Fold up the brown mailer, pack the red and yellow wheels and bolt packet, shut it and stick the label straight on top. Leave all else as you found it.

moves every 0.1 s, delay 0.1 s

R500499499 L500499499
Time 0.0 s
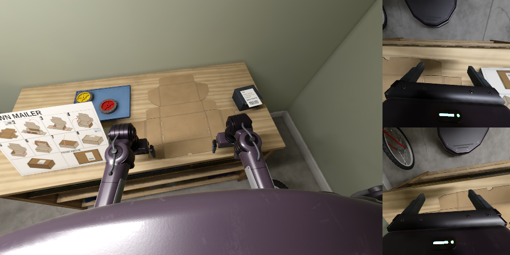C560 R538679325500600500401500488110e556625236 L443679315500600500401500488110e442626225 E494560

L501499500
L504499503501503500500
L509498507501506501500
L514497513502510501500
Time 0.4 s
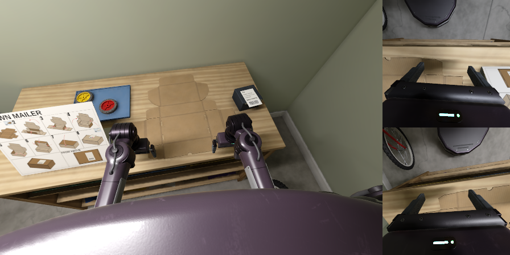C560 R538679325500600500401500488110e556625236 L445679317500600501400500491110e442626225 E494560

L519495518503514501500
L525494522504518502500
L530492526505522503500
L533491528505526504500
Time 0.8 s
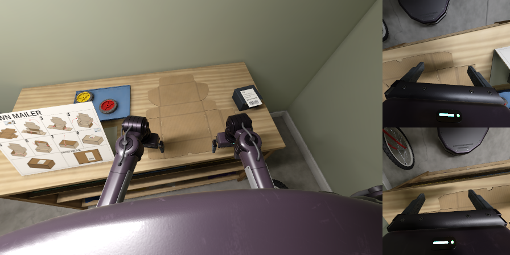C560 R538679325500600500401500488110e556625236 L454677326498600506401497515110e441626232 E494560

L536490528505529506500
L538489528506532507500
L538489526506534508500
L536491523505536511500e497490540
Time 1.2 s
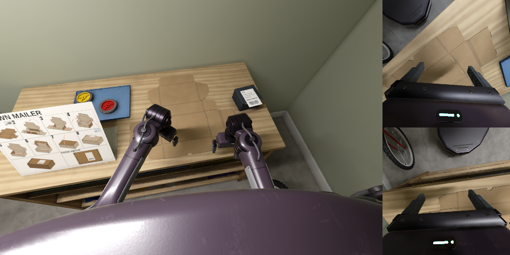C560 R538679325500600500401500488110e556625236 L470673338492598516419485557110e439624245 E494560

L532492521504538514500e496486544
L524494520503539516500e495482543
L515495520502539517500e494479542
L507493522502539517500e492476541
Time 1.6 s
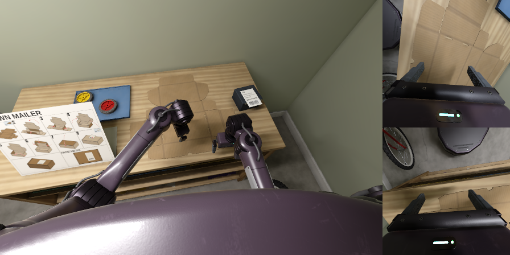C560 R538679325500600500401500488110e556625235 L482670348483594528469468589110e436619262 E494560

L502490528503538515500e489473540
L500486534503538511500e485468538
L498482535502537507500e482465535
L495480533501536506500e480462532
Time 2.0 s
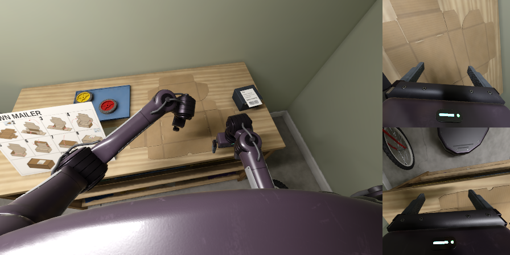C560 R538679324500600500401500488110e556625235 L484666362484589543531463588110e431607280 E494560

L488480529499535506500e480460528
L480478525497532507500e480458524
L474477520496529508500e482457520
L468476516495526507500e482457516
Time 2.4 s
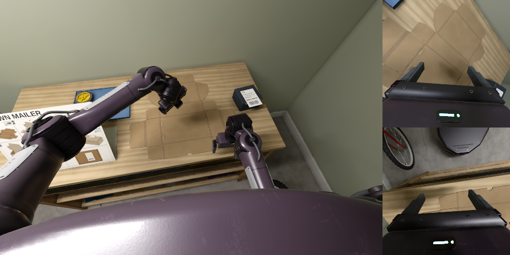C560 R538679324500600500401500488110e556625235 L477657374497589545574471561110e422589292 E494560

L464474513494523507500e484458513
L461473509493520506500e487460510
L461472505493517505500e487460506
L461471502493514504500e489465503
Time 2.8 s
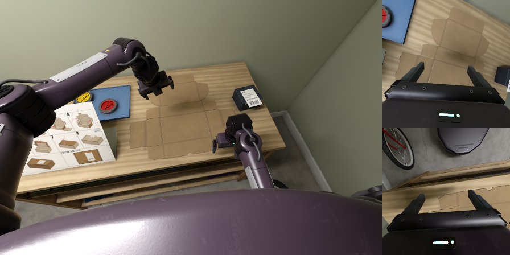C560 R539679324500600500401500488110e556625235 L459644380502593535594486532110e412566297 E494560

L463471500494512503500e490468501
L466472498494510502500e493471500
L470473497495507502500e496474501
L474475497496506501500e496478499
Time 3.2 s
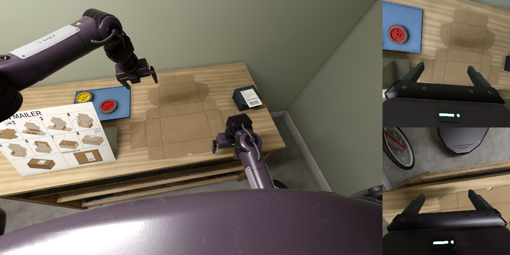C560 R539679324500600500401500488110e556625235 L445634380504596528598491519110e408557297 E494560

L479479496496505500500e497483499
L483482496497503500500e499485499
L488487496498502500500
L493491497
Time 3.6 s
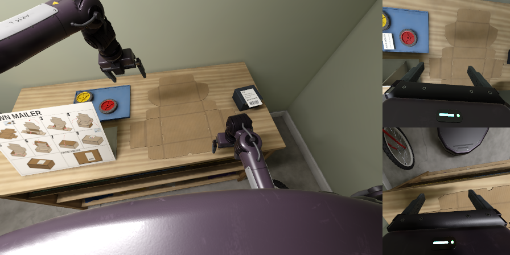C560 R539679324500600500401500488110e556625235 L436624379505597522599492512110e405546295 E494560

L497496498499501500500
hold
L501499498500500500500
hold
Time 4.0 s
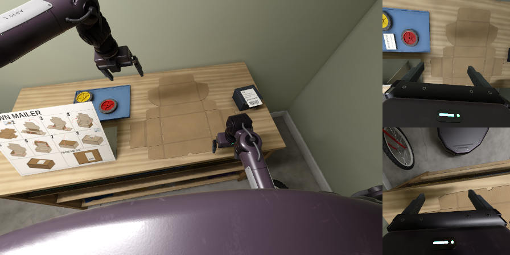C560 R539679324500600500401500488110e556625235 L435623379506598521599492512110e405546295 E494560

hold
R500500500
R497499503502499500500
R492497510504497501500
R485494519507495501500
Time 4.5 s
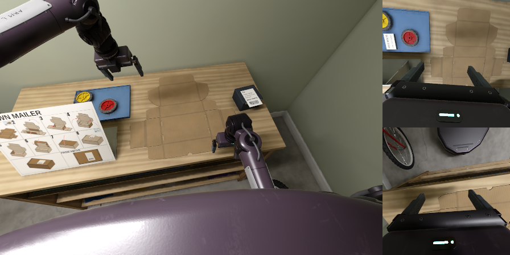C560 R537679326500600502401500487110e556625236 L435623379506597522599492512110e405546295 E494560

R478491527509494502500
R472488533511492502500
R464484538514490503500
R457480542517488504500
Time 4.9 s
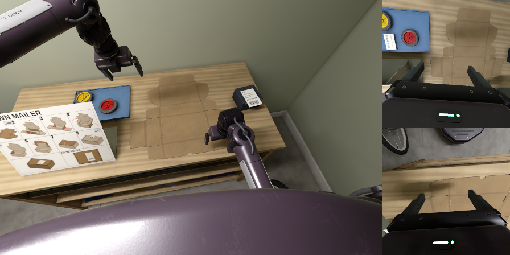C560 R528675337497599513402500478110e556626242 L435623379506597521599492512110e405546295 E494560

R450475544518486505500e499497533
R444470544519484505500e500495537
R438465541520482506500e499493539
R433462537521480507500e499491540
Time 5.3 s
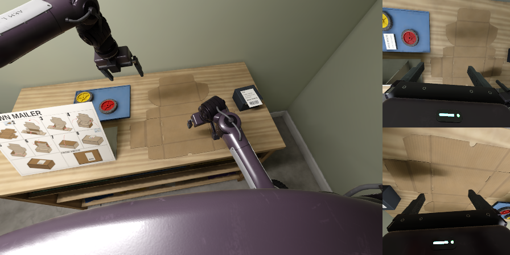C560 R507665356486592537409502458110e556625255 L435623379506597522599492512110e405546295 E494560

R431461530521479507500e499488542
R431461523519477507500e499485544
R432462514518475507500e499481545
R437466506516475506500e500477544
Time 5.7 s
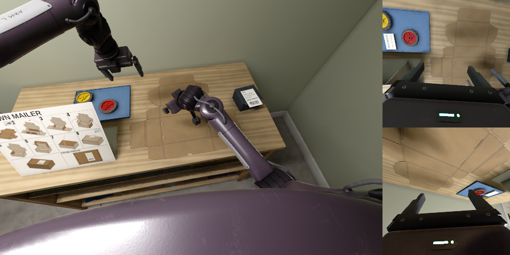C560 R477649370463576554426511434110e557620273 L435623379506597521599492512110e405546295 E494560

R445473500513474504500e501472543
R455479495511474502500e501469542
R466486492508475500500e502466540
R478492491505476498500e501463538
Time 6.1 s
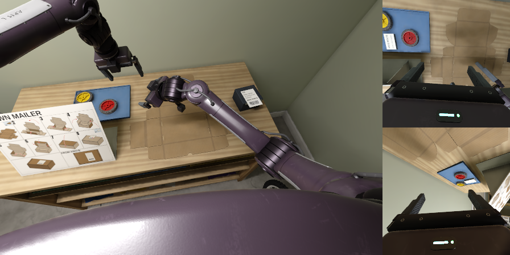C560 R452637371439562549455523414110e558609291 L435624378506597522599492512110e405546295 E494560

R490497492502477496500e501460535
R502501493499479493500e499458532
R513503494497482491500e499458528
R523504495496485488500e498457524
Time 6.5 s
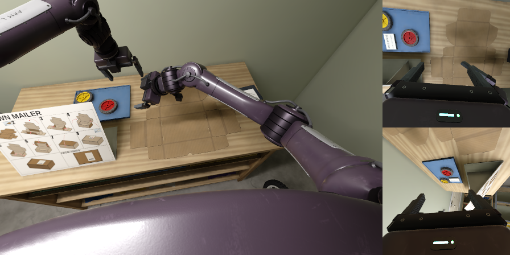C560 R446636368429565529488529405110e559592306 L435624378506597521599492512110e405546294 E494560

R531503497495487486500e495457521
R536500500494490484500e492458517
R541498502494493483500e490460514
R544494503494496483500e491462510
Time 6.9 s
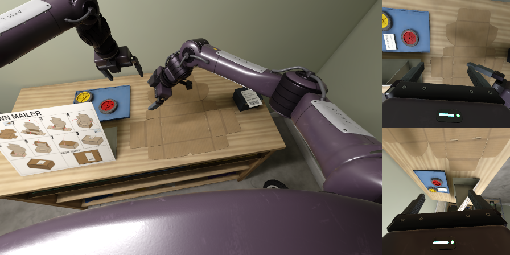C560 R458638367440580510512522403110e559574315 L435623378506597521599492512110e404546294 E494560

R545490505494498484500e491463507
R544486506494500485500e489467505
R541484506495502487500e490471503
R537483505496503488500e490475503
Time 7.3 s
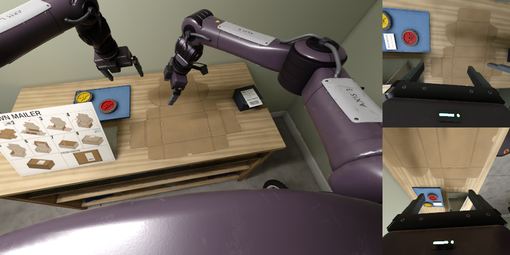C560 R477634370461592501519509402110e558558318 L435623378506598521599492512110e404546294 E494560

R533483504497504490500e491478501 Le506500503
R527484503498504492500e492483500
R522486502499503494500e491486500
R516492499498502495500e491493501
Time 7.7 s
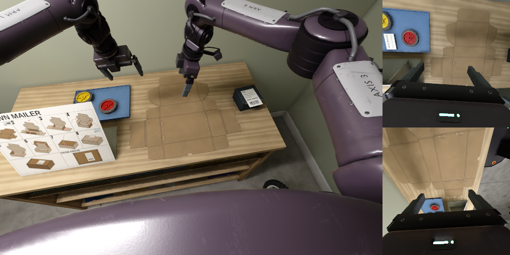C560 R492627373476597498514502401110e557548318 L435624378506598521599492512110e404546294 E494560

R509494500e490495500
R504498499500501499500
hold
hold
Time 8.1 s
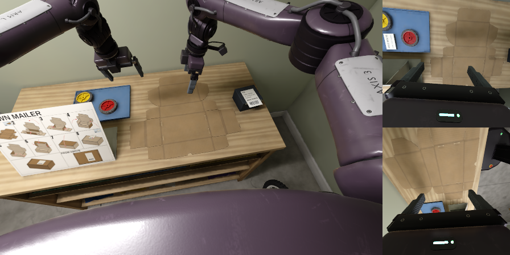C560 R495625374479598497512500401110e557546318 L435624378506598521599492512110e404546294 E494560

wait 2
R501499497
R501499495
hold
R502499497
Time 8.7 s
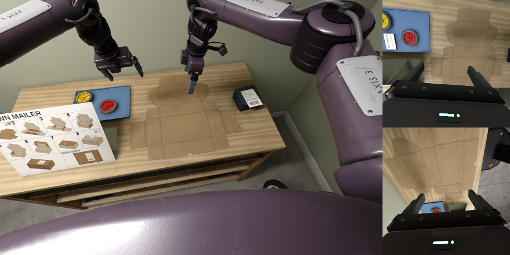C560 R495625373479598498512500401110e558546318 L435624378506597521599492512110e404546294 E494560

hold
hold
B500499501
B504491506
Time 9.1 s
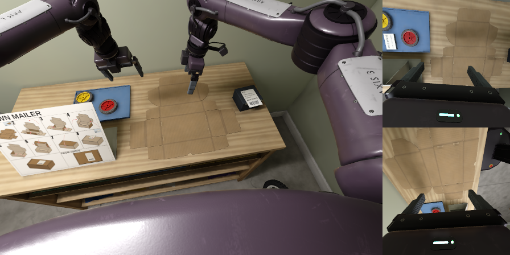C560 R496625373479598498511500401110e558546318 L435624378506597521599492512110e404546294 E494560

B509478513
B513468520
B513468520
B510477513
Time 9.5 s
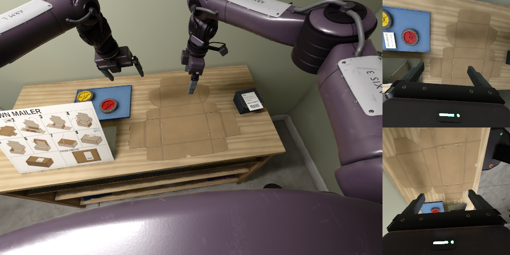C560 R497624374480598498512500401110e560546320 L436624379506597522599491512110e407546296 E494560

hold
hold
hold
hold
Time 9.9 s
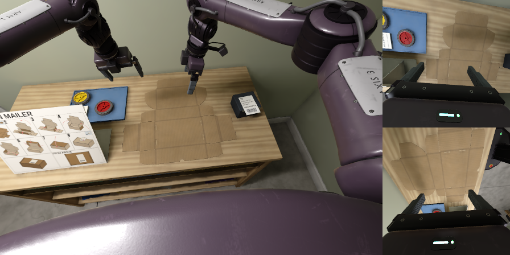C560 R494625372479598497511500401110e555546316 L433624377505598521599492512110e401545292 E494560

hold
hold
hold
hold
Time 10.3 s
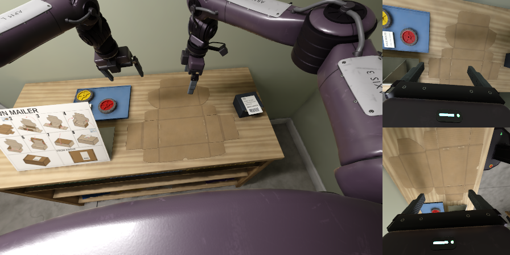C560 R496624374480598498512500401110e559546319 L436624379506597522599491512110e406546295 E494560

hold
hold
R499499497 L498500497
R501504498e493506500 L501504498e506507504
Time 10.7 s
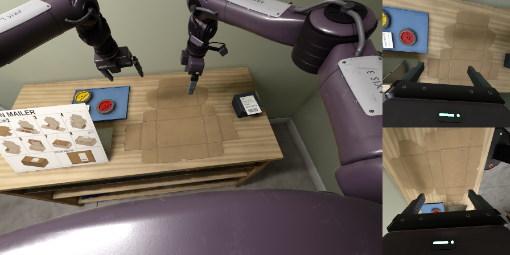C560 R495625373479598498512500401110e558546318 L435624378506598521599492512110e404546294 E494560

R503511499e493512500 L503510499e506512504
R503517499e494517500 L503516499e506516503
R502521499e494522500 L502521499e505521503
R501525498e494526500 L500525498e505526503
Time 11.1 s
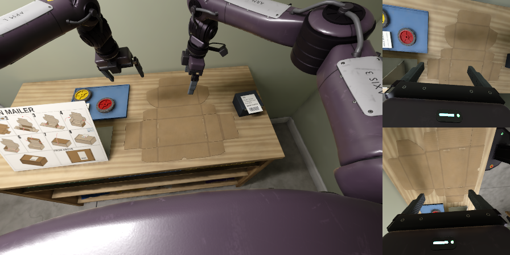C560 R496625374479598498511500401110e558546318 L435624378506598521599492512110e405546295 E494560

R500525497e494526500 L499525498e505526503
R500524497e494525500 L500523498e505525503
R501521498e494523500 L501521498e505523503
R502520498e494522500 L501520498e505523503
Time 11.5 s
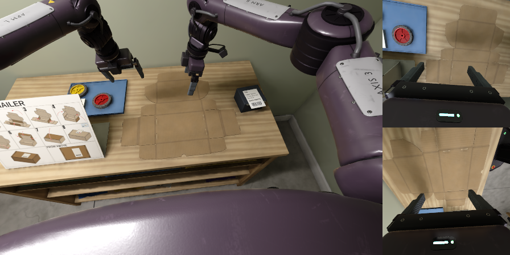C560 R496626373479598498512500401110e558547318 L435625378506597521599492512110e405546294 E494560

R501521498e494523500 L501521498e505523503
R501521498e494524500 L501521498e505523503
R501522498e494524500 L501521498e505524503
R501522498e494524500 L501521498e505524503
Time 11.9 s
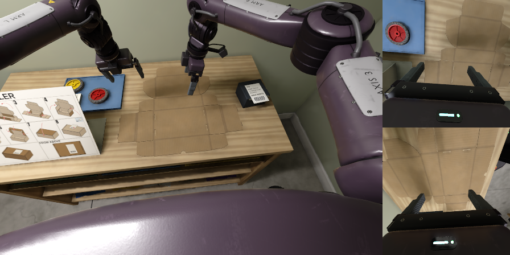C560 R496626374479598498512500401110e558548318 L435625378506597522599492512110e404547294 E494560

R501522498e494524500 L500522498e505524503
R501521498e494523500 L501521499e505524503
R501521498e495523500 L501521499e505524503
R501519498e495523500 L501519498e505522503
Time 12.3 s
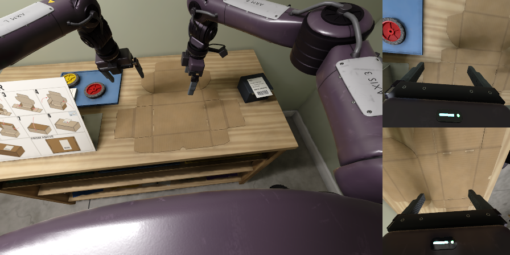C560 R496626374479598498511500401110e558547319 L435625378506597522599492512110e405546295 E494560

R501514498e495520500 L501514498e505519503
R501508498e495512500 L500507498e504514503
L500502498e505504503
Le505499503
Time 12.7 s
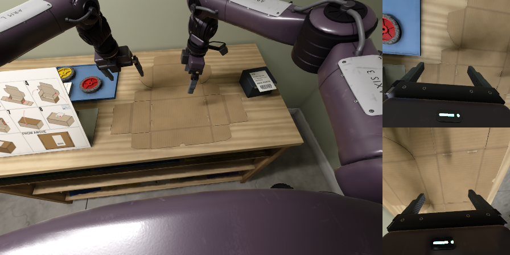C560 R496624374479598498511500401110e558546318 L435623378506598521599492512110e404546294 E494560

hold
hold
L501500499
E502497
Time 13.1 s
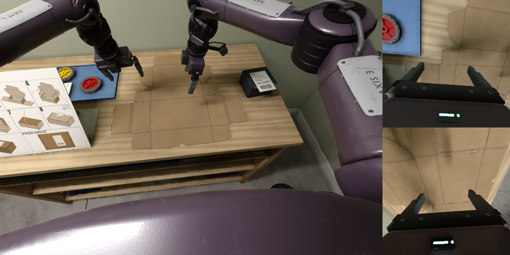C560 R496625374479598498512500401110e558546319 L435624378506597521599492512110e405545295 E494560

E512485
E524472
E526470
hold
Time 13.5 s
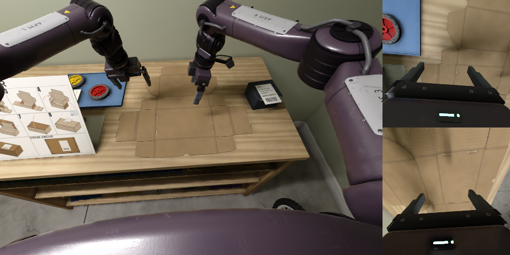C556 R504626373479598499506500400110e563547314 L444625381507598521599492506110e408547299 E497556

hold
hold
hold
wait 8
L501498497
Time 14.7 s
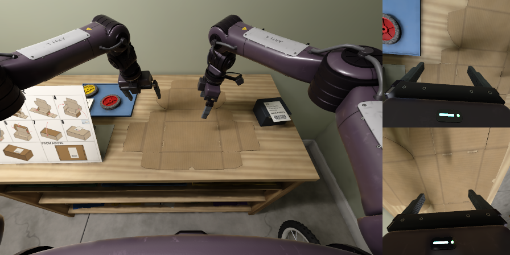C553 R510627372479598500501500400110e566548310 L450626383508597521600492501110e412547303 E500553

L502498497
hold
hold
hold
R501515498500500500485e493505501 L501513498500500500460
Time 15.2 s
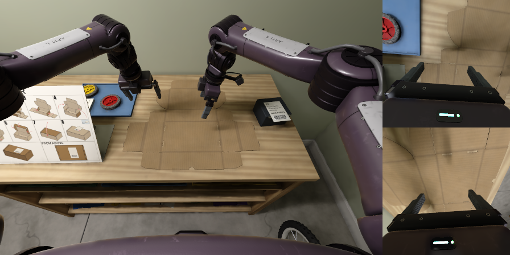C553 R510627372479598500501500400110e566548310 L451625382508597521600492501110e411547302 E500553

R501533499e491512503 L502528499500500500460
R501544500 L502539500500500500460
R501546501 L502542500
R501544500 L502541499501500500460
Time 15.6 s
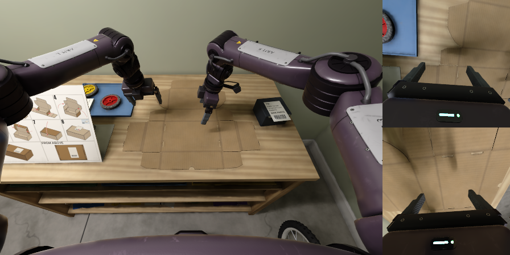C553 R510639372479598499501500400110e564552311 L451636383508598520600492501097e413552304 E500553

R501539499 L502537499501500500465
R501528498 L502529498
R501520498 L503522498
R501515498 L502517498
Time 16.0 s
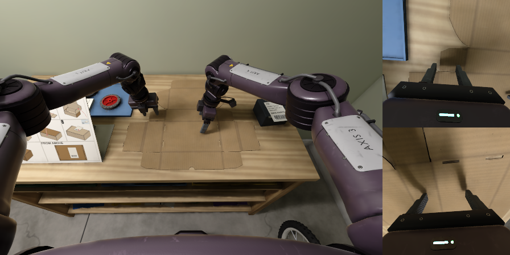C553 R511656372479598499501500400095e560562310 L452653383508598521600492501048e416561304 E500553

R501514497 L502514498
R501516497 L502509500
hold
hold
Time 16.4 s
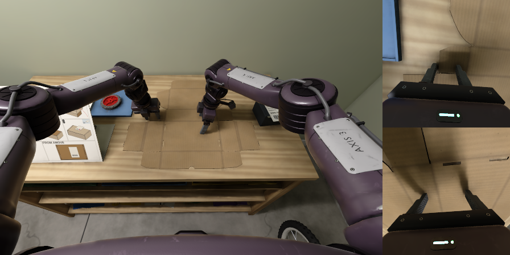C553 R511658375479598500501500400095e556564312 L453658384508597521600492501048e419564307 E500553

hold
hold
hold
L504503501
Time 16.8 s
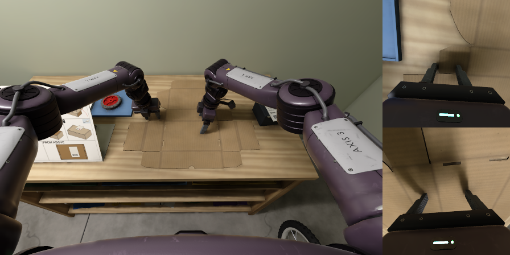C553 R510658375479598500501500400095e556564313 L453658384507597521600492502048e419564307 E500553

L508501501
L511501501
L511501501
hold
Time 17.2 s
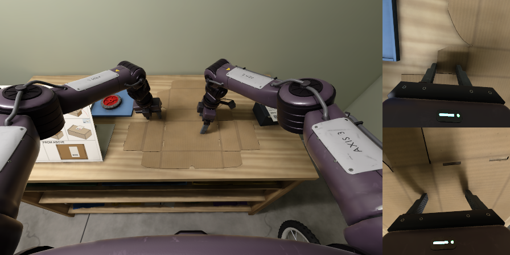C553 R511658375479598500501500400095e556564312 L454658385506598521600493502049e421564307 E500553

L509500501
L509498501
L508495501500501497500
L509490501500501493500
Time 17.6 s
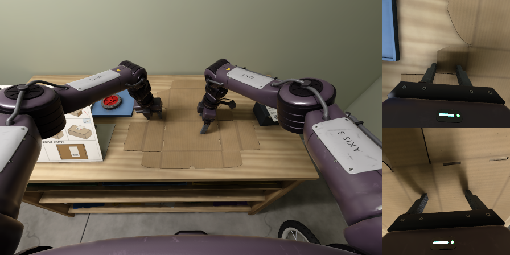C553 R511658375480598500501500400095e557564312 L455658384506598521600493502049e421564307 E500553

L509487501500501489500
L510484501500501485500
L512481501501501483500
L518476501501500486500
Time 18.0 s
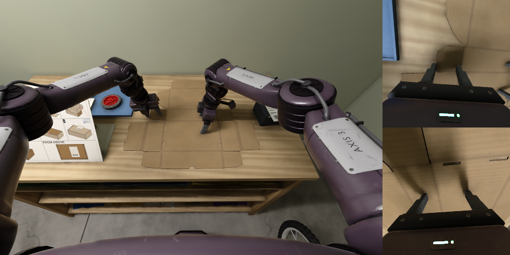C553 R511658375480598500501500400095e557564312 L455652384521596521598478502050e416563305 E500553

L526473501500500491500
L534476501500501495500
L540483501500502496500
L544492501500502496500
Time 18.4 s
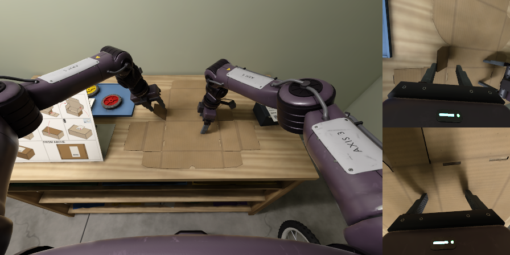C553 R511658375480598500501500400095e557564313 L463641385529593521595470502049e412560305 E500553

L543502501500501496500
L538513501500500495500
L533520502500500494500
L526527501500499495500
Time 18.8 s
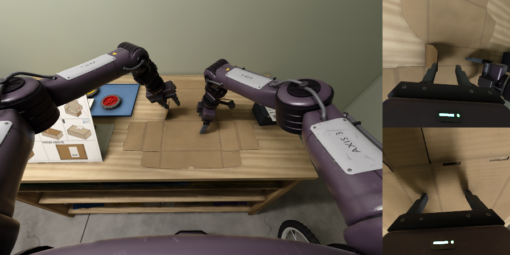C553 R510658375479598500501500400095e555564313 L481641385535591521593464501048e420562308 E500553

L526524501501500495500
L519525500
L511521500
L501502496500500499500
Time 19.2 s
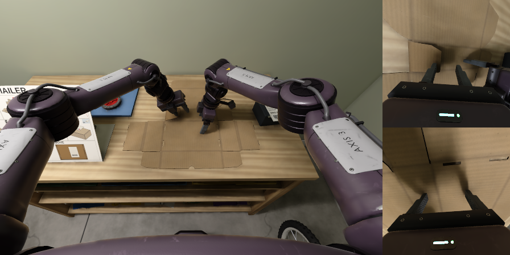C553 R510658375479598500501500400095e556564312 L489652385539590521592460501048e426568308 E500553

R501516497 L494482489499498499510
L490478479496489499500
R501517497 L489483471492480500500
L490489466489474500500
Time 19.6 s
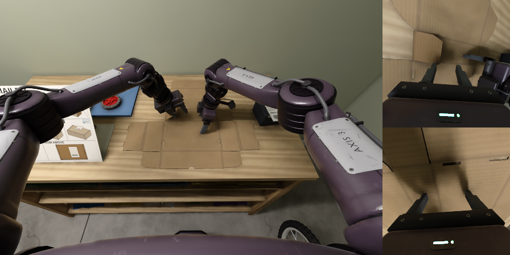C553 R511658375479598500501500400095e556564312 L486645378537590522590459513048e418567306 E500553

L492493464488470499500e478502489
L494498463488469499500e484504491
R501518497 L496500462488469499500e489505493
L500503459487469499500
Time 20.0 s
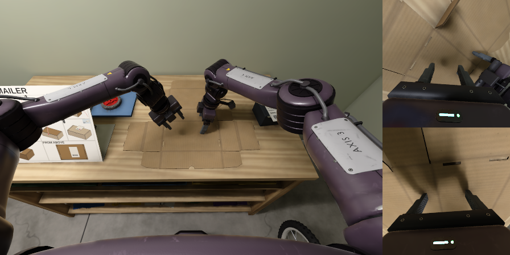C553 R511658375479598500501500400095e556564312 L483642362529593522574464557058e407568301 E500553

L504508456487469499500
L510512456487469500500e504508500
L514516454487470500500e507504503
R501519497 L515518454488470499500e508499505
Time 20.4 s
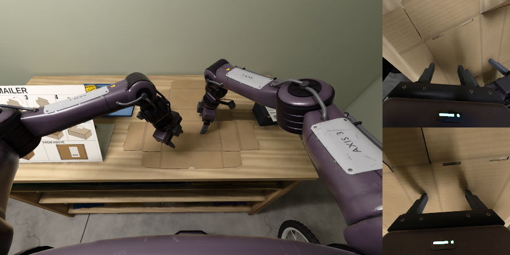C553 R511658375479598500501500400095e556564313 L486646340520597515532479592058e406572299 E500553

L514518457489472499500e510498506
L511516468491478500500e510498506
L508514480494485500500
L504509491496493500500
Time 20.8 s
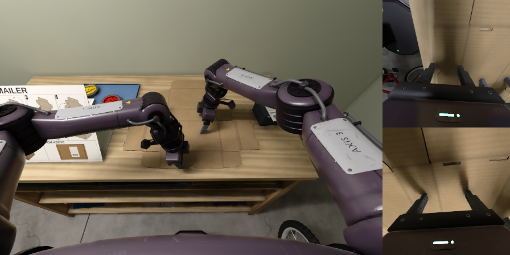C553 R510658375479598500501500400095e555564313 L491653326517598509501490600058e409571301 E500553

L501504498498498500500
hold
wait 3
L500501503
L500501504
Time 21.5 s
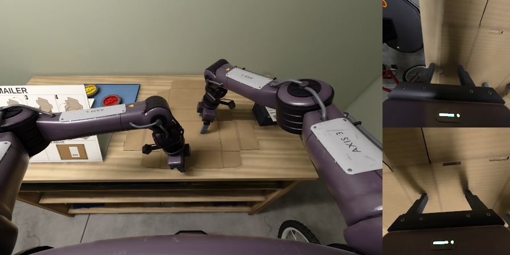C553 R510658375479598500501500400095e555564313 L491654324517598508497492600058e410573301 E500553

hold
hold
hold
L501509502
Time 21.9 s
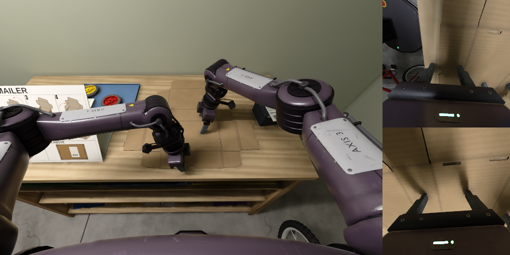C553 R510658375479598500501500400095e555564313 L491654325517598508497492600058e410573301 E500553

L501516503
R501519496500499500500 L500512507
R501519494500498500500 L500504511
R501519491500497500500 L500502515
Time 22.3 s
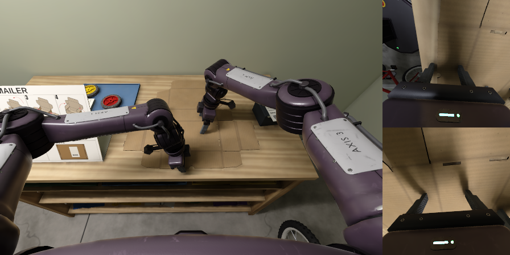C553 R511658375479598500501500400095e556564313 L491658326517598507498493600059e411574301 E500553

R501519489 L500502515
R501519488500496500500 L500501513
R501520488
L500498512
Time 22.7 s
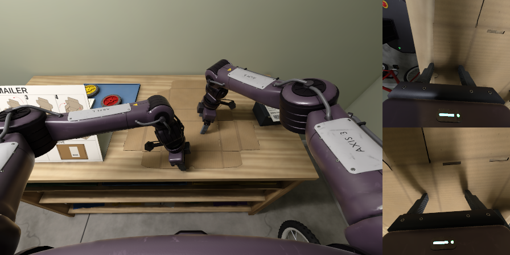C553 R511658375478598500503501400092e557564312 L491658328517598504499496600061e412574302 E500553

L500496512505498500500
L500491512509498500500
L500486512514497499500
L500483513518496500500
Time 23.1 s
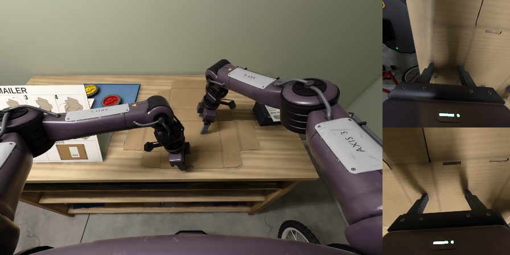C553 R511658374478598500504500400093e558564312 L491656328517598512497489599061e410573301 E500553

L500482514519496500500
L501481515515497499500
L501480519510498499500e496489501
R501520492500500499500 L501477525507498500500
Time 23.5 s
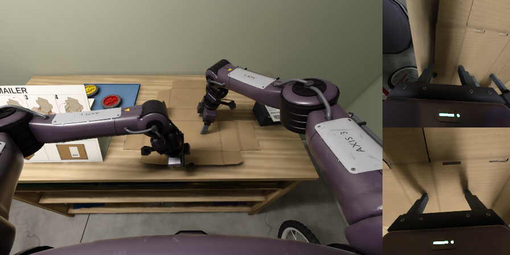C553 R511658374478598500504500400093e558564312 L491649330516595528495473596061e408570301 E500553

R501520495 L501476531506498500500
R501519498500502499500 L501482527503500500500
R502519500 L500486531503500500500
L500495535503500500500
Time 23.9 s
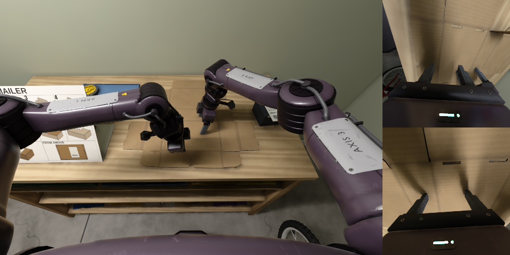C553 R510658374479598499504500400093e556564313 L490641341516593533493467594058e408567302 E500553

L500503537503499500500
L500512535504499500500
R501519500 L500519530505499500500
L499523523504499500500e505507501
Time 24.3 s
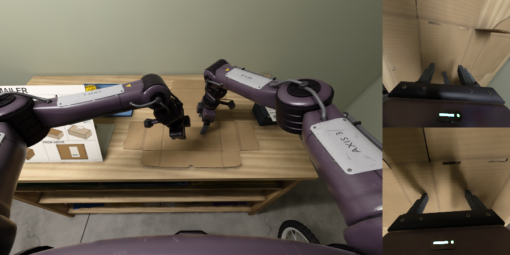C553 R510658375479598499504500400093e555564313 L490643356515591538492463592058e411567304 E500553

L500521515502500500500
L501502504
L499480492499500500512
L491465482498500500500
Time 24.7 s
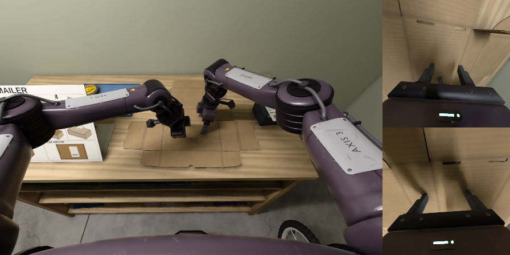C553 R510658375479598499504500400093e555564313 L490644360515590540492460591058e412567304 E500553

L483463473496501499500
L475477464494501499500
L470495456491501499500e468493480
L469504453490502499500
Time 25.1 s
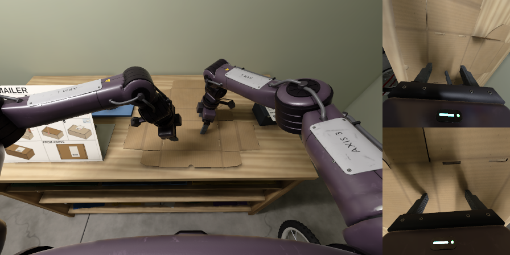C553 R510658375479598499504500400093e555564313 L482634347517592535493466594070e403563300 E500553

L468505452490502499500
L468505452490502499500
L469505453490502499500
L473505457491501499500
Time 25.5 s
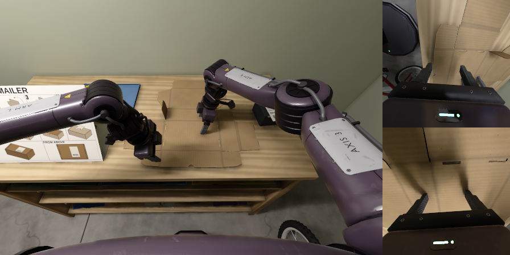C553 R511658375480598499504500400093e555565313 L468635325519596521495479598070e388562288 E500553

L478504465493501499500
L488503480495501500500
hold
L501501501
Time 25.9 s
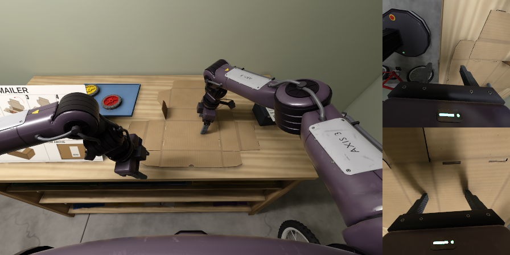C553 R511658375480598499504500400093e555565313 L460636313521597513496487599070e380562276 E500553

hold
hold
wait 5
L501501503
hold
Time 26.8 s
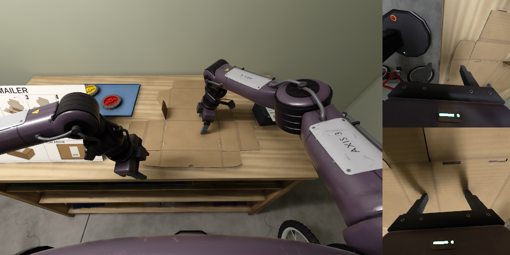C553 R511658375480598499503500400093e555565313 L460636312520597513496488599070e380562276 E500553

hold
hold
L516503507499501500488
L531505513498501501500e525499535
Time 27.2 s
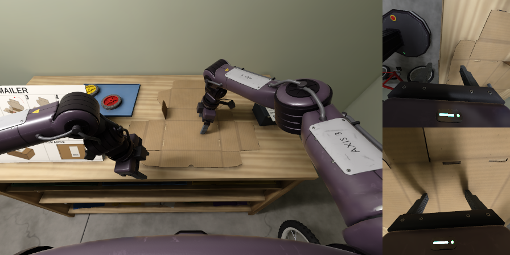C553 R511658375480598499503500400093e555565313 L461636313520597513496488599070e380562276 E500553

R501519500500502501500 L540507517498501502500e534494543
L544507519498501502500e541491543
L545507519498501501500e543492538
L542510518498501501500e542498531
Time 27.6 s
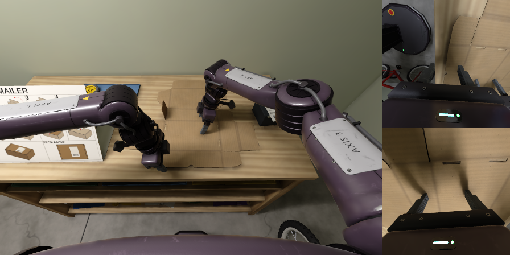C553 R510658375479598499503500400093e555565313 L478639320518598509498491600058e394560293 E500553

L532521515
L521533513
L509534509500500500500
L502528505
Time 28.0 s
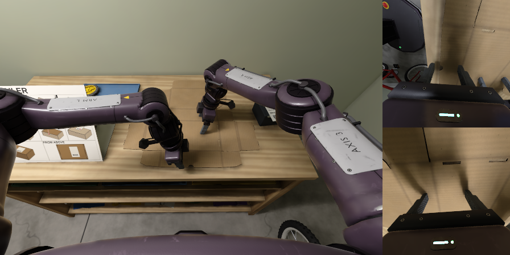C553 R510658375479598499503500400093e555565313 L491650325517598507499493600058e409563303 E500553

L499523504
L499519504
R502519499500503500500 L500510508
R502519498 L500504512
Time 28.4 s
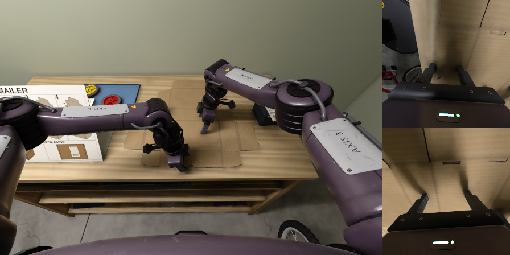C553 R511658375479598499503500400093e555565313 L491658327518598507500493600058e411569304 E500553

R502519495500502500500 L500502515
R502519492500501500500 L500502516
L500501514
R501520491
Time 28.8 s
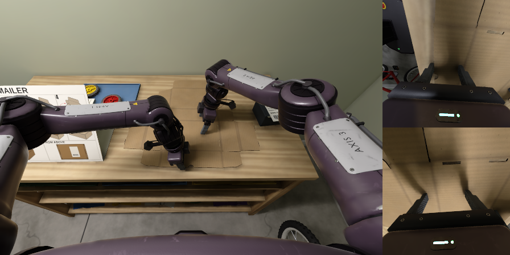C553 R511658375479598500503500400094e557564313 L491658329517598505501495600060e412568304 E500553

L501499512
L501497512504498500500
L501492512508498500500
L501487512513497499500
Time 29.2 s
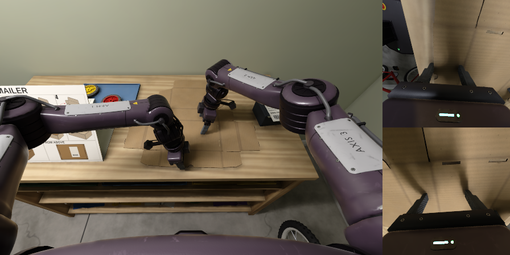C553 R511658374479598500502500400094e558564312 L491658329517598506501494600061e412568304 E500553

L501484513517496499500
L501482514518495499500
L501481516514495499500
L501480518510496499500
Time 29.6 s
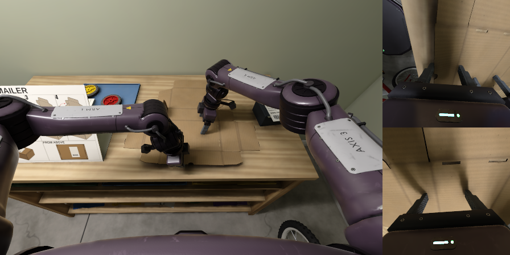C553 R511658374479598500502500400094e558564313 L490652330517595525498475597061e409566302 E500553

R501520493 L501478524
R501519495500501499500 L501477528505498500500
R502519498500502499500 L501480532
R502519500500503500500 L501486535503499500500
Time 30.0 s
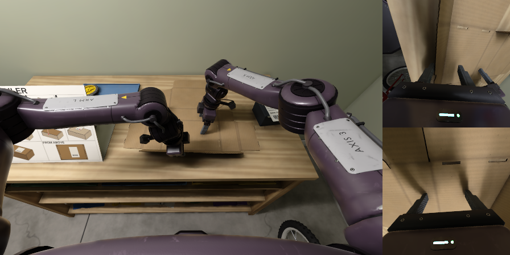C553 R511658374479598500502500400094e557564312 L490643338517594531496469595059e408562302 E500553

L501494538504499500500
R502519500 L501502540505499500500
L500512538505498500500
L500520532505498500500
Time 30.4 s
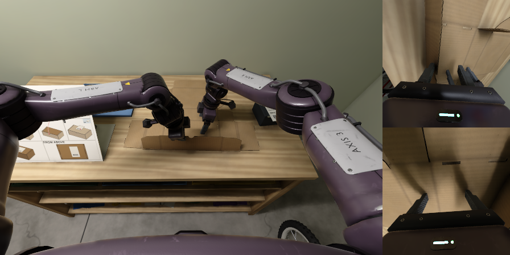C553 R511658375479598500502500400094e556565313 L491641354516592536495464593058e411561305 E500553

L499524524504499500500
L499523516e505507501
L499507506
L497491497500500500512
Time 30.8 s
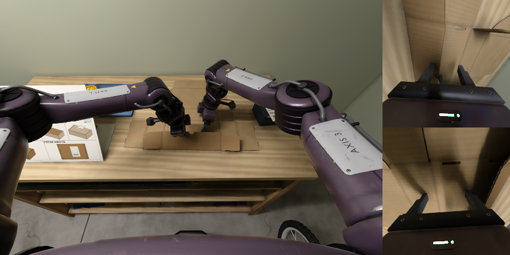C553 R511659376479598500502500400094e555565314 L491647362516591539494461592058e414564307 E500553

L490474487499500500500
L482463477498500500500
L474475465495501500500
L468493456492502499500e464492478
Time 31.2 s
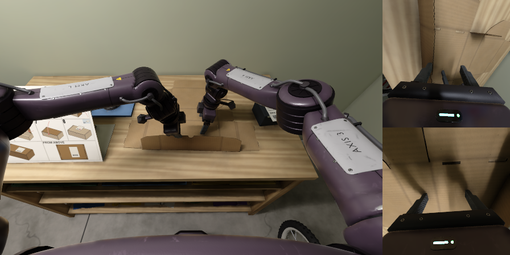C553 R511658375479598500501500400094e556565313 L485635353517592537494464593070e408560303 E500553

L467502452491502499500
L467503452491502499500
L468504452490502499500
L469504452490502499500
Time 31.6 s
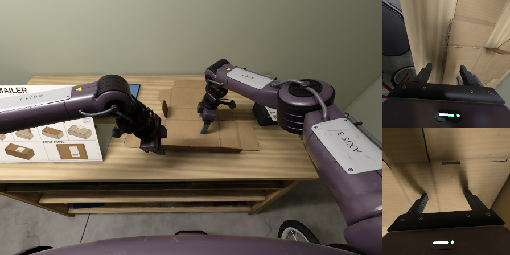C553 R511658375479598500501500400094e556565313 L471635332519595524496476597070e392558292 E500553

L472503456491502499500
L476503464493501500500
L487502480496501500500
L497501494
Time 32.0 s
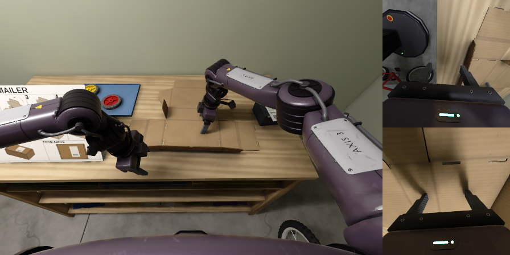C553 R511658375479598500501500400094e556565313 L460636315521597514498486599070e381558278 E500553

L501501500
hold
hold
L500501502499500500500
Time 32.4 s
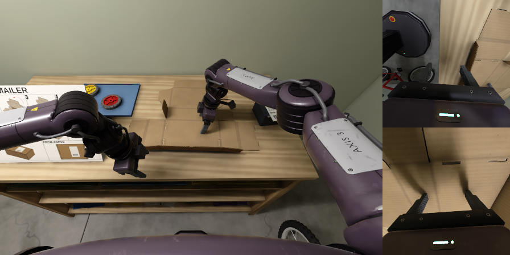C553 R511658375479598500501500400094e556565313 L460636314521597513498487599070e379558276 E500553

hold
hold
hold
hold
L499516507e502503502
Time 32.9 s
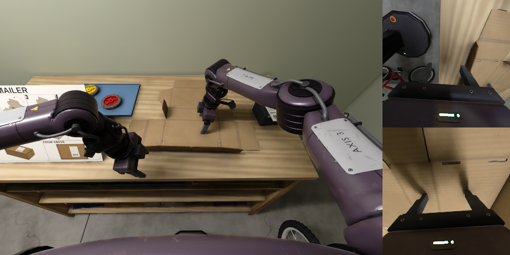C553 R511658375479598500501500400094e556565313 L459636314521597512498488599070e379558276 E500553

L496531513500501500500e503506503
L492533520500502500500e503508503
L488526527e503508503
L490516532
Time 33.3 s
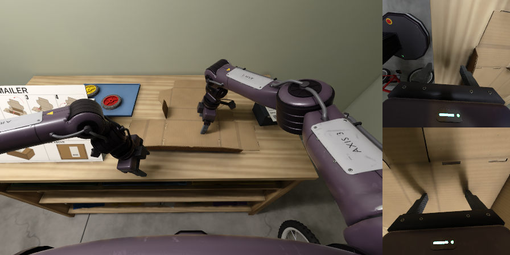C553 R511658375479598500501500400094e556565313 L456649322521597512500488599070e381561278 E500553

L494507537
L504502539
L512503537
L522504532
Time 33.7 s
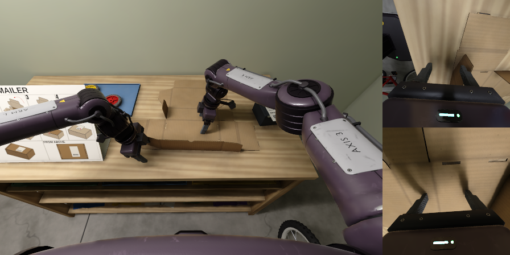C553 R511658375479598500501500400094e556565313 L456650338521597512500488599070e387562286 E500553

L532501526
L538501516
L537500508500500501486
R500519497 L531498506e522498517
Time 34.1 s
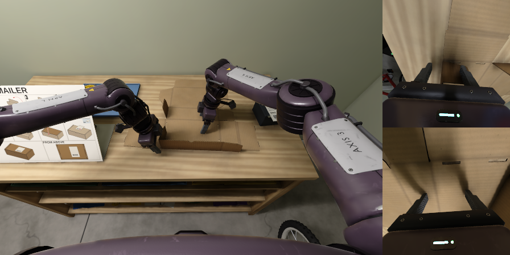C553 R511658375479598500501500400095e556565313 L468651344521597512500488599070e395564294 E500553

L526497506500500500468
R500519496 L521498502
L516501496500500500460
L512501493500500499490
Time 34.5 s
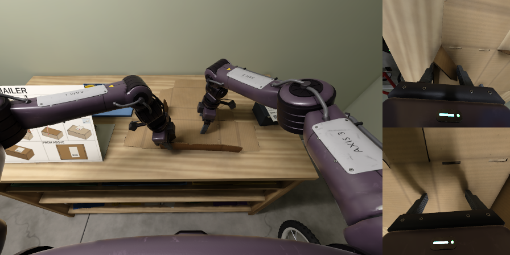C553 R511658375479598500501500400095e556564312 L479650345520597512500488599046e404563300 E500553

L508501493500500500490
L504501493500500500490
L502502493500501500472
L500501496
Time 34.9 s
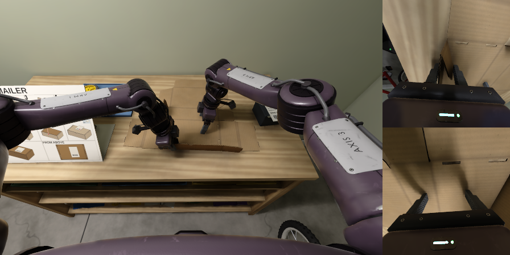C553 R511658375479598500501500400095e556564312 L482650341521597512500488599044e404564300 E500553

L500501499500500500481
L500501503
L500501506499500500529
L500500506
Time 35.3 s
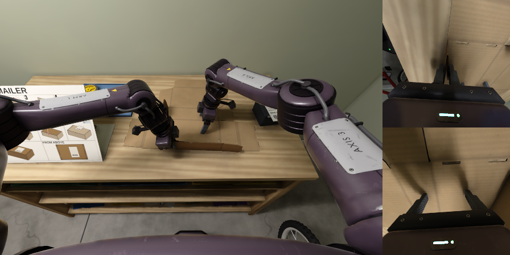C553 R511658375479598500501500400095e556564312 L482650342521597512500488599014e404565300 E500553

L500498511500500500540
L501495513500500500540
L501491513500500500532
L501482509
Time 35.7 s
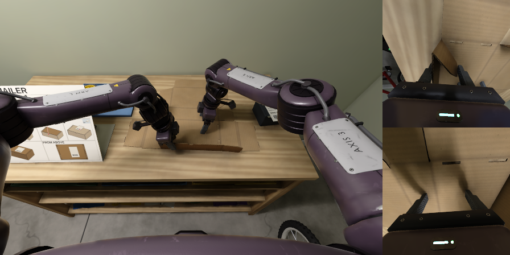C553 R511658375479598500501500400095e556564312 L482649346521597512500488599064e406564301 E500553

R500517496 L501474505500500500509
R500506496 L504468508498500500500
R500491496 L509469516496501500500e518475512
R500467496 L516484527493502500500e536478519
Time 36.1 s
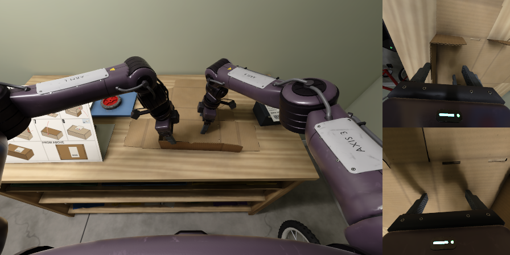C553 R511658374480598500500500400095e558564311 L483637349521597510500490599081e407559301 E500553

R502446495501501501475 L519504531491502501500e553488521
R507445484501501500500 L515526522494501501500e547504516
R512454472501501500500 L508539512
R516474460502501500500 L501542503500500500500
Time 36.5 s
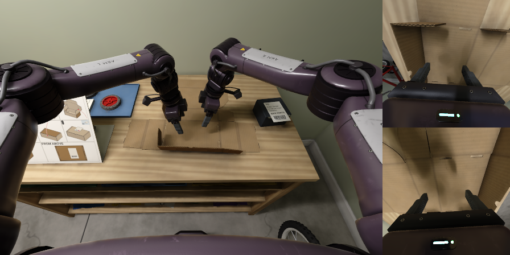C553 R512638369479598501499501400095e568554310 L489642360520598499503500600081e424554307 E500553

R519491452502501500500 L499536499
R522502446502501500500 L499529498
R523503445502501500500 L500521499
R523504444502501500500e540504474 L500516499
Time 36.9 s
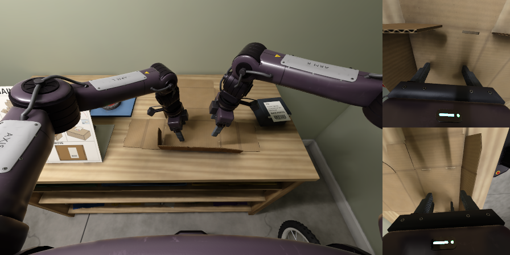C553 R521633348479598506497506400070e592553302 L489656361520598499503500600081e429562308 E500553

R523504443502500500500e538502470 L499515498
R523504444502500500500e535502468 L499513498
R522504447502501500500
R519504455501501500500
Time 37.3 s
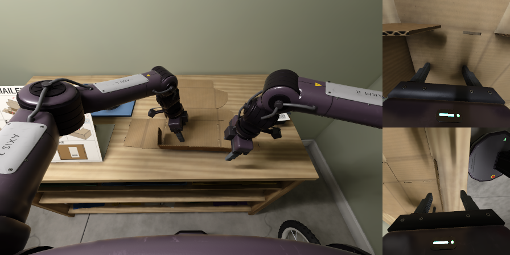C553 R533634322479597512496511401070e613554286 L489658362521598499503500600080e430564310 E500553

R515503464501501500500
R508502479
R502501493
R500501500
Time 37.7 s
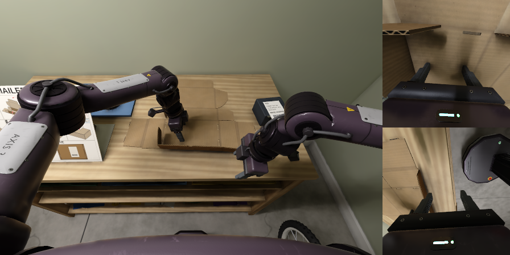C553 R537635312479597513495513401070e619555278 L489658363520598499503500600080e430564310 E500553

hold
L499513498
hold
R499500501
R499500503
R499500504
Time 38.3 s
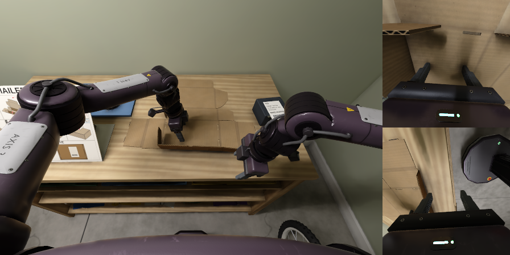C553 R537635312479597513495512401070e619555278 L489658363520598499503500600080e431564310 E500553

R499500502
hold
hold
hold
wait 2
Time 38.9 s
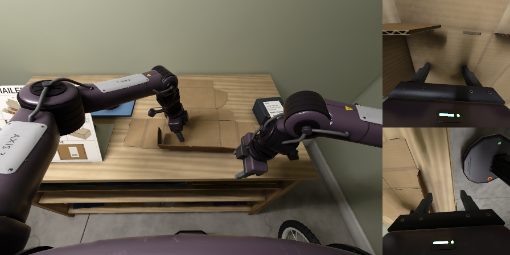C553 R537635313479597513495512401070e619555278 L489658363520598499503500600080e431564310 E500553

R500516504
R501532508
R506534515500501500500
R511527522
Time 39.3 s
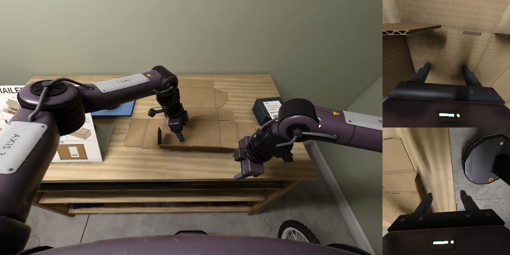C553 R538644315479597513495512401070e618558279 L489658362520598499503500600080e431564310 E500553

R512516530e494500507
R509507536e491498512
R499501539
R491503536
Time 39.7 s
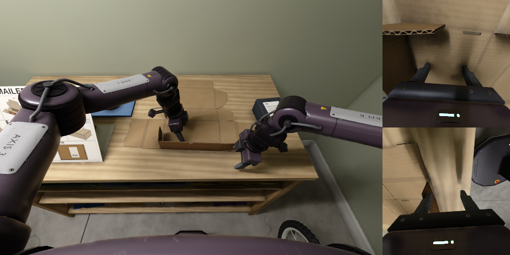C553 R542650329479597514494513401070e616560282 L489658363520598500503500600080e431564310 E500553

R480504533
R471501527
R466499517
R465498509500500500486
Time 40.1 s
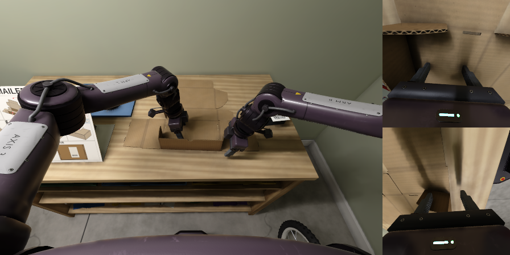C553 R530651342479597513494512401070e603562295 L489658362520598499503500600080e431564310 E500553

R469498507
R475497507501500500468e479499515
R479498503e484497511
R483500497500500500460
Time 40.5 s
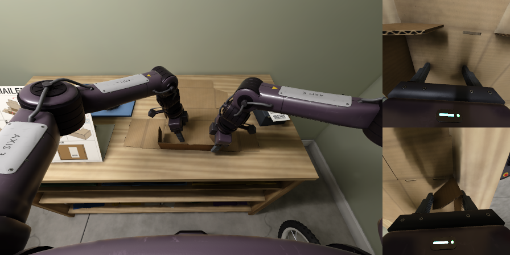C553 R520650344480597513494512401059e596562300 L489658362520598499503500600080e431564310 E500553

R488501494500500500468
R492500494500500500462
R495500494
R495500497
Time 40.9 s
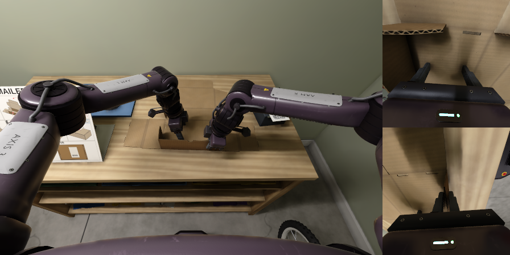C553 R516651341481597512495511401011e593562302 L489658363520598500503500600080e431564310 E500553

hold
R495500499501500501515
R496500500
R496500503500500501540
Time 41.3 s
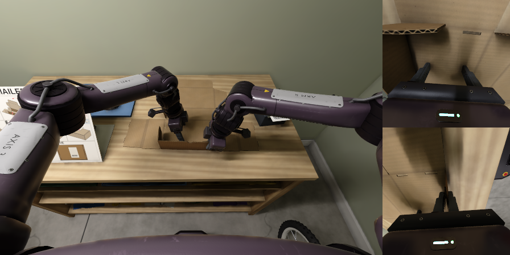C553 R516651340481597514494513401010e593562302 L489658362520598500503500600080e430564310 E500553

R496499508 L499513497500500499500
R498498511499500501540
R500495512500500500540
R501490512500500500528
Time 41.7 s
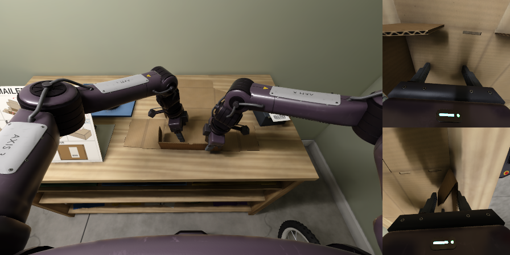C553 R515650344480597513494512401054e593562302 L490658362521598499503500600080e431564309 E500553

R501479508
R501469503500500500473
R505464505501495499500
R510466509502489497500
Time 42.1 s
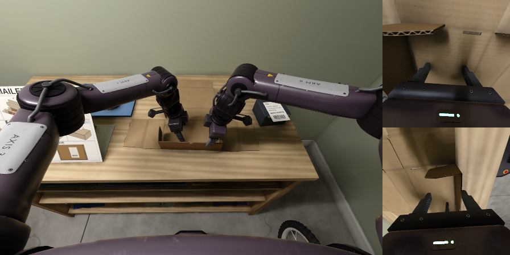C553 R516639347480597513495513401075e593558303 L489658362521598500503500600080e430564309 E500553

R517478515503481495500
R523492519504473493500e501486500
R526499521505470492500e500487500
R526500522506469493500e498487500
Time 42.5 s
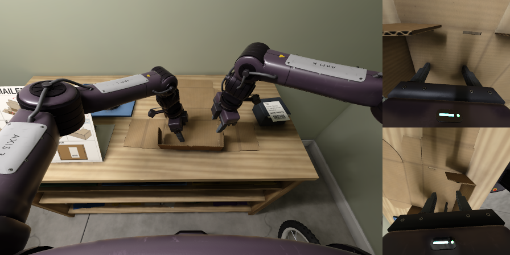C553 R526631355484598513535518408048e594550302 L489658362521598500503500600080e430564309 E500553

R526501523506469493500e499491500
R525502523506469492500e498495501
R523507523506469492500e494494503
R521512525506469492500
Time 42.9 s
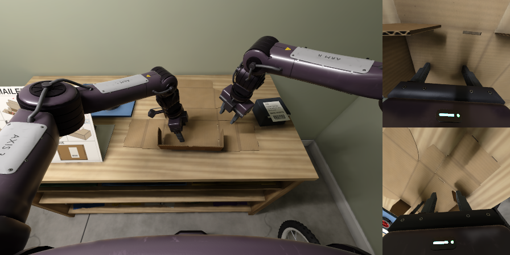C553 R535632364488598514571519432048e593547302 L489658362521598500503500600080e430564309 E500553

R519522531506470492500
R517532534506470493500
R514537534506471493500
R510536531505474494500
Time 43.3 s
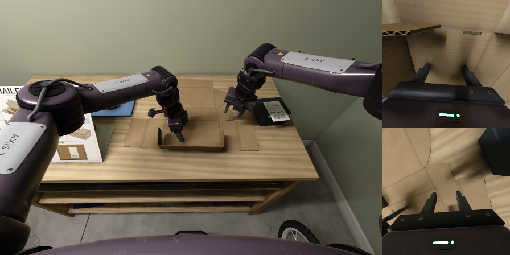C553 R544645379492598519597513477048e585549306 L489658362521598500503500600080e430564309 E500553

R506530522504482495500
R502524512503490497500
R499521505501495499500
R498519501
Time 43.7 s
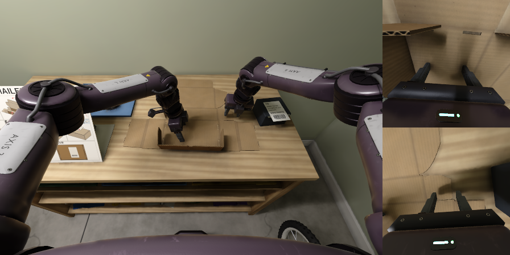C553 R546655386493598521600508496048e579554309 L489658362521598500503500600080e430564309 E500553

R498512500
hold
hold
R495504500
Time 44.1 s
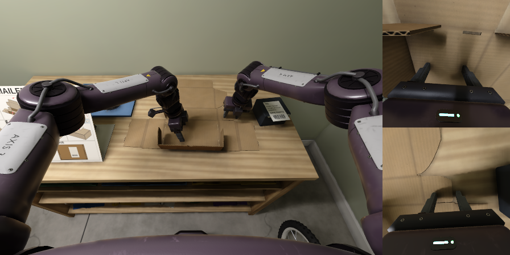C553 R546658386493598521600508497048e576557310 L489658363521598500503500600080e431564310 E500553

R492502500
R489502500
R489502500
R491502499
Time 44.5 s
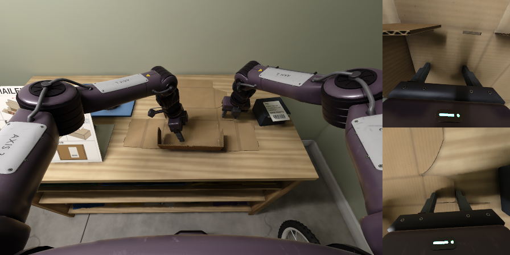C553 R544658386494598521600507497049e575557310 L489658362521598500503500600080e430564309 E500553

R494501499
R494499499
R494496499500500503500
R494492499501500507500
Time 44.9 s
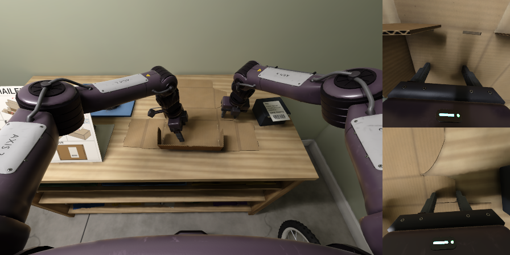C553 R543658386494598521600507497049e574557310 L489658362521598500503500600080e430564309 E500553

R493488499501500511500
R492485499500500515500
R490482499500500517500
R484477499500500513500
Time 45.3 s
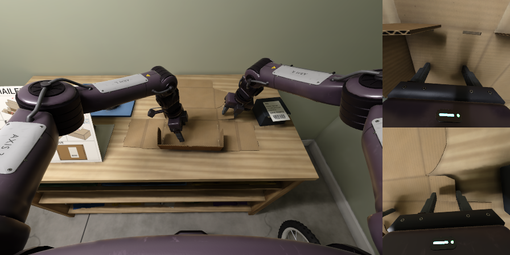C553 R543653386478595522597523496050e582556307 L489658362520598500503500600080e430564309 E500553

R476473500500499507500
R467475500500499504500
R461482500500499504500
R458492501500499504500
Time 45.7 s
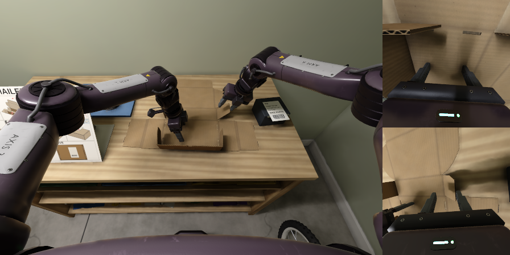C553 R535641387471593523595531496049e585552307 L488658363520598500503500600080e429564310 E500553

R458502501499500504500
R460513501499500505500e480510508
R465522501500500506500e484515506
R474529501500500505500
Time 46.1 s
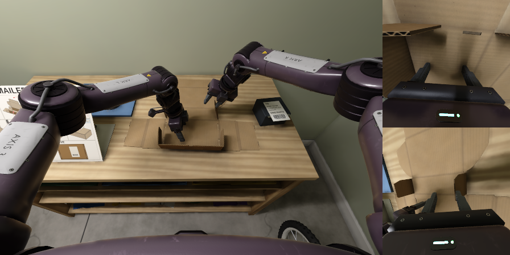C553 R518641387466591522593536497048e577554310 L490658363521598500503500600080e431564310 E500553

R475525501500500505500
R482524500500500503500
R488521500501500502500
R499502500
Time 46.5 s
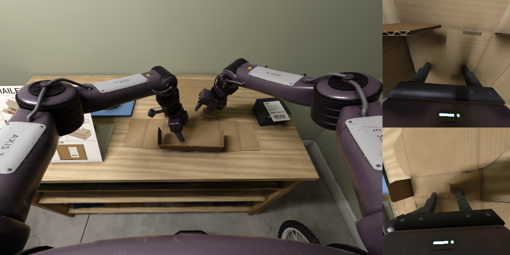C553 R510651387461590521591540497048e571560310 L489658362521598500503500600080e430564309 E500553

R510481499500500500500
R524471499500500497500
R532474500500500494487
R530490505499500489500
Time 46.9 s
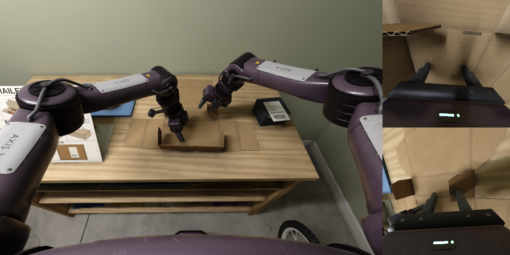C553 R516643387464590523592538497048e576556310 L489658362521598500503500600080e430564309 E500553

R524506510499500485500
R518514515499500483500
R517516516499500482500
R515515514499500483500
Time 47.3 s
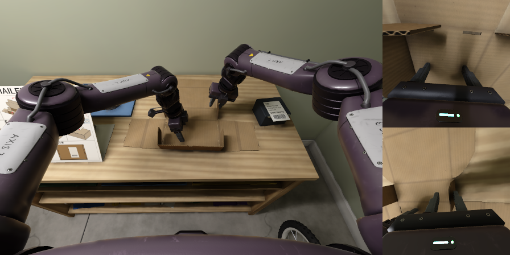C553 R528647393488597521599513497035e563554312 L489658362521598500503500600080e430564309 E500553

R512512512500500486500
R506506507500500492500
hold
hold
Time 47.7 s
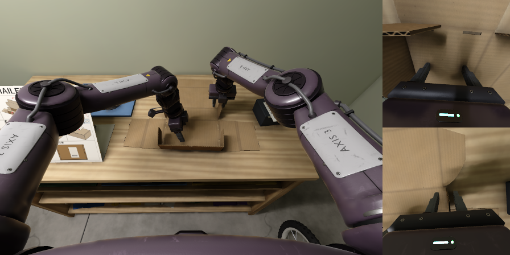C553 R531650396500598520600500497035e550559312 L490658362521598500503500600080e430564309 E500553

R501501498501500500465
hold
hold
hold
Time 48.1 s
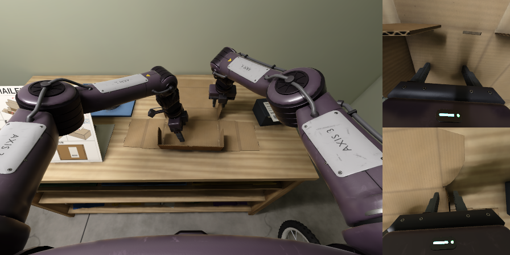C553 R531650396500598521600500497035e550559312 L489658362521598500503500600080e430564309 E500553

hold
hold
hold
hold
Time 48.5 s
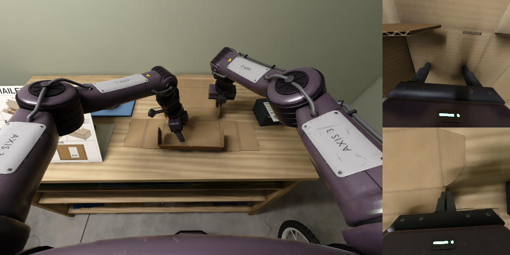C553 R531650396500598521600501497002e550559312 L490658362521598500503500600080e430564309 E500553

hold
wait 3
R502500497
hold
hold
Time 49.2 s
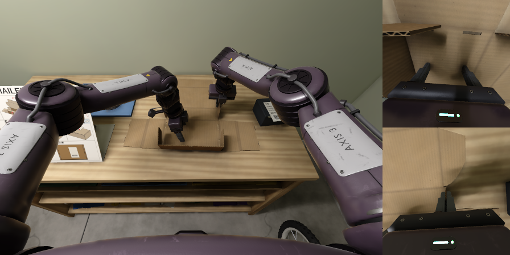C553 R531650396500598522600501497002e551559312 L490658362521598499503500600080e430564309 E500553

hold
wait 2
R502495492500500499500
R501489486502500499500
R500485480502499500500
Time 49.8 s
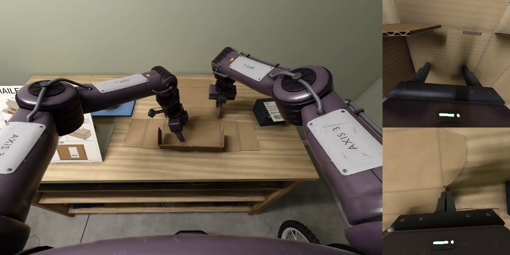C553 R531649395501597523600500497002e555557312 L490658362521598499503500600080e430564309 E500553

R499485475501499501500
R496488472500498501500
R494491472499497500500 L497515500
R493494471499497500500
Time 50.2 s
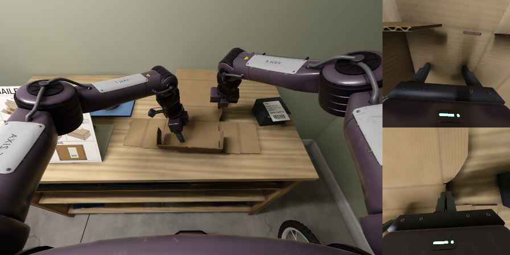C553 R532645388502595532600500495003e571550310 L489658361521598499505500600080e429563309 E500553

R493497470499497500500
R492501470499496501500e514494495
R492506470499496501500
R492512470498496500500
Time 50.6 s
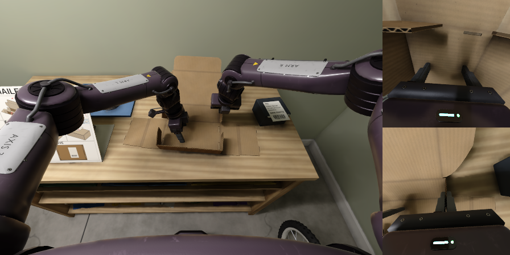C553 R532643379502592538600500494003e580547308 L490658361521598499505500600080e429564309 E500553

R493518470
R493523472
R494525475494496499500 L496511501
R494523482 L496500502
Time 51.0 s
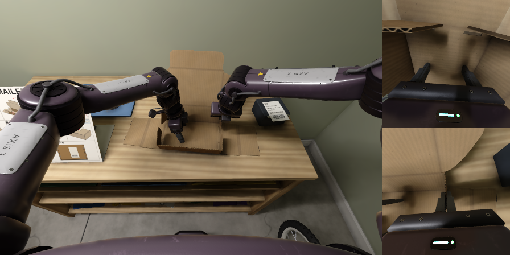C553 R531645371502591542600501494003e585547307 L490658362521598499505500600080e430564310 E500553

R495519490 L496486502
L498467503
R496515495 L499455502
L498454500
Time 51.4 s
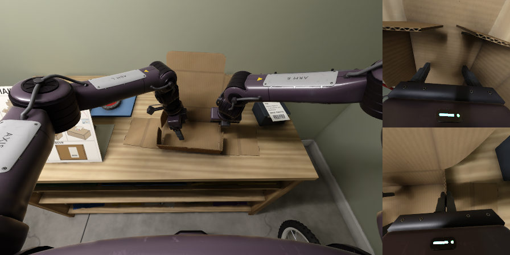C553 R531647368502591541600500495003e585547306 L489651362521598500503500600081e428561310 E500553

L497458498500499500530e492476499
L490472494502495503500e487476497
L484486489504491507500e483480495
L480495485505488508500e482488494
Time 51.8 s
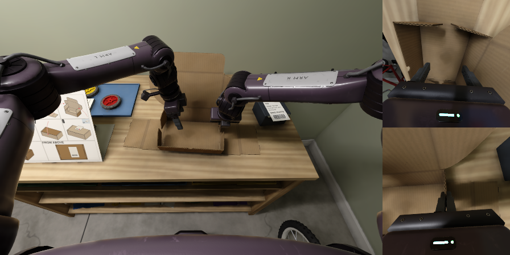C553 R531647368502591541600500496002e585547306 L487634361519598502499498600081e423550309 E500553

L478499484506487508500e484490494
L477500484506488508500e487487494
L477500484505488508500e491488495
L480499485504489508500e497488497
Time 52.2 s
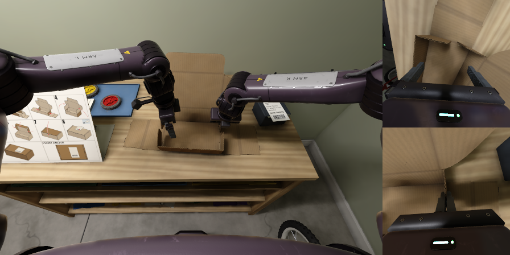C553 R531647368502591541600500495002e586548306 L478632354505599513482488598110e415544306 E500553

L484499488504491506500e500488498
L491500493502495504500e501492499
L496501498500498501500
hold
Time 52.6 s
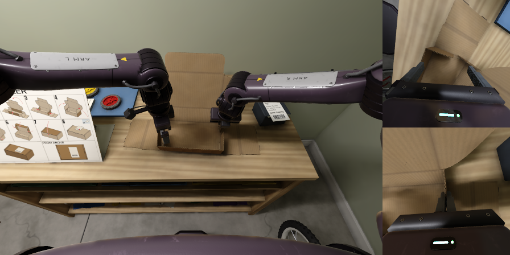C553 R531647368502591541600500496002e585548307 L471632349494598519470480593110e414540305 E500553

hold
hold
hold
L499500499
L499500498
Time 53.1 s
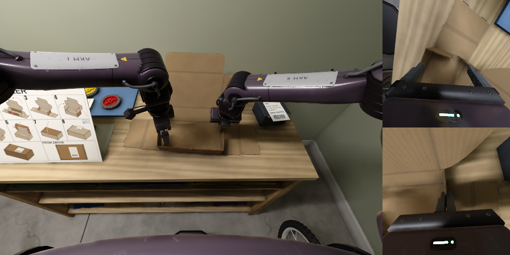C553 R531647368502591541600500496002e586547306 L471632349494598519470480593110e414540304 E500553

hold
hold
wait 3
R498516493496499501500 L499503498501501501500
R499519489496500501500 L499505496502502501500
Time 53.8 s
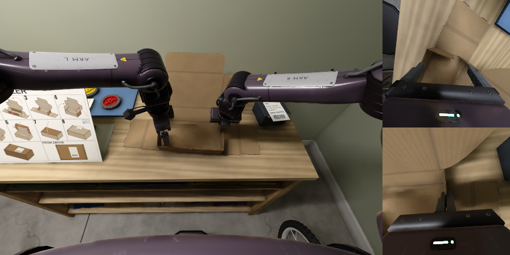C553 R531647368502591541600500496002e586547306 L471632348494598519470480593110e413540304 E500553

R500521487495500500500 L500506495502502501500
R501521486494501500500 L500505495502502500500
R501518489
L500501499
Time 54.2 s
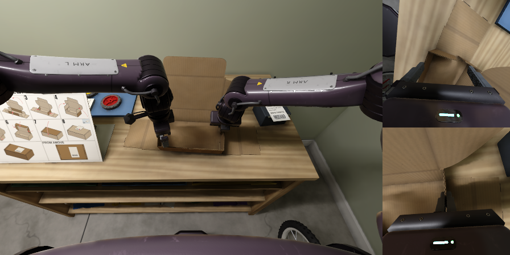C553 R531649365503591542600500493003e586549306 L471634346494597522473477594110e413540304 E500553

hold
hold
hold
hold
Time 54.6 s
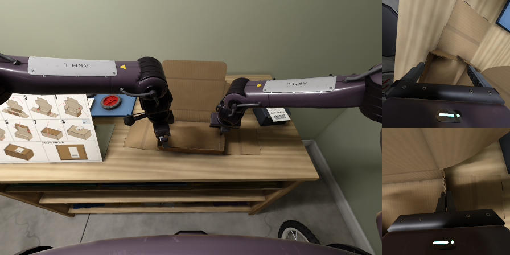C553 R531650364503591541600500493002e587549306 L471634345494597522473477594110e413540304 E500553

hold
L501499500
hold
L501500500
hold
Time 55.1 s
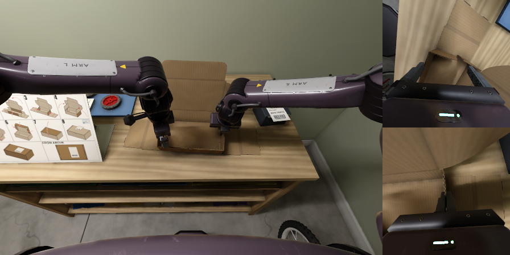C553 R531650364502591541600500494002e587549306 L472634345494597522473477594110e413540304 E500553

hold
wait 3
L501504501
L501508502
L500509502
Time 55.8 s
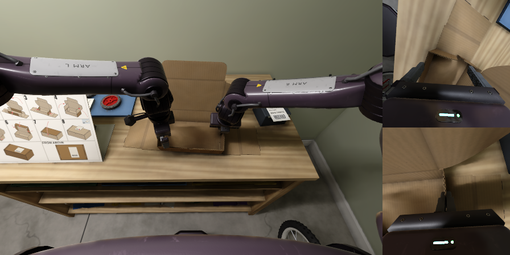C553 R531650364502591541600500494002e587549306 L472635346494597522473477594110e413541304 E500553

L500508503
L501506505497500500500
L501507509495500499500
L501508511494500498500
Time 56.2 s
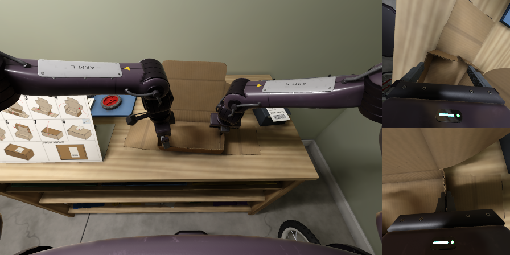C553 R531651364503591541600500494002e587549306 L472637348495598518474481595110e414542305 E500553

L501508511493499498500
L500509511494499499500
L501509511495499499500
R502510496 L501510508496499499500
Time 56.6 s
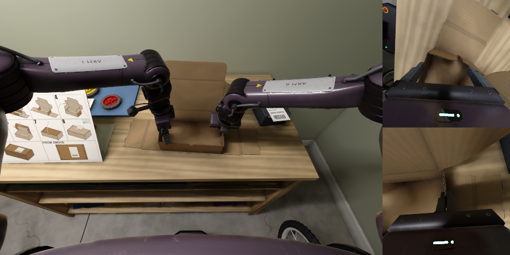C553 R531651364503591541600500494002e587549306 L472639352499600504473496596110e419545307 E500553

L501512505496500499500
L500515503496500499500
L500517501497499499500
L500516501
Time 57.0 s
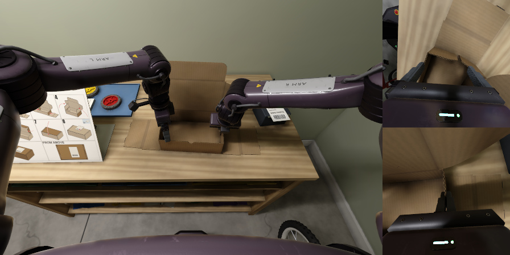C553 R531651364502591541600500494002e586549306 L472640354501600495473505596109e422546308 E500553

L500516501501499500500
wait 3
L500515501501500500500
hold
hold
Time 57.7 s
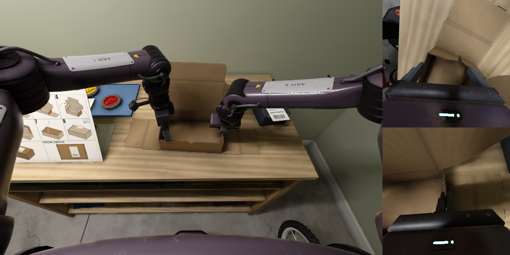C553 R531651365502591541600500494002e586550307 L472640354501600494473506596109e423547309 E500553

R500501501500500500500
hold
hold
hold
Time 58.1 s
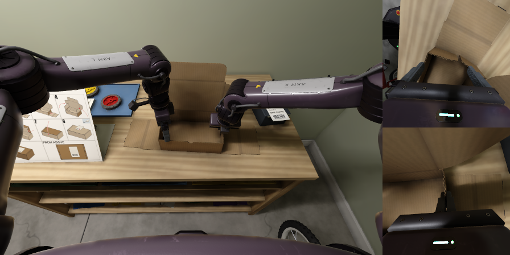C553 R531651365502591541600500494002e586550307 L472640354501600494473506596109e423547309 E500553

R500501501500500500533
hold
hold
hold
hold
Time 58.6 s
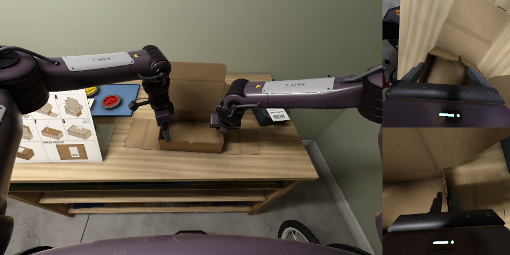C553 R531651364502591541600500494028e586550307 L472640354501600494473506596109e422547309 E500553

hold
hold
R501493497497500500500
R502483493496500500513
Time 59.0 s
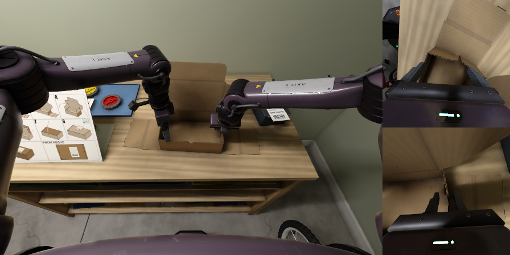C553 R531651364502592540600500494035e586550307 L472640354501600494473506596109e422547309 E500553

R504468492
R507456491
R522463493
R542482497499500500500e534489476
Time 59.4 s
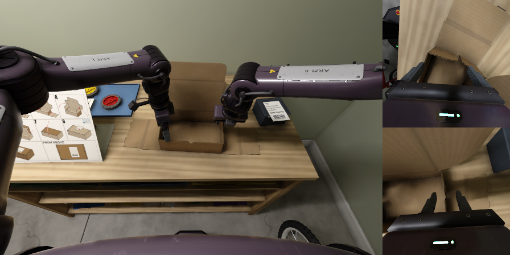C553 R534635360502592538600500494048e591543304 L472640354501600494473506596109e422547309 E500553

R552505499496500502500e534499475
R549523500493500504500
R545535500491500504500
R541539500491499505500
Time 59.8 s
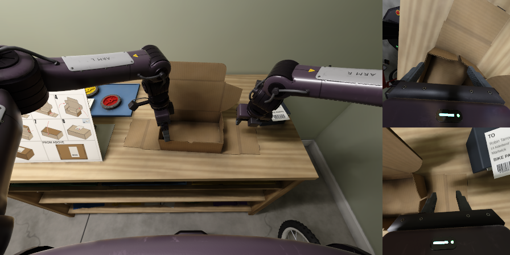C553 R557641360498596529600504494048e606544292 L472640354501600494473506596109e422547309 E500553

R532535500493499504500
R523530500495500503500
R511525500497500502500
R503521500
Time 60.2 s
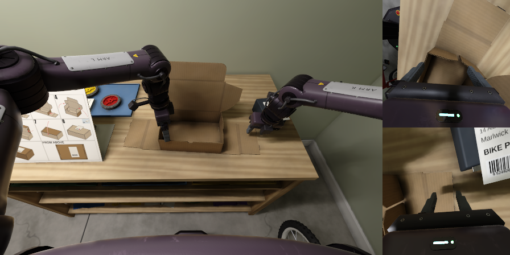C553 R568654359493597522599509494048e609549291 L472640354501600494473506596109e422547309 E500553

R496513501
R492506501
R488503502
R485503501
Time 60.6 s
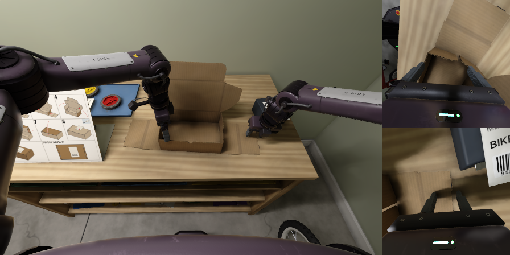C553 R567658360494598521600508494049e607552292 L471640354501600494473506596109e422547309 E500553

R487502501
hold
R494500501
R494498501
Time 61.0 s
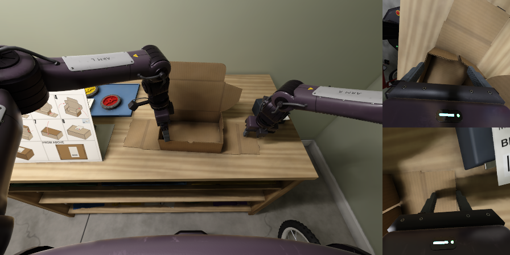C553 R565658360494598521600507494049e606552294 L471640354501600494473506596109e422547309 E500553

R493494501500500505500
R493489501501500509500
R492486501501500513500
R491484501501499515500e515497484
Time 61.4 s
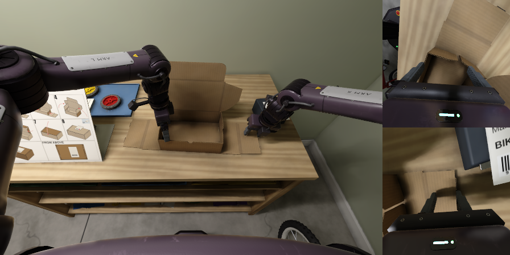C553 R565655359485596522598517493050e610551289 L471640354501600494473506596109e422547309 E500553

R489483501501499513500
R487483502501499510500
R482481502500499507500
R476478503
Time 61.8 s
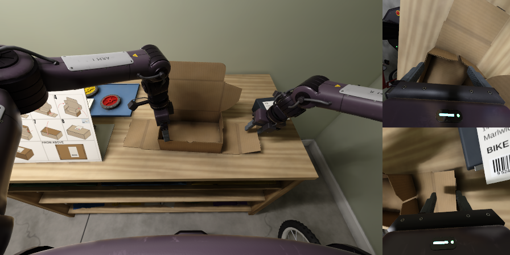C553 R563648360473594522595529494050e613550285 L471640354501600494473506596109e421546309 E500553

R470480503500500504500
R469486503501500504460
R485496502501499503460
R507505500500499501460
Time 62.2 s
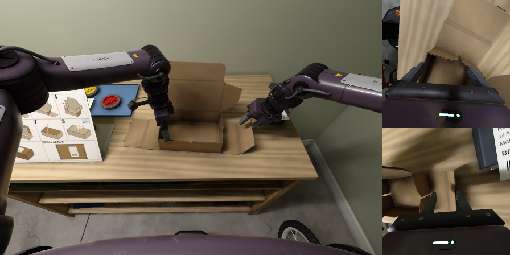C553 R555639361471593523595531494049e613547287 L472640354501600494473506596109e422547309 E500553

R526511499500500497500
R536514499502501492464
R539516498503501489500e505498493
R538518497502500488500
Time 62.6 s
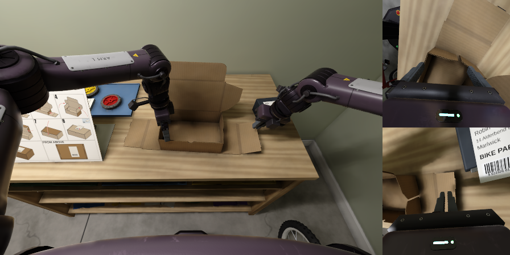C553 R568644359478594525597524494000e615548283 L472640354501600494473506596109e422547309 E500553

R522523499499500491500
R503529501496500496500
R487516502497500501500
R478493502501500505500
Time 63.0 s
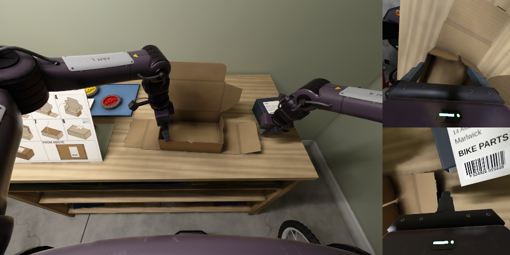C553 R574655359487597522599515494000e613550286 L472640354501600494473506596109e422547309 E500553

R476476502505501507500
R476471502507501508500
R474472502508501507500
R474473502508502506500
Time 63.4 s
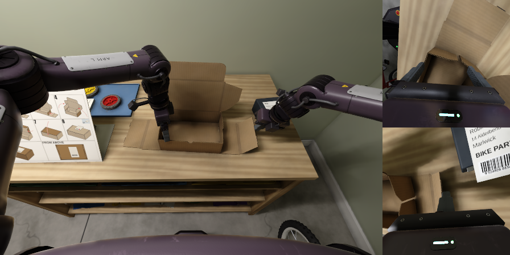C553 R564643360478592532597525494000e617549281 L471640354501600494473506596109e422547309 E500553

R475476503507502506500
R476480503506502507500
R483487503504501505500
R492495502
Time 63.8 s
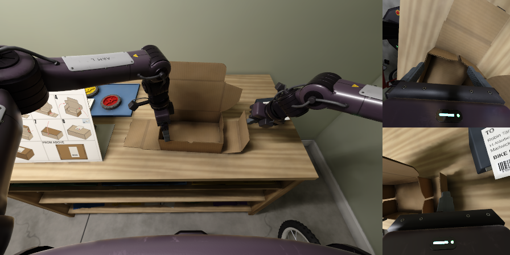C553 R555635360471587540594534494000e619549278 L472640354501600495473506596109e422547309 E500553

hold
hold
hold
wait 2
R500506502501501504540e501501498
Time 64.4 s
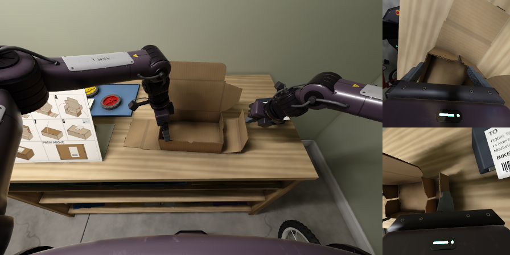C553 R555634360471587540594534495000e619549278 L472640354501600495473505596109e422547309 E500553

R501511502502501508540
R501514501502500509540
R501513500501500508540
R500508500501500505540
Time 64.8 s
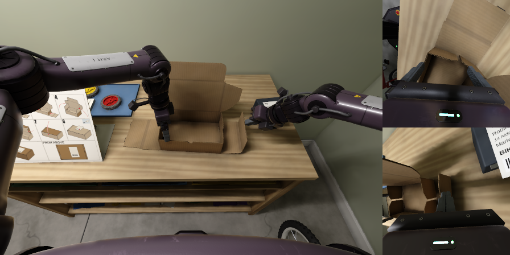C553 R555639361462582543590544495008e620551275 L472640354501600494473506596109e422547309 E500553

R499503500500500502540
R498501500500500500540
R498500501500500500540
R499501501500500500527
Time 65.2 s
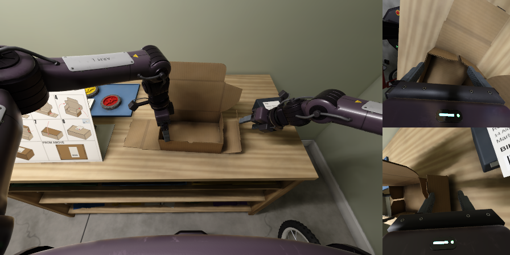C553 R556640361460580544588547495065e621552274 L472640354501600495473506596109e422547309 E500553

R499500501
hold
hold
hold
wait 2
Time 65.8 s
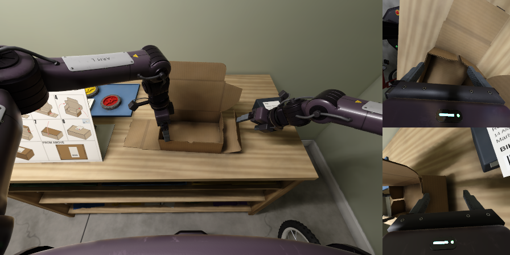C553 R556640361460580544588547495085e621552274 L472640354501600495473505596109e422547309 E500553

hold
R488501501500500505500
R478501502500500511500
R473501502500500513500
R472500502501501512500
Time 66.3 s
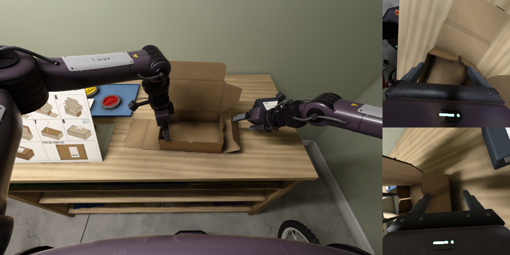C553 R550640361451576544583556495085e621553274 L472640354501600495473505596109e422547309 E500553

R471499502501501510500
R471499503500500507500
R471501503500499504500
R471503503500499501490e489502517
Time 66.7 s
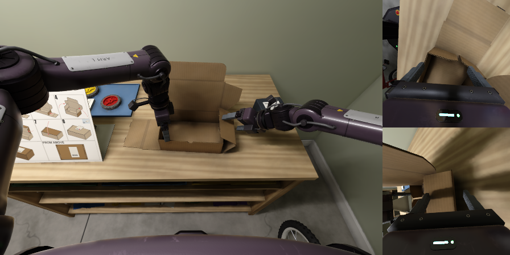C553 R537639362442568545574567495085e619557277 L472640354501600495473505596109e422547309 E500553

R472505502500500498500e487500519
R474505502500500495480
R482505502499500490500
R491505501498500486478
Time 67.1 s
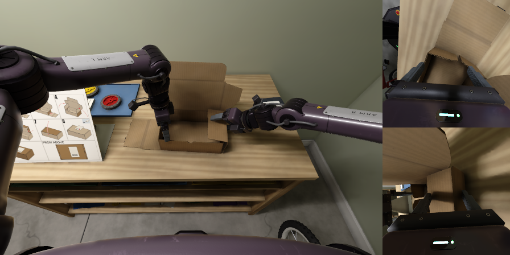C553 R526641362447572544579561494066e612557287 L472640354501600494473506596109e422547309 E500553

R495504501499500483500
R493503501499499483500
R494505501499499483500
R496506501498500483490
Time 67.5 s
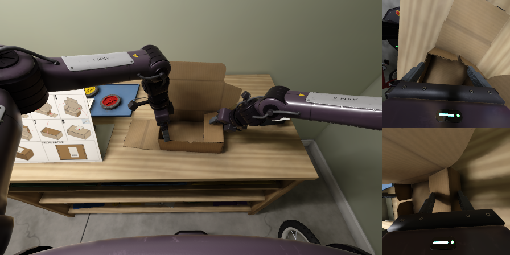C553 R525643362465583543591541494056e606554293 L471640354501600494473506596109e422547309 E500553

R498508501498500482500
R495509501499499483497e466492523
R497513501500500483500
R499517501500500484490
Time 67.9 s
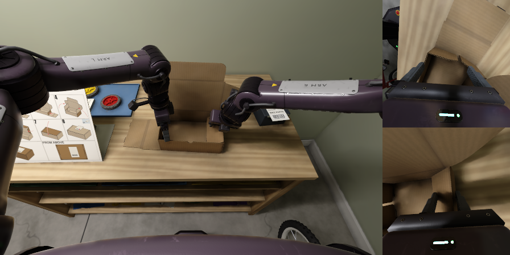C553 R526646363490590542599514493045e594550303 L471640354501600495473505596109e422547309 E500553

R501521500499500490500
R499524500499499496464
R502519500
R500515499
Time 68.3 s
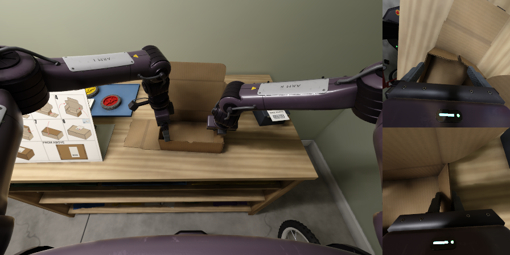C553 R529652363503591542600500494014e585551308 L471640355501600495473505596109e422547310 E500553

R497511499
R498509499
R499507499
R500506499
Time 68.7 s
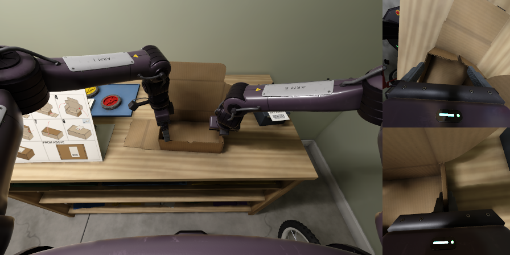C553 R531652363503590543600500494009e587551307 L472640354501600494473506596109e422547309 E500553

R500504499
R501503499
R501502499
hold
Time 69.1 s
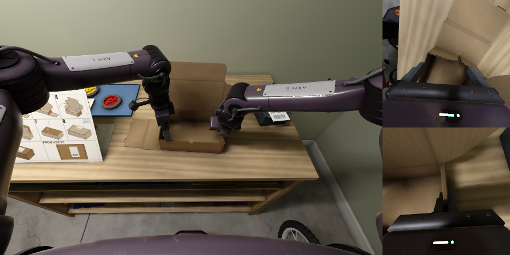C553 R531652362503590543600500494008e587551306 L472640354501600494473506596109e422547309 E500553

R501501499
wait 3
R502501499
hold
hold
R505502499499500501510
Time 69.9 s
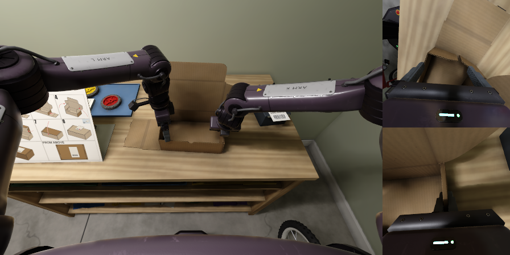C553 R531652362503590543600500494008e587551306 L472640354501600494473506596109e422547308 E500553

R508502499499500501509
R511503499
R514505499
R511507499
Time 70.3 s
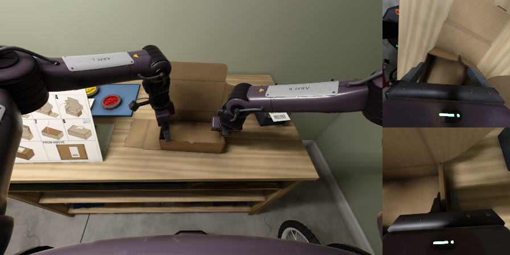C553 R533652362502590543600500494019e589551306 L473640354502600495473506596109e423547309 E500553

R510511499
R510515499
R510518499
R510518500500500499500
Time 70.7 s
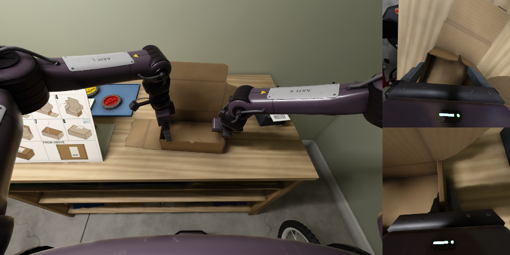C553 R533654362501591542600501494019e590552305 L473640354502600495473506596110e423547309 E500553

R510521500
R510523500
R510524500
R511523501
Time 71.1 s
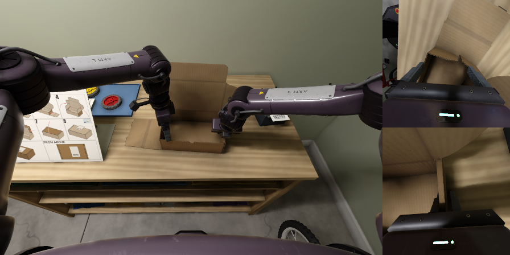C553 R533656363501592540600501494019e589553307 L473641355503600495473506596110e423547310 E500553

hold
R511522502
R511522503505500498500
hold
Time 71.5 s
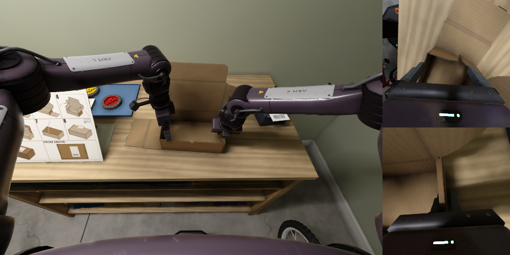C553 R533656362501593538600501494018e589553307 L473640355503600495473506596110e423547310 E500553

hold
hold
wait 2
R505506503e501499500
R501493503506501498482
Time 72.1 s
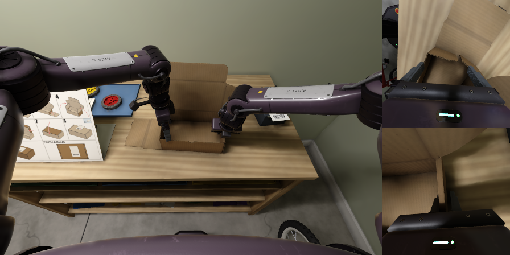C553 R533656362501593537600501494019e589553307 L473640355503600495473506596110e423547310 E500553

R499490504 L499510500
R499493503 L499504500
L499495500e499493499
R502498500 L498486498501501500460e499485498
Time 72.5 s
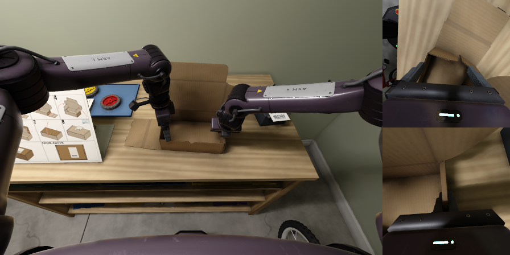C553 R532654361503591541600500493009e587551305 L472640353501600495473506596110e422546307 E500553

R507498499502499500500 L498477497501502500460e499481497
R513499499501498500500 L495475496501505500460e501479497
R516499500501497500500 L494481496502514501500e501478496
R518499502501497500500 L494488497503523501460e501482496
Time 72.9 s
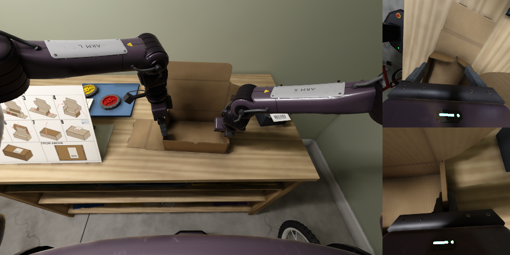C553 R536653361502591542600500495009e591550303 L471631352501600496479504598089e421538305 E500553

R518501503500497500500 L493492497504527502466
R517500503500497500500 L492493497504527502500
R516499503 L492495498504527501500
R514500501500498500523 L491498499504527501500
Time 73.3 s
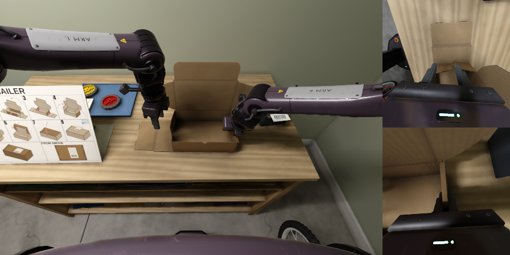C553 R544653363500591542600500500009e596549299 L468627352498600502519498598048e419530302 E500553

R508500500 L487504501504527502500
L485509504504526501500
L483514506504526501500
R499500499500500500540 L482515507504527501500
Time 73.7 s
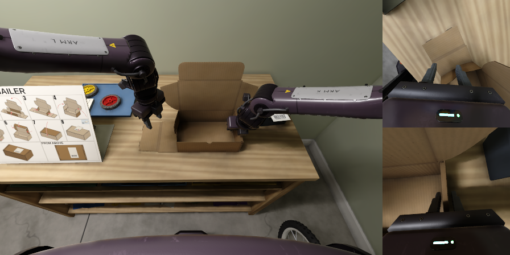C553 R547653363499591542600500501032e599549297 L462630353498600509557494582048e414529300 E500553

R498500495496500500540 L483515507504527502500e490508498
R497500490492500499540 L484515506505527502500e486515498
R490499487488500499530 L484516506505527501500e482520497
R484499485484500499500 L483516507504527501500e485518497
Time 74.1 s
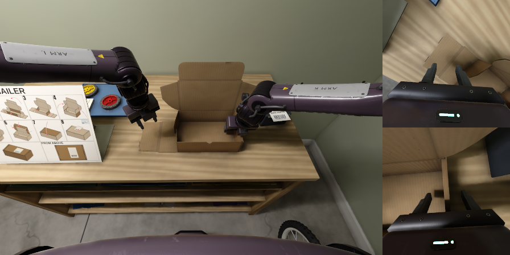C553 R545653360500595531600499502089e596548299 L454637357502599516588491546048e406534298 E500553

R483500485485501498500 L483516507504527501500e487518497
R486503487488501498500 L484515507504526501500e488515496
R493509492493500499500 L486512505504522501500e491513497
R499514496 L490509503503517501500e492512497
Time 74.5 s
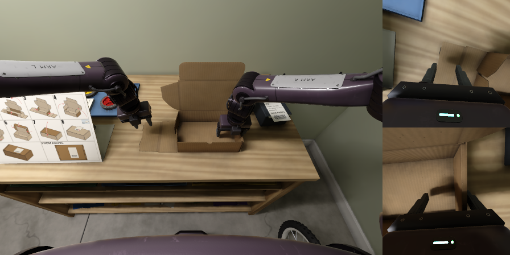C553 R540654355502599515600497501091e590548303 L448643360506598520599491513048e402539296 E500553

R501516498 L496504501502510501500e496509499
R501514499
R501512499 L501500499
hold
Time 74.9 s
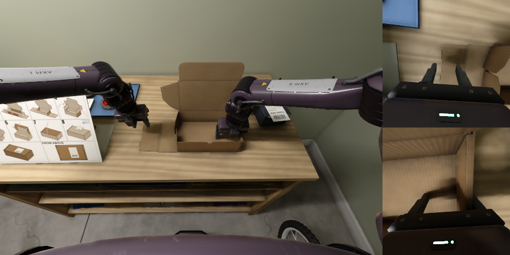C553 R539658356501599514600499501090e588551305 L446645362508597521600492501048e399542296 E500553

hold
hold
hold
hold
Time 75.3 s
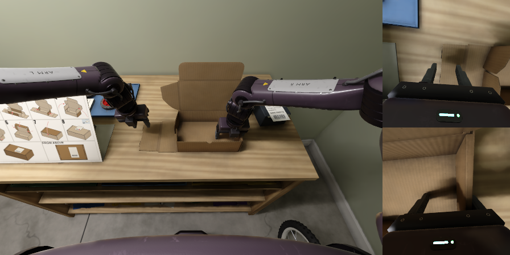C553 R539658356499599514600501502090e588552305 L446646362508597521600492501048e399542296 E500553

L499499500
L498499500
hold
hold
hold
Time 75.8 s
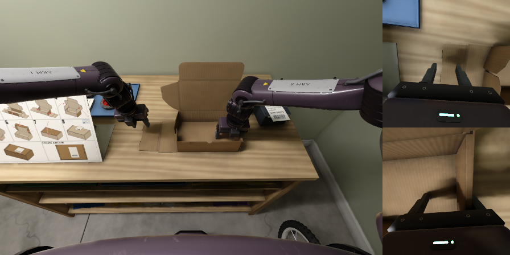C553 R539658356499599514600501502090e588552305 L446645362508597521600492501048e399542296 E500553

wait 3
L502511501
L505522501
L505523501
L503519501
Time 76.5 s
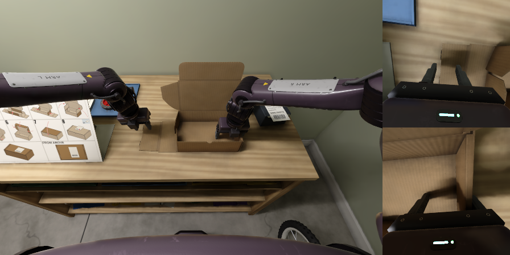C553 R539658356499599514600501502090e588552305 L447652362508597521600492501048e401546298 E500553

L502517500
L502514500
L504508500
L508503500
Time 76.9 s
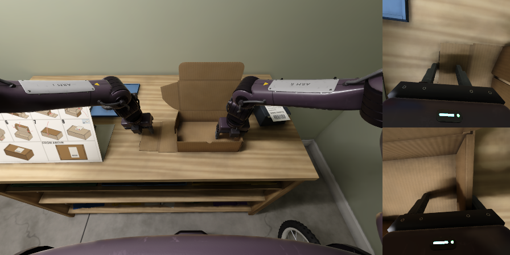C553 R539658356499599514600501502090e588552305 L448658362508597521600492501048e403549299 E500553

L511501500
L511501500
L510501500
L509500500500501498500
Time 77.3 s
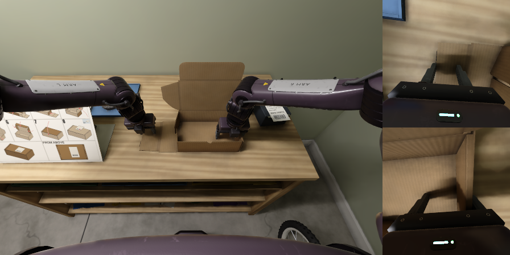C553 R540658356500599514600500502089e588552305 L450658363506598521600494502049e405550301 E500553

L509498500
L509495500500501497500
L509491500500501493500
L509488500500501489500
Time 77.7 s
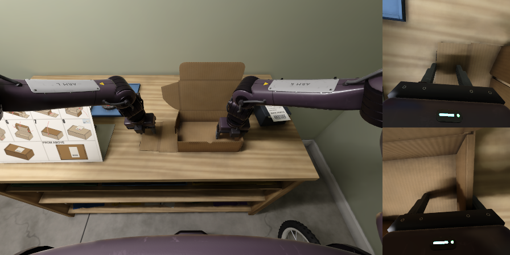C553 R540658356500599514600500502089e589552305 L450657362507598521600493501050e405549301 E500553

L510485500500501485500
L511483500500501484500
L513482500500501486500
L516482500500501490500e493497494
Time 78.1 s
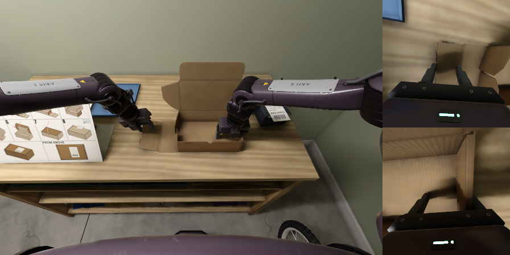C553 R540658356500599514600500502089e589552305 L451651362524595521597475501049e398549295 E500553

L522480500500501494500e499493499
L528478500500501495500e503493502
L529482500e507494505
L521487500500500498460
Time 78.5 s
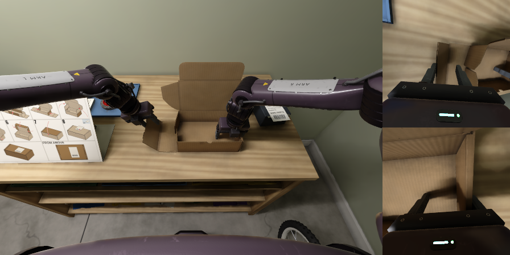C553 R539658356499599514600500502090e588552305 L459642363531593521595468501048e396546294 E500553

L502495500500500499460
L481502500500500500460
L466508500502500505500
L460512500503499510500
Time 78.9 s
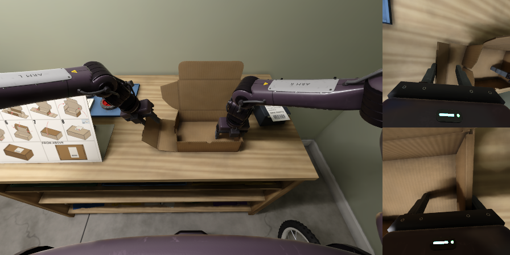C553 R539658356499599514600501502090e588552305 L456641362530593521595469501044e395545293 E500553

L460515499503499513464
L464519500502499512500
L482526500499500507500
L502528500496501502500e518510516
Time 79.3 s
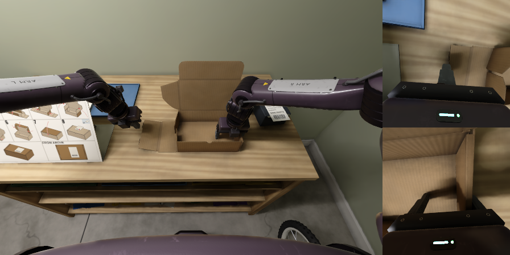C553 R539658356499599514600501502090e588552305 L440649362514596525599485501000e392545291 E500553

L516509500498500498500
L523486500501499494500
L525473500505499492500
L528471500508500491500
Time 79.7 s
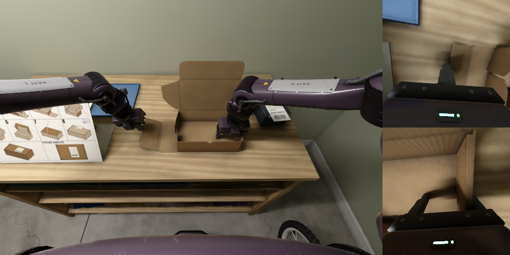C553 R540658356500599514600500502089e589551305 L445649362518596524598481502000e396546294 E500553

L530473500508499492500
L529475501508498493500
L527476501507498493500
L524480501505499493500
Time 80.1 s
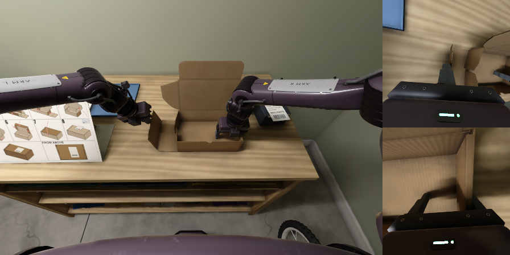C553 R539658356499599514600501502090e588552305 L458636363528589537595470501000e390544289 E500553

L515489501503499495500
hold
hold
hold
hold
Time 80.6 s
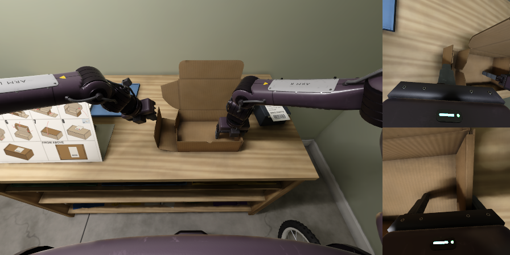C553 R539658356499599514600501502090e588552305 L461634363531586539594466501000e389544288 E500553

hold
L500505501501500496540
L499511501501500492540
L497514500501500491540
L498512500501500492540
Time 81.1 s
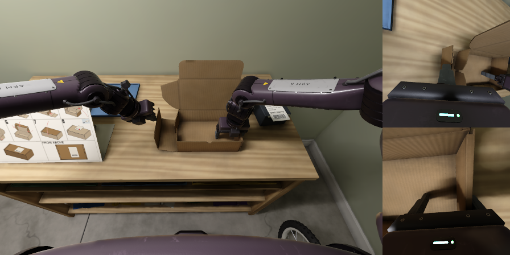C553 R539658356499599514600501502090e588552305 L461636363536584540592460501000e387547286 E500553

L499508500500500495540
L500503500500500498540
L501501500500500500540
L501500500500500500530
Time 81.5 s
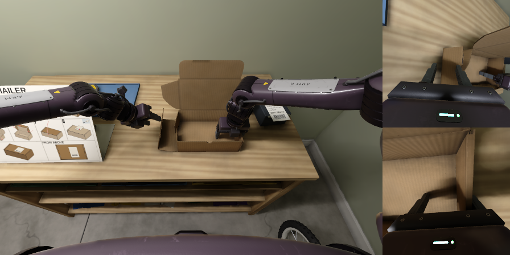C553 R539658356499599514600500502090e588552305 L460639363543581541588453500055e385550284 E500553

hold
hold
hold
L503500500500500499500
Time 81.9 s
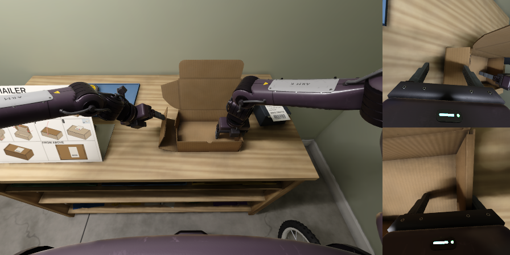C553 R539658356499599514600501502090e588552305 L460639363543581541588453500085e385550284 E500553

L511501500500500495500e501502502
L520501500500500490500e504507504
L526500500500500488500e503509505
L528499500500500488500
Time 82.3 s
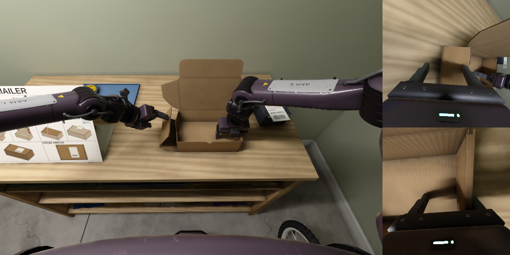C553 R539659356499599514600500502090e588552305 L466640363551576541583444501085e386552285 E500553

L529498500500500490500
L528498500500501492500
L528501500
L529503500500500499490
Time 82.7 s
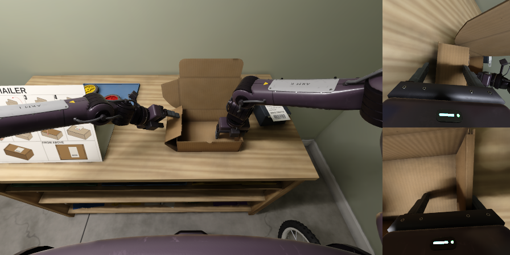C553 R539658356499599514600500502090e588552305 L480639363561568541574433500085e389556288 E500553

L528504500500500502500
L525505500500500504480
L517505500500500509500e520493517
L509505500500500514484
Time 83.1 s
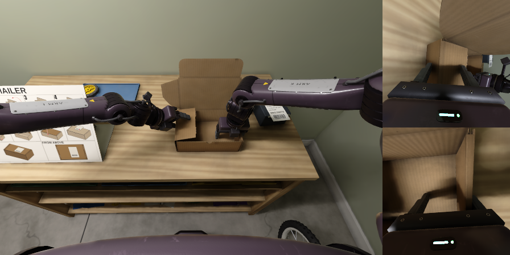C553 R539658356499599514600501502090e588551305 L489641363557571542577437501066e395558293 E500553

L508504499500501517500
L509503499500501517500
L508504499500501517500
L506506499500501516490
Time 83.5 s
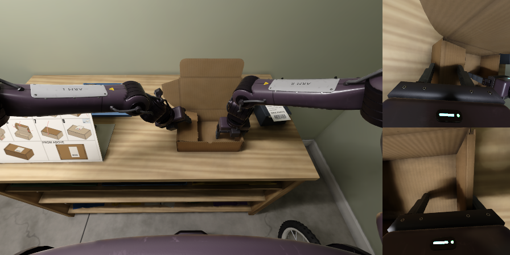C553 R540658356500599514600500502090e589551305 L490643363533585541593463501057e408550303 E500553

L505507499499500516489
L507508499500501516500
L505512499500501516500
L503517499501500515490
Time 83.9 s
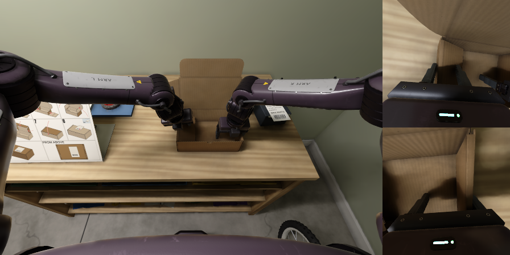C553 R540658357500599514600500502090e589552306 L490645364512590542599487501047e419548307 E500553

L501522499500500510500e529507507
L502526499499501503490
L500522499499501499490
L500514499500501498469
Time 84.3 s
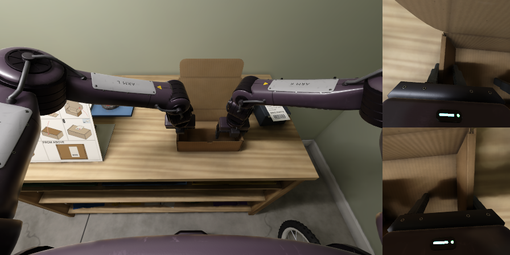C553 R539658357499599514600500502090e588552306 L488651364499590543600501501031e431549311 E500553

L498508500500500499500
L497506499
L496504499
L495503499
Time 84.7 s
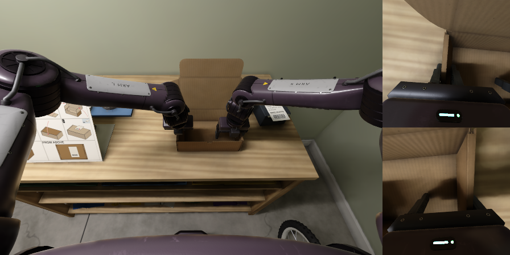C553 R539658357499599514600501502090e588552306 L487652364502590543600498501021e428549310 E500553

L496502499
L496501499
L497500499
hold
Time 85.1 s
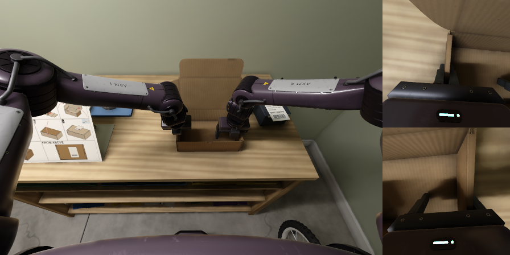C553 R539658356499599514600501502090e588551305 L485651363500590543600499501009e426549309 E500553

hold
hold
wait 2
L496500499499500500510
L493501499499500500508
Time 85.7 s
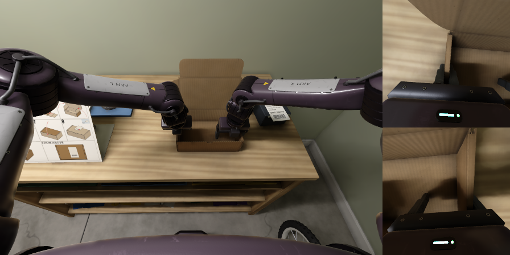C553 R539658356499599514600501502090e588551305 L485651363500590543600500501009e427549309 E500553

L490502499
L488503499
L487506500
L491509500
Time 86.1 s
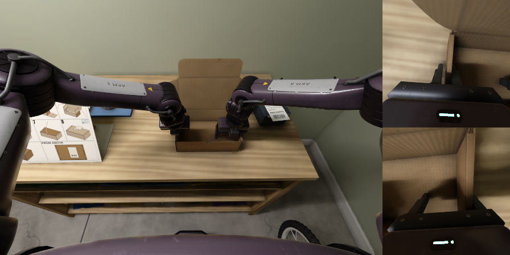C553 R538658356499599514600501502090e587551305 L483652363500590543600500501018e425549309 E500553

L491513500
L492515500
L492516500
L492518500
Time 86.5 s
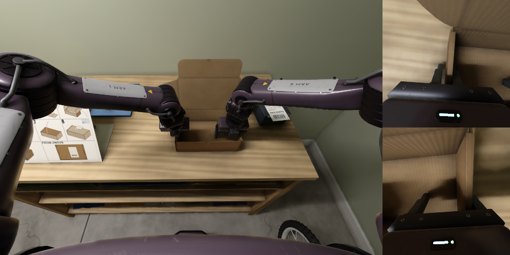C553 R538658357498599514600501502091e587552306 L483655363500591542600500501018e425550309 E500553

L491520501
L491522501
L491522502
hold
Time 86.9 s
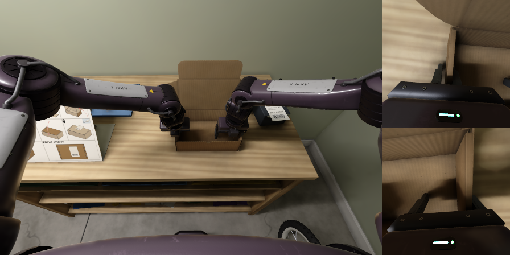C553 R538658358499599515600501501091e587552307 L483656364500592538600499501018e426552311 E500553

hold
hold
hold
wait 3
R503503499 L498506505507500501510
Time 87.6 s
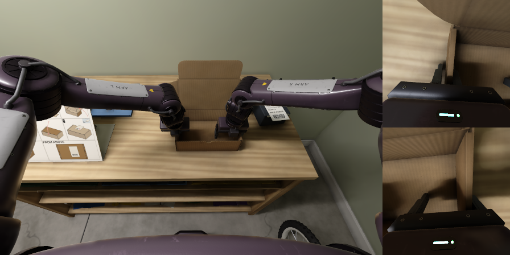C553 R538658358499599515600501501091e587552307 L483656363501593537600499501017e426552311 E500553

R503496499 L503495505507500501517
R503486498e497488501 L504492505
R501476498 L502491500
R500468496 L500479495
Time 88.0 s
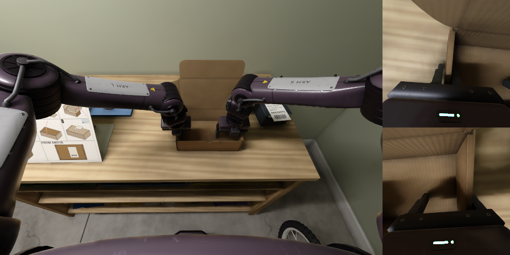C553 R539656355501599513600499501091e588549304 L485654362500592540600500501022e427550308 E500553

R500464495 L499466492e495480498
R501458496 L498456491501500500500e493474496
R505455497501500500490 L495453489500499500540e488474493
R518459499506498501500 L480463484500495500540e482480491
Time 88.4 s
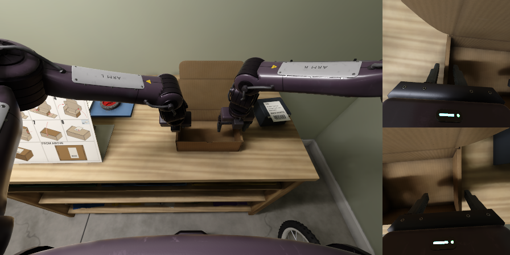C553 R540638354502599515600498501091e592539300 L484639360500590543600500501041e422540306 E500553

R532466500512495502500 L466477478500491500540
R541473500515494502500 L458488474500488500540
R544477500516495502500 L454495472499487500533
R545479501516494503500 L452498473499487501500
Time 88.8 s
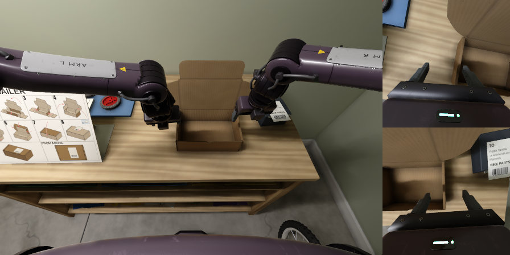C553 R552624355498596529600499507081e607535288 L472629351495590543599499513092e412535301 E500553

R544479502517494503500 L452499474500487501500e470498481
R545479502517495502500 L453498474500487500500e470498478
R544479502516495502500 L454498473499487500500
R538481501514495502500 L458498476499489500500
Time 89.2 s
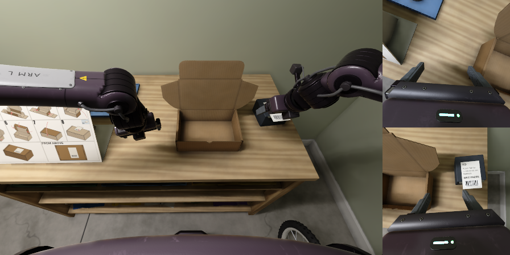C553 R572615356491585552599501516081e625543263 L451628340487590541595500532110e396535292 E500553

R531485501512496502500 L466499481500491500500
R518492501507498501500 L480500489
R505497500 L493501496500498501500
hold
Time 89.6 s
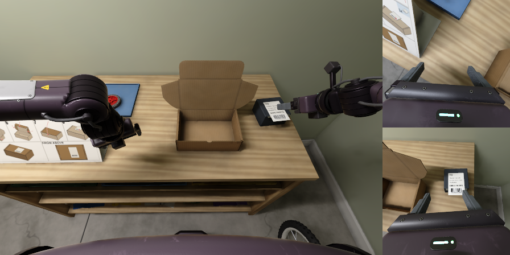C553 R586609358485575565598500521081e630551246 L437628333482591538590499544110e386536283 E500553

hold
hold
hold
hold
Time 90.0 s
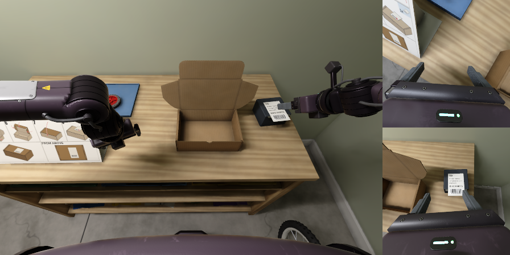C553 R586609357485575565598500521081e630551245 L437628332481591538590500545110e387536283 E500553

R497498498 L499499498
hold
R497499499 L499500498
hold
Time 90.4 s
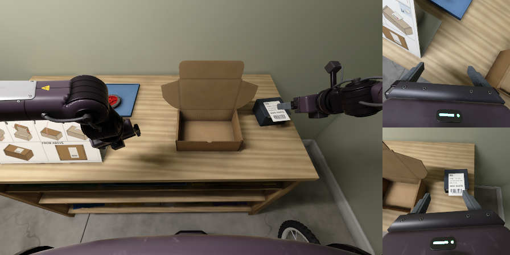C553 R585609357486575565598500521081e630551245 L437628332481590538590500544110e387536283 E500553

hold
hold
B500503496
B500510485
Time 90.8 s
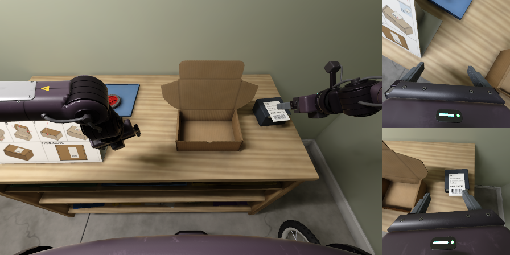C553 R585609357485575565598500521081e630551246 L437628332481591538590500544110e387536283 E500553

B501520471
R497498498 B502530458
B502538446
B503543437
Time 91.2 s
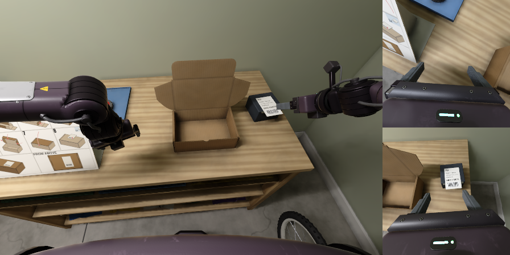C553 R584609357485575565598501521081e630551249 L436628332481590538590500544110e386536280 E500553

B503547431
B504549429
B504549429
B504546432
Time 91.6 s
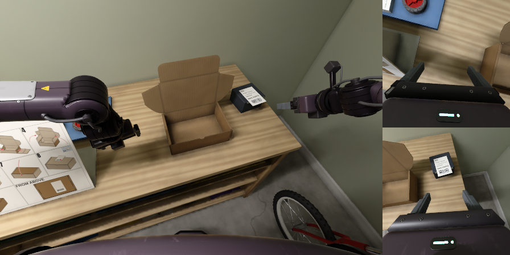C553 R585608357485575565598500521081e632551250 L437628332481590538590500545110e388536280 E500553

B503542438
B502536447
B501528459
B501519472
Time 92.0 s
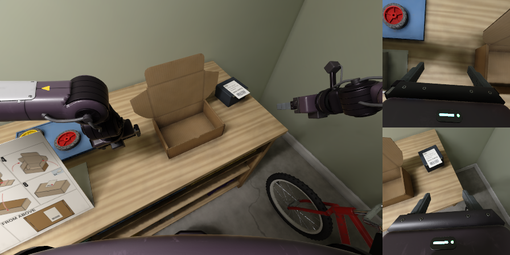C553 R585608357486575565598500521081e632551248 L438628332481591538590500544110e388536281 E500553

B501509487
hold
hold
hold
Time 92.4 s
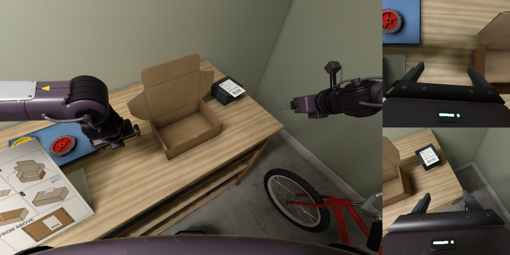C553 R585609357486575565598500521081e630551245 L437628332481591538590500544110e387536283 E500553

hold
hold
hold
hold
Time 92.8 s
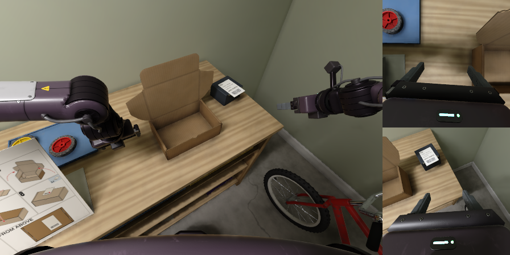C553 R585609357486575565598500521081e630551245 L437628332481590538590500544110e387536283 E500553

hold
hold
E512500
E539500
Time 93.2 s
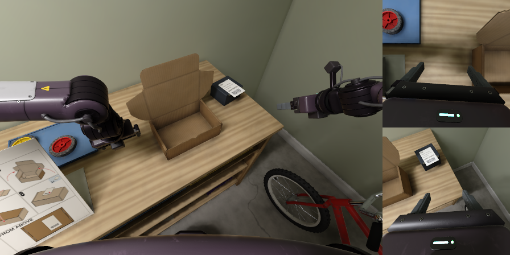C553 R586609356486575565598500520081e630551244 L438628332481591538590500544110e387536284 E500553

E571501
E597502
E606502
E595502
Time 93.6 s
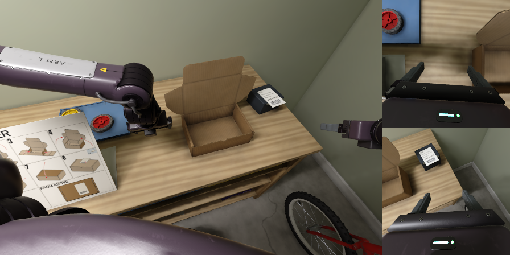C553 R619609325506575566600500491081e628551205 L470628346493591542599500515110e407536315 E517553

E566501
hold
hold
hold
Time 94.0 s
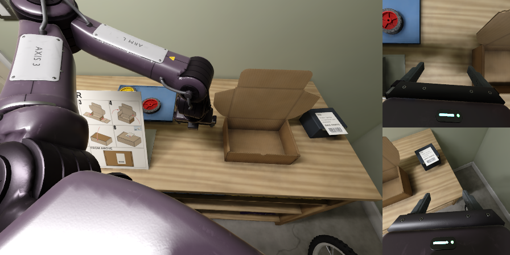C553 R640608288524575562593500463081e615551170 L503628350505591542599500487110e434536337 E534553

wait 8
L499500500
hold
hold
hold
L492500515500494500500
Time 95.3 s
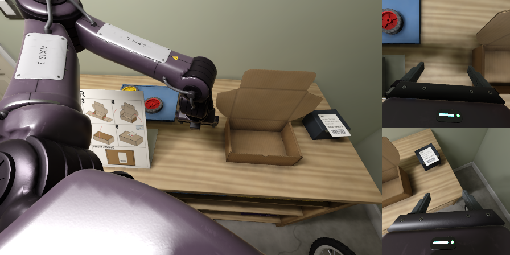C553 R640608287525575562593500462081e614551169 L504628350506591542599500486110e435536338 E534553

L485502532500487500500
L479504544500483500500
L475504550500480500500
L472505552500478499500e498503500
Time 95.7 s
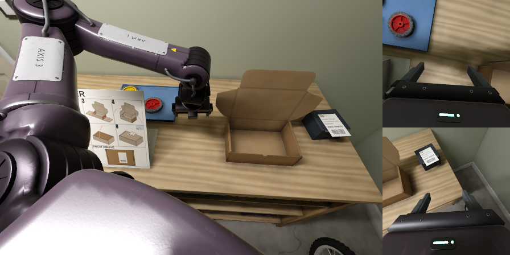C553 R640608287525575562593500462081e614551169 L498629365497591542600500506110e432538337 E534553

L470506549500478499500
L465507544501477500500
L461509537501477500500
L457511530500476500500
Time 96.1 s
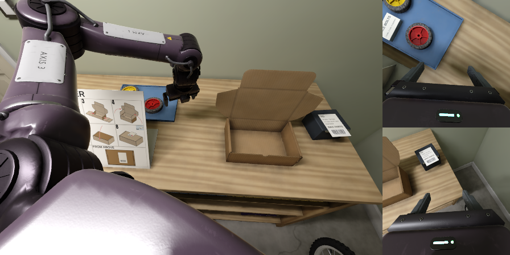C553 R640609287525575562593500462081e614551169 L483633386483591539592500540110e431540337 E534553

L453513523500476500500
L450514517501476500500e497507500
L449514514501476500500e497507500
L456512511500480500500e498507500
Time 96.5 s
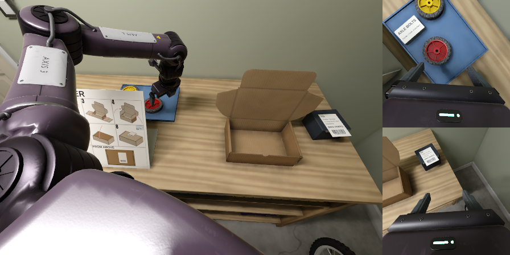C554 R640608287525575562593500462081e615551169 L460639396469591528567500574110e428544337 E534553

L465510508500485500500
L481505504501492500500
L494501500501497501500
hold
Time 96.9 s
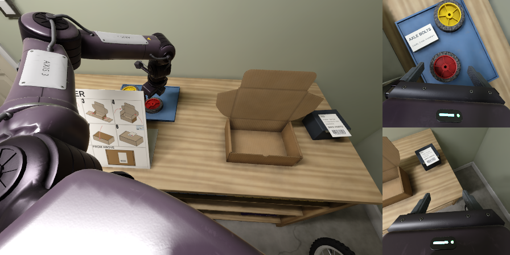C554 R640608287525575562593500462081e615551169 L451643398465591524556500583110e428546336 E534553

L501499499500500500500
hold
hold
hold
hold
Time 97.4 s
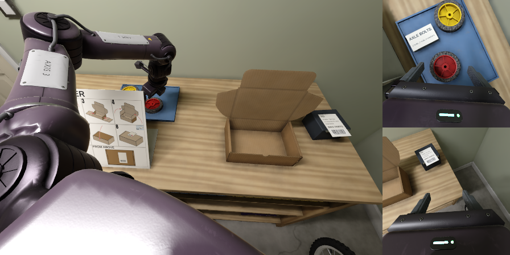C554 R640608287525575562593500462081e615551169 L451643399465591524555500583110e428546337 E534553

hold
hold
hold
L500499498
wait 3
L499507499
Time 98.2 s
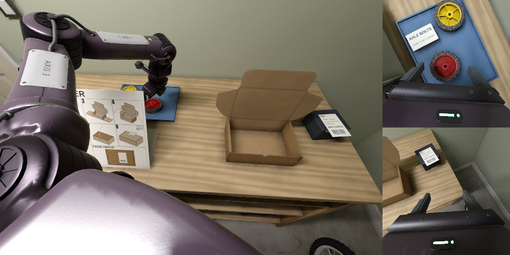C554 R640608287525575562593500462081e615551169 L451643398465591524556500583110e428546337 E534553

L499516499
L499520500
L499519500
L499518499
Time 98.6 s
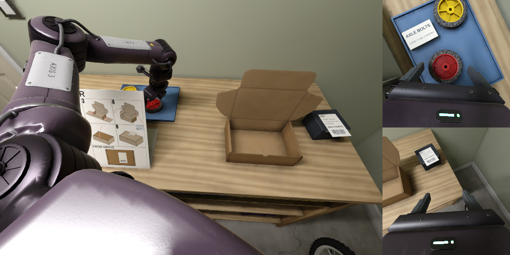C553 R640608287525575562593500462081e615551169 L451648399465591524555500583110e429549337 E534553

L499515499
L499508499
hold
L500499499
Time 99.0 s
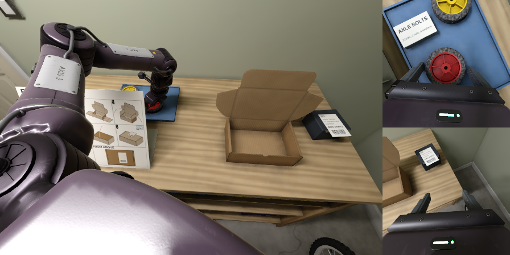C554 R640608287525575562593500462081e615551169 L451655399465591524556500583110e431552338 E534553

L500499499500500500470
hold
hold
hold
hold
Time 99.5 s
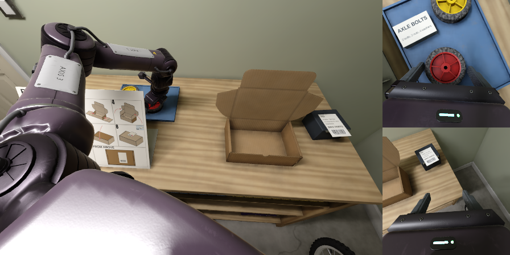C554 R640608287525575562593500462081e615551169 L451655399465591524556500583103e431552338 E534553

hold
hold
hold
L499486499
L500472498500501500500
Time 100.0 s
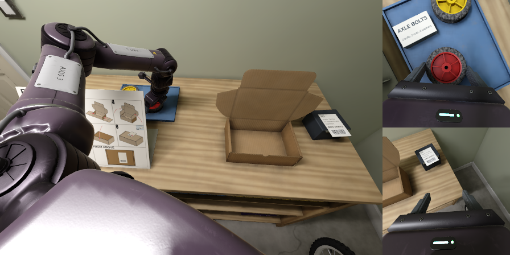C554 R640608287525575562593500462081e615551169 L451654398465591523556500583098e431552338 E534553

L508465496500504500500
L518466493500508500500
L533472490500515500500
L546480486500521500500
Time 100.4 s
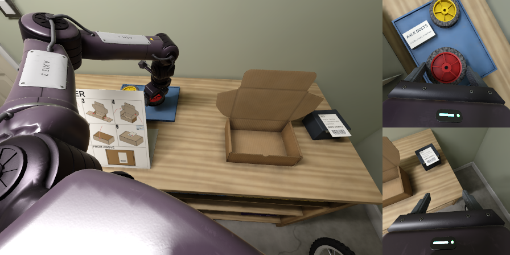C553 R640608287525575562593500462081e615551169 L457640397468591527563499577098e427546337 E534553

L551484483500524500500
L551486480500525500500
L546488474500524500500e510491502
L542490468500524500500e510491502
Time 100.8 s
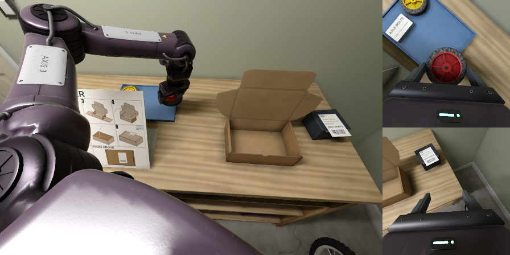C554 R640608287525575562593500462081e614551169 L479634389479591537587500550098e430543337 E534553

L538492460500523500500
L535495452500521500500
L531497449500521500500
L529499448499521500500
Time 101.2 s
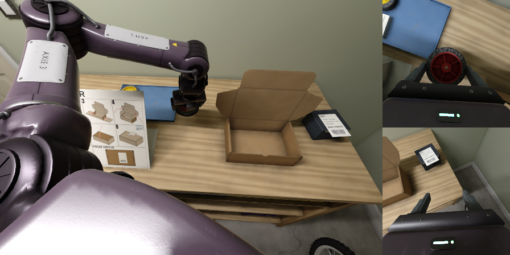C553 R640608287525575562593500462081e614551169 L496631371492590542599500517098e433540338 E534553

L532499451499521499500e518494503
L538499456499521499500
L547499467500518500500
L554500476500513500500
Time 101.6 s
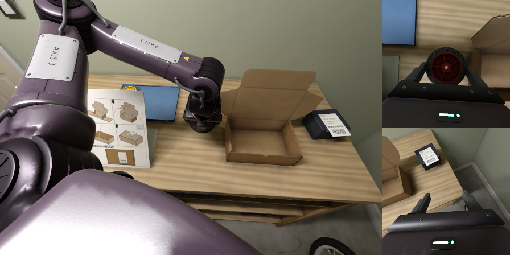C553 R640608287525575562593500462081e615551169 L512630351506591542599500485098e440538339 E534553

L557500487499510500500
L558500496499509500500
L558500501500509499500e546501495
L558499502501509499500e547500491
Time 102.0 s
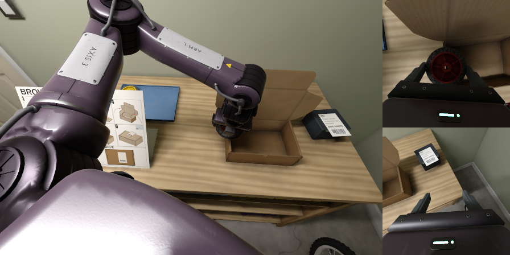C553 R640608287525575562593500462081e614551169 L541631347513591540595501468098e467538339 E534553

L558499502501508499500
L555501502500508499500
L541507503500506499500
L526511502500504499500
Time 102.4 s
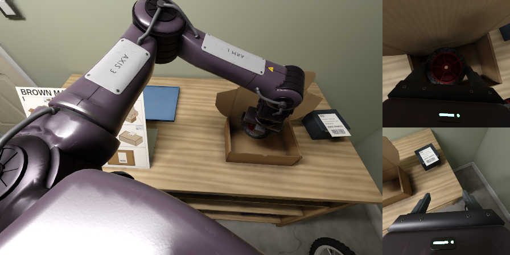C553 R640609287525575562593501462081e614551169 L562632348517591538591500458098e482540336 E534553

L510508502
hold
hold
L498499500
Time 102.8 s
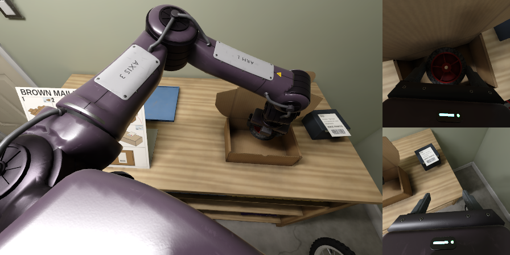C553 R640608287525575562593500462081e614551169 L567635348519591538590500456098e487543334 E534553

hold
hold
hold
hold
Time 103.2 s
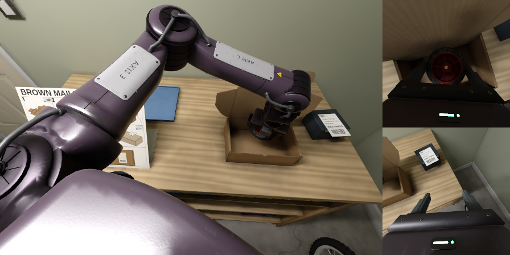C553 R640608287525575562593500462081e614551169 L567635348518591538590500456098e487543334 E534553

hold
hold
L498499500
L497499500
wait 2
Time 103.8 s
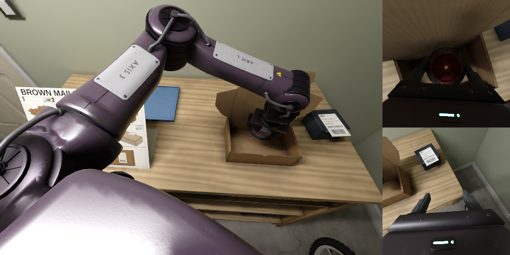C553 R640608287525575562593500462081e614551169 L567635348518591538590500456098e487543334 E534553

hold
L499512499
L499526498
L499534498
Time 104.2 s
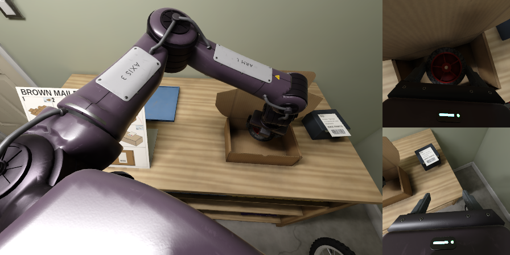C553 R640608287525575562593500462081e614551169 L567639348518591538590500456098e487544334 E534553

L499534498
L499528498
L499519498
L498513499
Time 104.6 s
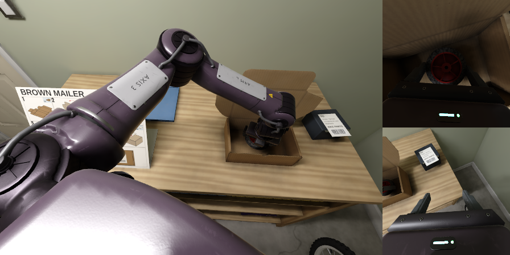C553 R640608287525575562593500462081e614551169 L567653347518591538590500456098e490552333 E534553

L498510500500500500512
L499506499
L499501499e504499498
hold
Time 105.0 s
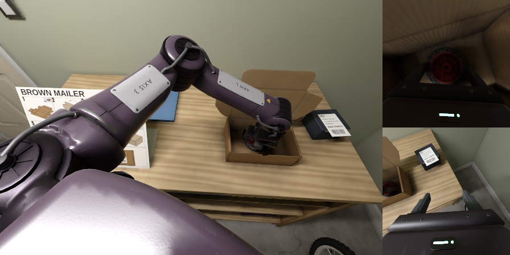C553 R640608287525575562593500462081e614551169 L567657347518591538590500456104e491555333 E534553

hold
hold
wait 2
L499482499
L498464498
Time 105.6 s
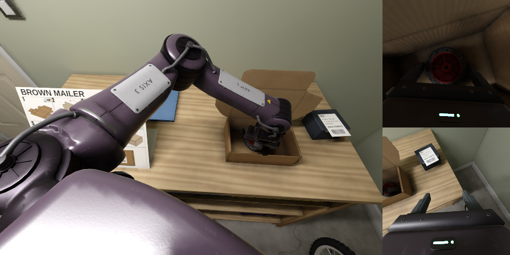C553 R640608287525575562593500462081e614551169 L567657347518591538590500456110e491554332 E534553

L495450498
L488447498500499500500
L470460498500496500500
L451478498500494500500e464484512
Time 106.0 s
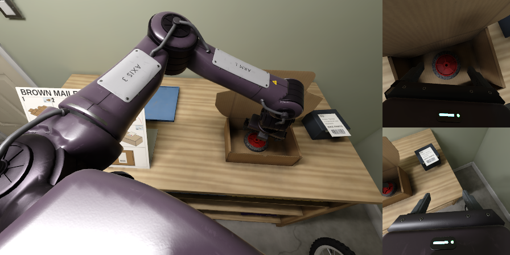C553 R640609287525575562593501462081e614551169 L565637347518591538590500457110e486544334 E534553

L440491499500492500500e458488512
L437496499500492500500
L437498499500492500500
L438499500500492500500
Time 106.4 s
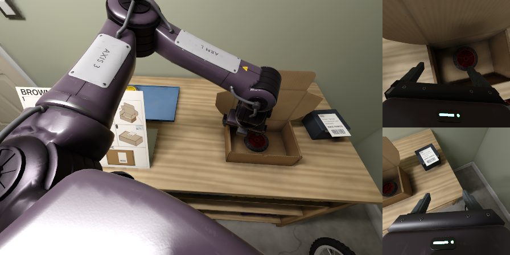C553 R640608287525575562593500462081e614551169 L542631346515590540594500466110e468538339 E534553

L439499506500492501500
L440499513500491501500e448501498
L445499524500488500500e452501494
L451500534499484500500e460502492
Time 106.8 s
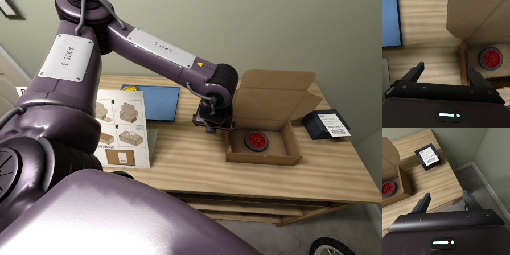C553 R640609287525575562593501462081e614551169 L513631350509590542598500481110e439539339 E534553

L459500543499482501500
L466500549500481501500
L469500552500481500500
L469501552501482500500
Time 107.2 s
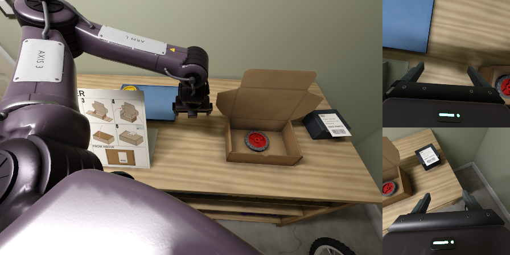C553 R640608287525575562593500462081e615551170 L498630367498591542600500505110e431540337 E534553

L467501549501483500500
L463501547500483500500e499501500
L459501544500484500500e499500500
L457501541501485500500
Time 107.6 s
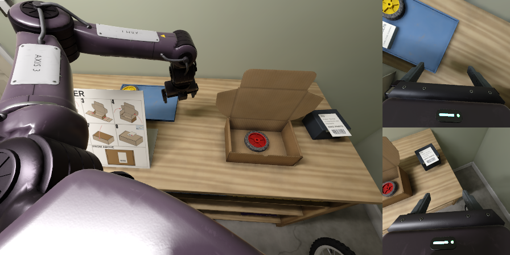C554 R640608287525575562593500462081e614551169 L483632389487591540595500531110e428542336 E534553

L453502537501485500500
L450503534501486500500
L448505529500487500500
L447507525500488500500
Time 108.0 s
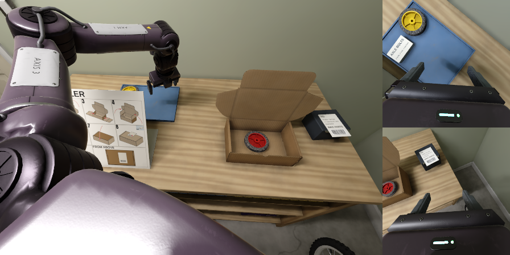C554 R640609287525575562593500462081e614551169 L462633406478591536586500552110e425544335 E534553

L445509521501490501500
L444511517501492501500
L443512514501493500500
L444512513501493500500
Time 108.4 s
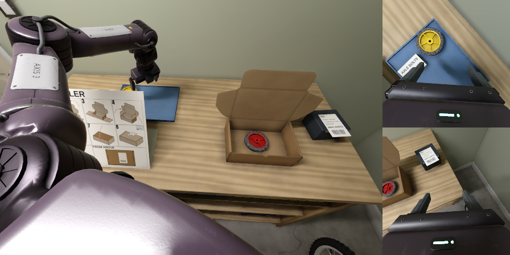C554 R640609287525575562593500462081e615551169 L435638417472591532575500566110e421549334 E534553

L453509511500494500500
L465507508500495500500e504512503
L482503504
L495500500
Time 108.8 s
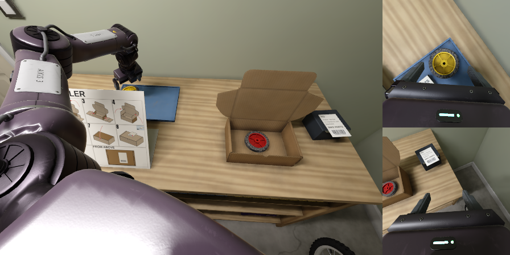C554 R640608287525575562593500462081e615551169 L417642421470591529569500572110e421552334 E534553

hold
hold
hold
hold
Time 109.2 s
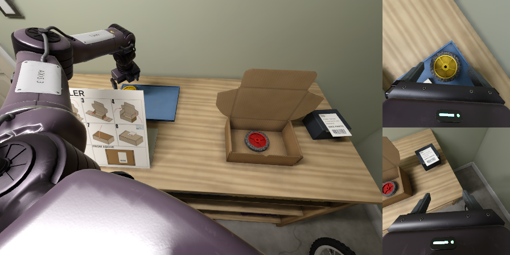C554 R640608287525575562593500462081e615551169 L416642422470591529570500572110e421552334 E534553

hold
L501499498
hold
L501499498
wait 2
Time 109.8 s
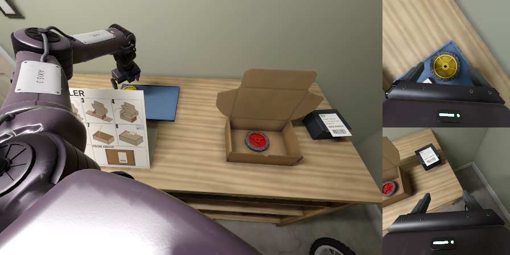C554 R640608287525575562593500462081e615551169 L417642421470591529570500572110e421552334 E534553

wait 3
L499507499
L499515499
L499519499
L500519500
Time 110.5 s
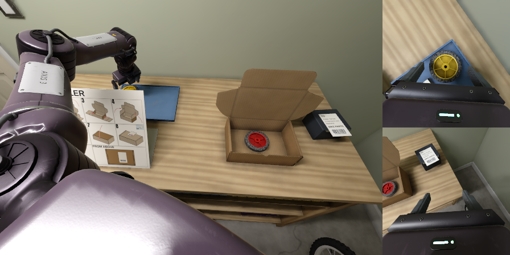C554 R640608287525575562593500462081e615551169 L417647422470591529569500572110e423555335 E534553

L499517499
L500515499
L500508498
hold
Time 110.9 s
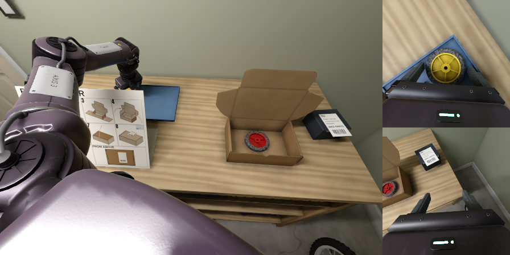C554 R640608287525575562593500462081e615551169 L416654422470591529570500572110e425558335 E534553

hold
L500498499500499500470
L500499499
hold
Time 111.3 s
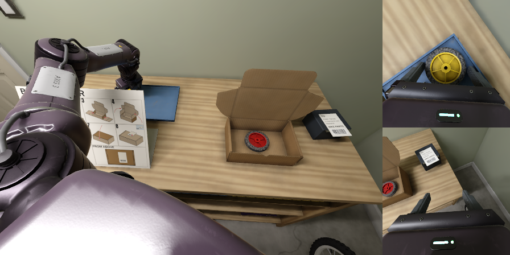C554 R640608287525575562593500462081e615551169 L417654422469591529569500572110e425558336 E534553

hold
hold
hold
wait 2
L500486499
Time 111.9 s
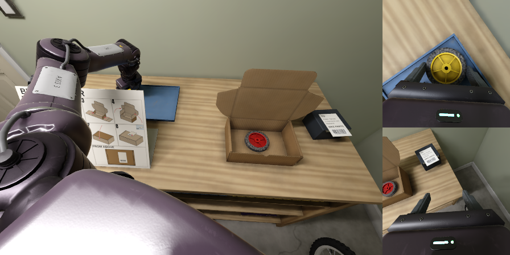C554 R640608287525575562593500462081e615551169 L417655422469591529569500572098e426558336 E534553

L501472498
L509465495501502500500
L520465493500503500500
L536472489500505500500
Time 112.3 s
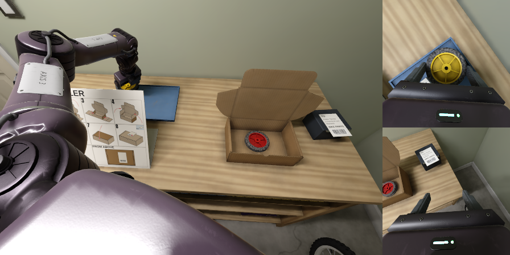C554 R640608287525575562593500462081e615551169 L420643421470591530571500571098e421553334 E534553

L551482486500507500500
L557487484500507500500
L557488483500507500500e514492507
L555489480500508500500e515490507
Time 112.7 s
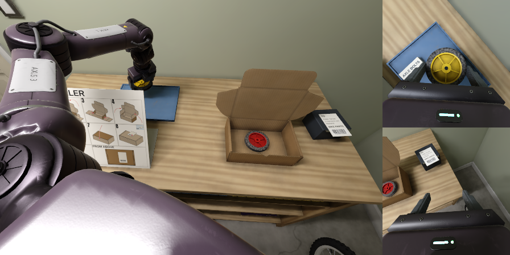C554 R640608287525575562593500462081e615551169 L444635414474590533578500563098e422549334 E534553

L554490476499510500500e514494506
L551493471500512500500e509498504
L550494467500513500500e508498503
L547496463500514500500e508497503
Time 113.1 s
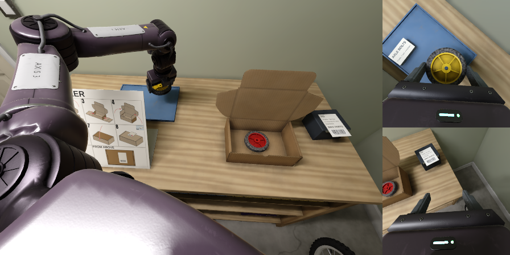C554 R640608287525575562593500462081e615551169 L468632403479590538588500548098e425547336 E534553

L545497460499515500500e509495503
L542497457499516500500
L539497454500516499500
L534498451500516499500
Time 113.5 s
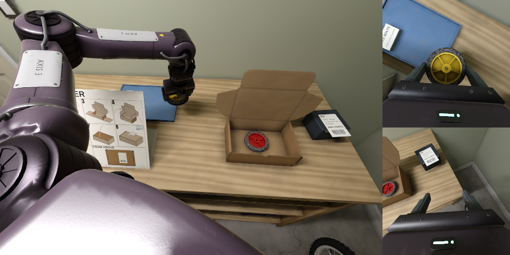C554 R640609287525575562593500462081e614551169 L487631384489590541597500526098e427545336 E534553

L530498449499517500500e509497503
L528498448499518500500e513489503
L529499448500518500500e517488504
L533499451500519500500e524493506
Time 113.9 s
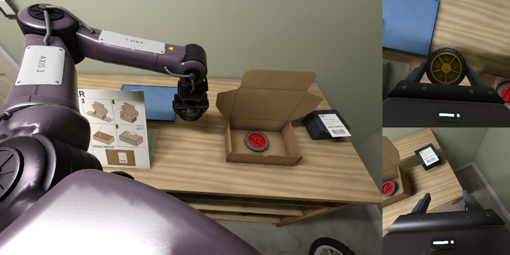C553 R640608287525575562593500462081e615551169 L501630362500590543600500499098e432542338 E534553

L540499457499519500500e533493507
L547500467499515500500e546488507
L553500477500511500500e556487504
L557499488500509500500
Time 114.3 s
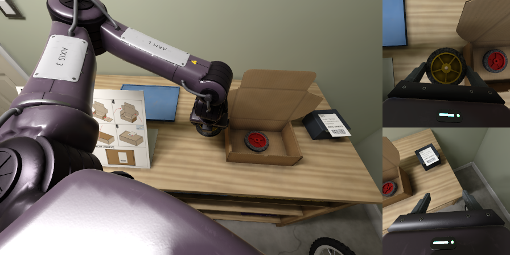C553 R640608287525575562593500462081e615551169 L518631348509591541597500478098e445539340 E534553

L558500496500508500500
L558500500500508499500
L557499502500508499500
L557499503500507499500
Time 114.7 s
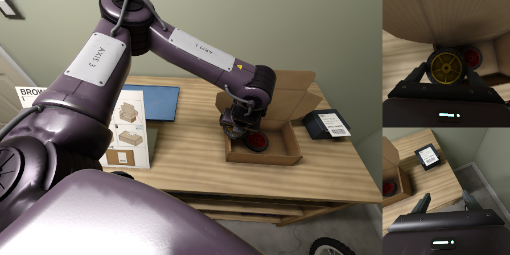C553 R640608287525575562593500462081e614551169 L544631347514591539594501465098e467538339 E534553

L555501503500507499500e544505486
L542506502500505499500e533507488
L526511501501503499500e520515493
L510509501501502499500
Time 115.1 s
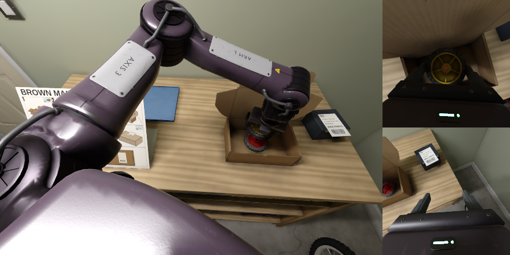C553 R640609287525575562593501462081e614551169 L565633348517591538591501458098e485541334 E534553

hold
hold
hold
hold
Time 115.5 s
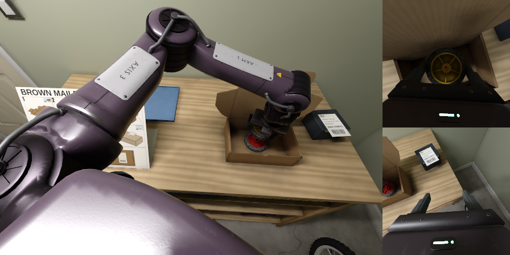C553 R640608287525575562593500462081e614551169 L567635348518591538590500456098e487544334 E534553

hold
L498499500
L497499501
hold
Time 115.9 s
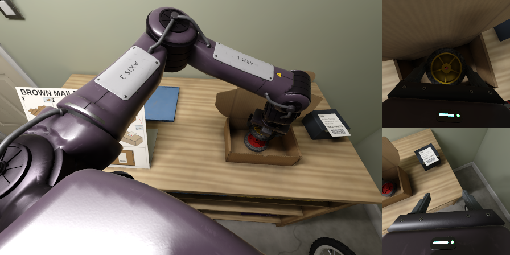C553 R640609287525575562593501462081e614551169 L567635348518591538590500456098e487544334 E534553

hold
hold
hold
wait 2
L499515499
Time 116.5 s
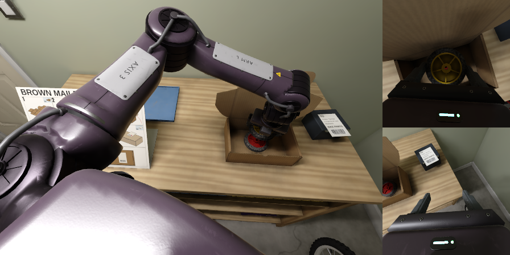C553 R640609287525575562593500462081e614551169 L567635348518591538590500456098e487543334 E534553

L499530498
L499532498
L499526500
L499519499
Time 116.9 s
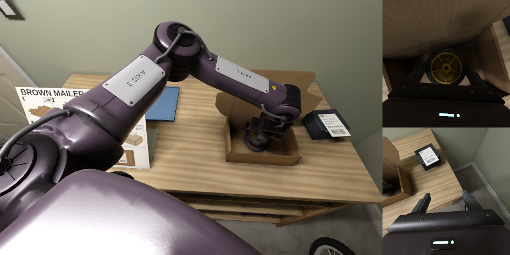C553 R640609287525575562593500462081e614551169 L567647348518591538590500456098e489549333 E534553

L498513499500500500512
L498506499
hold
hold
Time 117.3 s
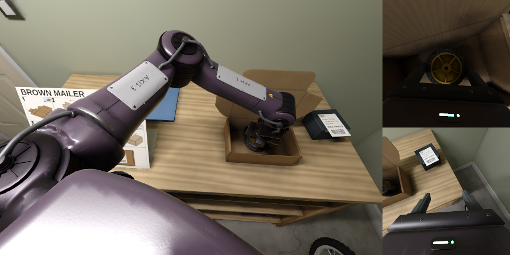C553 R640608287525575562593500462081e614551169 L567652348518591538590500456104e490553333 E534553

hold
hold
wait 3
L498481499
L496463498500500499470
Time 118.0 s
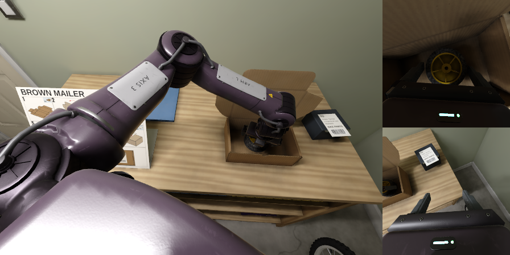C553 R640609287525575562593500462081e614551169 L567652348518591538590500456110e490553333 E534553

L485455497498499500500
L470457496496499502500e474473509
L453472497495498502500e463480512
L440489498493497503500e453490513
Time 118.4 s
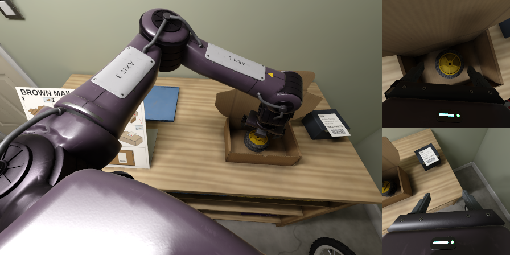C553 R640609287525575562593501462081e614551169 L561634347517592536590500457110e481543336 E534553

L435498499492497504500
L435499499492497504500
L436498501492497504500
L435499506492497504500
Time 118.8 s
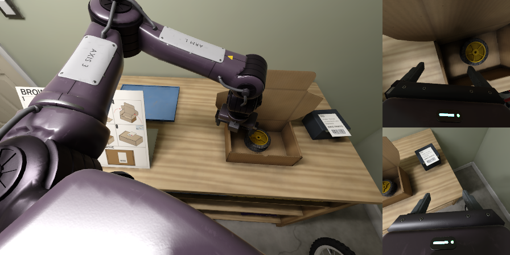C553 R640608287525575562593500462081e614551169 L535631346512596527592499461103e459540341 E534553

L438499516493497503500
L443500527494496503500e451502491
L451501538496494502500e462500490
L459500547499493501500
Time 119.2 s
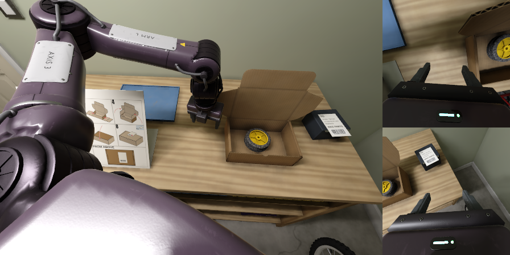C553 R640608287525575562593500462081e615551169 L509631353507598517594500466080e434541338 E534553

L465500552500493500500
L469500554500493500500
L465501552501493500500
L459502546501494500500
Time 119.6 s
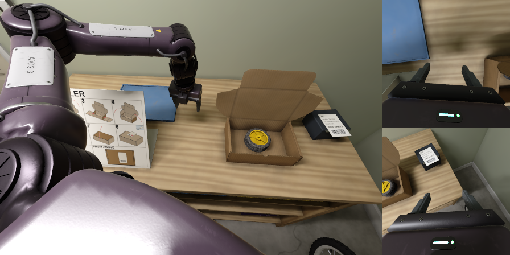C553 R640608287525575562593500462081e615551169 L491631378505599516597499477080e424543335 E534553

L451502537501494501500
L445502528500493500500e484501492
L441503519500493500500
L439505513501494500500
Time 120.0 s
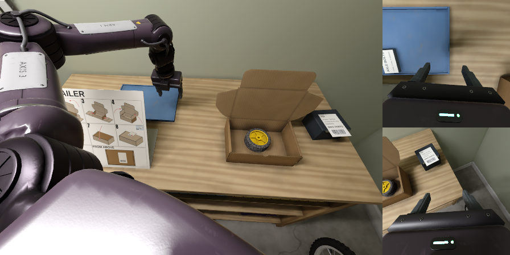C554 R640608287525575562593500462081e614551169 L472632392503599516599500485080e418544332 E534553

L438509506501495500500
L438512502501496500500
L439514498500496501500
L442515494500497501500
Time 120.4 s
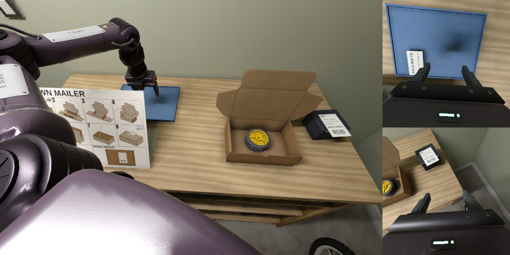C553 R640608287525575562593500462081e615551169 L445636396502598517600499493080e406549323 E534553

L451513494500498500500
L462509495500498500500
L479504497
hold
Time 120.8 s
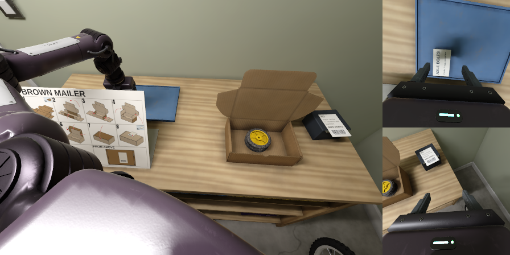C553 R641608287525575562593500462081e615551169 L423643394501599517600500497080e398553315 E534553

hold
hold
L500499498
hold
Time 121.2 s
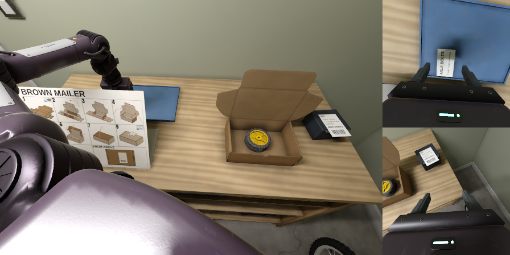C553 R640608287525575562593500462081e615551169 L422643394501599517600500497080e397553315 E534553

L500499498
hold
L500499498
hold
hold
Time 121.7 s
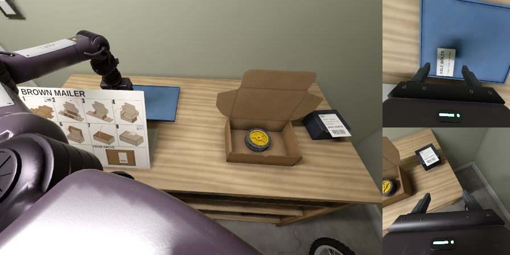C553 R640608287525575562593500462081e615551169 L422643393501599517600500497080e397553315 E534553

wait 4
L500507499
L500515499
L500519500
L500519500
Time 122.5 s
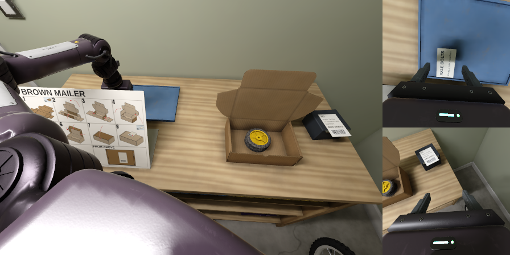C553 R640608287525575562593500462081e615551170 L422646394500599517600500497080e398553316 E534553

L500518500
L500515500
L500507499
hold
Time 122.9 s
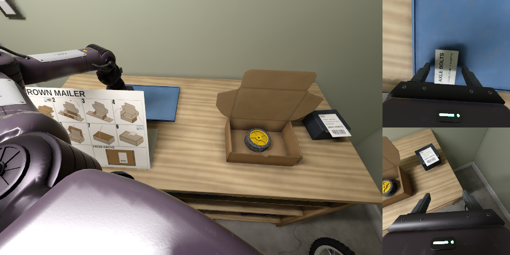C554 R640608287525575562593500462081e615551169 L422654394501599517600500497080e400553319 E534553

L500499499
L500499499501500500460
L500499499501500500460
L500499499500500500460
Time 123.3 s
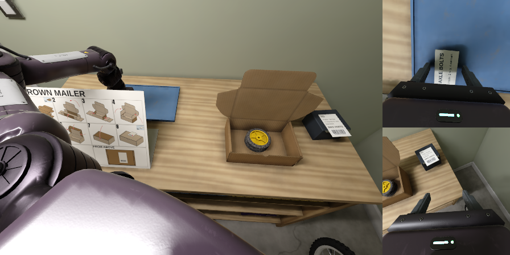C553 R640608287525575562593500462081e615551169 L422655394501598517600500497080e400553318 E534553

hold
hold
L500499499500500500463
hold
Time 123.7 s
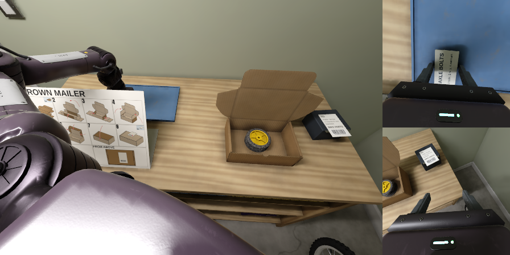C553 R640608287525575562593500462081e615551169 L422655394501599517600500497057e400553318 E534553

hold
hold
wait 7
L500485499
L502472499
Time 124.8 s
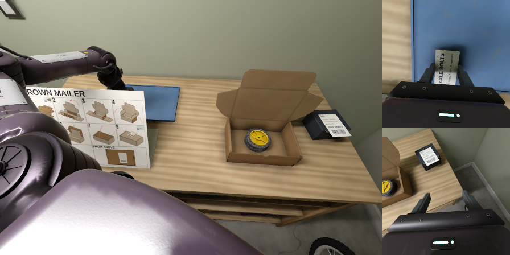C554 R640608287525575562593500462081e615551169 L422655394500599517600500497054e400553319 E534553

L510465500
L521465500
L538472502500502500500
L552480503500503500500
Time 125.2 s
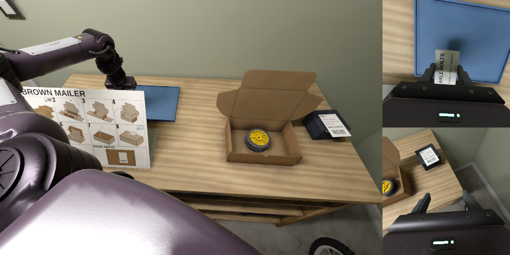C553 R641608287525575562593500462081e615551170 L429640395501598518600500497054e399552317 E534553

L558485502500503500500
L559487500500503500500e528489523
L558488496500504500500e528488521
L558490491500505500500
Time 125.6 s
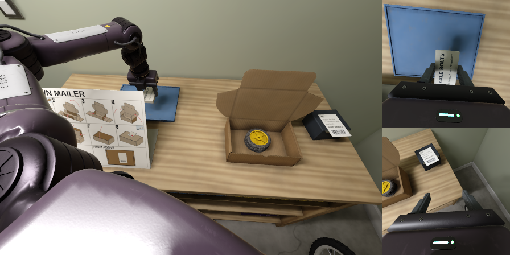C554 R640609287525575562593500462081e615551169 L454634396501598517600500492054e408549325 E534553

L557493485500506500500
L556495481500506500500
L552496473500506499500
L547496465500507499500e518494508
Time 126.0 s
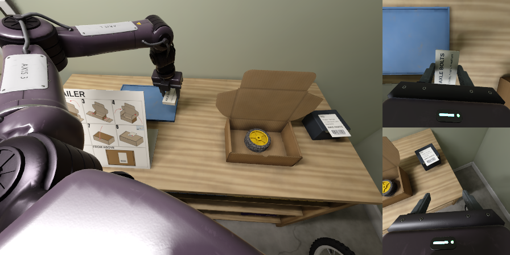C554 R640609287525575562593500462081e614551169 L482632387503598517598500482054e421546334 E534553

L539497456500507500500
L533497451500506500500
L529498447500506500500
L528499447499506499500
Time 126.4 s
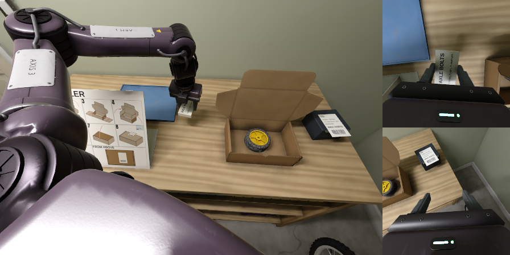C553 R640609287525575562593500462081e614551169 L498631367505598517596500472054e426544336 E534553

L533499451499506499500e525495508
L539499457500506500500e538490510
L547499465500505500500e551486510
L552499473499504500500e556490508
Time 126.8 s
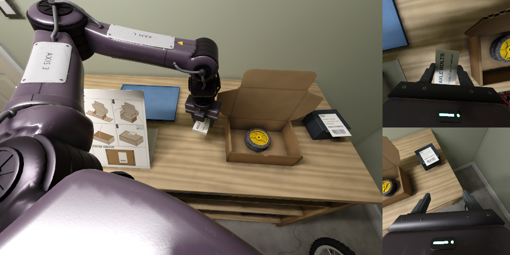C553 R640608287525575562593500462081e615551169 L515630348506598517593500464054e441540340 E534553

L556499483500503500500e559494504
L557500490500503500500e560499499
L557500495500503499500e559501494
L558499496500503499500
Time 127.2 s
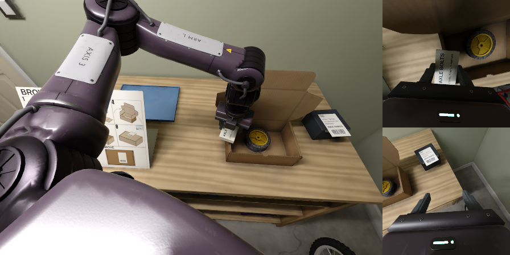C553 R640609287525575562593500462081e614551169 L537631343506599516592500460054e460539340 E534553

L558499496
L555501496500502499500
L541507498501502499500
L525512499501502499500
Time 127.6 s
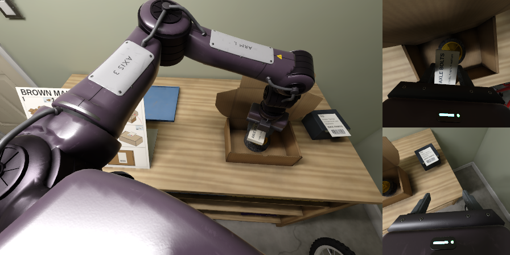C553 R640609287525575562593500462081e614551169 L562632342507599515590500457054e484540335 E534553

L510508500
hold
hold
hold
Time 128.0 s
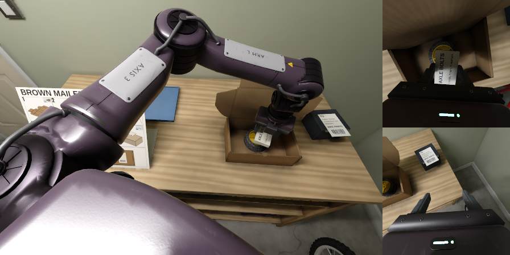C553 R640608287525575562593500462081e614551169 L567635342508598516590500456054e491543332 E534553

hold
hold
L498499500
L497500501
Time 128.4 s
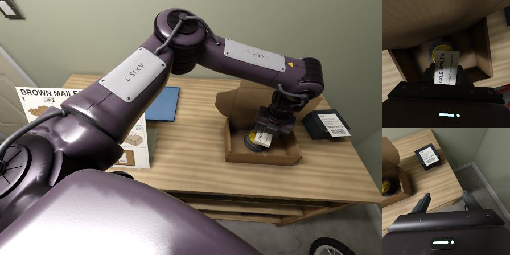C553 R640609287525575562593501462081e614551169 L567635342508598516590500456054e491543332 E534553

hold
hold
hold
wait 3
L499510501
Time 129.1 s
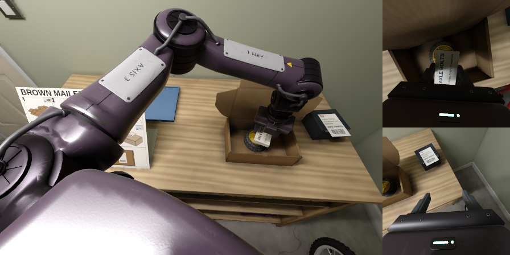C553 R640609287525575562593500462081e614551169 L567635342508598516590500456054e491543332 E534553

L499521502
L499522502
L499516501
L498512500
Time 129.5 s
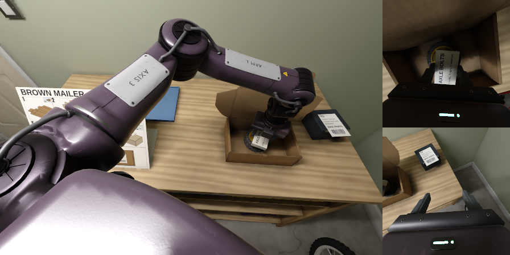C553 R640609287525575562593500462081e614551169 L567644343508598516590500456054e492548331 E534553

L498509499500500500526
L498505499
hold
hold
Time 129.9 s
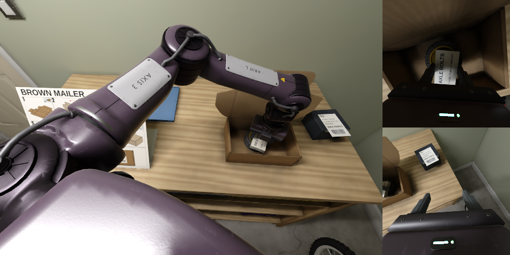C553 R640609287525575562593500462081e614551169 L567647343508598516590500456054e493550331 E534553

hold
hold
hold
hold
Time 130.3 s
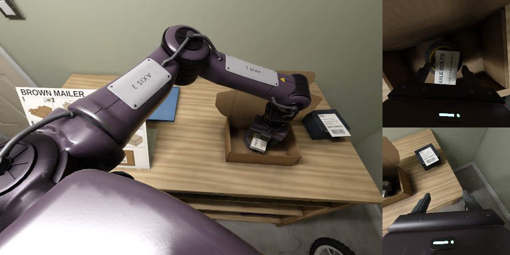C553 R640609287525575562593500462081e614551169 L567647343508598516590500456080e493550331 E534553

hold
L499499500
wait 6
L498482498
L499465496501501499500
L502459495503506496500
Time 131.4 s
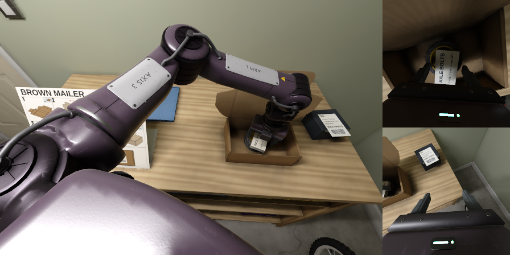C553 R640609287525575562593500462081e614551169 L567644343508598516590500456080e492548331 E534553

L505462496506512493500
L509467498509518490500e483478505
L512472498510522488500
L512474498511523487500
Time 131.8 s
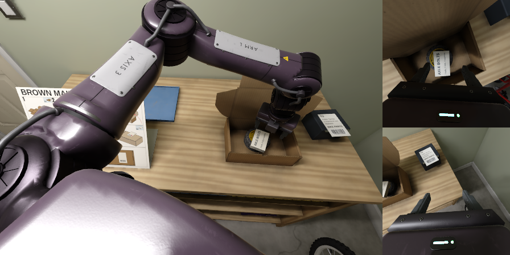C553 R640609287525575562593500462081e614551169 L571626342524594523578495438080e483536335 E534553

L513473499511523487500
L513473499511523487500
L512474499511522487500
L510478498510520488500
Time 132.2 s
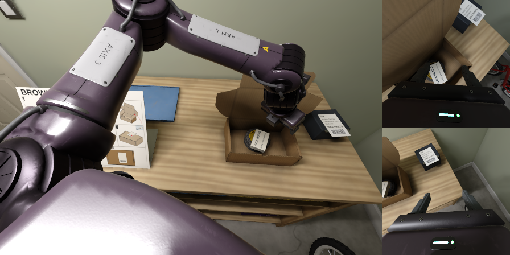C553 R640609287525575562593500462081e614551169 L577616341547585525554495416080e474533337 E534553

L508482499508516491500
L504490500504509495500
L501496499
L499499499500500499500
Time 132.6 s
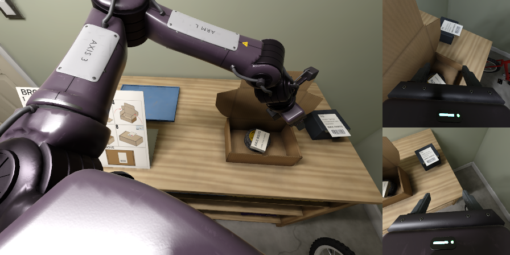C553 R640609287525575562593500462081e614551169 L581609341563575522533500406080e466533338 E534553

hold
hold
hold
hold
L498500499
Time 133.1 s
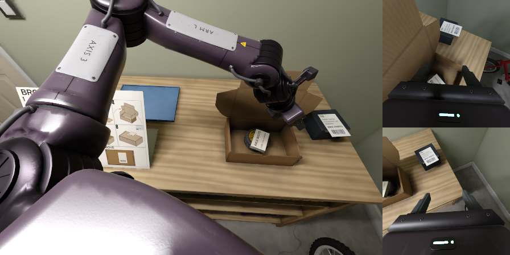C553 R640609287525575562593500462081e614551169 L581609341563574522533500406080e466533339 E534553

hold
hold
L498499500
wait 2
B500498503
B498494511
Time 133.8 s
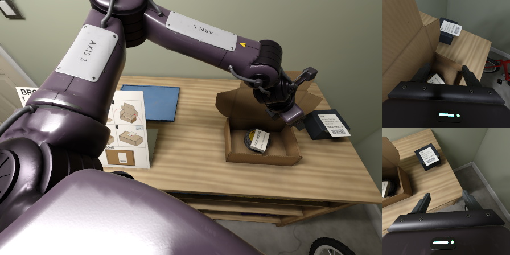C553 R640609287525575562593500462081e614551169 L580609341563574522533500406080e466533339 E534553

B496488523
B495481535
B494475545
B493470554
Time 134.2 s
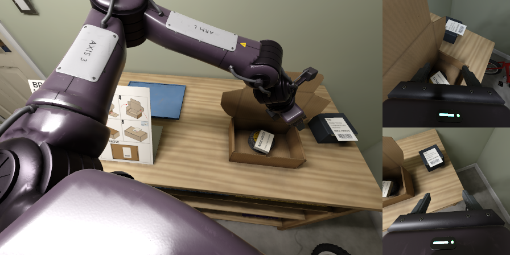C554 R640608287525575562593500462081e615551169 L581609340563574522533500406080e466533338 E534553

B492466562
B491462569
B491460573
B491459576
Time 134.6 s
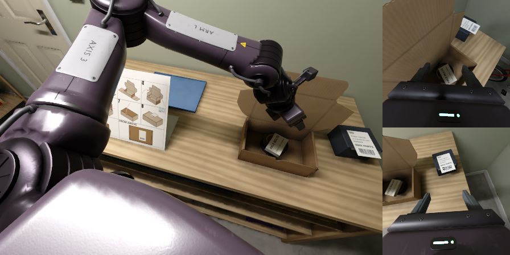C553 R640609287525575562593500462081e614551169 L581609341563574522533500406080e466533338 E534553

B491458576
B491459575
B491461571
B491464566
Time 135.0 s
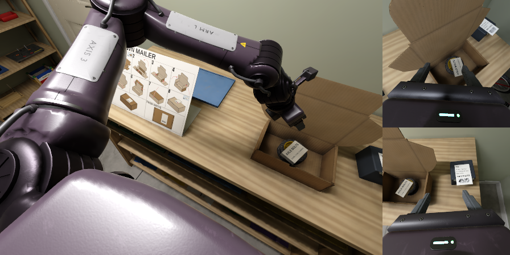C553 R640609287525575562593501462081e614551170 L581609341563574522533500406080e466533339 E534553

B492468559
B494473550
B495478540
B495484530
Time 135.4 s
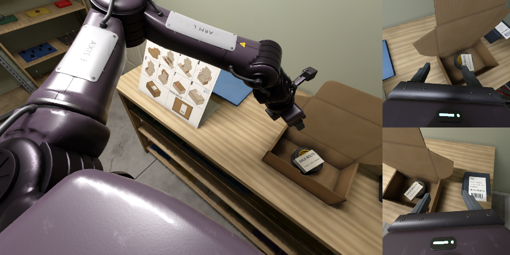C553 R640609287525575562593501462081e614551170 L580609341563574522533500406080e465533339 E534553

B497490519
hold
hold
hold
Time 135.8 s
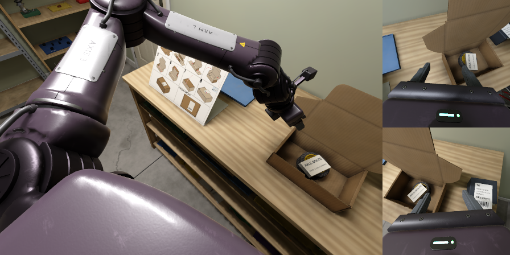C553 R640609287525575562593500462081e614551170 L580609341563574522533500406080e465533339 E534553

hold
hold
hold
E491499
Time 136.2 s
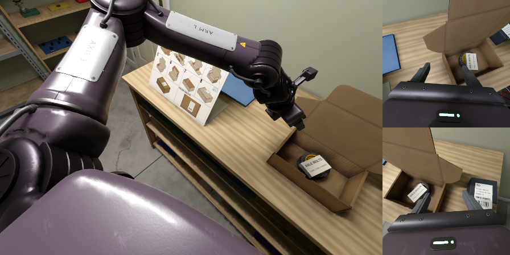C553 R640609287525575562593500462081e614551169 L580609341563574522533500406080e466533338 E534553

E469497
E436494
E403490
E377488
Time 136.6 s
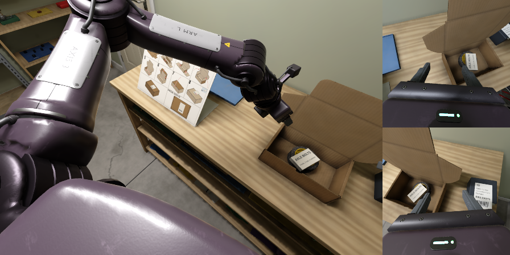C553 R629609309514575565598500478081e623552189 L561609352559574532548500412080e449533331 E525552

E363486
E361486
E372487
E396489
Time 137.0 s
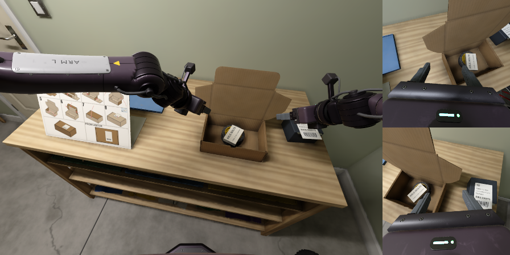C550 R575610362481575564596500529081e628552254 L495610367536574557585500447080e407534293 E495549

E430493
hold
hold
hold
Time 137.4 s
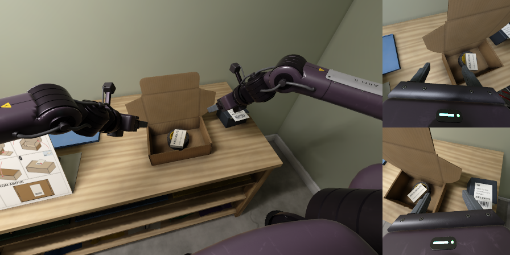C547 R521611381458575552578500562081e611553300 L445611355512574566598500482080e390535254 E474547

hold
hold
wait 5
R498499505 L495499508
R496499512500499500500 L490499517
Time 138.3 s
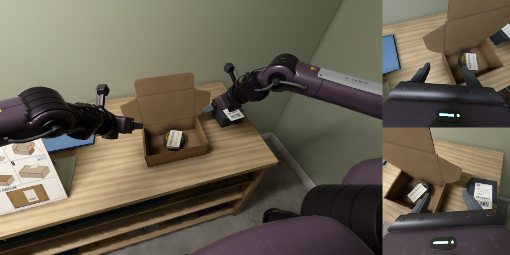C547 R520611381458575552578500563081e610553302 L444611355511574566599500483080e391535254 E473547

R495499517 L487499523499500500500
R495499520499499500500 L486499525
R496498519 L488498524499500500500
R496500516500499499500 L489500522
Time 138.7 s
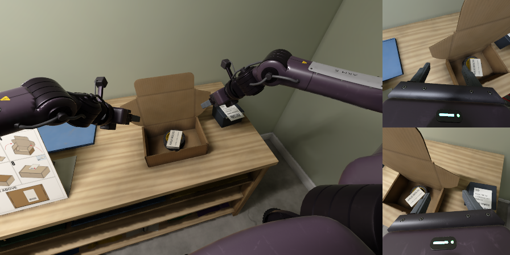C547 R518611389457575550577501564081e605550307 L438611366511575565599500483080e394537258 E473547

R491509514 L495509520
R486519514 L502519520
R483525515 L506525521
R482524514500502500500 L507524520500498500500
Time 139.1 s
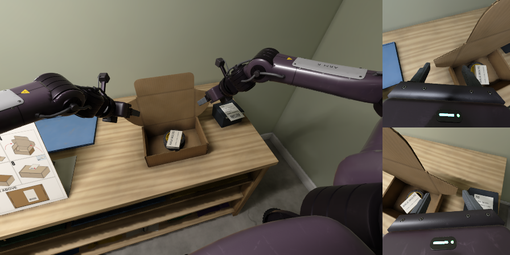C547 R514615396457576550576501565081e600548313 L437615375512575565599500483080e399540264 E473547

R485514504500507500500 L510515510500492500500
R490503493501513500500e487495510 L511504499501486500500
R495498486500517500500 L510497491500484500500
R496497484499517499500 L510497488499483500500
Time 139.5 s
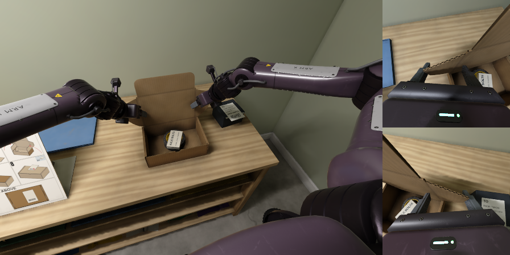C548 R509623398463576554583501556081e594547318 L440623380504576565600500494081e406545269 E473547

R494498486499516499500 L512497490499483500500
R492498486498516499500 L514498491498485500500e523500513
R491498484498512499500 L516498490497489499500e521499511
R490497482498506499469 L516498488498493499469
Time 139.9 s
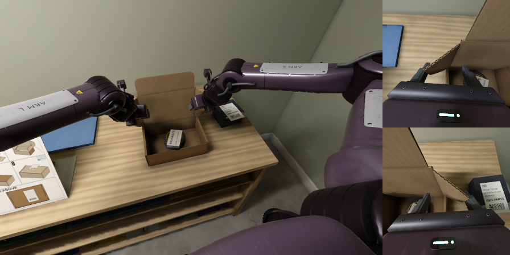C547 R508622393480578560595500532081e588545322 L444622376487577562598500520081e412545274 E473547

R494497484 L512497488499497500500
R498497488500501500460 L506497489500499500460
R501498490500501500460 L504498490500500500460
R501498490500500500460 L502498491500500500460
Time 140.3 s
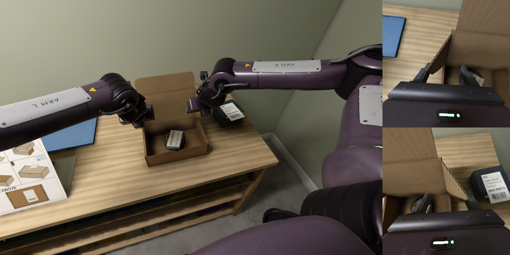C548 R505622387484579559596500526081e585544324 L449622372484579559596500526066e414544275 E473547

R500498493500500500460 L501499494500500500473
R500499497500500500470
R499499499 L500499498
R499499499500500500474 L500499498500500500475
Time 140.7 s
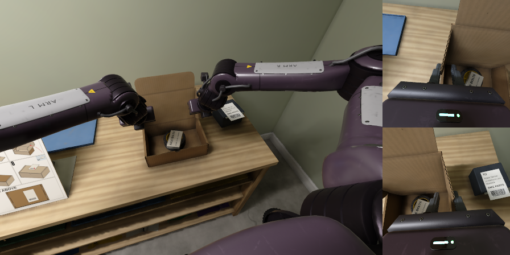C547 R506622385484579559597500526026e586545323 L449622370484579559596500526025e414544275 E473547

hold
hold
hold
hold
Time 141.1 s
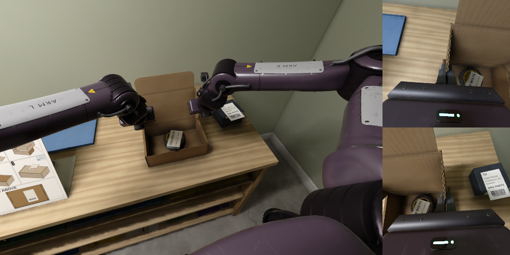C547 R506622385484579559597500526002e586544323 L449622370484579559596500526002e414544275 E473547

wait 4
R500500497503499501500 L500501497503500501500
R501502494507499502500 L501502494506500502500
R502503492509500502500 L502504492509500502500
R502504491510500503500 L503504491510500503500
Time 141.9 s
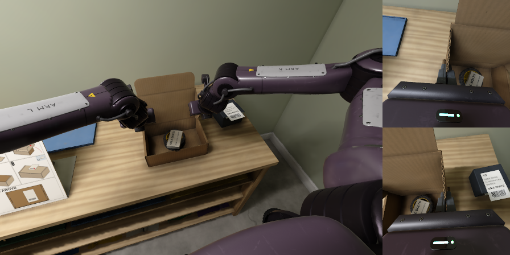C548 R506622384482575563596500527002e588546322 L450622369482575563596500526002e412544274 E473547

R502504491510500503500 L503505491510500503500
R502504492511500503500 L503505492511500503500
R502505493511500503500 L502505493511500503500
R501505492511500503500 L502506493511501503500
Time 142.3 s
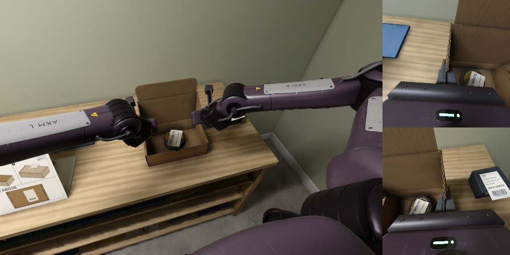C547 R507625382480563575596500527002e594550319 L451624366479563574596500527002e410546273 E473547

R501506492511500503500e508513495 L502506493511501503500
R500506492511500503500 L501506492511500503500
R501506493510499503500e497510503 L502506493511500503500
R500506494510499503500e489510509 L501506494511500503500
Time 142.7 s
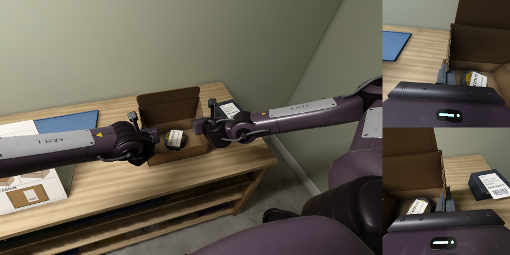C547 R508628379477549584597500526002e597554316 L451627364477549584597500526002e410548273 E473547

R500506494511500503500e480514516 L501507494511500503500
R500507494511500503500e474517518 L501507494511500503500
R500507494511500503500e474522515 L501507494511500503500
R500507495511500503500e475525512 L501507495511500503500
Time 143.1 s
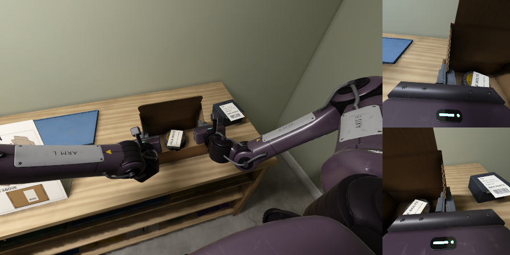C547 R509631377475534591596500526002e589560322 L452631362475534591596500526002e414549276 E473547

R500505495509500502500e480524507 L500506496509500502500
R500504496507500502500e487519503 L500504496507500502500
R499502497 L500502497504500501500
hold
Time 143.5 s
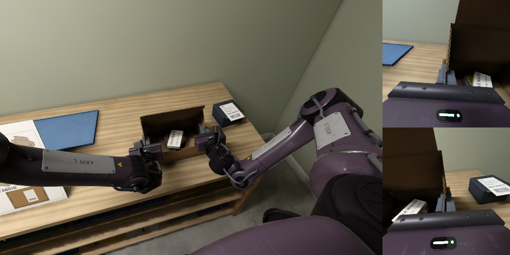C547 R509634376474519595596499527002e580571325 L453634360474520595597500526002e421551279 E473547

R499499498
hold
hold
hold
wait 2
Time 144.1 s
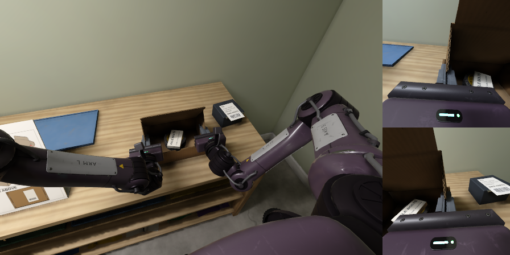C547 R509634376474519595596500527002e580571326 L453634360474519595597500526002e422551279 E473547

R499499498500500500520
hold
hold
hold
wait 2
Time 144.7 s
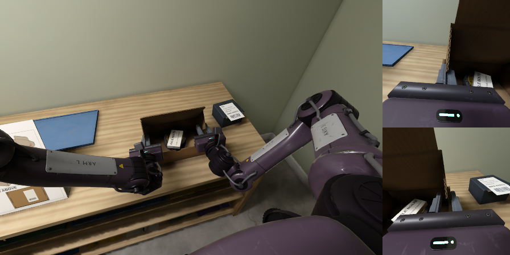C547 R509634376474519595596500527022e580571326 L453634360474519595597500526002e422551279 E473547

R500498494
R502496483e512515489
R505495475500500500518e527527475
R511494476497501503500e534518471
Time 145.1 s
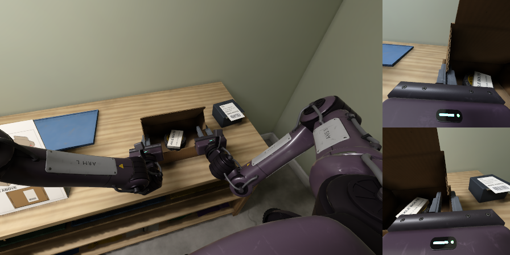C547 R510633370474519595596500527022e586577320 L453634360474519595597500526002e422551279 E473547

R513492480491500508500e536495474
R512491487486499512500
R512493492482499514500
R512494495480499515500
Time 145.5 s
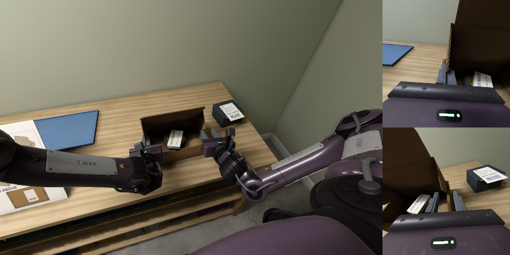C547 R515630365471530591595517525040e598574312 L453634361474519595597500526002e422551279 E473547

R512493495479499515500
R512493495479499515500
R511492495478499515500
R510490496475499517500
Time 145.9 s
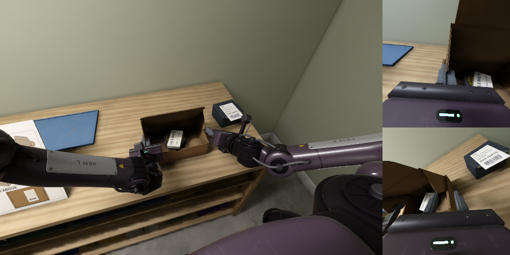C547 R521627363459551576587548515040e615554291 L452634361474519595597500526002e422551279 E473547

R508487498473499519500
R504483500473499519500
R500480500473499519500
R497478501473499519500
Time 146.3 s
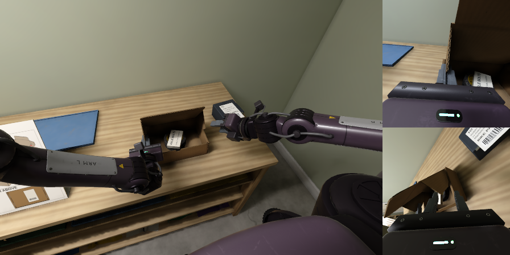C547 R523620363441562552569572492040e619551282 L452634361474519595597500526002e422551279 E473547

R495477502473499519500
R495477502474499519500e498507510
R495477501474499519500
R494477501474499519500
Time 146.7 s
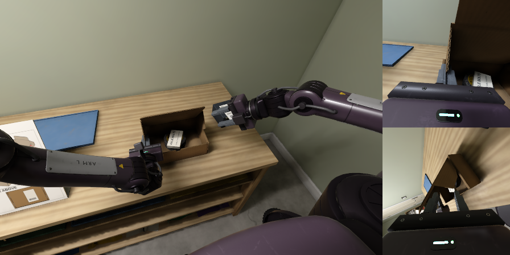C547 R521611364425560529550579465040e618552283 L452634361474519595597500526002e422551279 E473547

R494477501475499519500
R494477501475499519500
R493481501476499518500
R492486500480499515500
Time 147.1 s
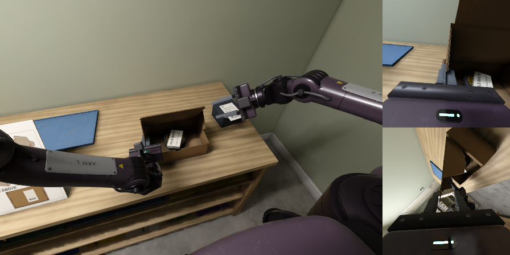C547 R519602365410543508528571435040e616553288 L452634360474519595597500526002e421551279 E473547

R487493499486499510500
R478499499
R473504499499500501500
R473506499
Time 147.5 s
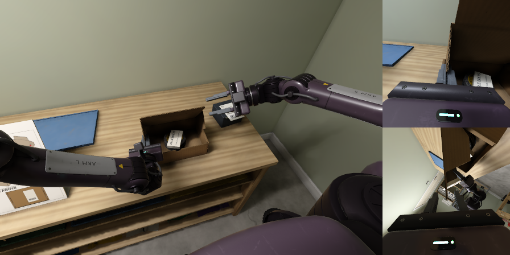C547 R511600365405532500521561424040e614555294 L452634360474519595597500526002e421551279 E473547

R481505498501500500460
R491502498
R498500499500501500500
R500499498
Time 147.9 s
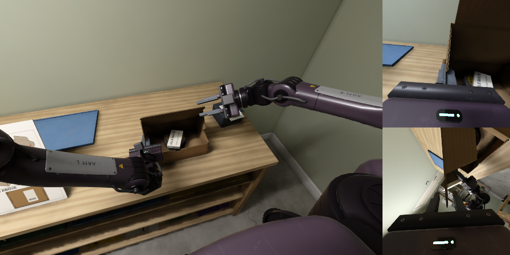C547 R505602365405532500521562424026e611556299 L452634360474519595597500526002e422551279 E473547

hold
hold
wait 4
R499499500
R499499501
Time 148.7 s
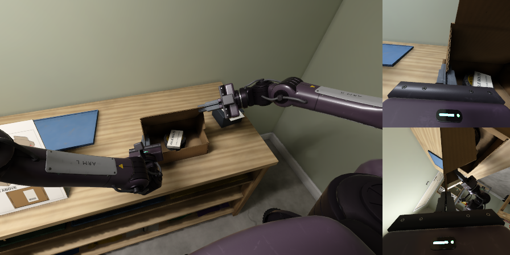C547 R505602365405532500521561424002e611556298 L452634360474519595597500526002e422551279 E473547

hold
hold
hold
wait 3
R500501497509500502500
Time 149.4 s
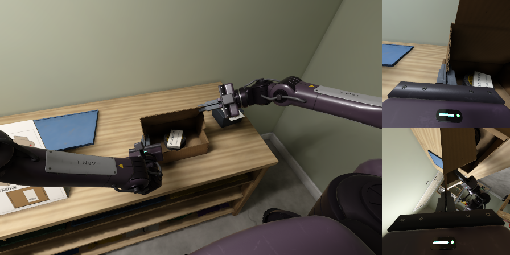C547 R505602366405532500521561424002e611556299 L452634361474519595596500526002e421551279 E473547

R501504495518500505500
R501506493524500506500
R501507493528500507500 L500499498
R501509494530500508500
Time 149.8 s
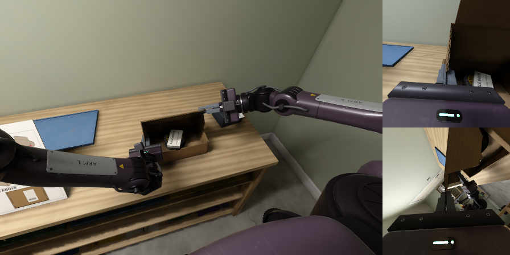C547 R505604364403525506517578440002e613556296 L452634360474518595596501526002e422551279 E473547

R501509495531501508500
R500510496531501508500
R500511497531501508500
R500511498531501508500
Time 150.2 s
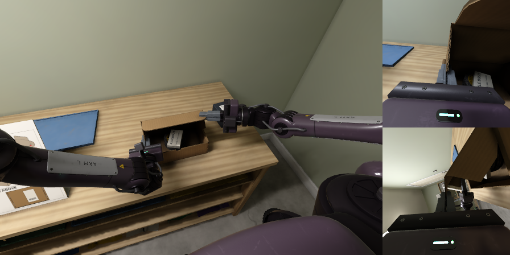C547 R506608363401508514505598481002e612557298 L452634361474518595596501526002e422551279 E473547

R499511499530501508500e482517525
R499511501530501508500e477520528
R498510503530501507500
R498510504530501507500
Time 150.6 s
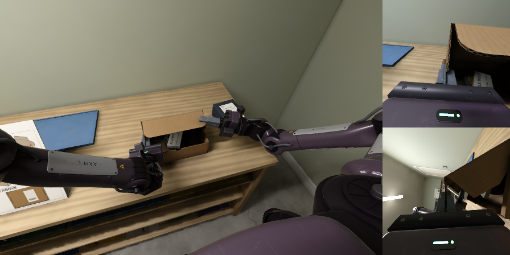C547 R506613363402486512490594532002e602567310 L452634360474518595596501526002e422551279 E473547

R497509504528501507500
R497507503523501506500e476534509
R498505502516501504500e485528501
R499502499503501501500e498511497
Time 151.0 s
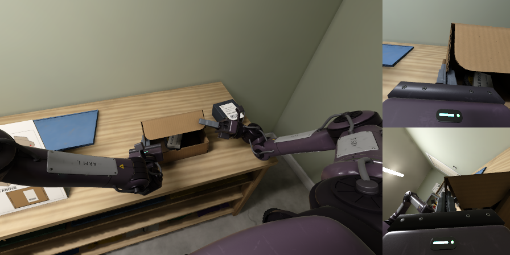C547 R505617365404472504482574564002e593580313 L452634360474518595596501526002e422551279 E473547

R499498497491501498500e509494495
R500495496482501495500
R501493495477501493500
R501492494473500493500
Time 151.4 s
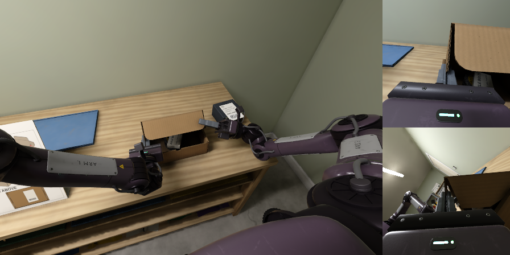C547 R506616364403476507484581556002e598575311 L452634360474519595596501526002e422551279 E473547

R501491495472500493500
R500491496472500492500
R500491496474501493500
R500493497480501495500
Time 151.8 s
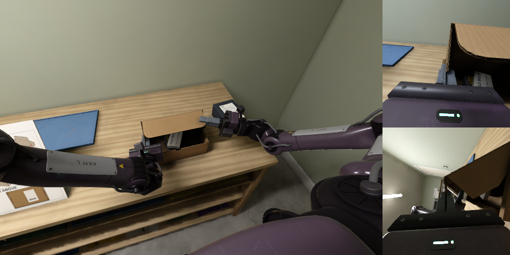C547 R506612363401492514495598519002e607563304 L452634360474519595596501526002e421551279 E473547

R500495498487500496500 L500499498501500500520
R500497499493500498500
hold
hold
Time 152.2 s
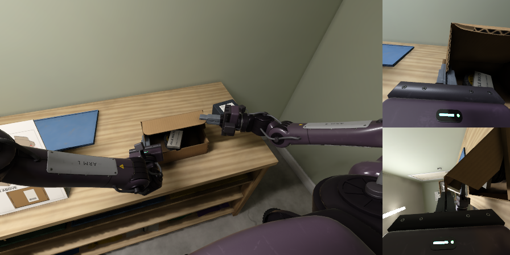C547 R506610362401501515501600497002e611559300 L452634360474519595596501526005e422551279 E473547

hold
hold
L500499497
L503496484
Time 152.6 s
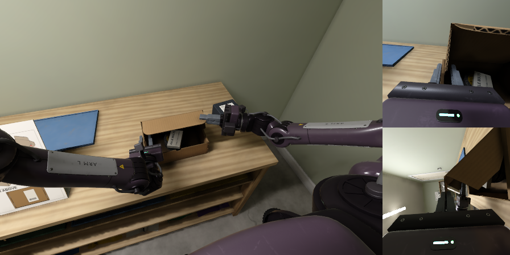C547 R506610362401501515501600497002e610559300 L452634360474518595596500526022e422551279 E473547

L506493470500500498522
L503488465498499492500
L498483465496497486500
L493478466494496478500
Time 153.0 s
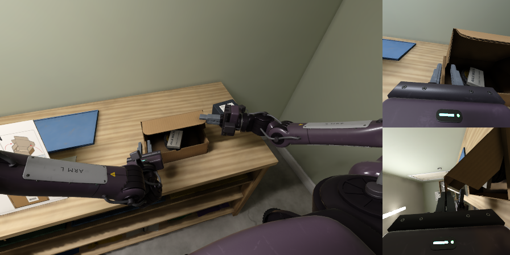C547 R506610362401501515501600497002e610559300 L454630348475523594596493527022e415550277 E473547

L491473467493495472500
L494470475493495471500
L498470484493495472500e456541451
L501471493493496474500e474544464
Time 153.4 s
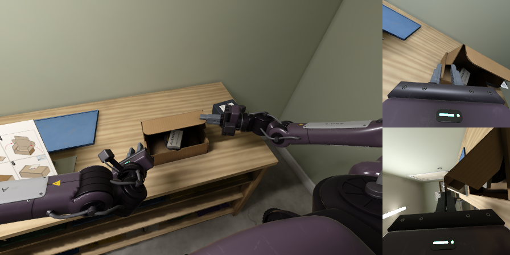C547 R506610362401501515501600497002e611559300 L452618336481541589584459537025e392553259 E473547

L503471499494496475500e491535480
L505469502494495475500e500522494
L505467502493495473500e502510498
L508467504492494470500e501500502
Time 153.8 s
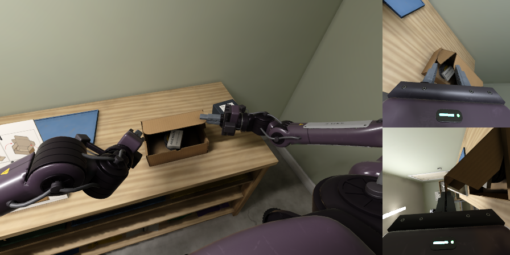C547 R506610362401501515501600497002e611559300 L454604336497556582555432548044e385570249 E473547

L513470507492494469500
L523476513492495471500
L535488523493495473500
L546497530494496475500
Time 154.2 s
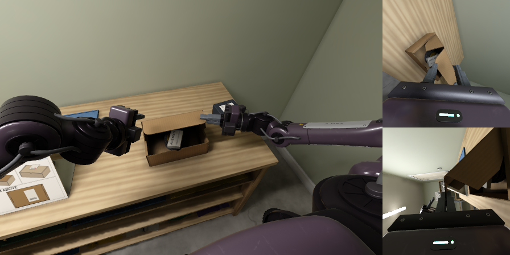C547 R506610363401501515501600497002e611559300 L462594341515563576522422559044e387569252 E473547

L549502532494496477500
L549504532495496478500
L549505531496497480500
L546506529497497484500
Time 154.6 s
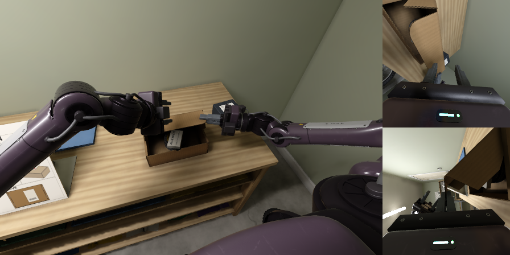C547 R506610362401501515501600497002e611559300 L486596358534561572488427567044e403577266 E473547

L538507523498498491500
L528510515
L514514506
L503516500
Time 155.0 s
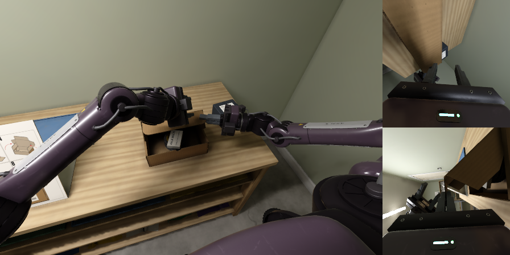C547 R506610362401501515501600497002e610559300 L498600365538559571481430569044e413578271 E473547

L499509499
hold
L499501499
hold
hold
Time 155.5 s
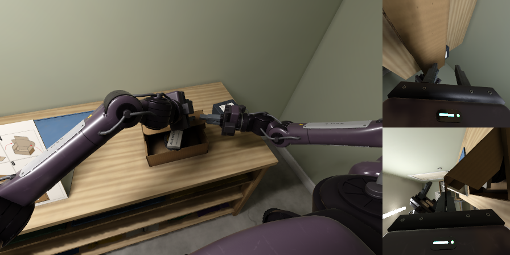C547 R506610362401501515501600497002e610559300 L499603365538559571481430569044e413580271 E473547

hold
hold
hold
R499500499499501500523
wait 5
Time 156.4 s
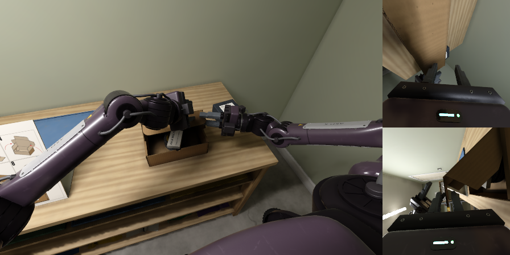C547 R506610362401501515501600496025e610559300 L499603365538559571481430569044e413580270 E473547

R505498498
R520498496501499500500
R530500499501498498475
R525507513501495493500
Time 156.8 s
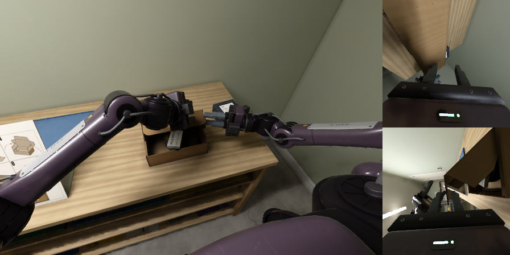C547 R512610362401502514501600497025e612558298 L499603365538559571481430569044e413580270 E473547

R511513529502493488500
R496518541503492485500
R486520547503491483500
R483520548503491482500e461507546
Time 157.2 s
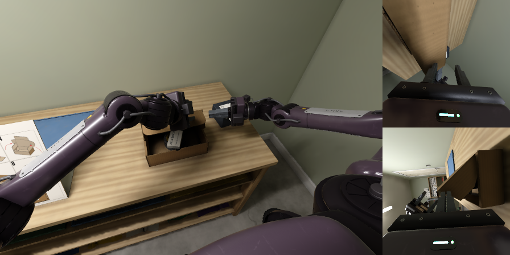C547 R514618379403522502522597502000e605562307 L498603365538559571481430569044e413580270 E473547

R483520546504491482500 Le499497501
R484519546504491481500
R482522540503492482500
R473526527503494487500
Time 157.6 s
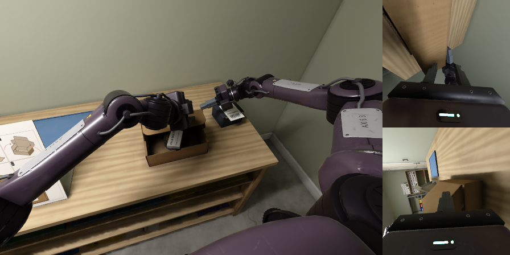C548 R508626397411544492543590511000e588561322 L498603365538559571481430569044e413580270 E473547

R467533512502496491500
R466536498
R469532489
R482522485
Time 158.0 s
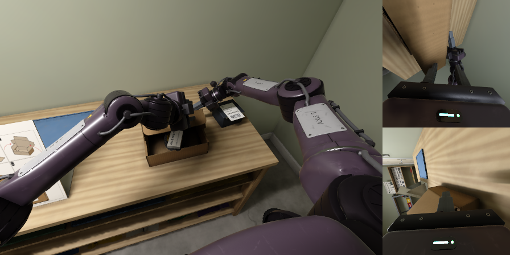C548 R492641401417554488552584515000e564568331 L499603365538559571481430568044e413580270 E473547

R493510486 L501501497
R498502492 L502507493
R499500496 L503513490500499500500
L503516490
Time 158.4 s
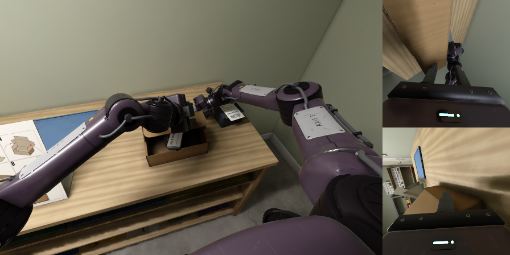C547 R490644398416554488552584515000e566569331 L499605363538559571481430568044e413580270 E473547

L503517491
L503519492
L502519494
L501520496
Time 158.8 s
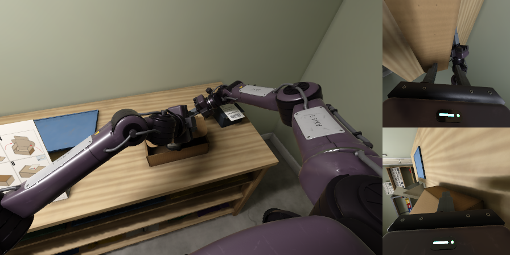C547 R490644398417554488552584515000e566569331 L501613360537559571481430568044e412584267 E473547

L499519499
L498519503
L497519506
L497520505
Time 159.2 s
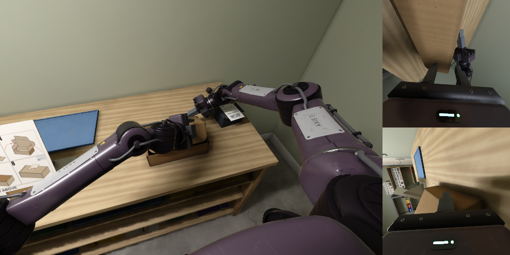C547 R490644399416554488552584515000e565569332 L501622361538559571481430569044e412588266 E473547

L498520503
L499519499
L499517496
L498510498
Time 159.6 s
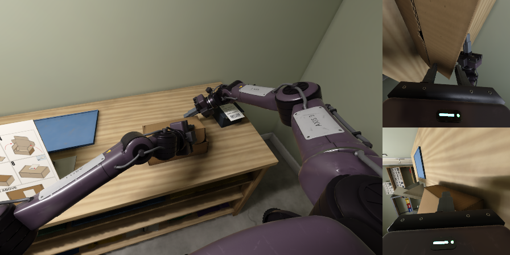C547 R490644399417554488552584515000e565569332 L501630360538559571481430569045e412590264 E473547

R500500497 L498504499
hold
hold
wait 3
L499507495
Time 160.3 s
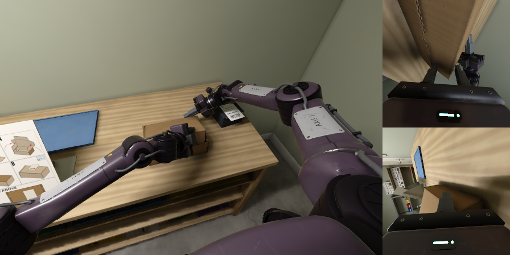C547 R490644398417554488552584515000e565569331 L501631360538559571481430568044e412591263 E473547

L499513490500500500500e497502497
L500518488
L500518491
L501520493
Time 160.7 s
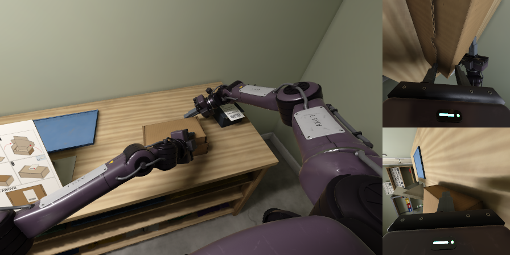C547 R490644398417554488552584515000e566569331 L502636357538558572480429568043e411593262 E473547

L500525495
L500515499
L500511499
L500506499
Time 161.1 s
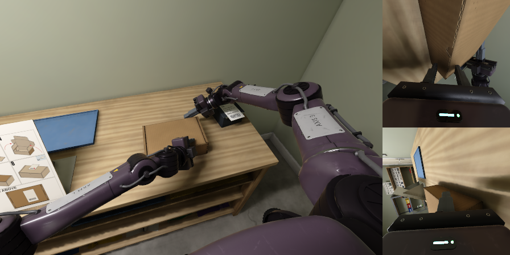C547 R490644398417554488552584515000e565569331 L502644355538559571481430568044e412595260 E473547

hold
hold
hold
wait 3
R503486503 L499492496
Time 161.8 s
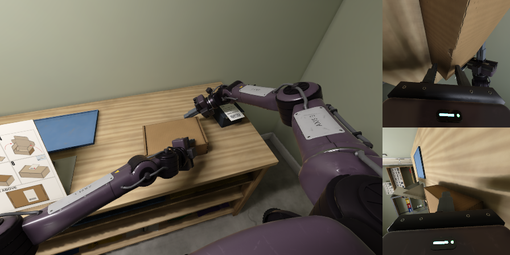C547 R491644398417554488552584515000e566569331 L502645356538558572481429568045e412595261 E473547

R509473508501501500530 L498481494500501501460
R521464508501505501500 L492468494500502502460
R534462504500510503500 L483465495500503503460
R547471496500515506500 L470472502501506506462e481478500
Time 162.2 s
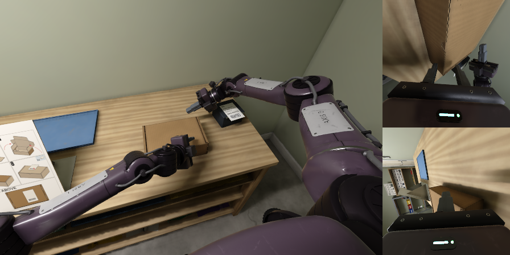C548 R495635401416553491552584514000e571563330 L500638354538559571483429568039e410593260 E473547

R554483489501520508500 L459483509501509510500
R557487487501522508500 L453488513501510511500
R557486486501522509500 L452490512502510511500
R557486486501522509500 L452490512502510511500
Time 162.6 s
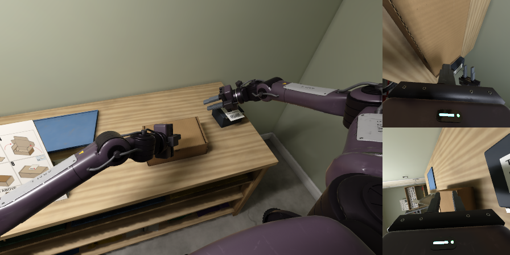C547 R518626399412545517545589500030e598561314 L484629357538563568500427568000e400584259 E473547

R558487485500522509500 L452490513501510510500
R558487486500523509500 L453490513501509510500
R557489486501522508500e520487462 L455490512502509510500
R550490488501519507500e513491467 L461491510502508509500
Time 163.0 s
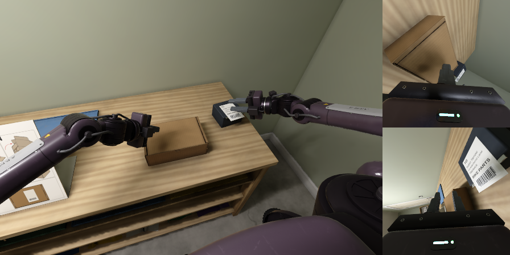C547 R544620393418533547531594487030e614555294 L463625364537568563522427565000e394575257 E473547

R539491490501515506500 L470493507501506507500
R522495494501509504500 L483496503500503504500
L494500500
hold
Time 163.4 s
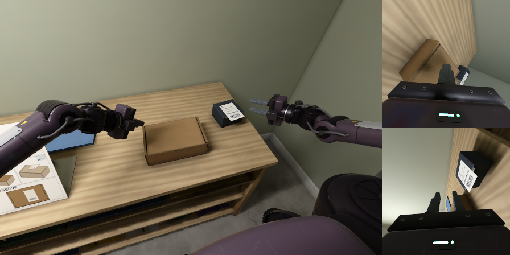C547 R561617390429526565519597483030e619551282 L450622367536571561536429561000e392569257 E473547

hold
R500499498
hold
hold
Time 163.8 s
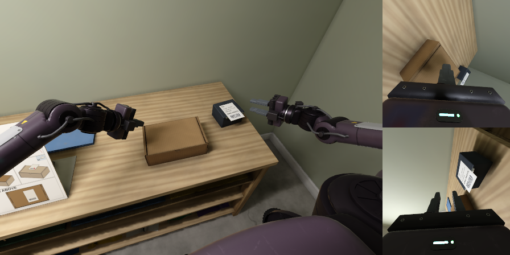C547 R561617390429526565519597483030e619551282 L450623367536571561536429561000e392569257 E473547

hold
hold
R499515499
R499532499
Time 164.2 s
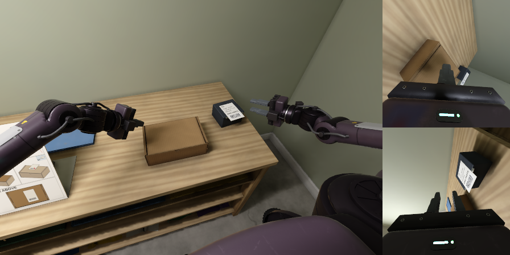C547 R561617390429525565519597483030e619552282 L450622367536571561536429561000e392569257 E473547

R499540500
R498541501500500500500
R495537502
R493530504
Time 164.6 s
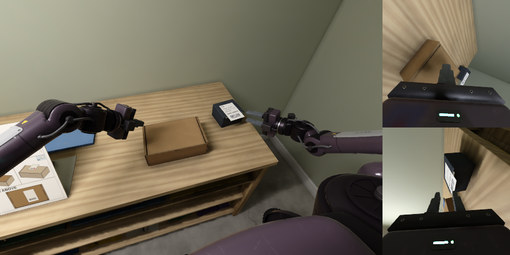C547 R560636390428526565519597483030e614557294 L450623367536571561536429561000e392569257 E473547

R490518507 L499498498
R487507510
R486501511
R487500510
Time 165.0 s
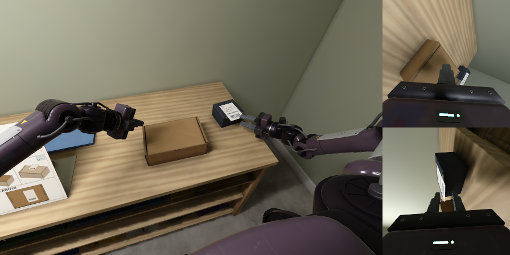C547 R556643395428526565519597483030e608563303 L450622367536571561536429561000e392569257 E473547

R492499506
hold
hold
R500499498500500500470
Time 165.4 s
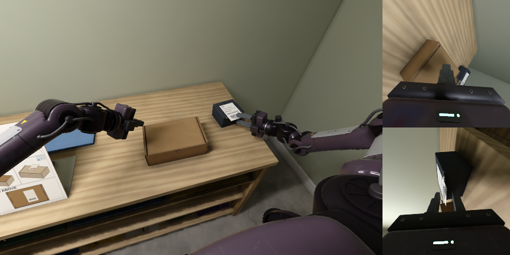C547 R553643397428526565519597483030e606564305 L450622367536571561536429561000e392569257 E473547

hold
hold
hold
hold
hold
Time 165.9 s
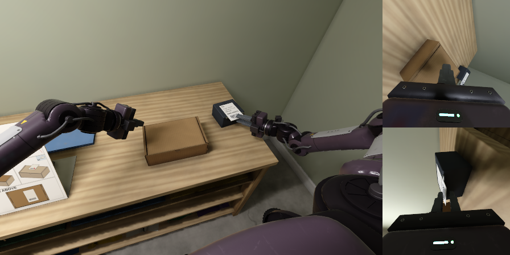C547 R553643397428526565519597483009e606564305 L450622367536571561536429561000e392569257 E473547

hold
hold
R500498497
R501492497
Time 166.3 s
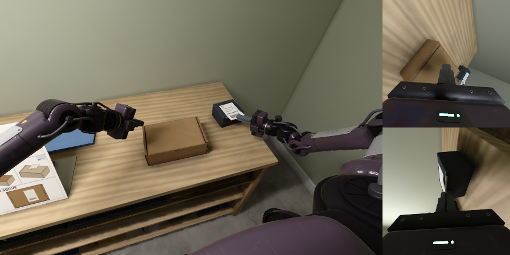C547 R553642398428523565517597483001e606564305 L450622367536571561536429561000e392569257 E473547

R502488496
R503481496
R503474495
R504470494
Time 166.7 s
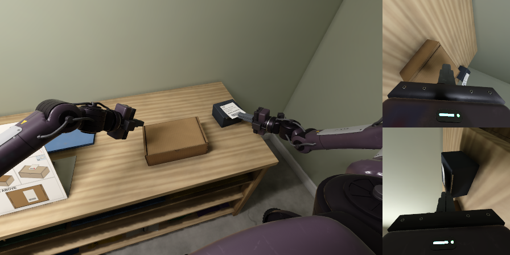C547 R554637396428525565519597483000e610561301 L450622367536571561536429561000e392569257 E473547

R504469494
R504472495
R502483497
R500494498
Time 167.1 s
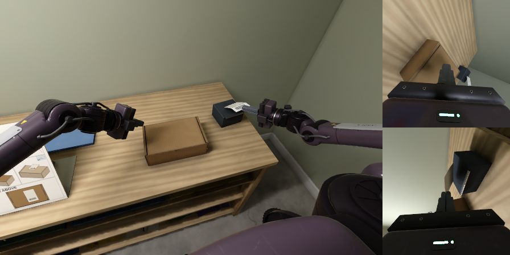C547 R556624395429526565519597483000e615555291 L450622367536571561536429561000e392569257 E473547

hold
hold
hold
hold
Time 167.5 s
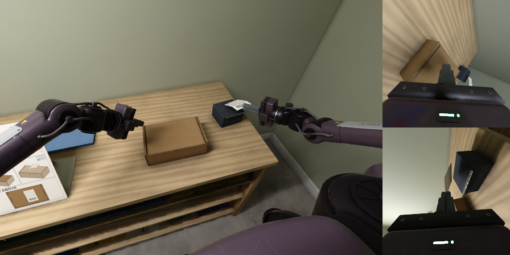C547 R556623395428526565519597483000e616555290 L450622367536571561536429561000e392569257 E473547

hold
R486499491500501500500
R471499484
R459498478500502500500
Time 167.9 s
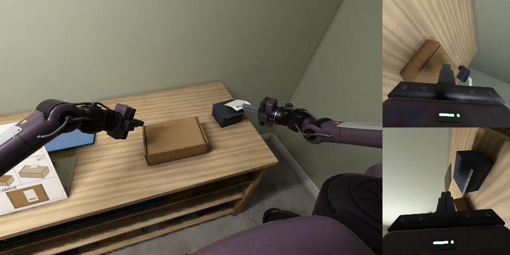C547 R554623393429526565519597482000e616555290 L450622367536571561536429561000e392569257 E473547

R452498475500503500500
R450498474500503500500
R450499474500503500500
R449500474500503500500
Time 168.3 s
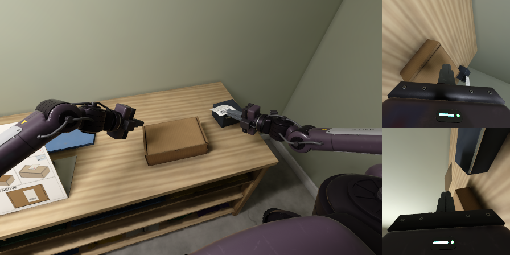C547 R534623384431526568518597482000e616554290 L450622367536571561536429561000e392569257 E473547

R449499474500503500500
R450499473500503500500
R450498473501503500500
R450499473501503500500
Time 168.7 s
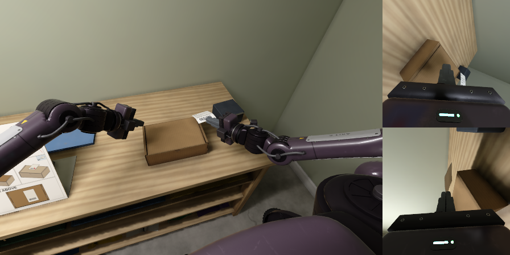C547 R512623373435526571517597480000e612558298 L450622367536571561536429561000e392569257 E473547

R451499474500502500500e472518534
R458499478500502500500
R467498483500502500500
R481500489
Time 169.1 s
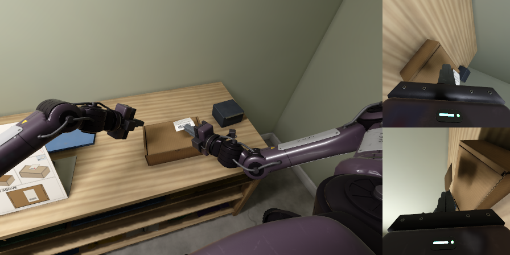C547 R490623361438526574517597480000e599568313 L450622367536571561536429561000e392569257 E473547

R494499495
hold
hold
hold
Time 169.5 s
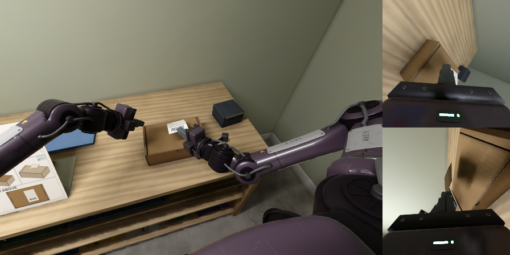C547 R487623360438526574517597480000e597569314 L450622367536571561536429561000e392569257 E473547

hold
hold
hold
R499509501 L513503504
R499519504 L526507511
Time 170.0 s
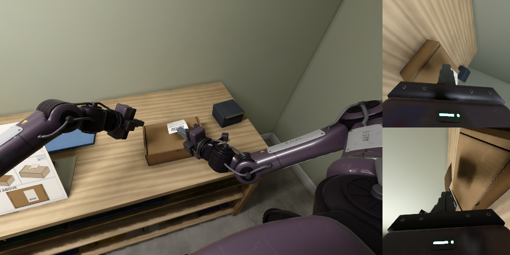C547 R487623360438526574516597480000e598569314 L451623368536571561535429561000e392569257 E473547

R499519503 L535511516
R500515500 L538511518
R500512497 L540513516e533503524
R501512496 L538514513
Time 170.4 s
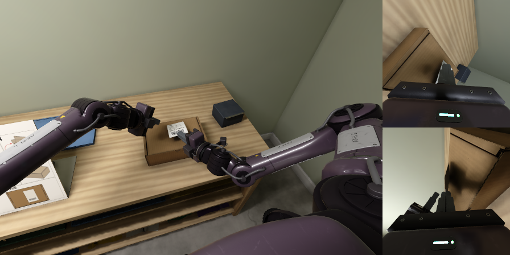C548 R487631361438526574516597480000e594572316 L467628375536571561536429561000e403571266 E473547

R500512496 L531513509
R499512497 L522512504
R499506498 L512511501
R499501498 L505510500
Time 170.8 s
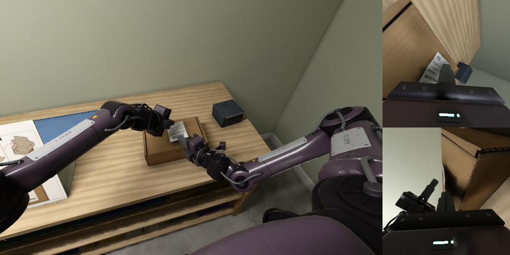C547 R487637360438526574516597480000e592576317 L479634379536571561536430561000e414573273 E473547

L502509499
L502510499
L503510499
R500499499501500500510 L502509499
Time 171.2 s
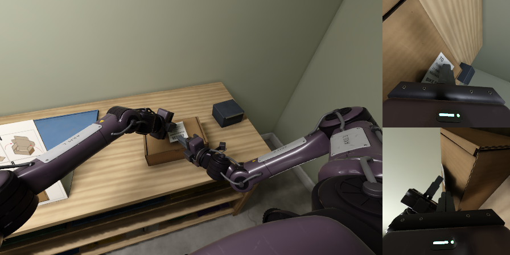C547 R487637360438526574516597480000e592576317 L480639380536571561536430561000e417576274 E473547

R500499499501500500509 L500505498
L500505498
hold
hold
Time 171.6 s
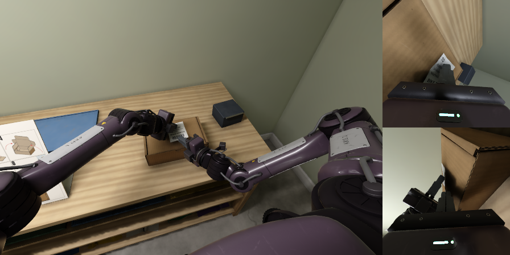C547 R487637361438526574516597480010e591576317 L481640381536570562535429561000e417577274 E473547

hold
hold
hold
hold
hold
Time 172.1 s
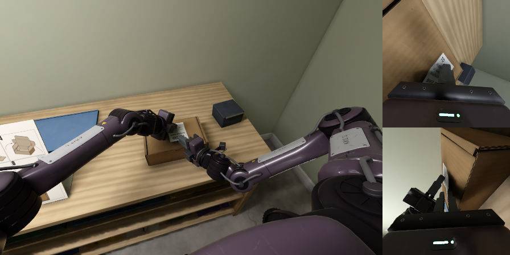C547 R487637361438526574516597480008e591576317 L481640381536570562535429561000e417577274 E473547

hold
hold
R500500500
hold
hold
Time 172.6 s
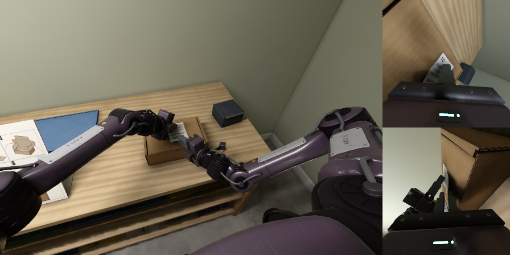C547 R487637361438526574516597480008e591576317 L481640381536570562535429561000e417577274 E473547

R499499499
R502499496
R506499491e502497500
R510500487
R510500486
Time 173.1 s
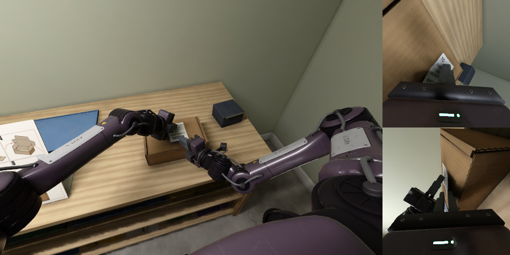C547 R488637359438526574516597480008e592575317 L481640381536570562535429561000e417577274 E473547

R513497484 L501500496
R517490481 L503493493
R522485481500500500540 L506491487
R529483485500500500540 L506495481
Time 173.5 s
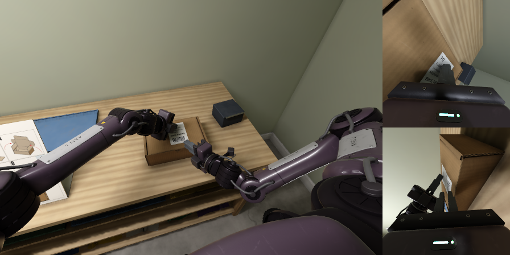C548 R494635352438526574517597480008e597574313 L481639379536571561536429561000e417576273 E473547

R534484490500500500540 L503504482
R535486493500500500540 L500509491
R536487496500500500538 L499508498
R536486497 L500504499
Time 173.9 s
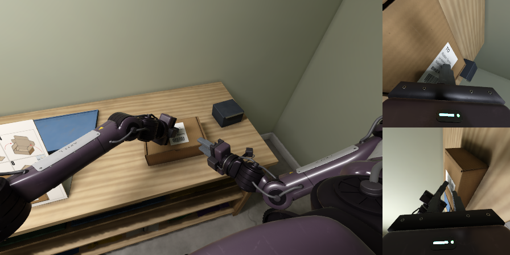C547 R511628348438526574517597480044e612560298 L483640374536571561535429561000e413578272 E473547

R535487497 L500500497
R533488497 L501493493
R524490497 L503491488
L503495483
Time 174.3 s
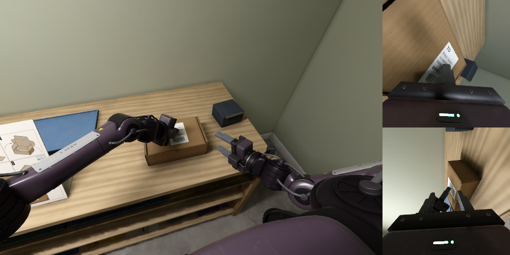C547 R524623347438526574517596479061e618551285 L483639372536571561536429561000e412578271 E473547

R501498498 L502504484
L501509492
L500508498
hold
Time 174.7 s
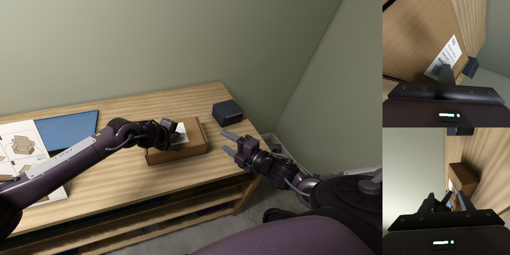C547 R527622347438526574517596480061e619548283 L485640368536571561536429561000e410579269 E473547

L501499496
L502492493
L503490487e495494499
L503495482
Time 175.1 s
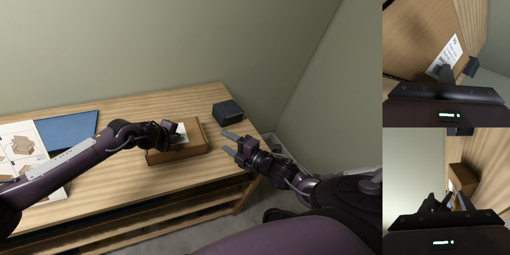C547 R527622347438526574517596480061e618548282 L485639366536571561536429561000e409579268 E473547

L503504483
L501509491
L501508498
L501504500
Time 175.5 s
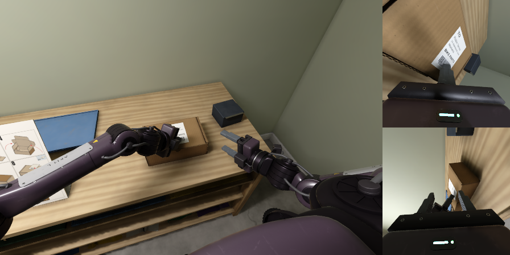C547 R527622347438526574517597480061e618548283 L486640361536571561536429561000e406580267 E473547

hold
hold
L500491498
L497480498500500501540
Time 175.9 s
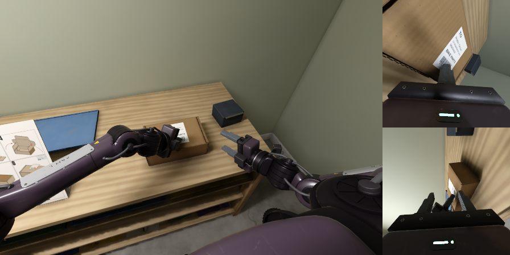C547 R527622347438526574517597480061e618548283 L486640361536571561535429561000e407580267 E473547

L486472495500500500540
L473472490500500500540
L463476487500500500540
L460480486500500500540
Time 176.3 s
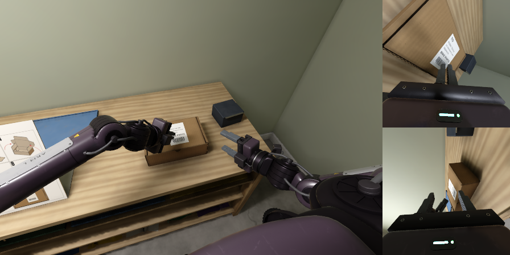C547 R527622347438526574517597480061e618548282 L478629358535571561536429561012e401576264 E473547

L459481486500500500540
L460482486500500500526
L460483486e477488475
L461483486e480487476
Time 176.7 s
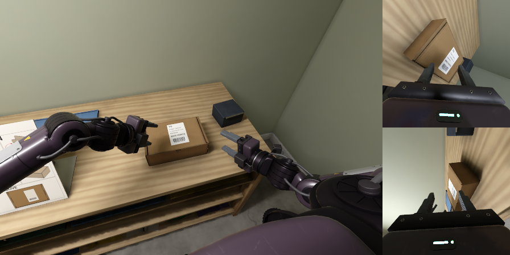C547 R527622347438526574517596480061e619548283 L461621353535571561536429561060e389572253 E473547

L464484488e483490477
L470486490e488492482
L483492493
hold
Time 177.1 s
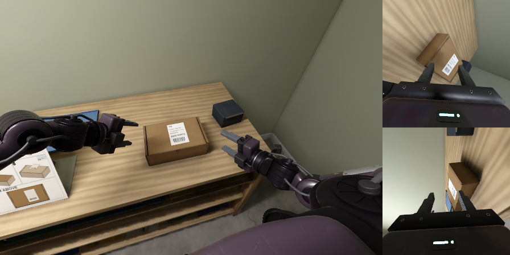C547 R527622347438526574517597480061e619549283 L446615348535571561536429561060e381567242 E473547

hold
hold
hold
hold
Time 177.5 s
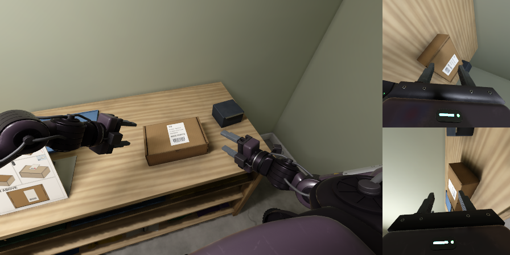C547 R527622347438526574517596480061e618548283 L446615348535571561536430561060e381567242 E473547

hold
hold
hold
hold
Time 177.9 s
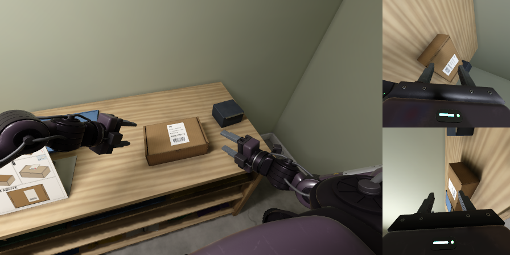C547 R527622347438526574517597480061e619548283 L446615348535571561536430561060e381567242 E473547

hold
hold
hold
hold
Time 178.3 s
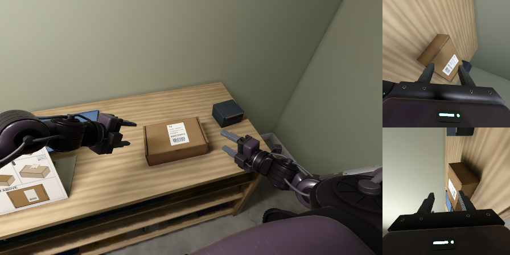C547 R527622347438526574517596480061e619548283 L446615348535571561536430561060e381567242 E473547

done
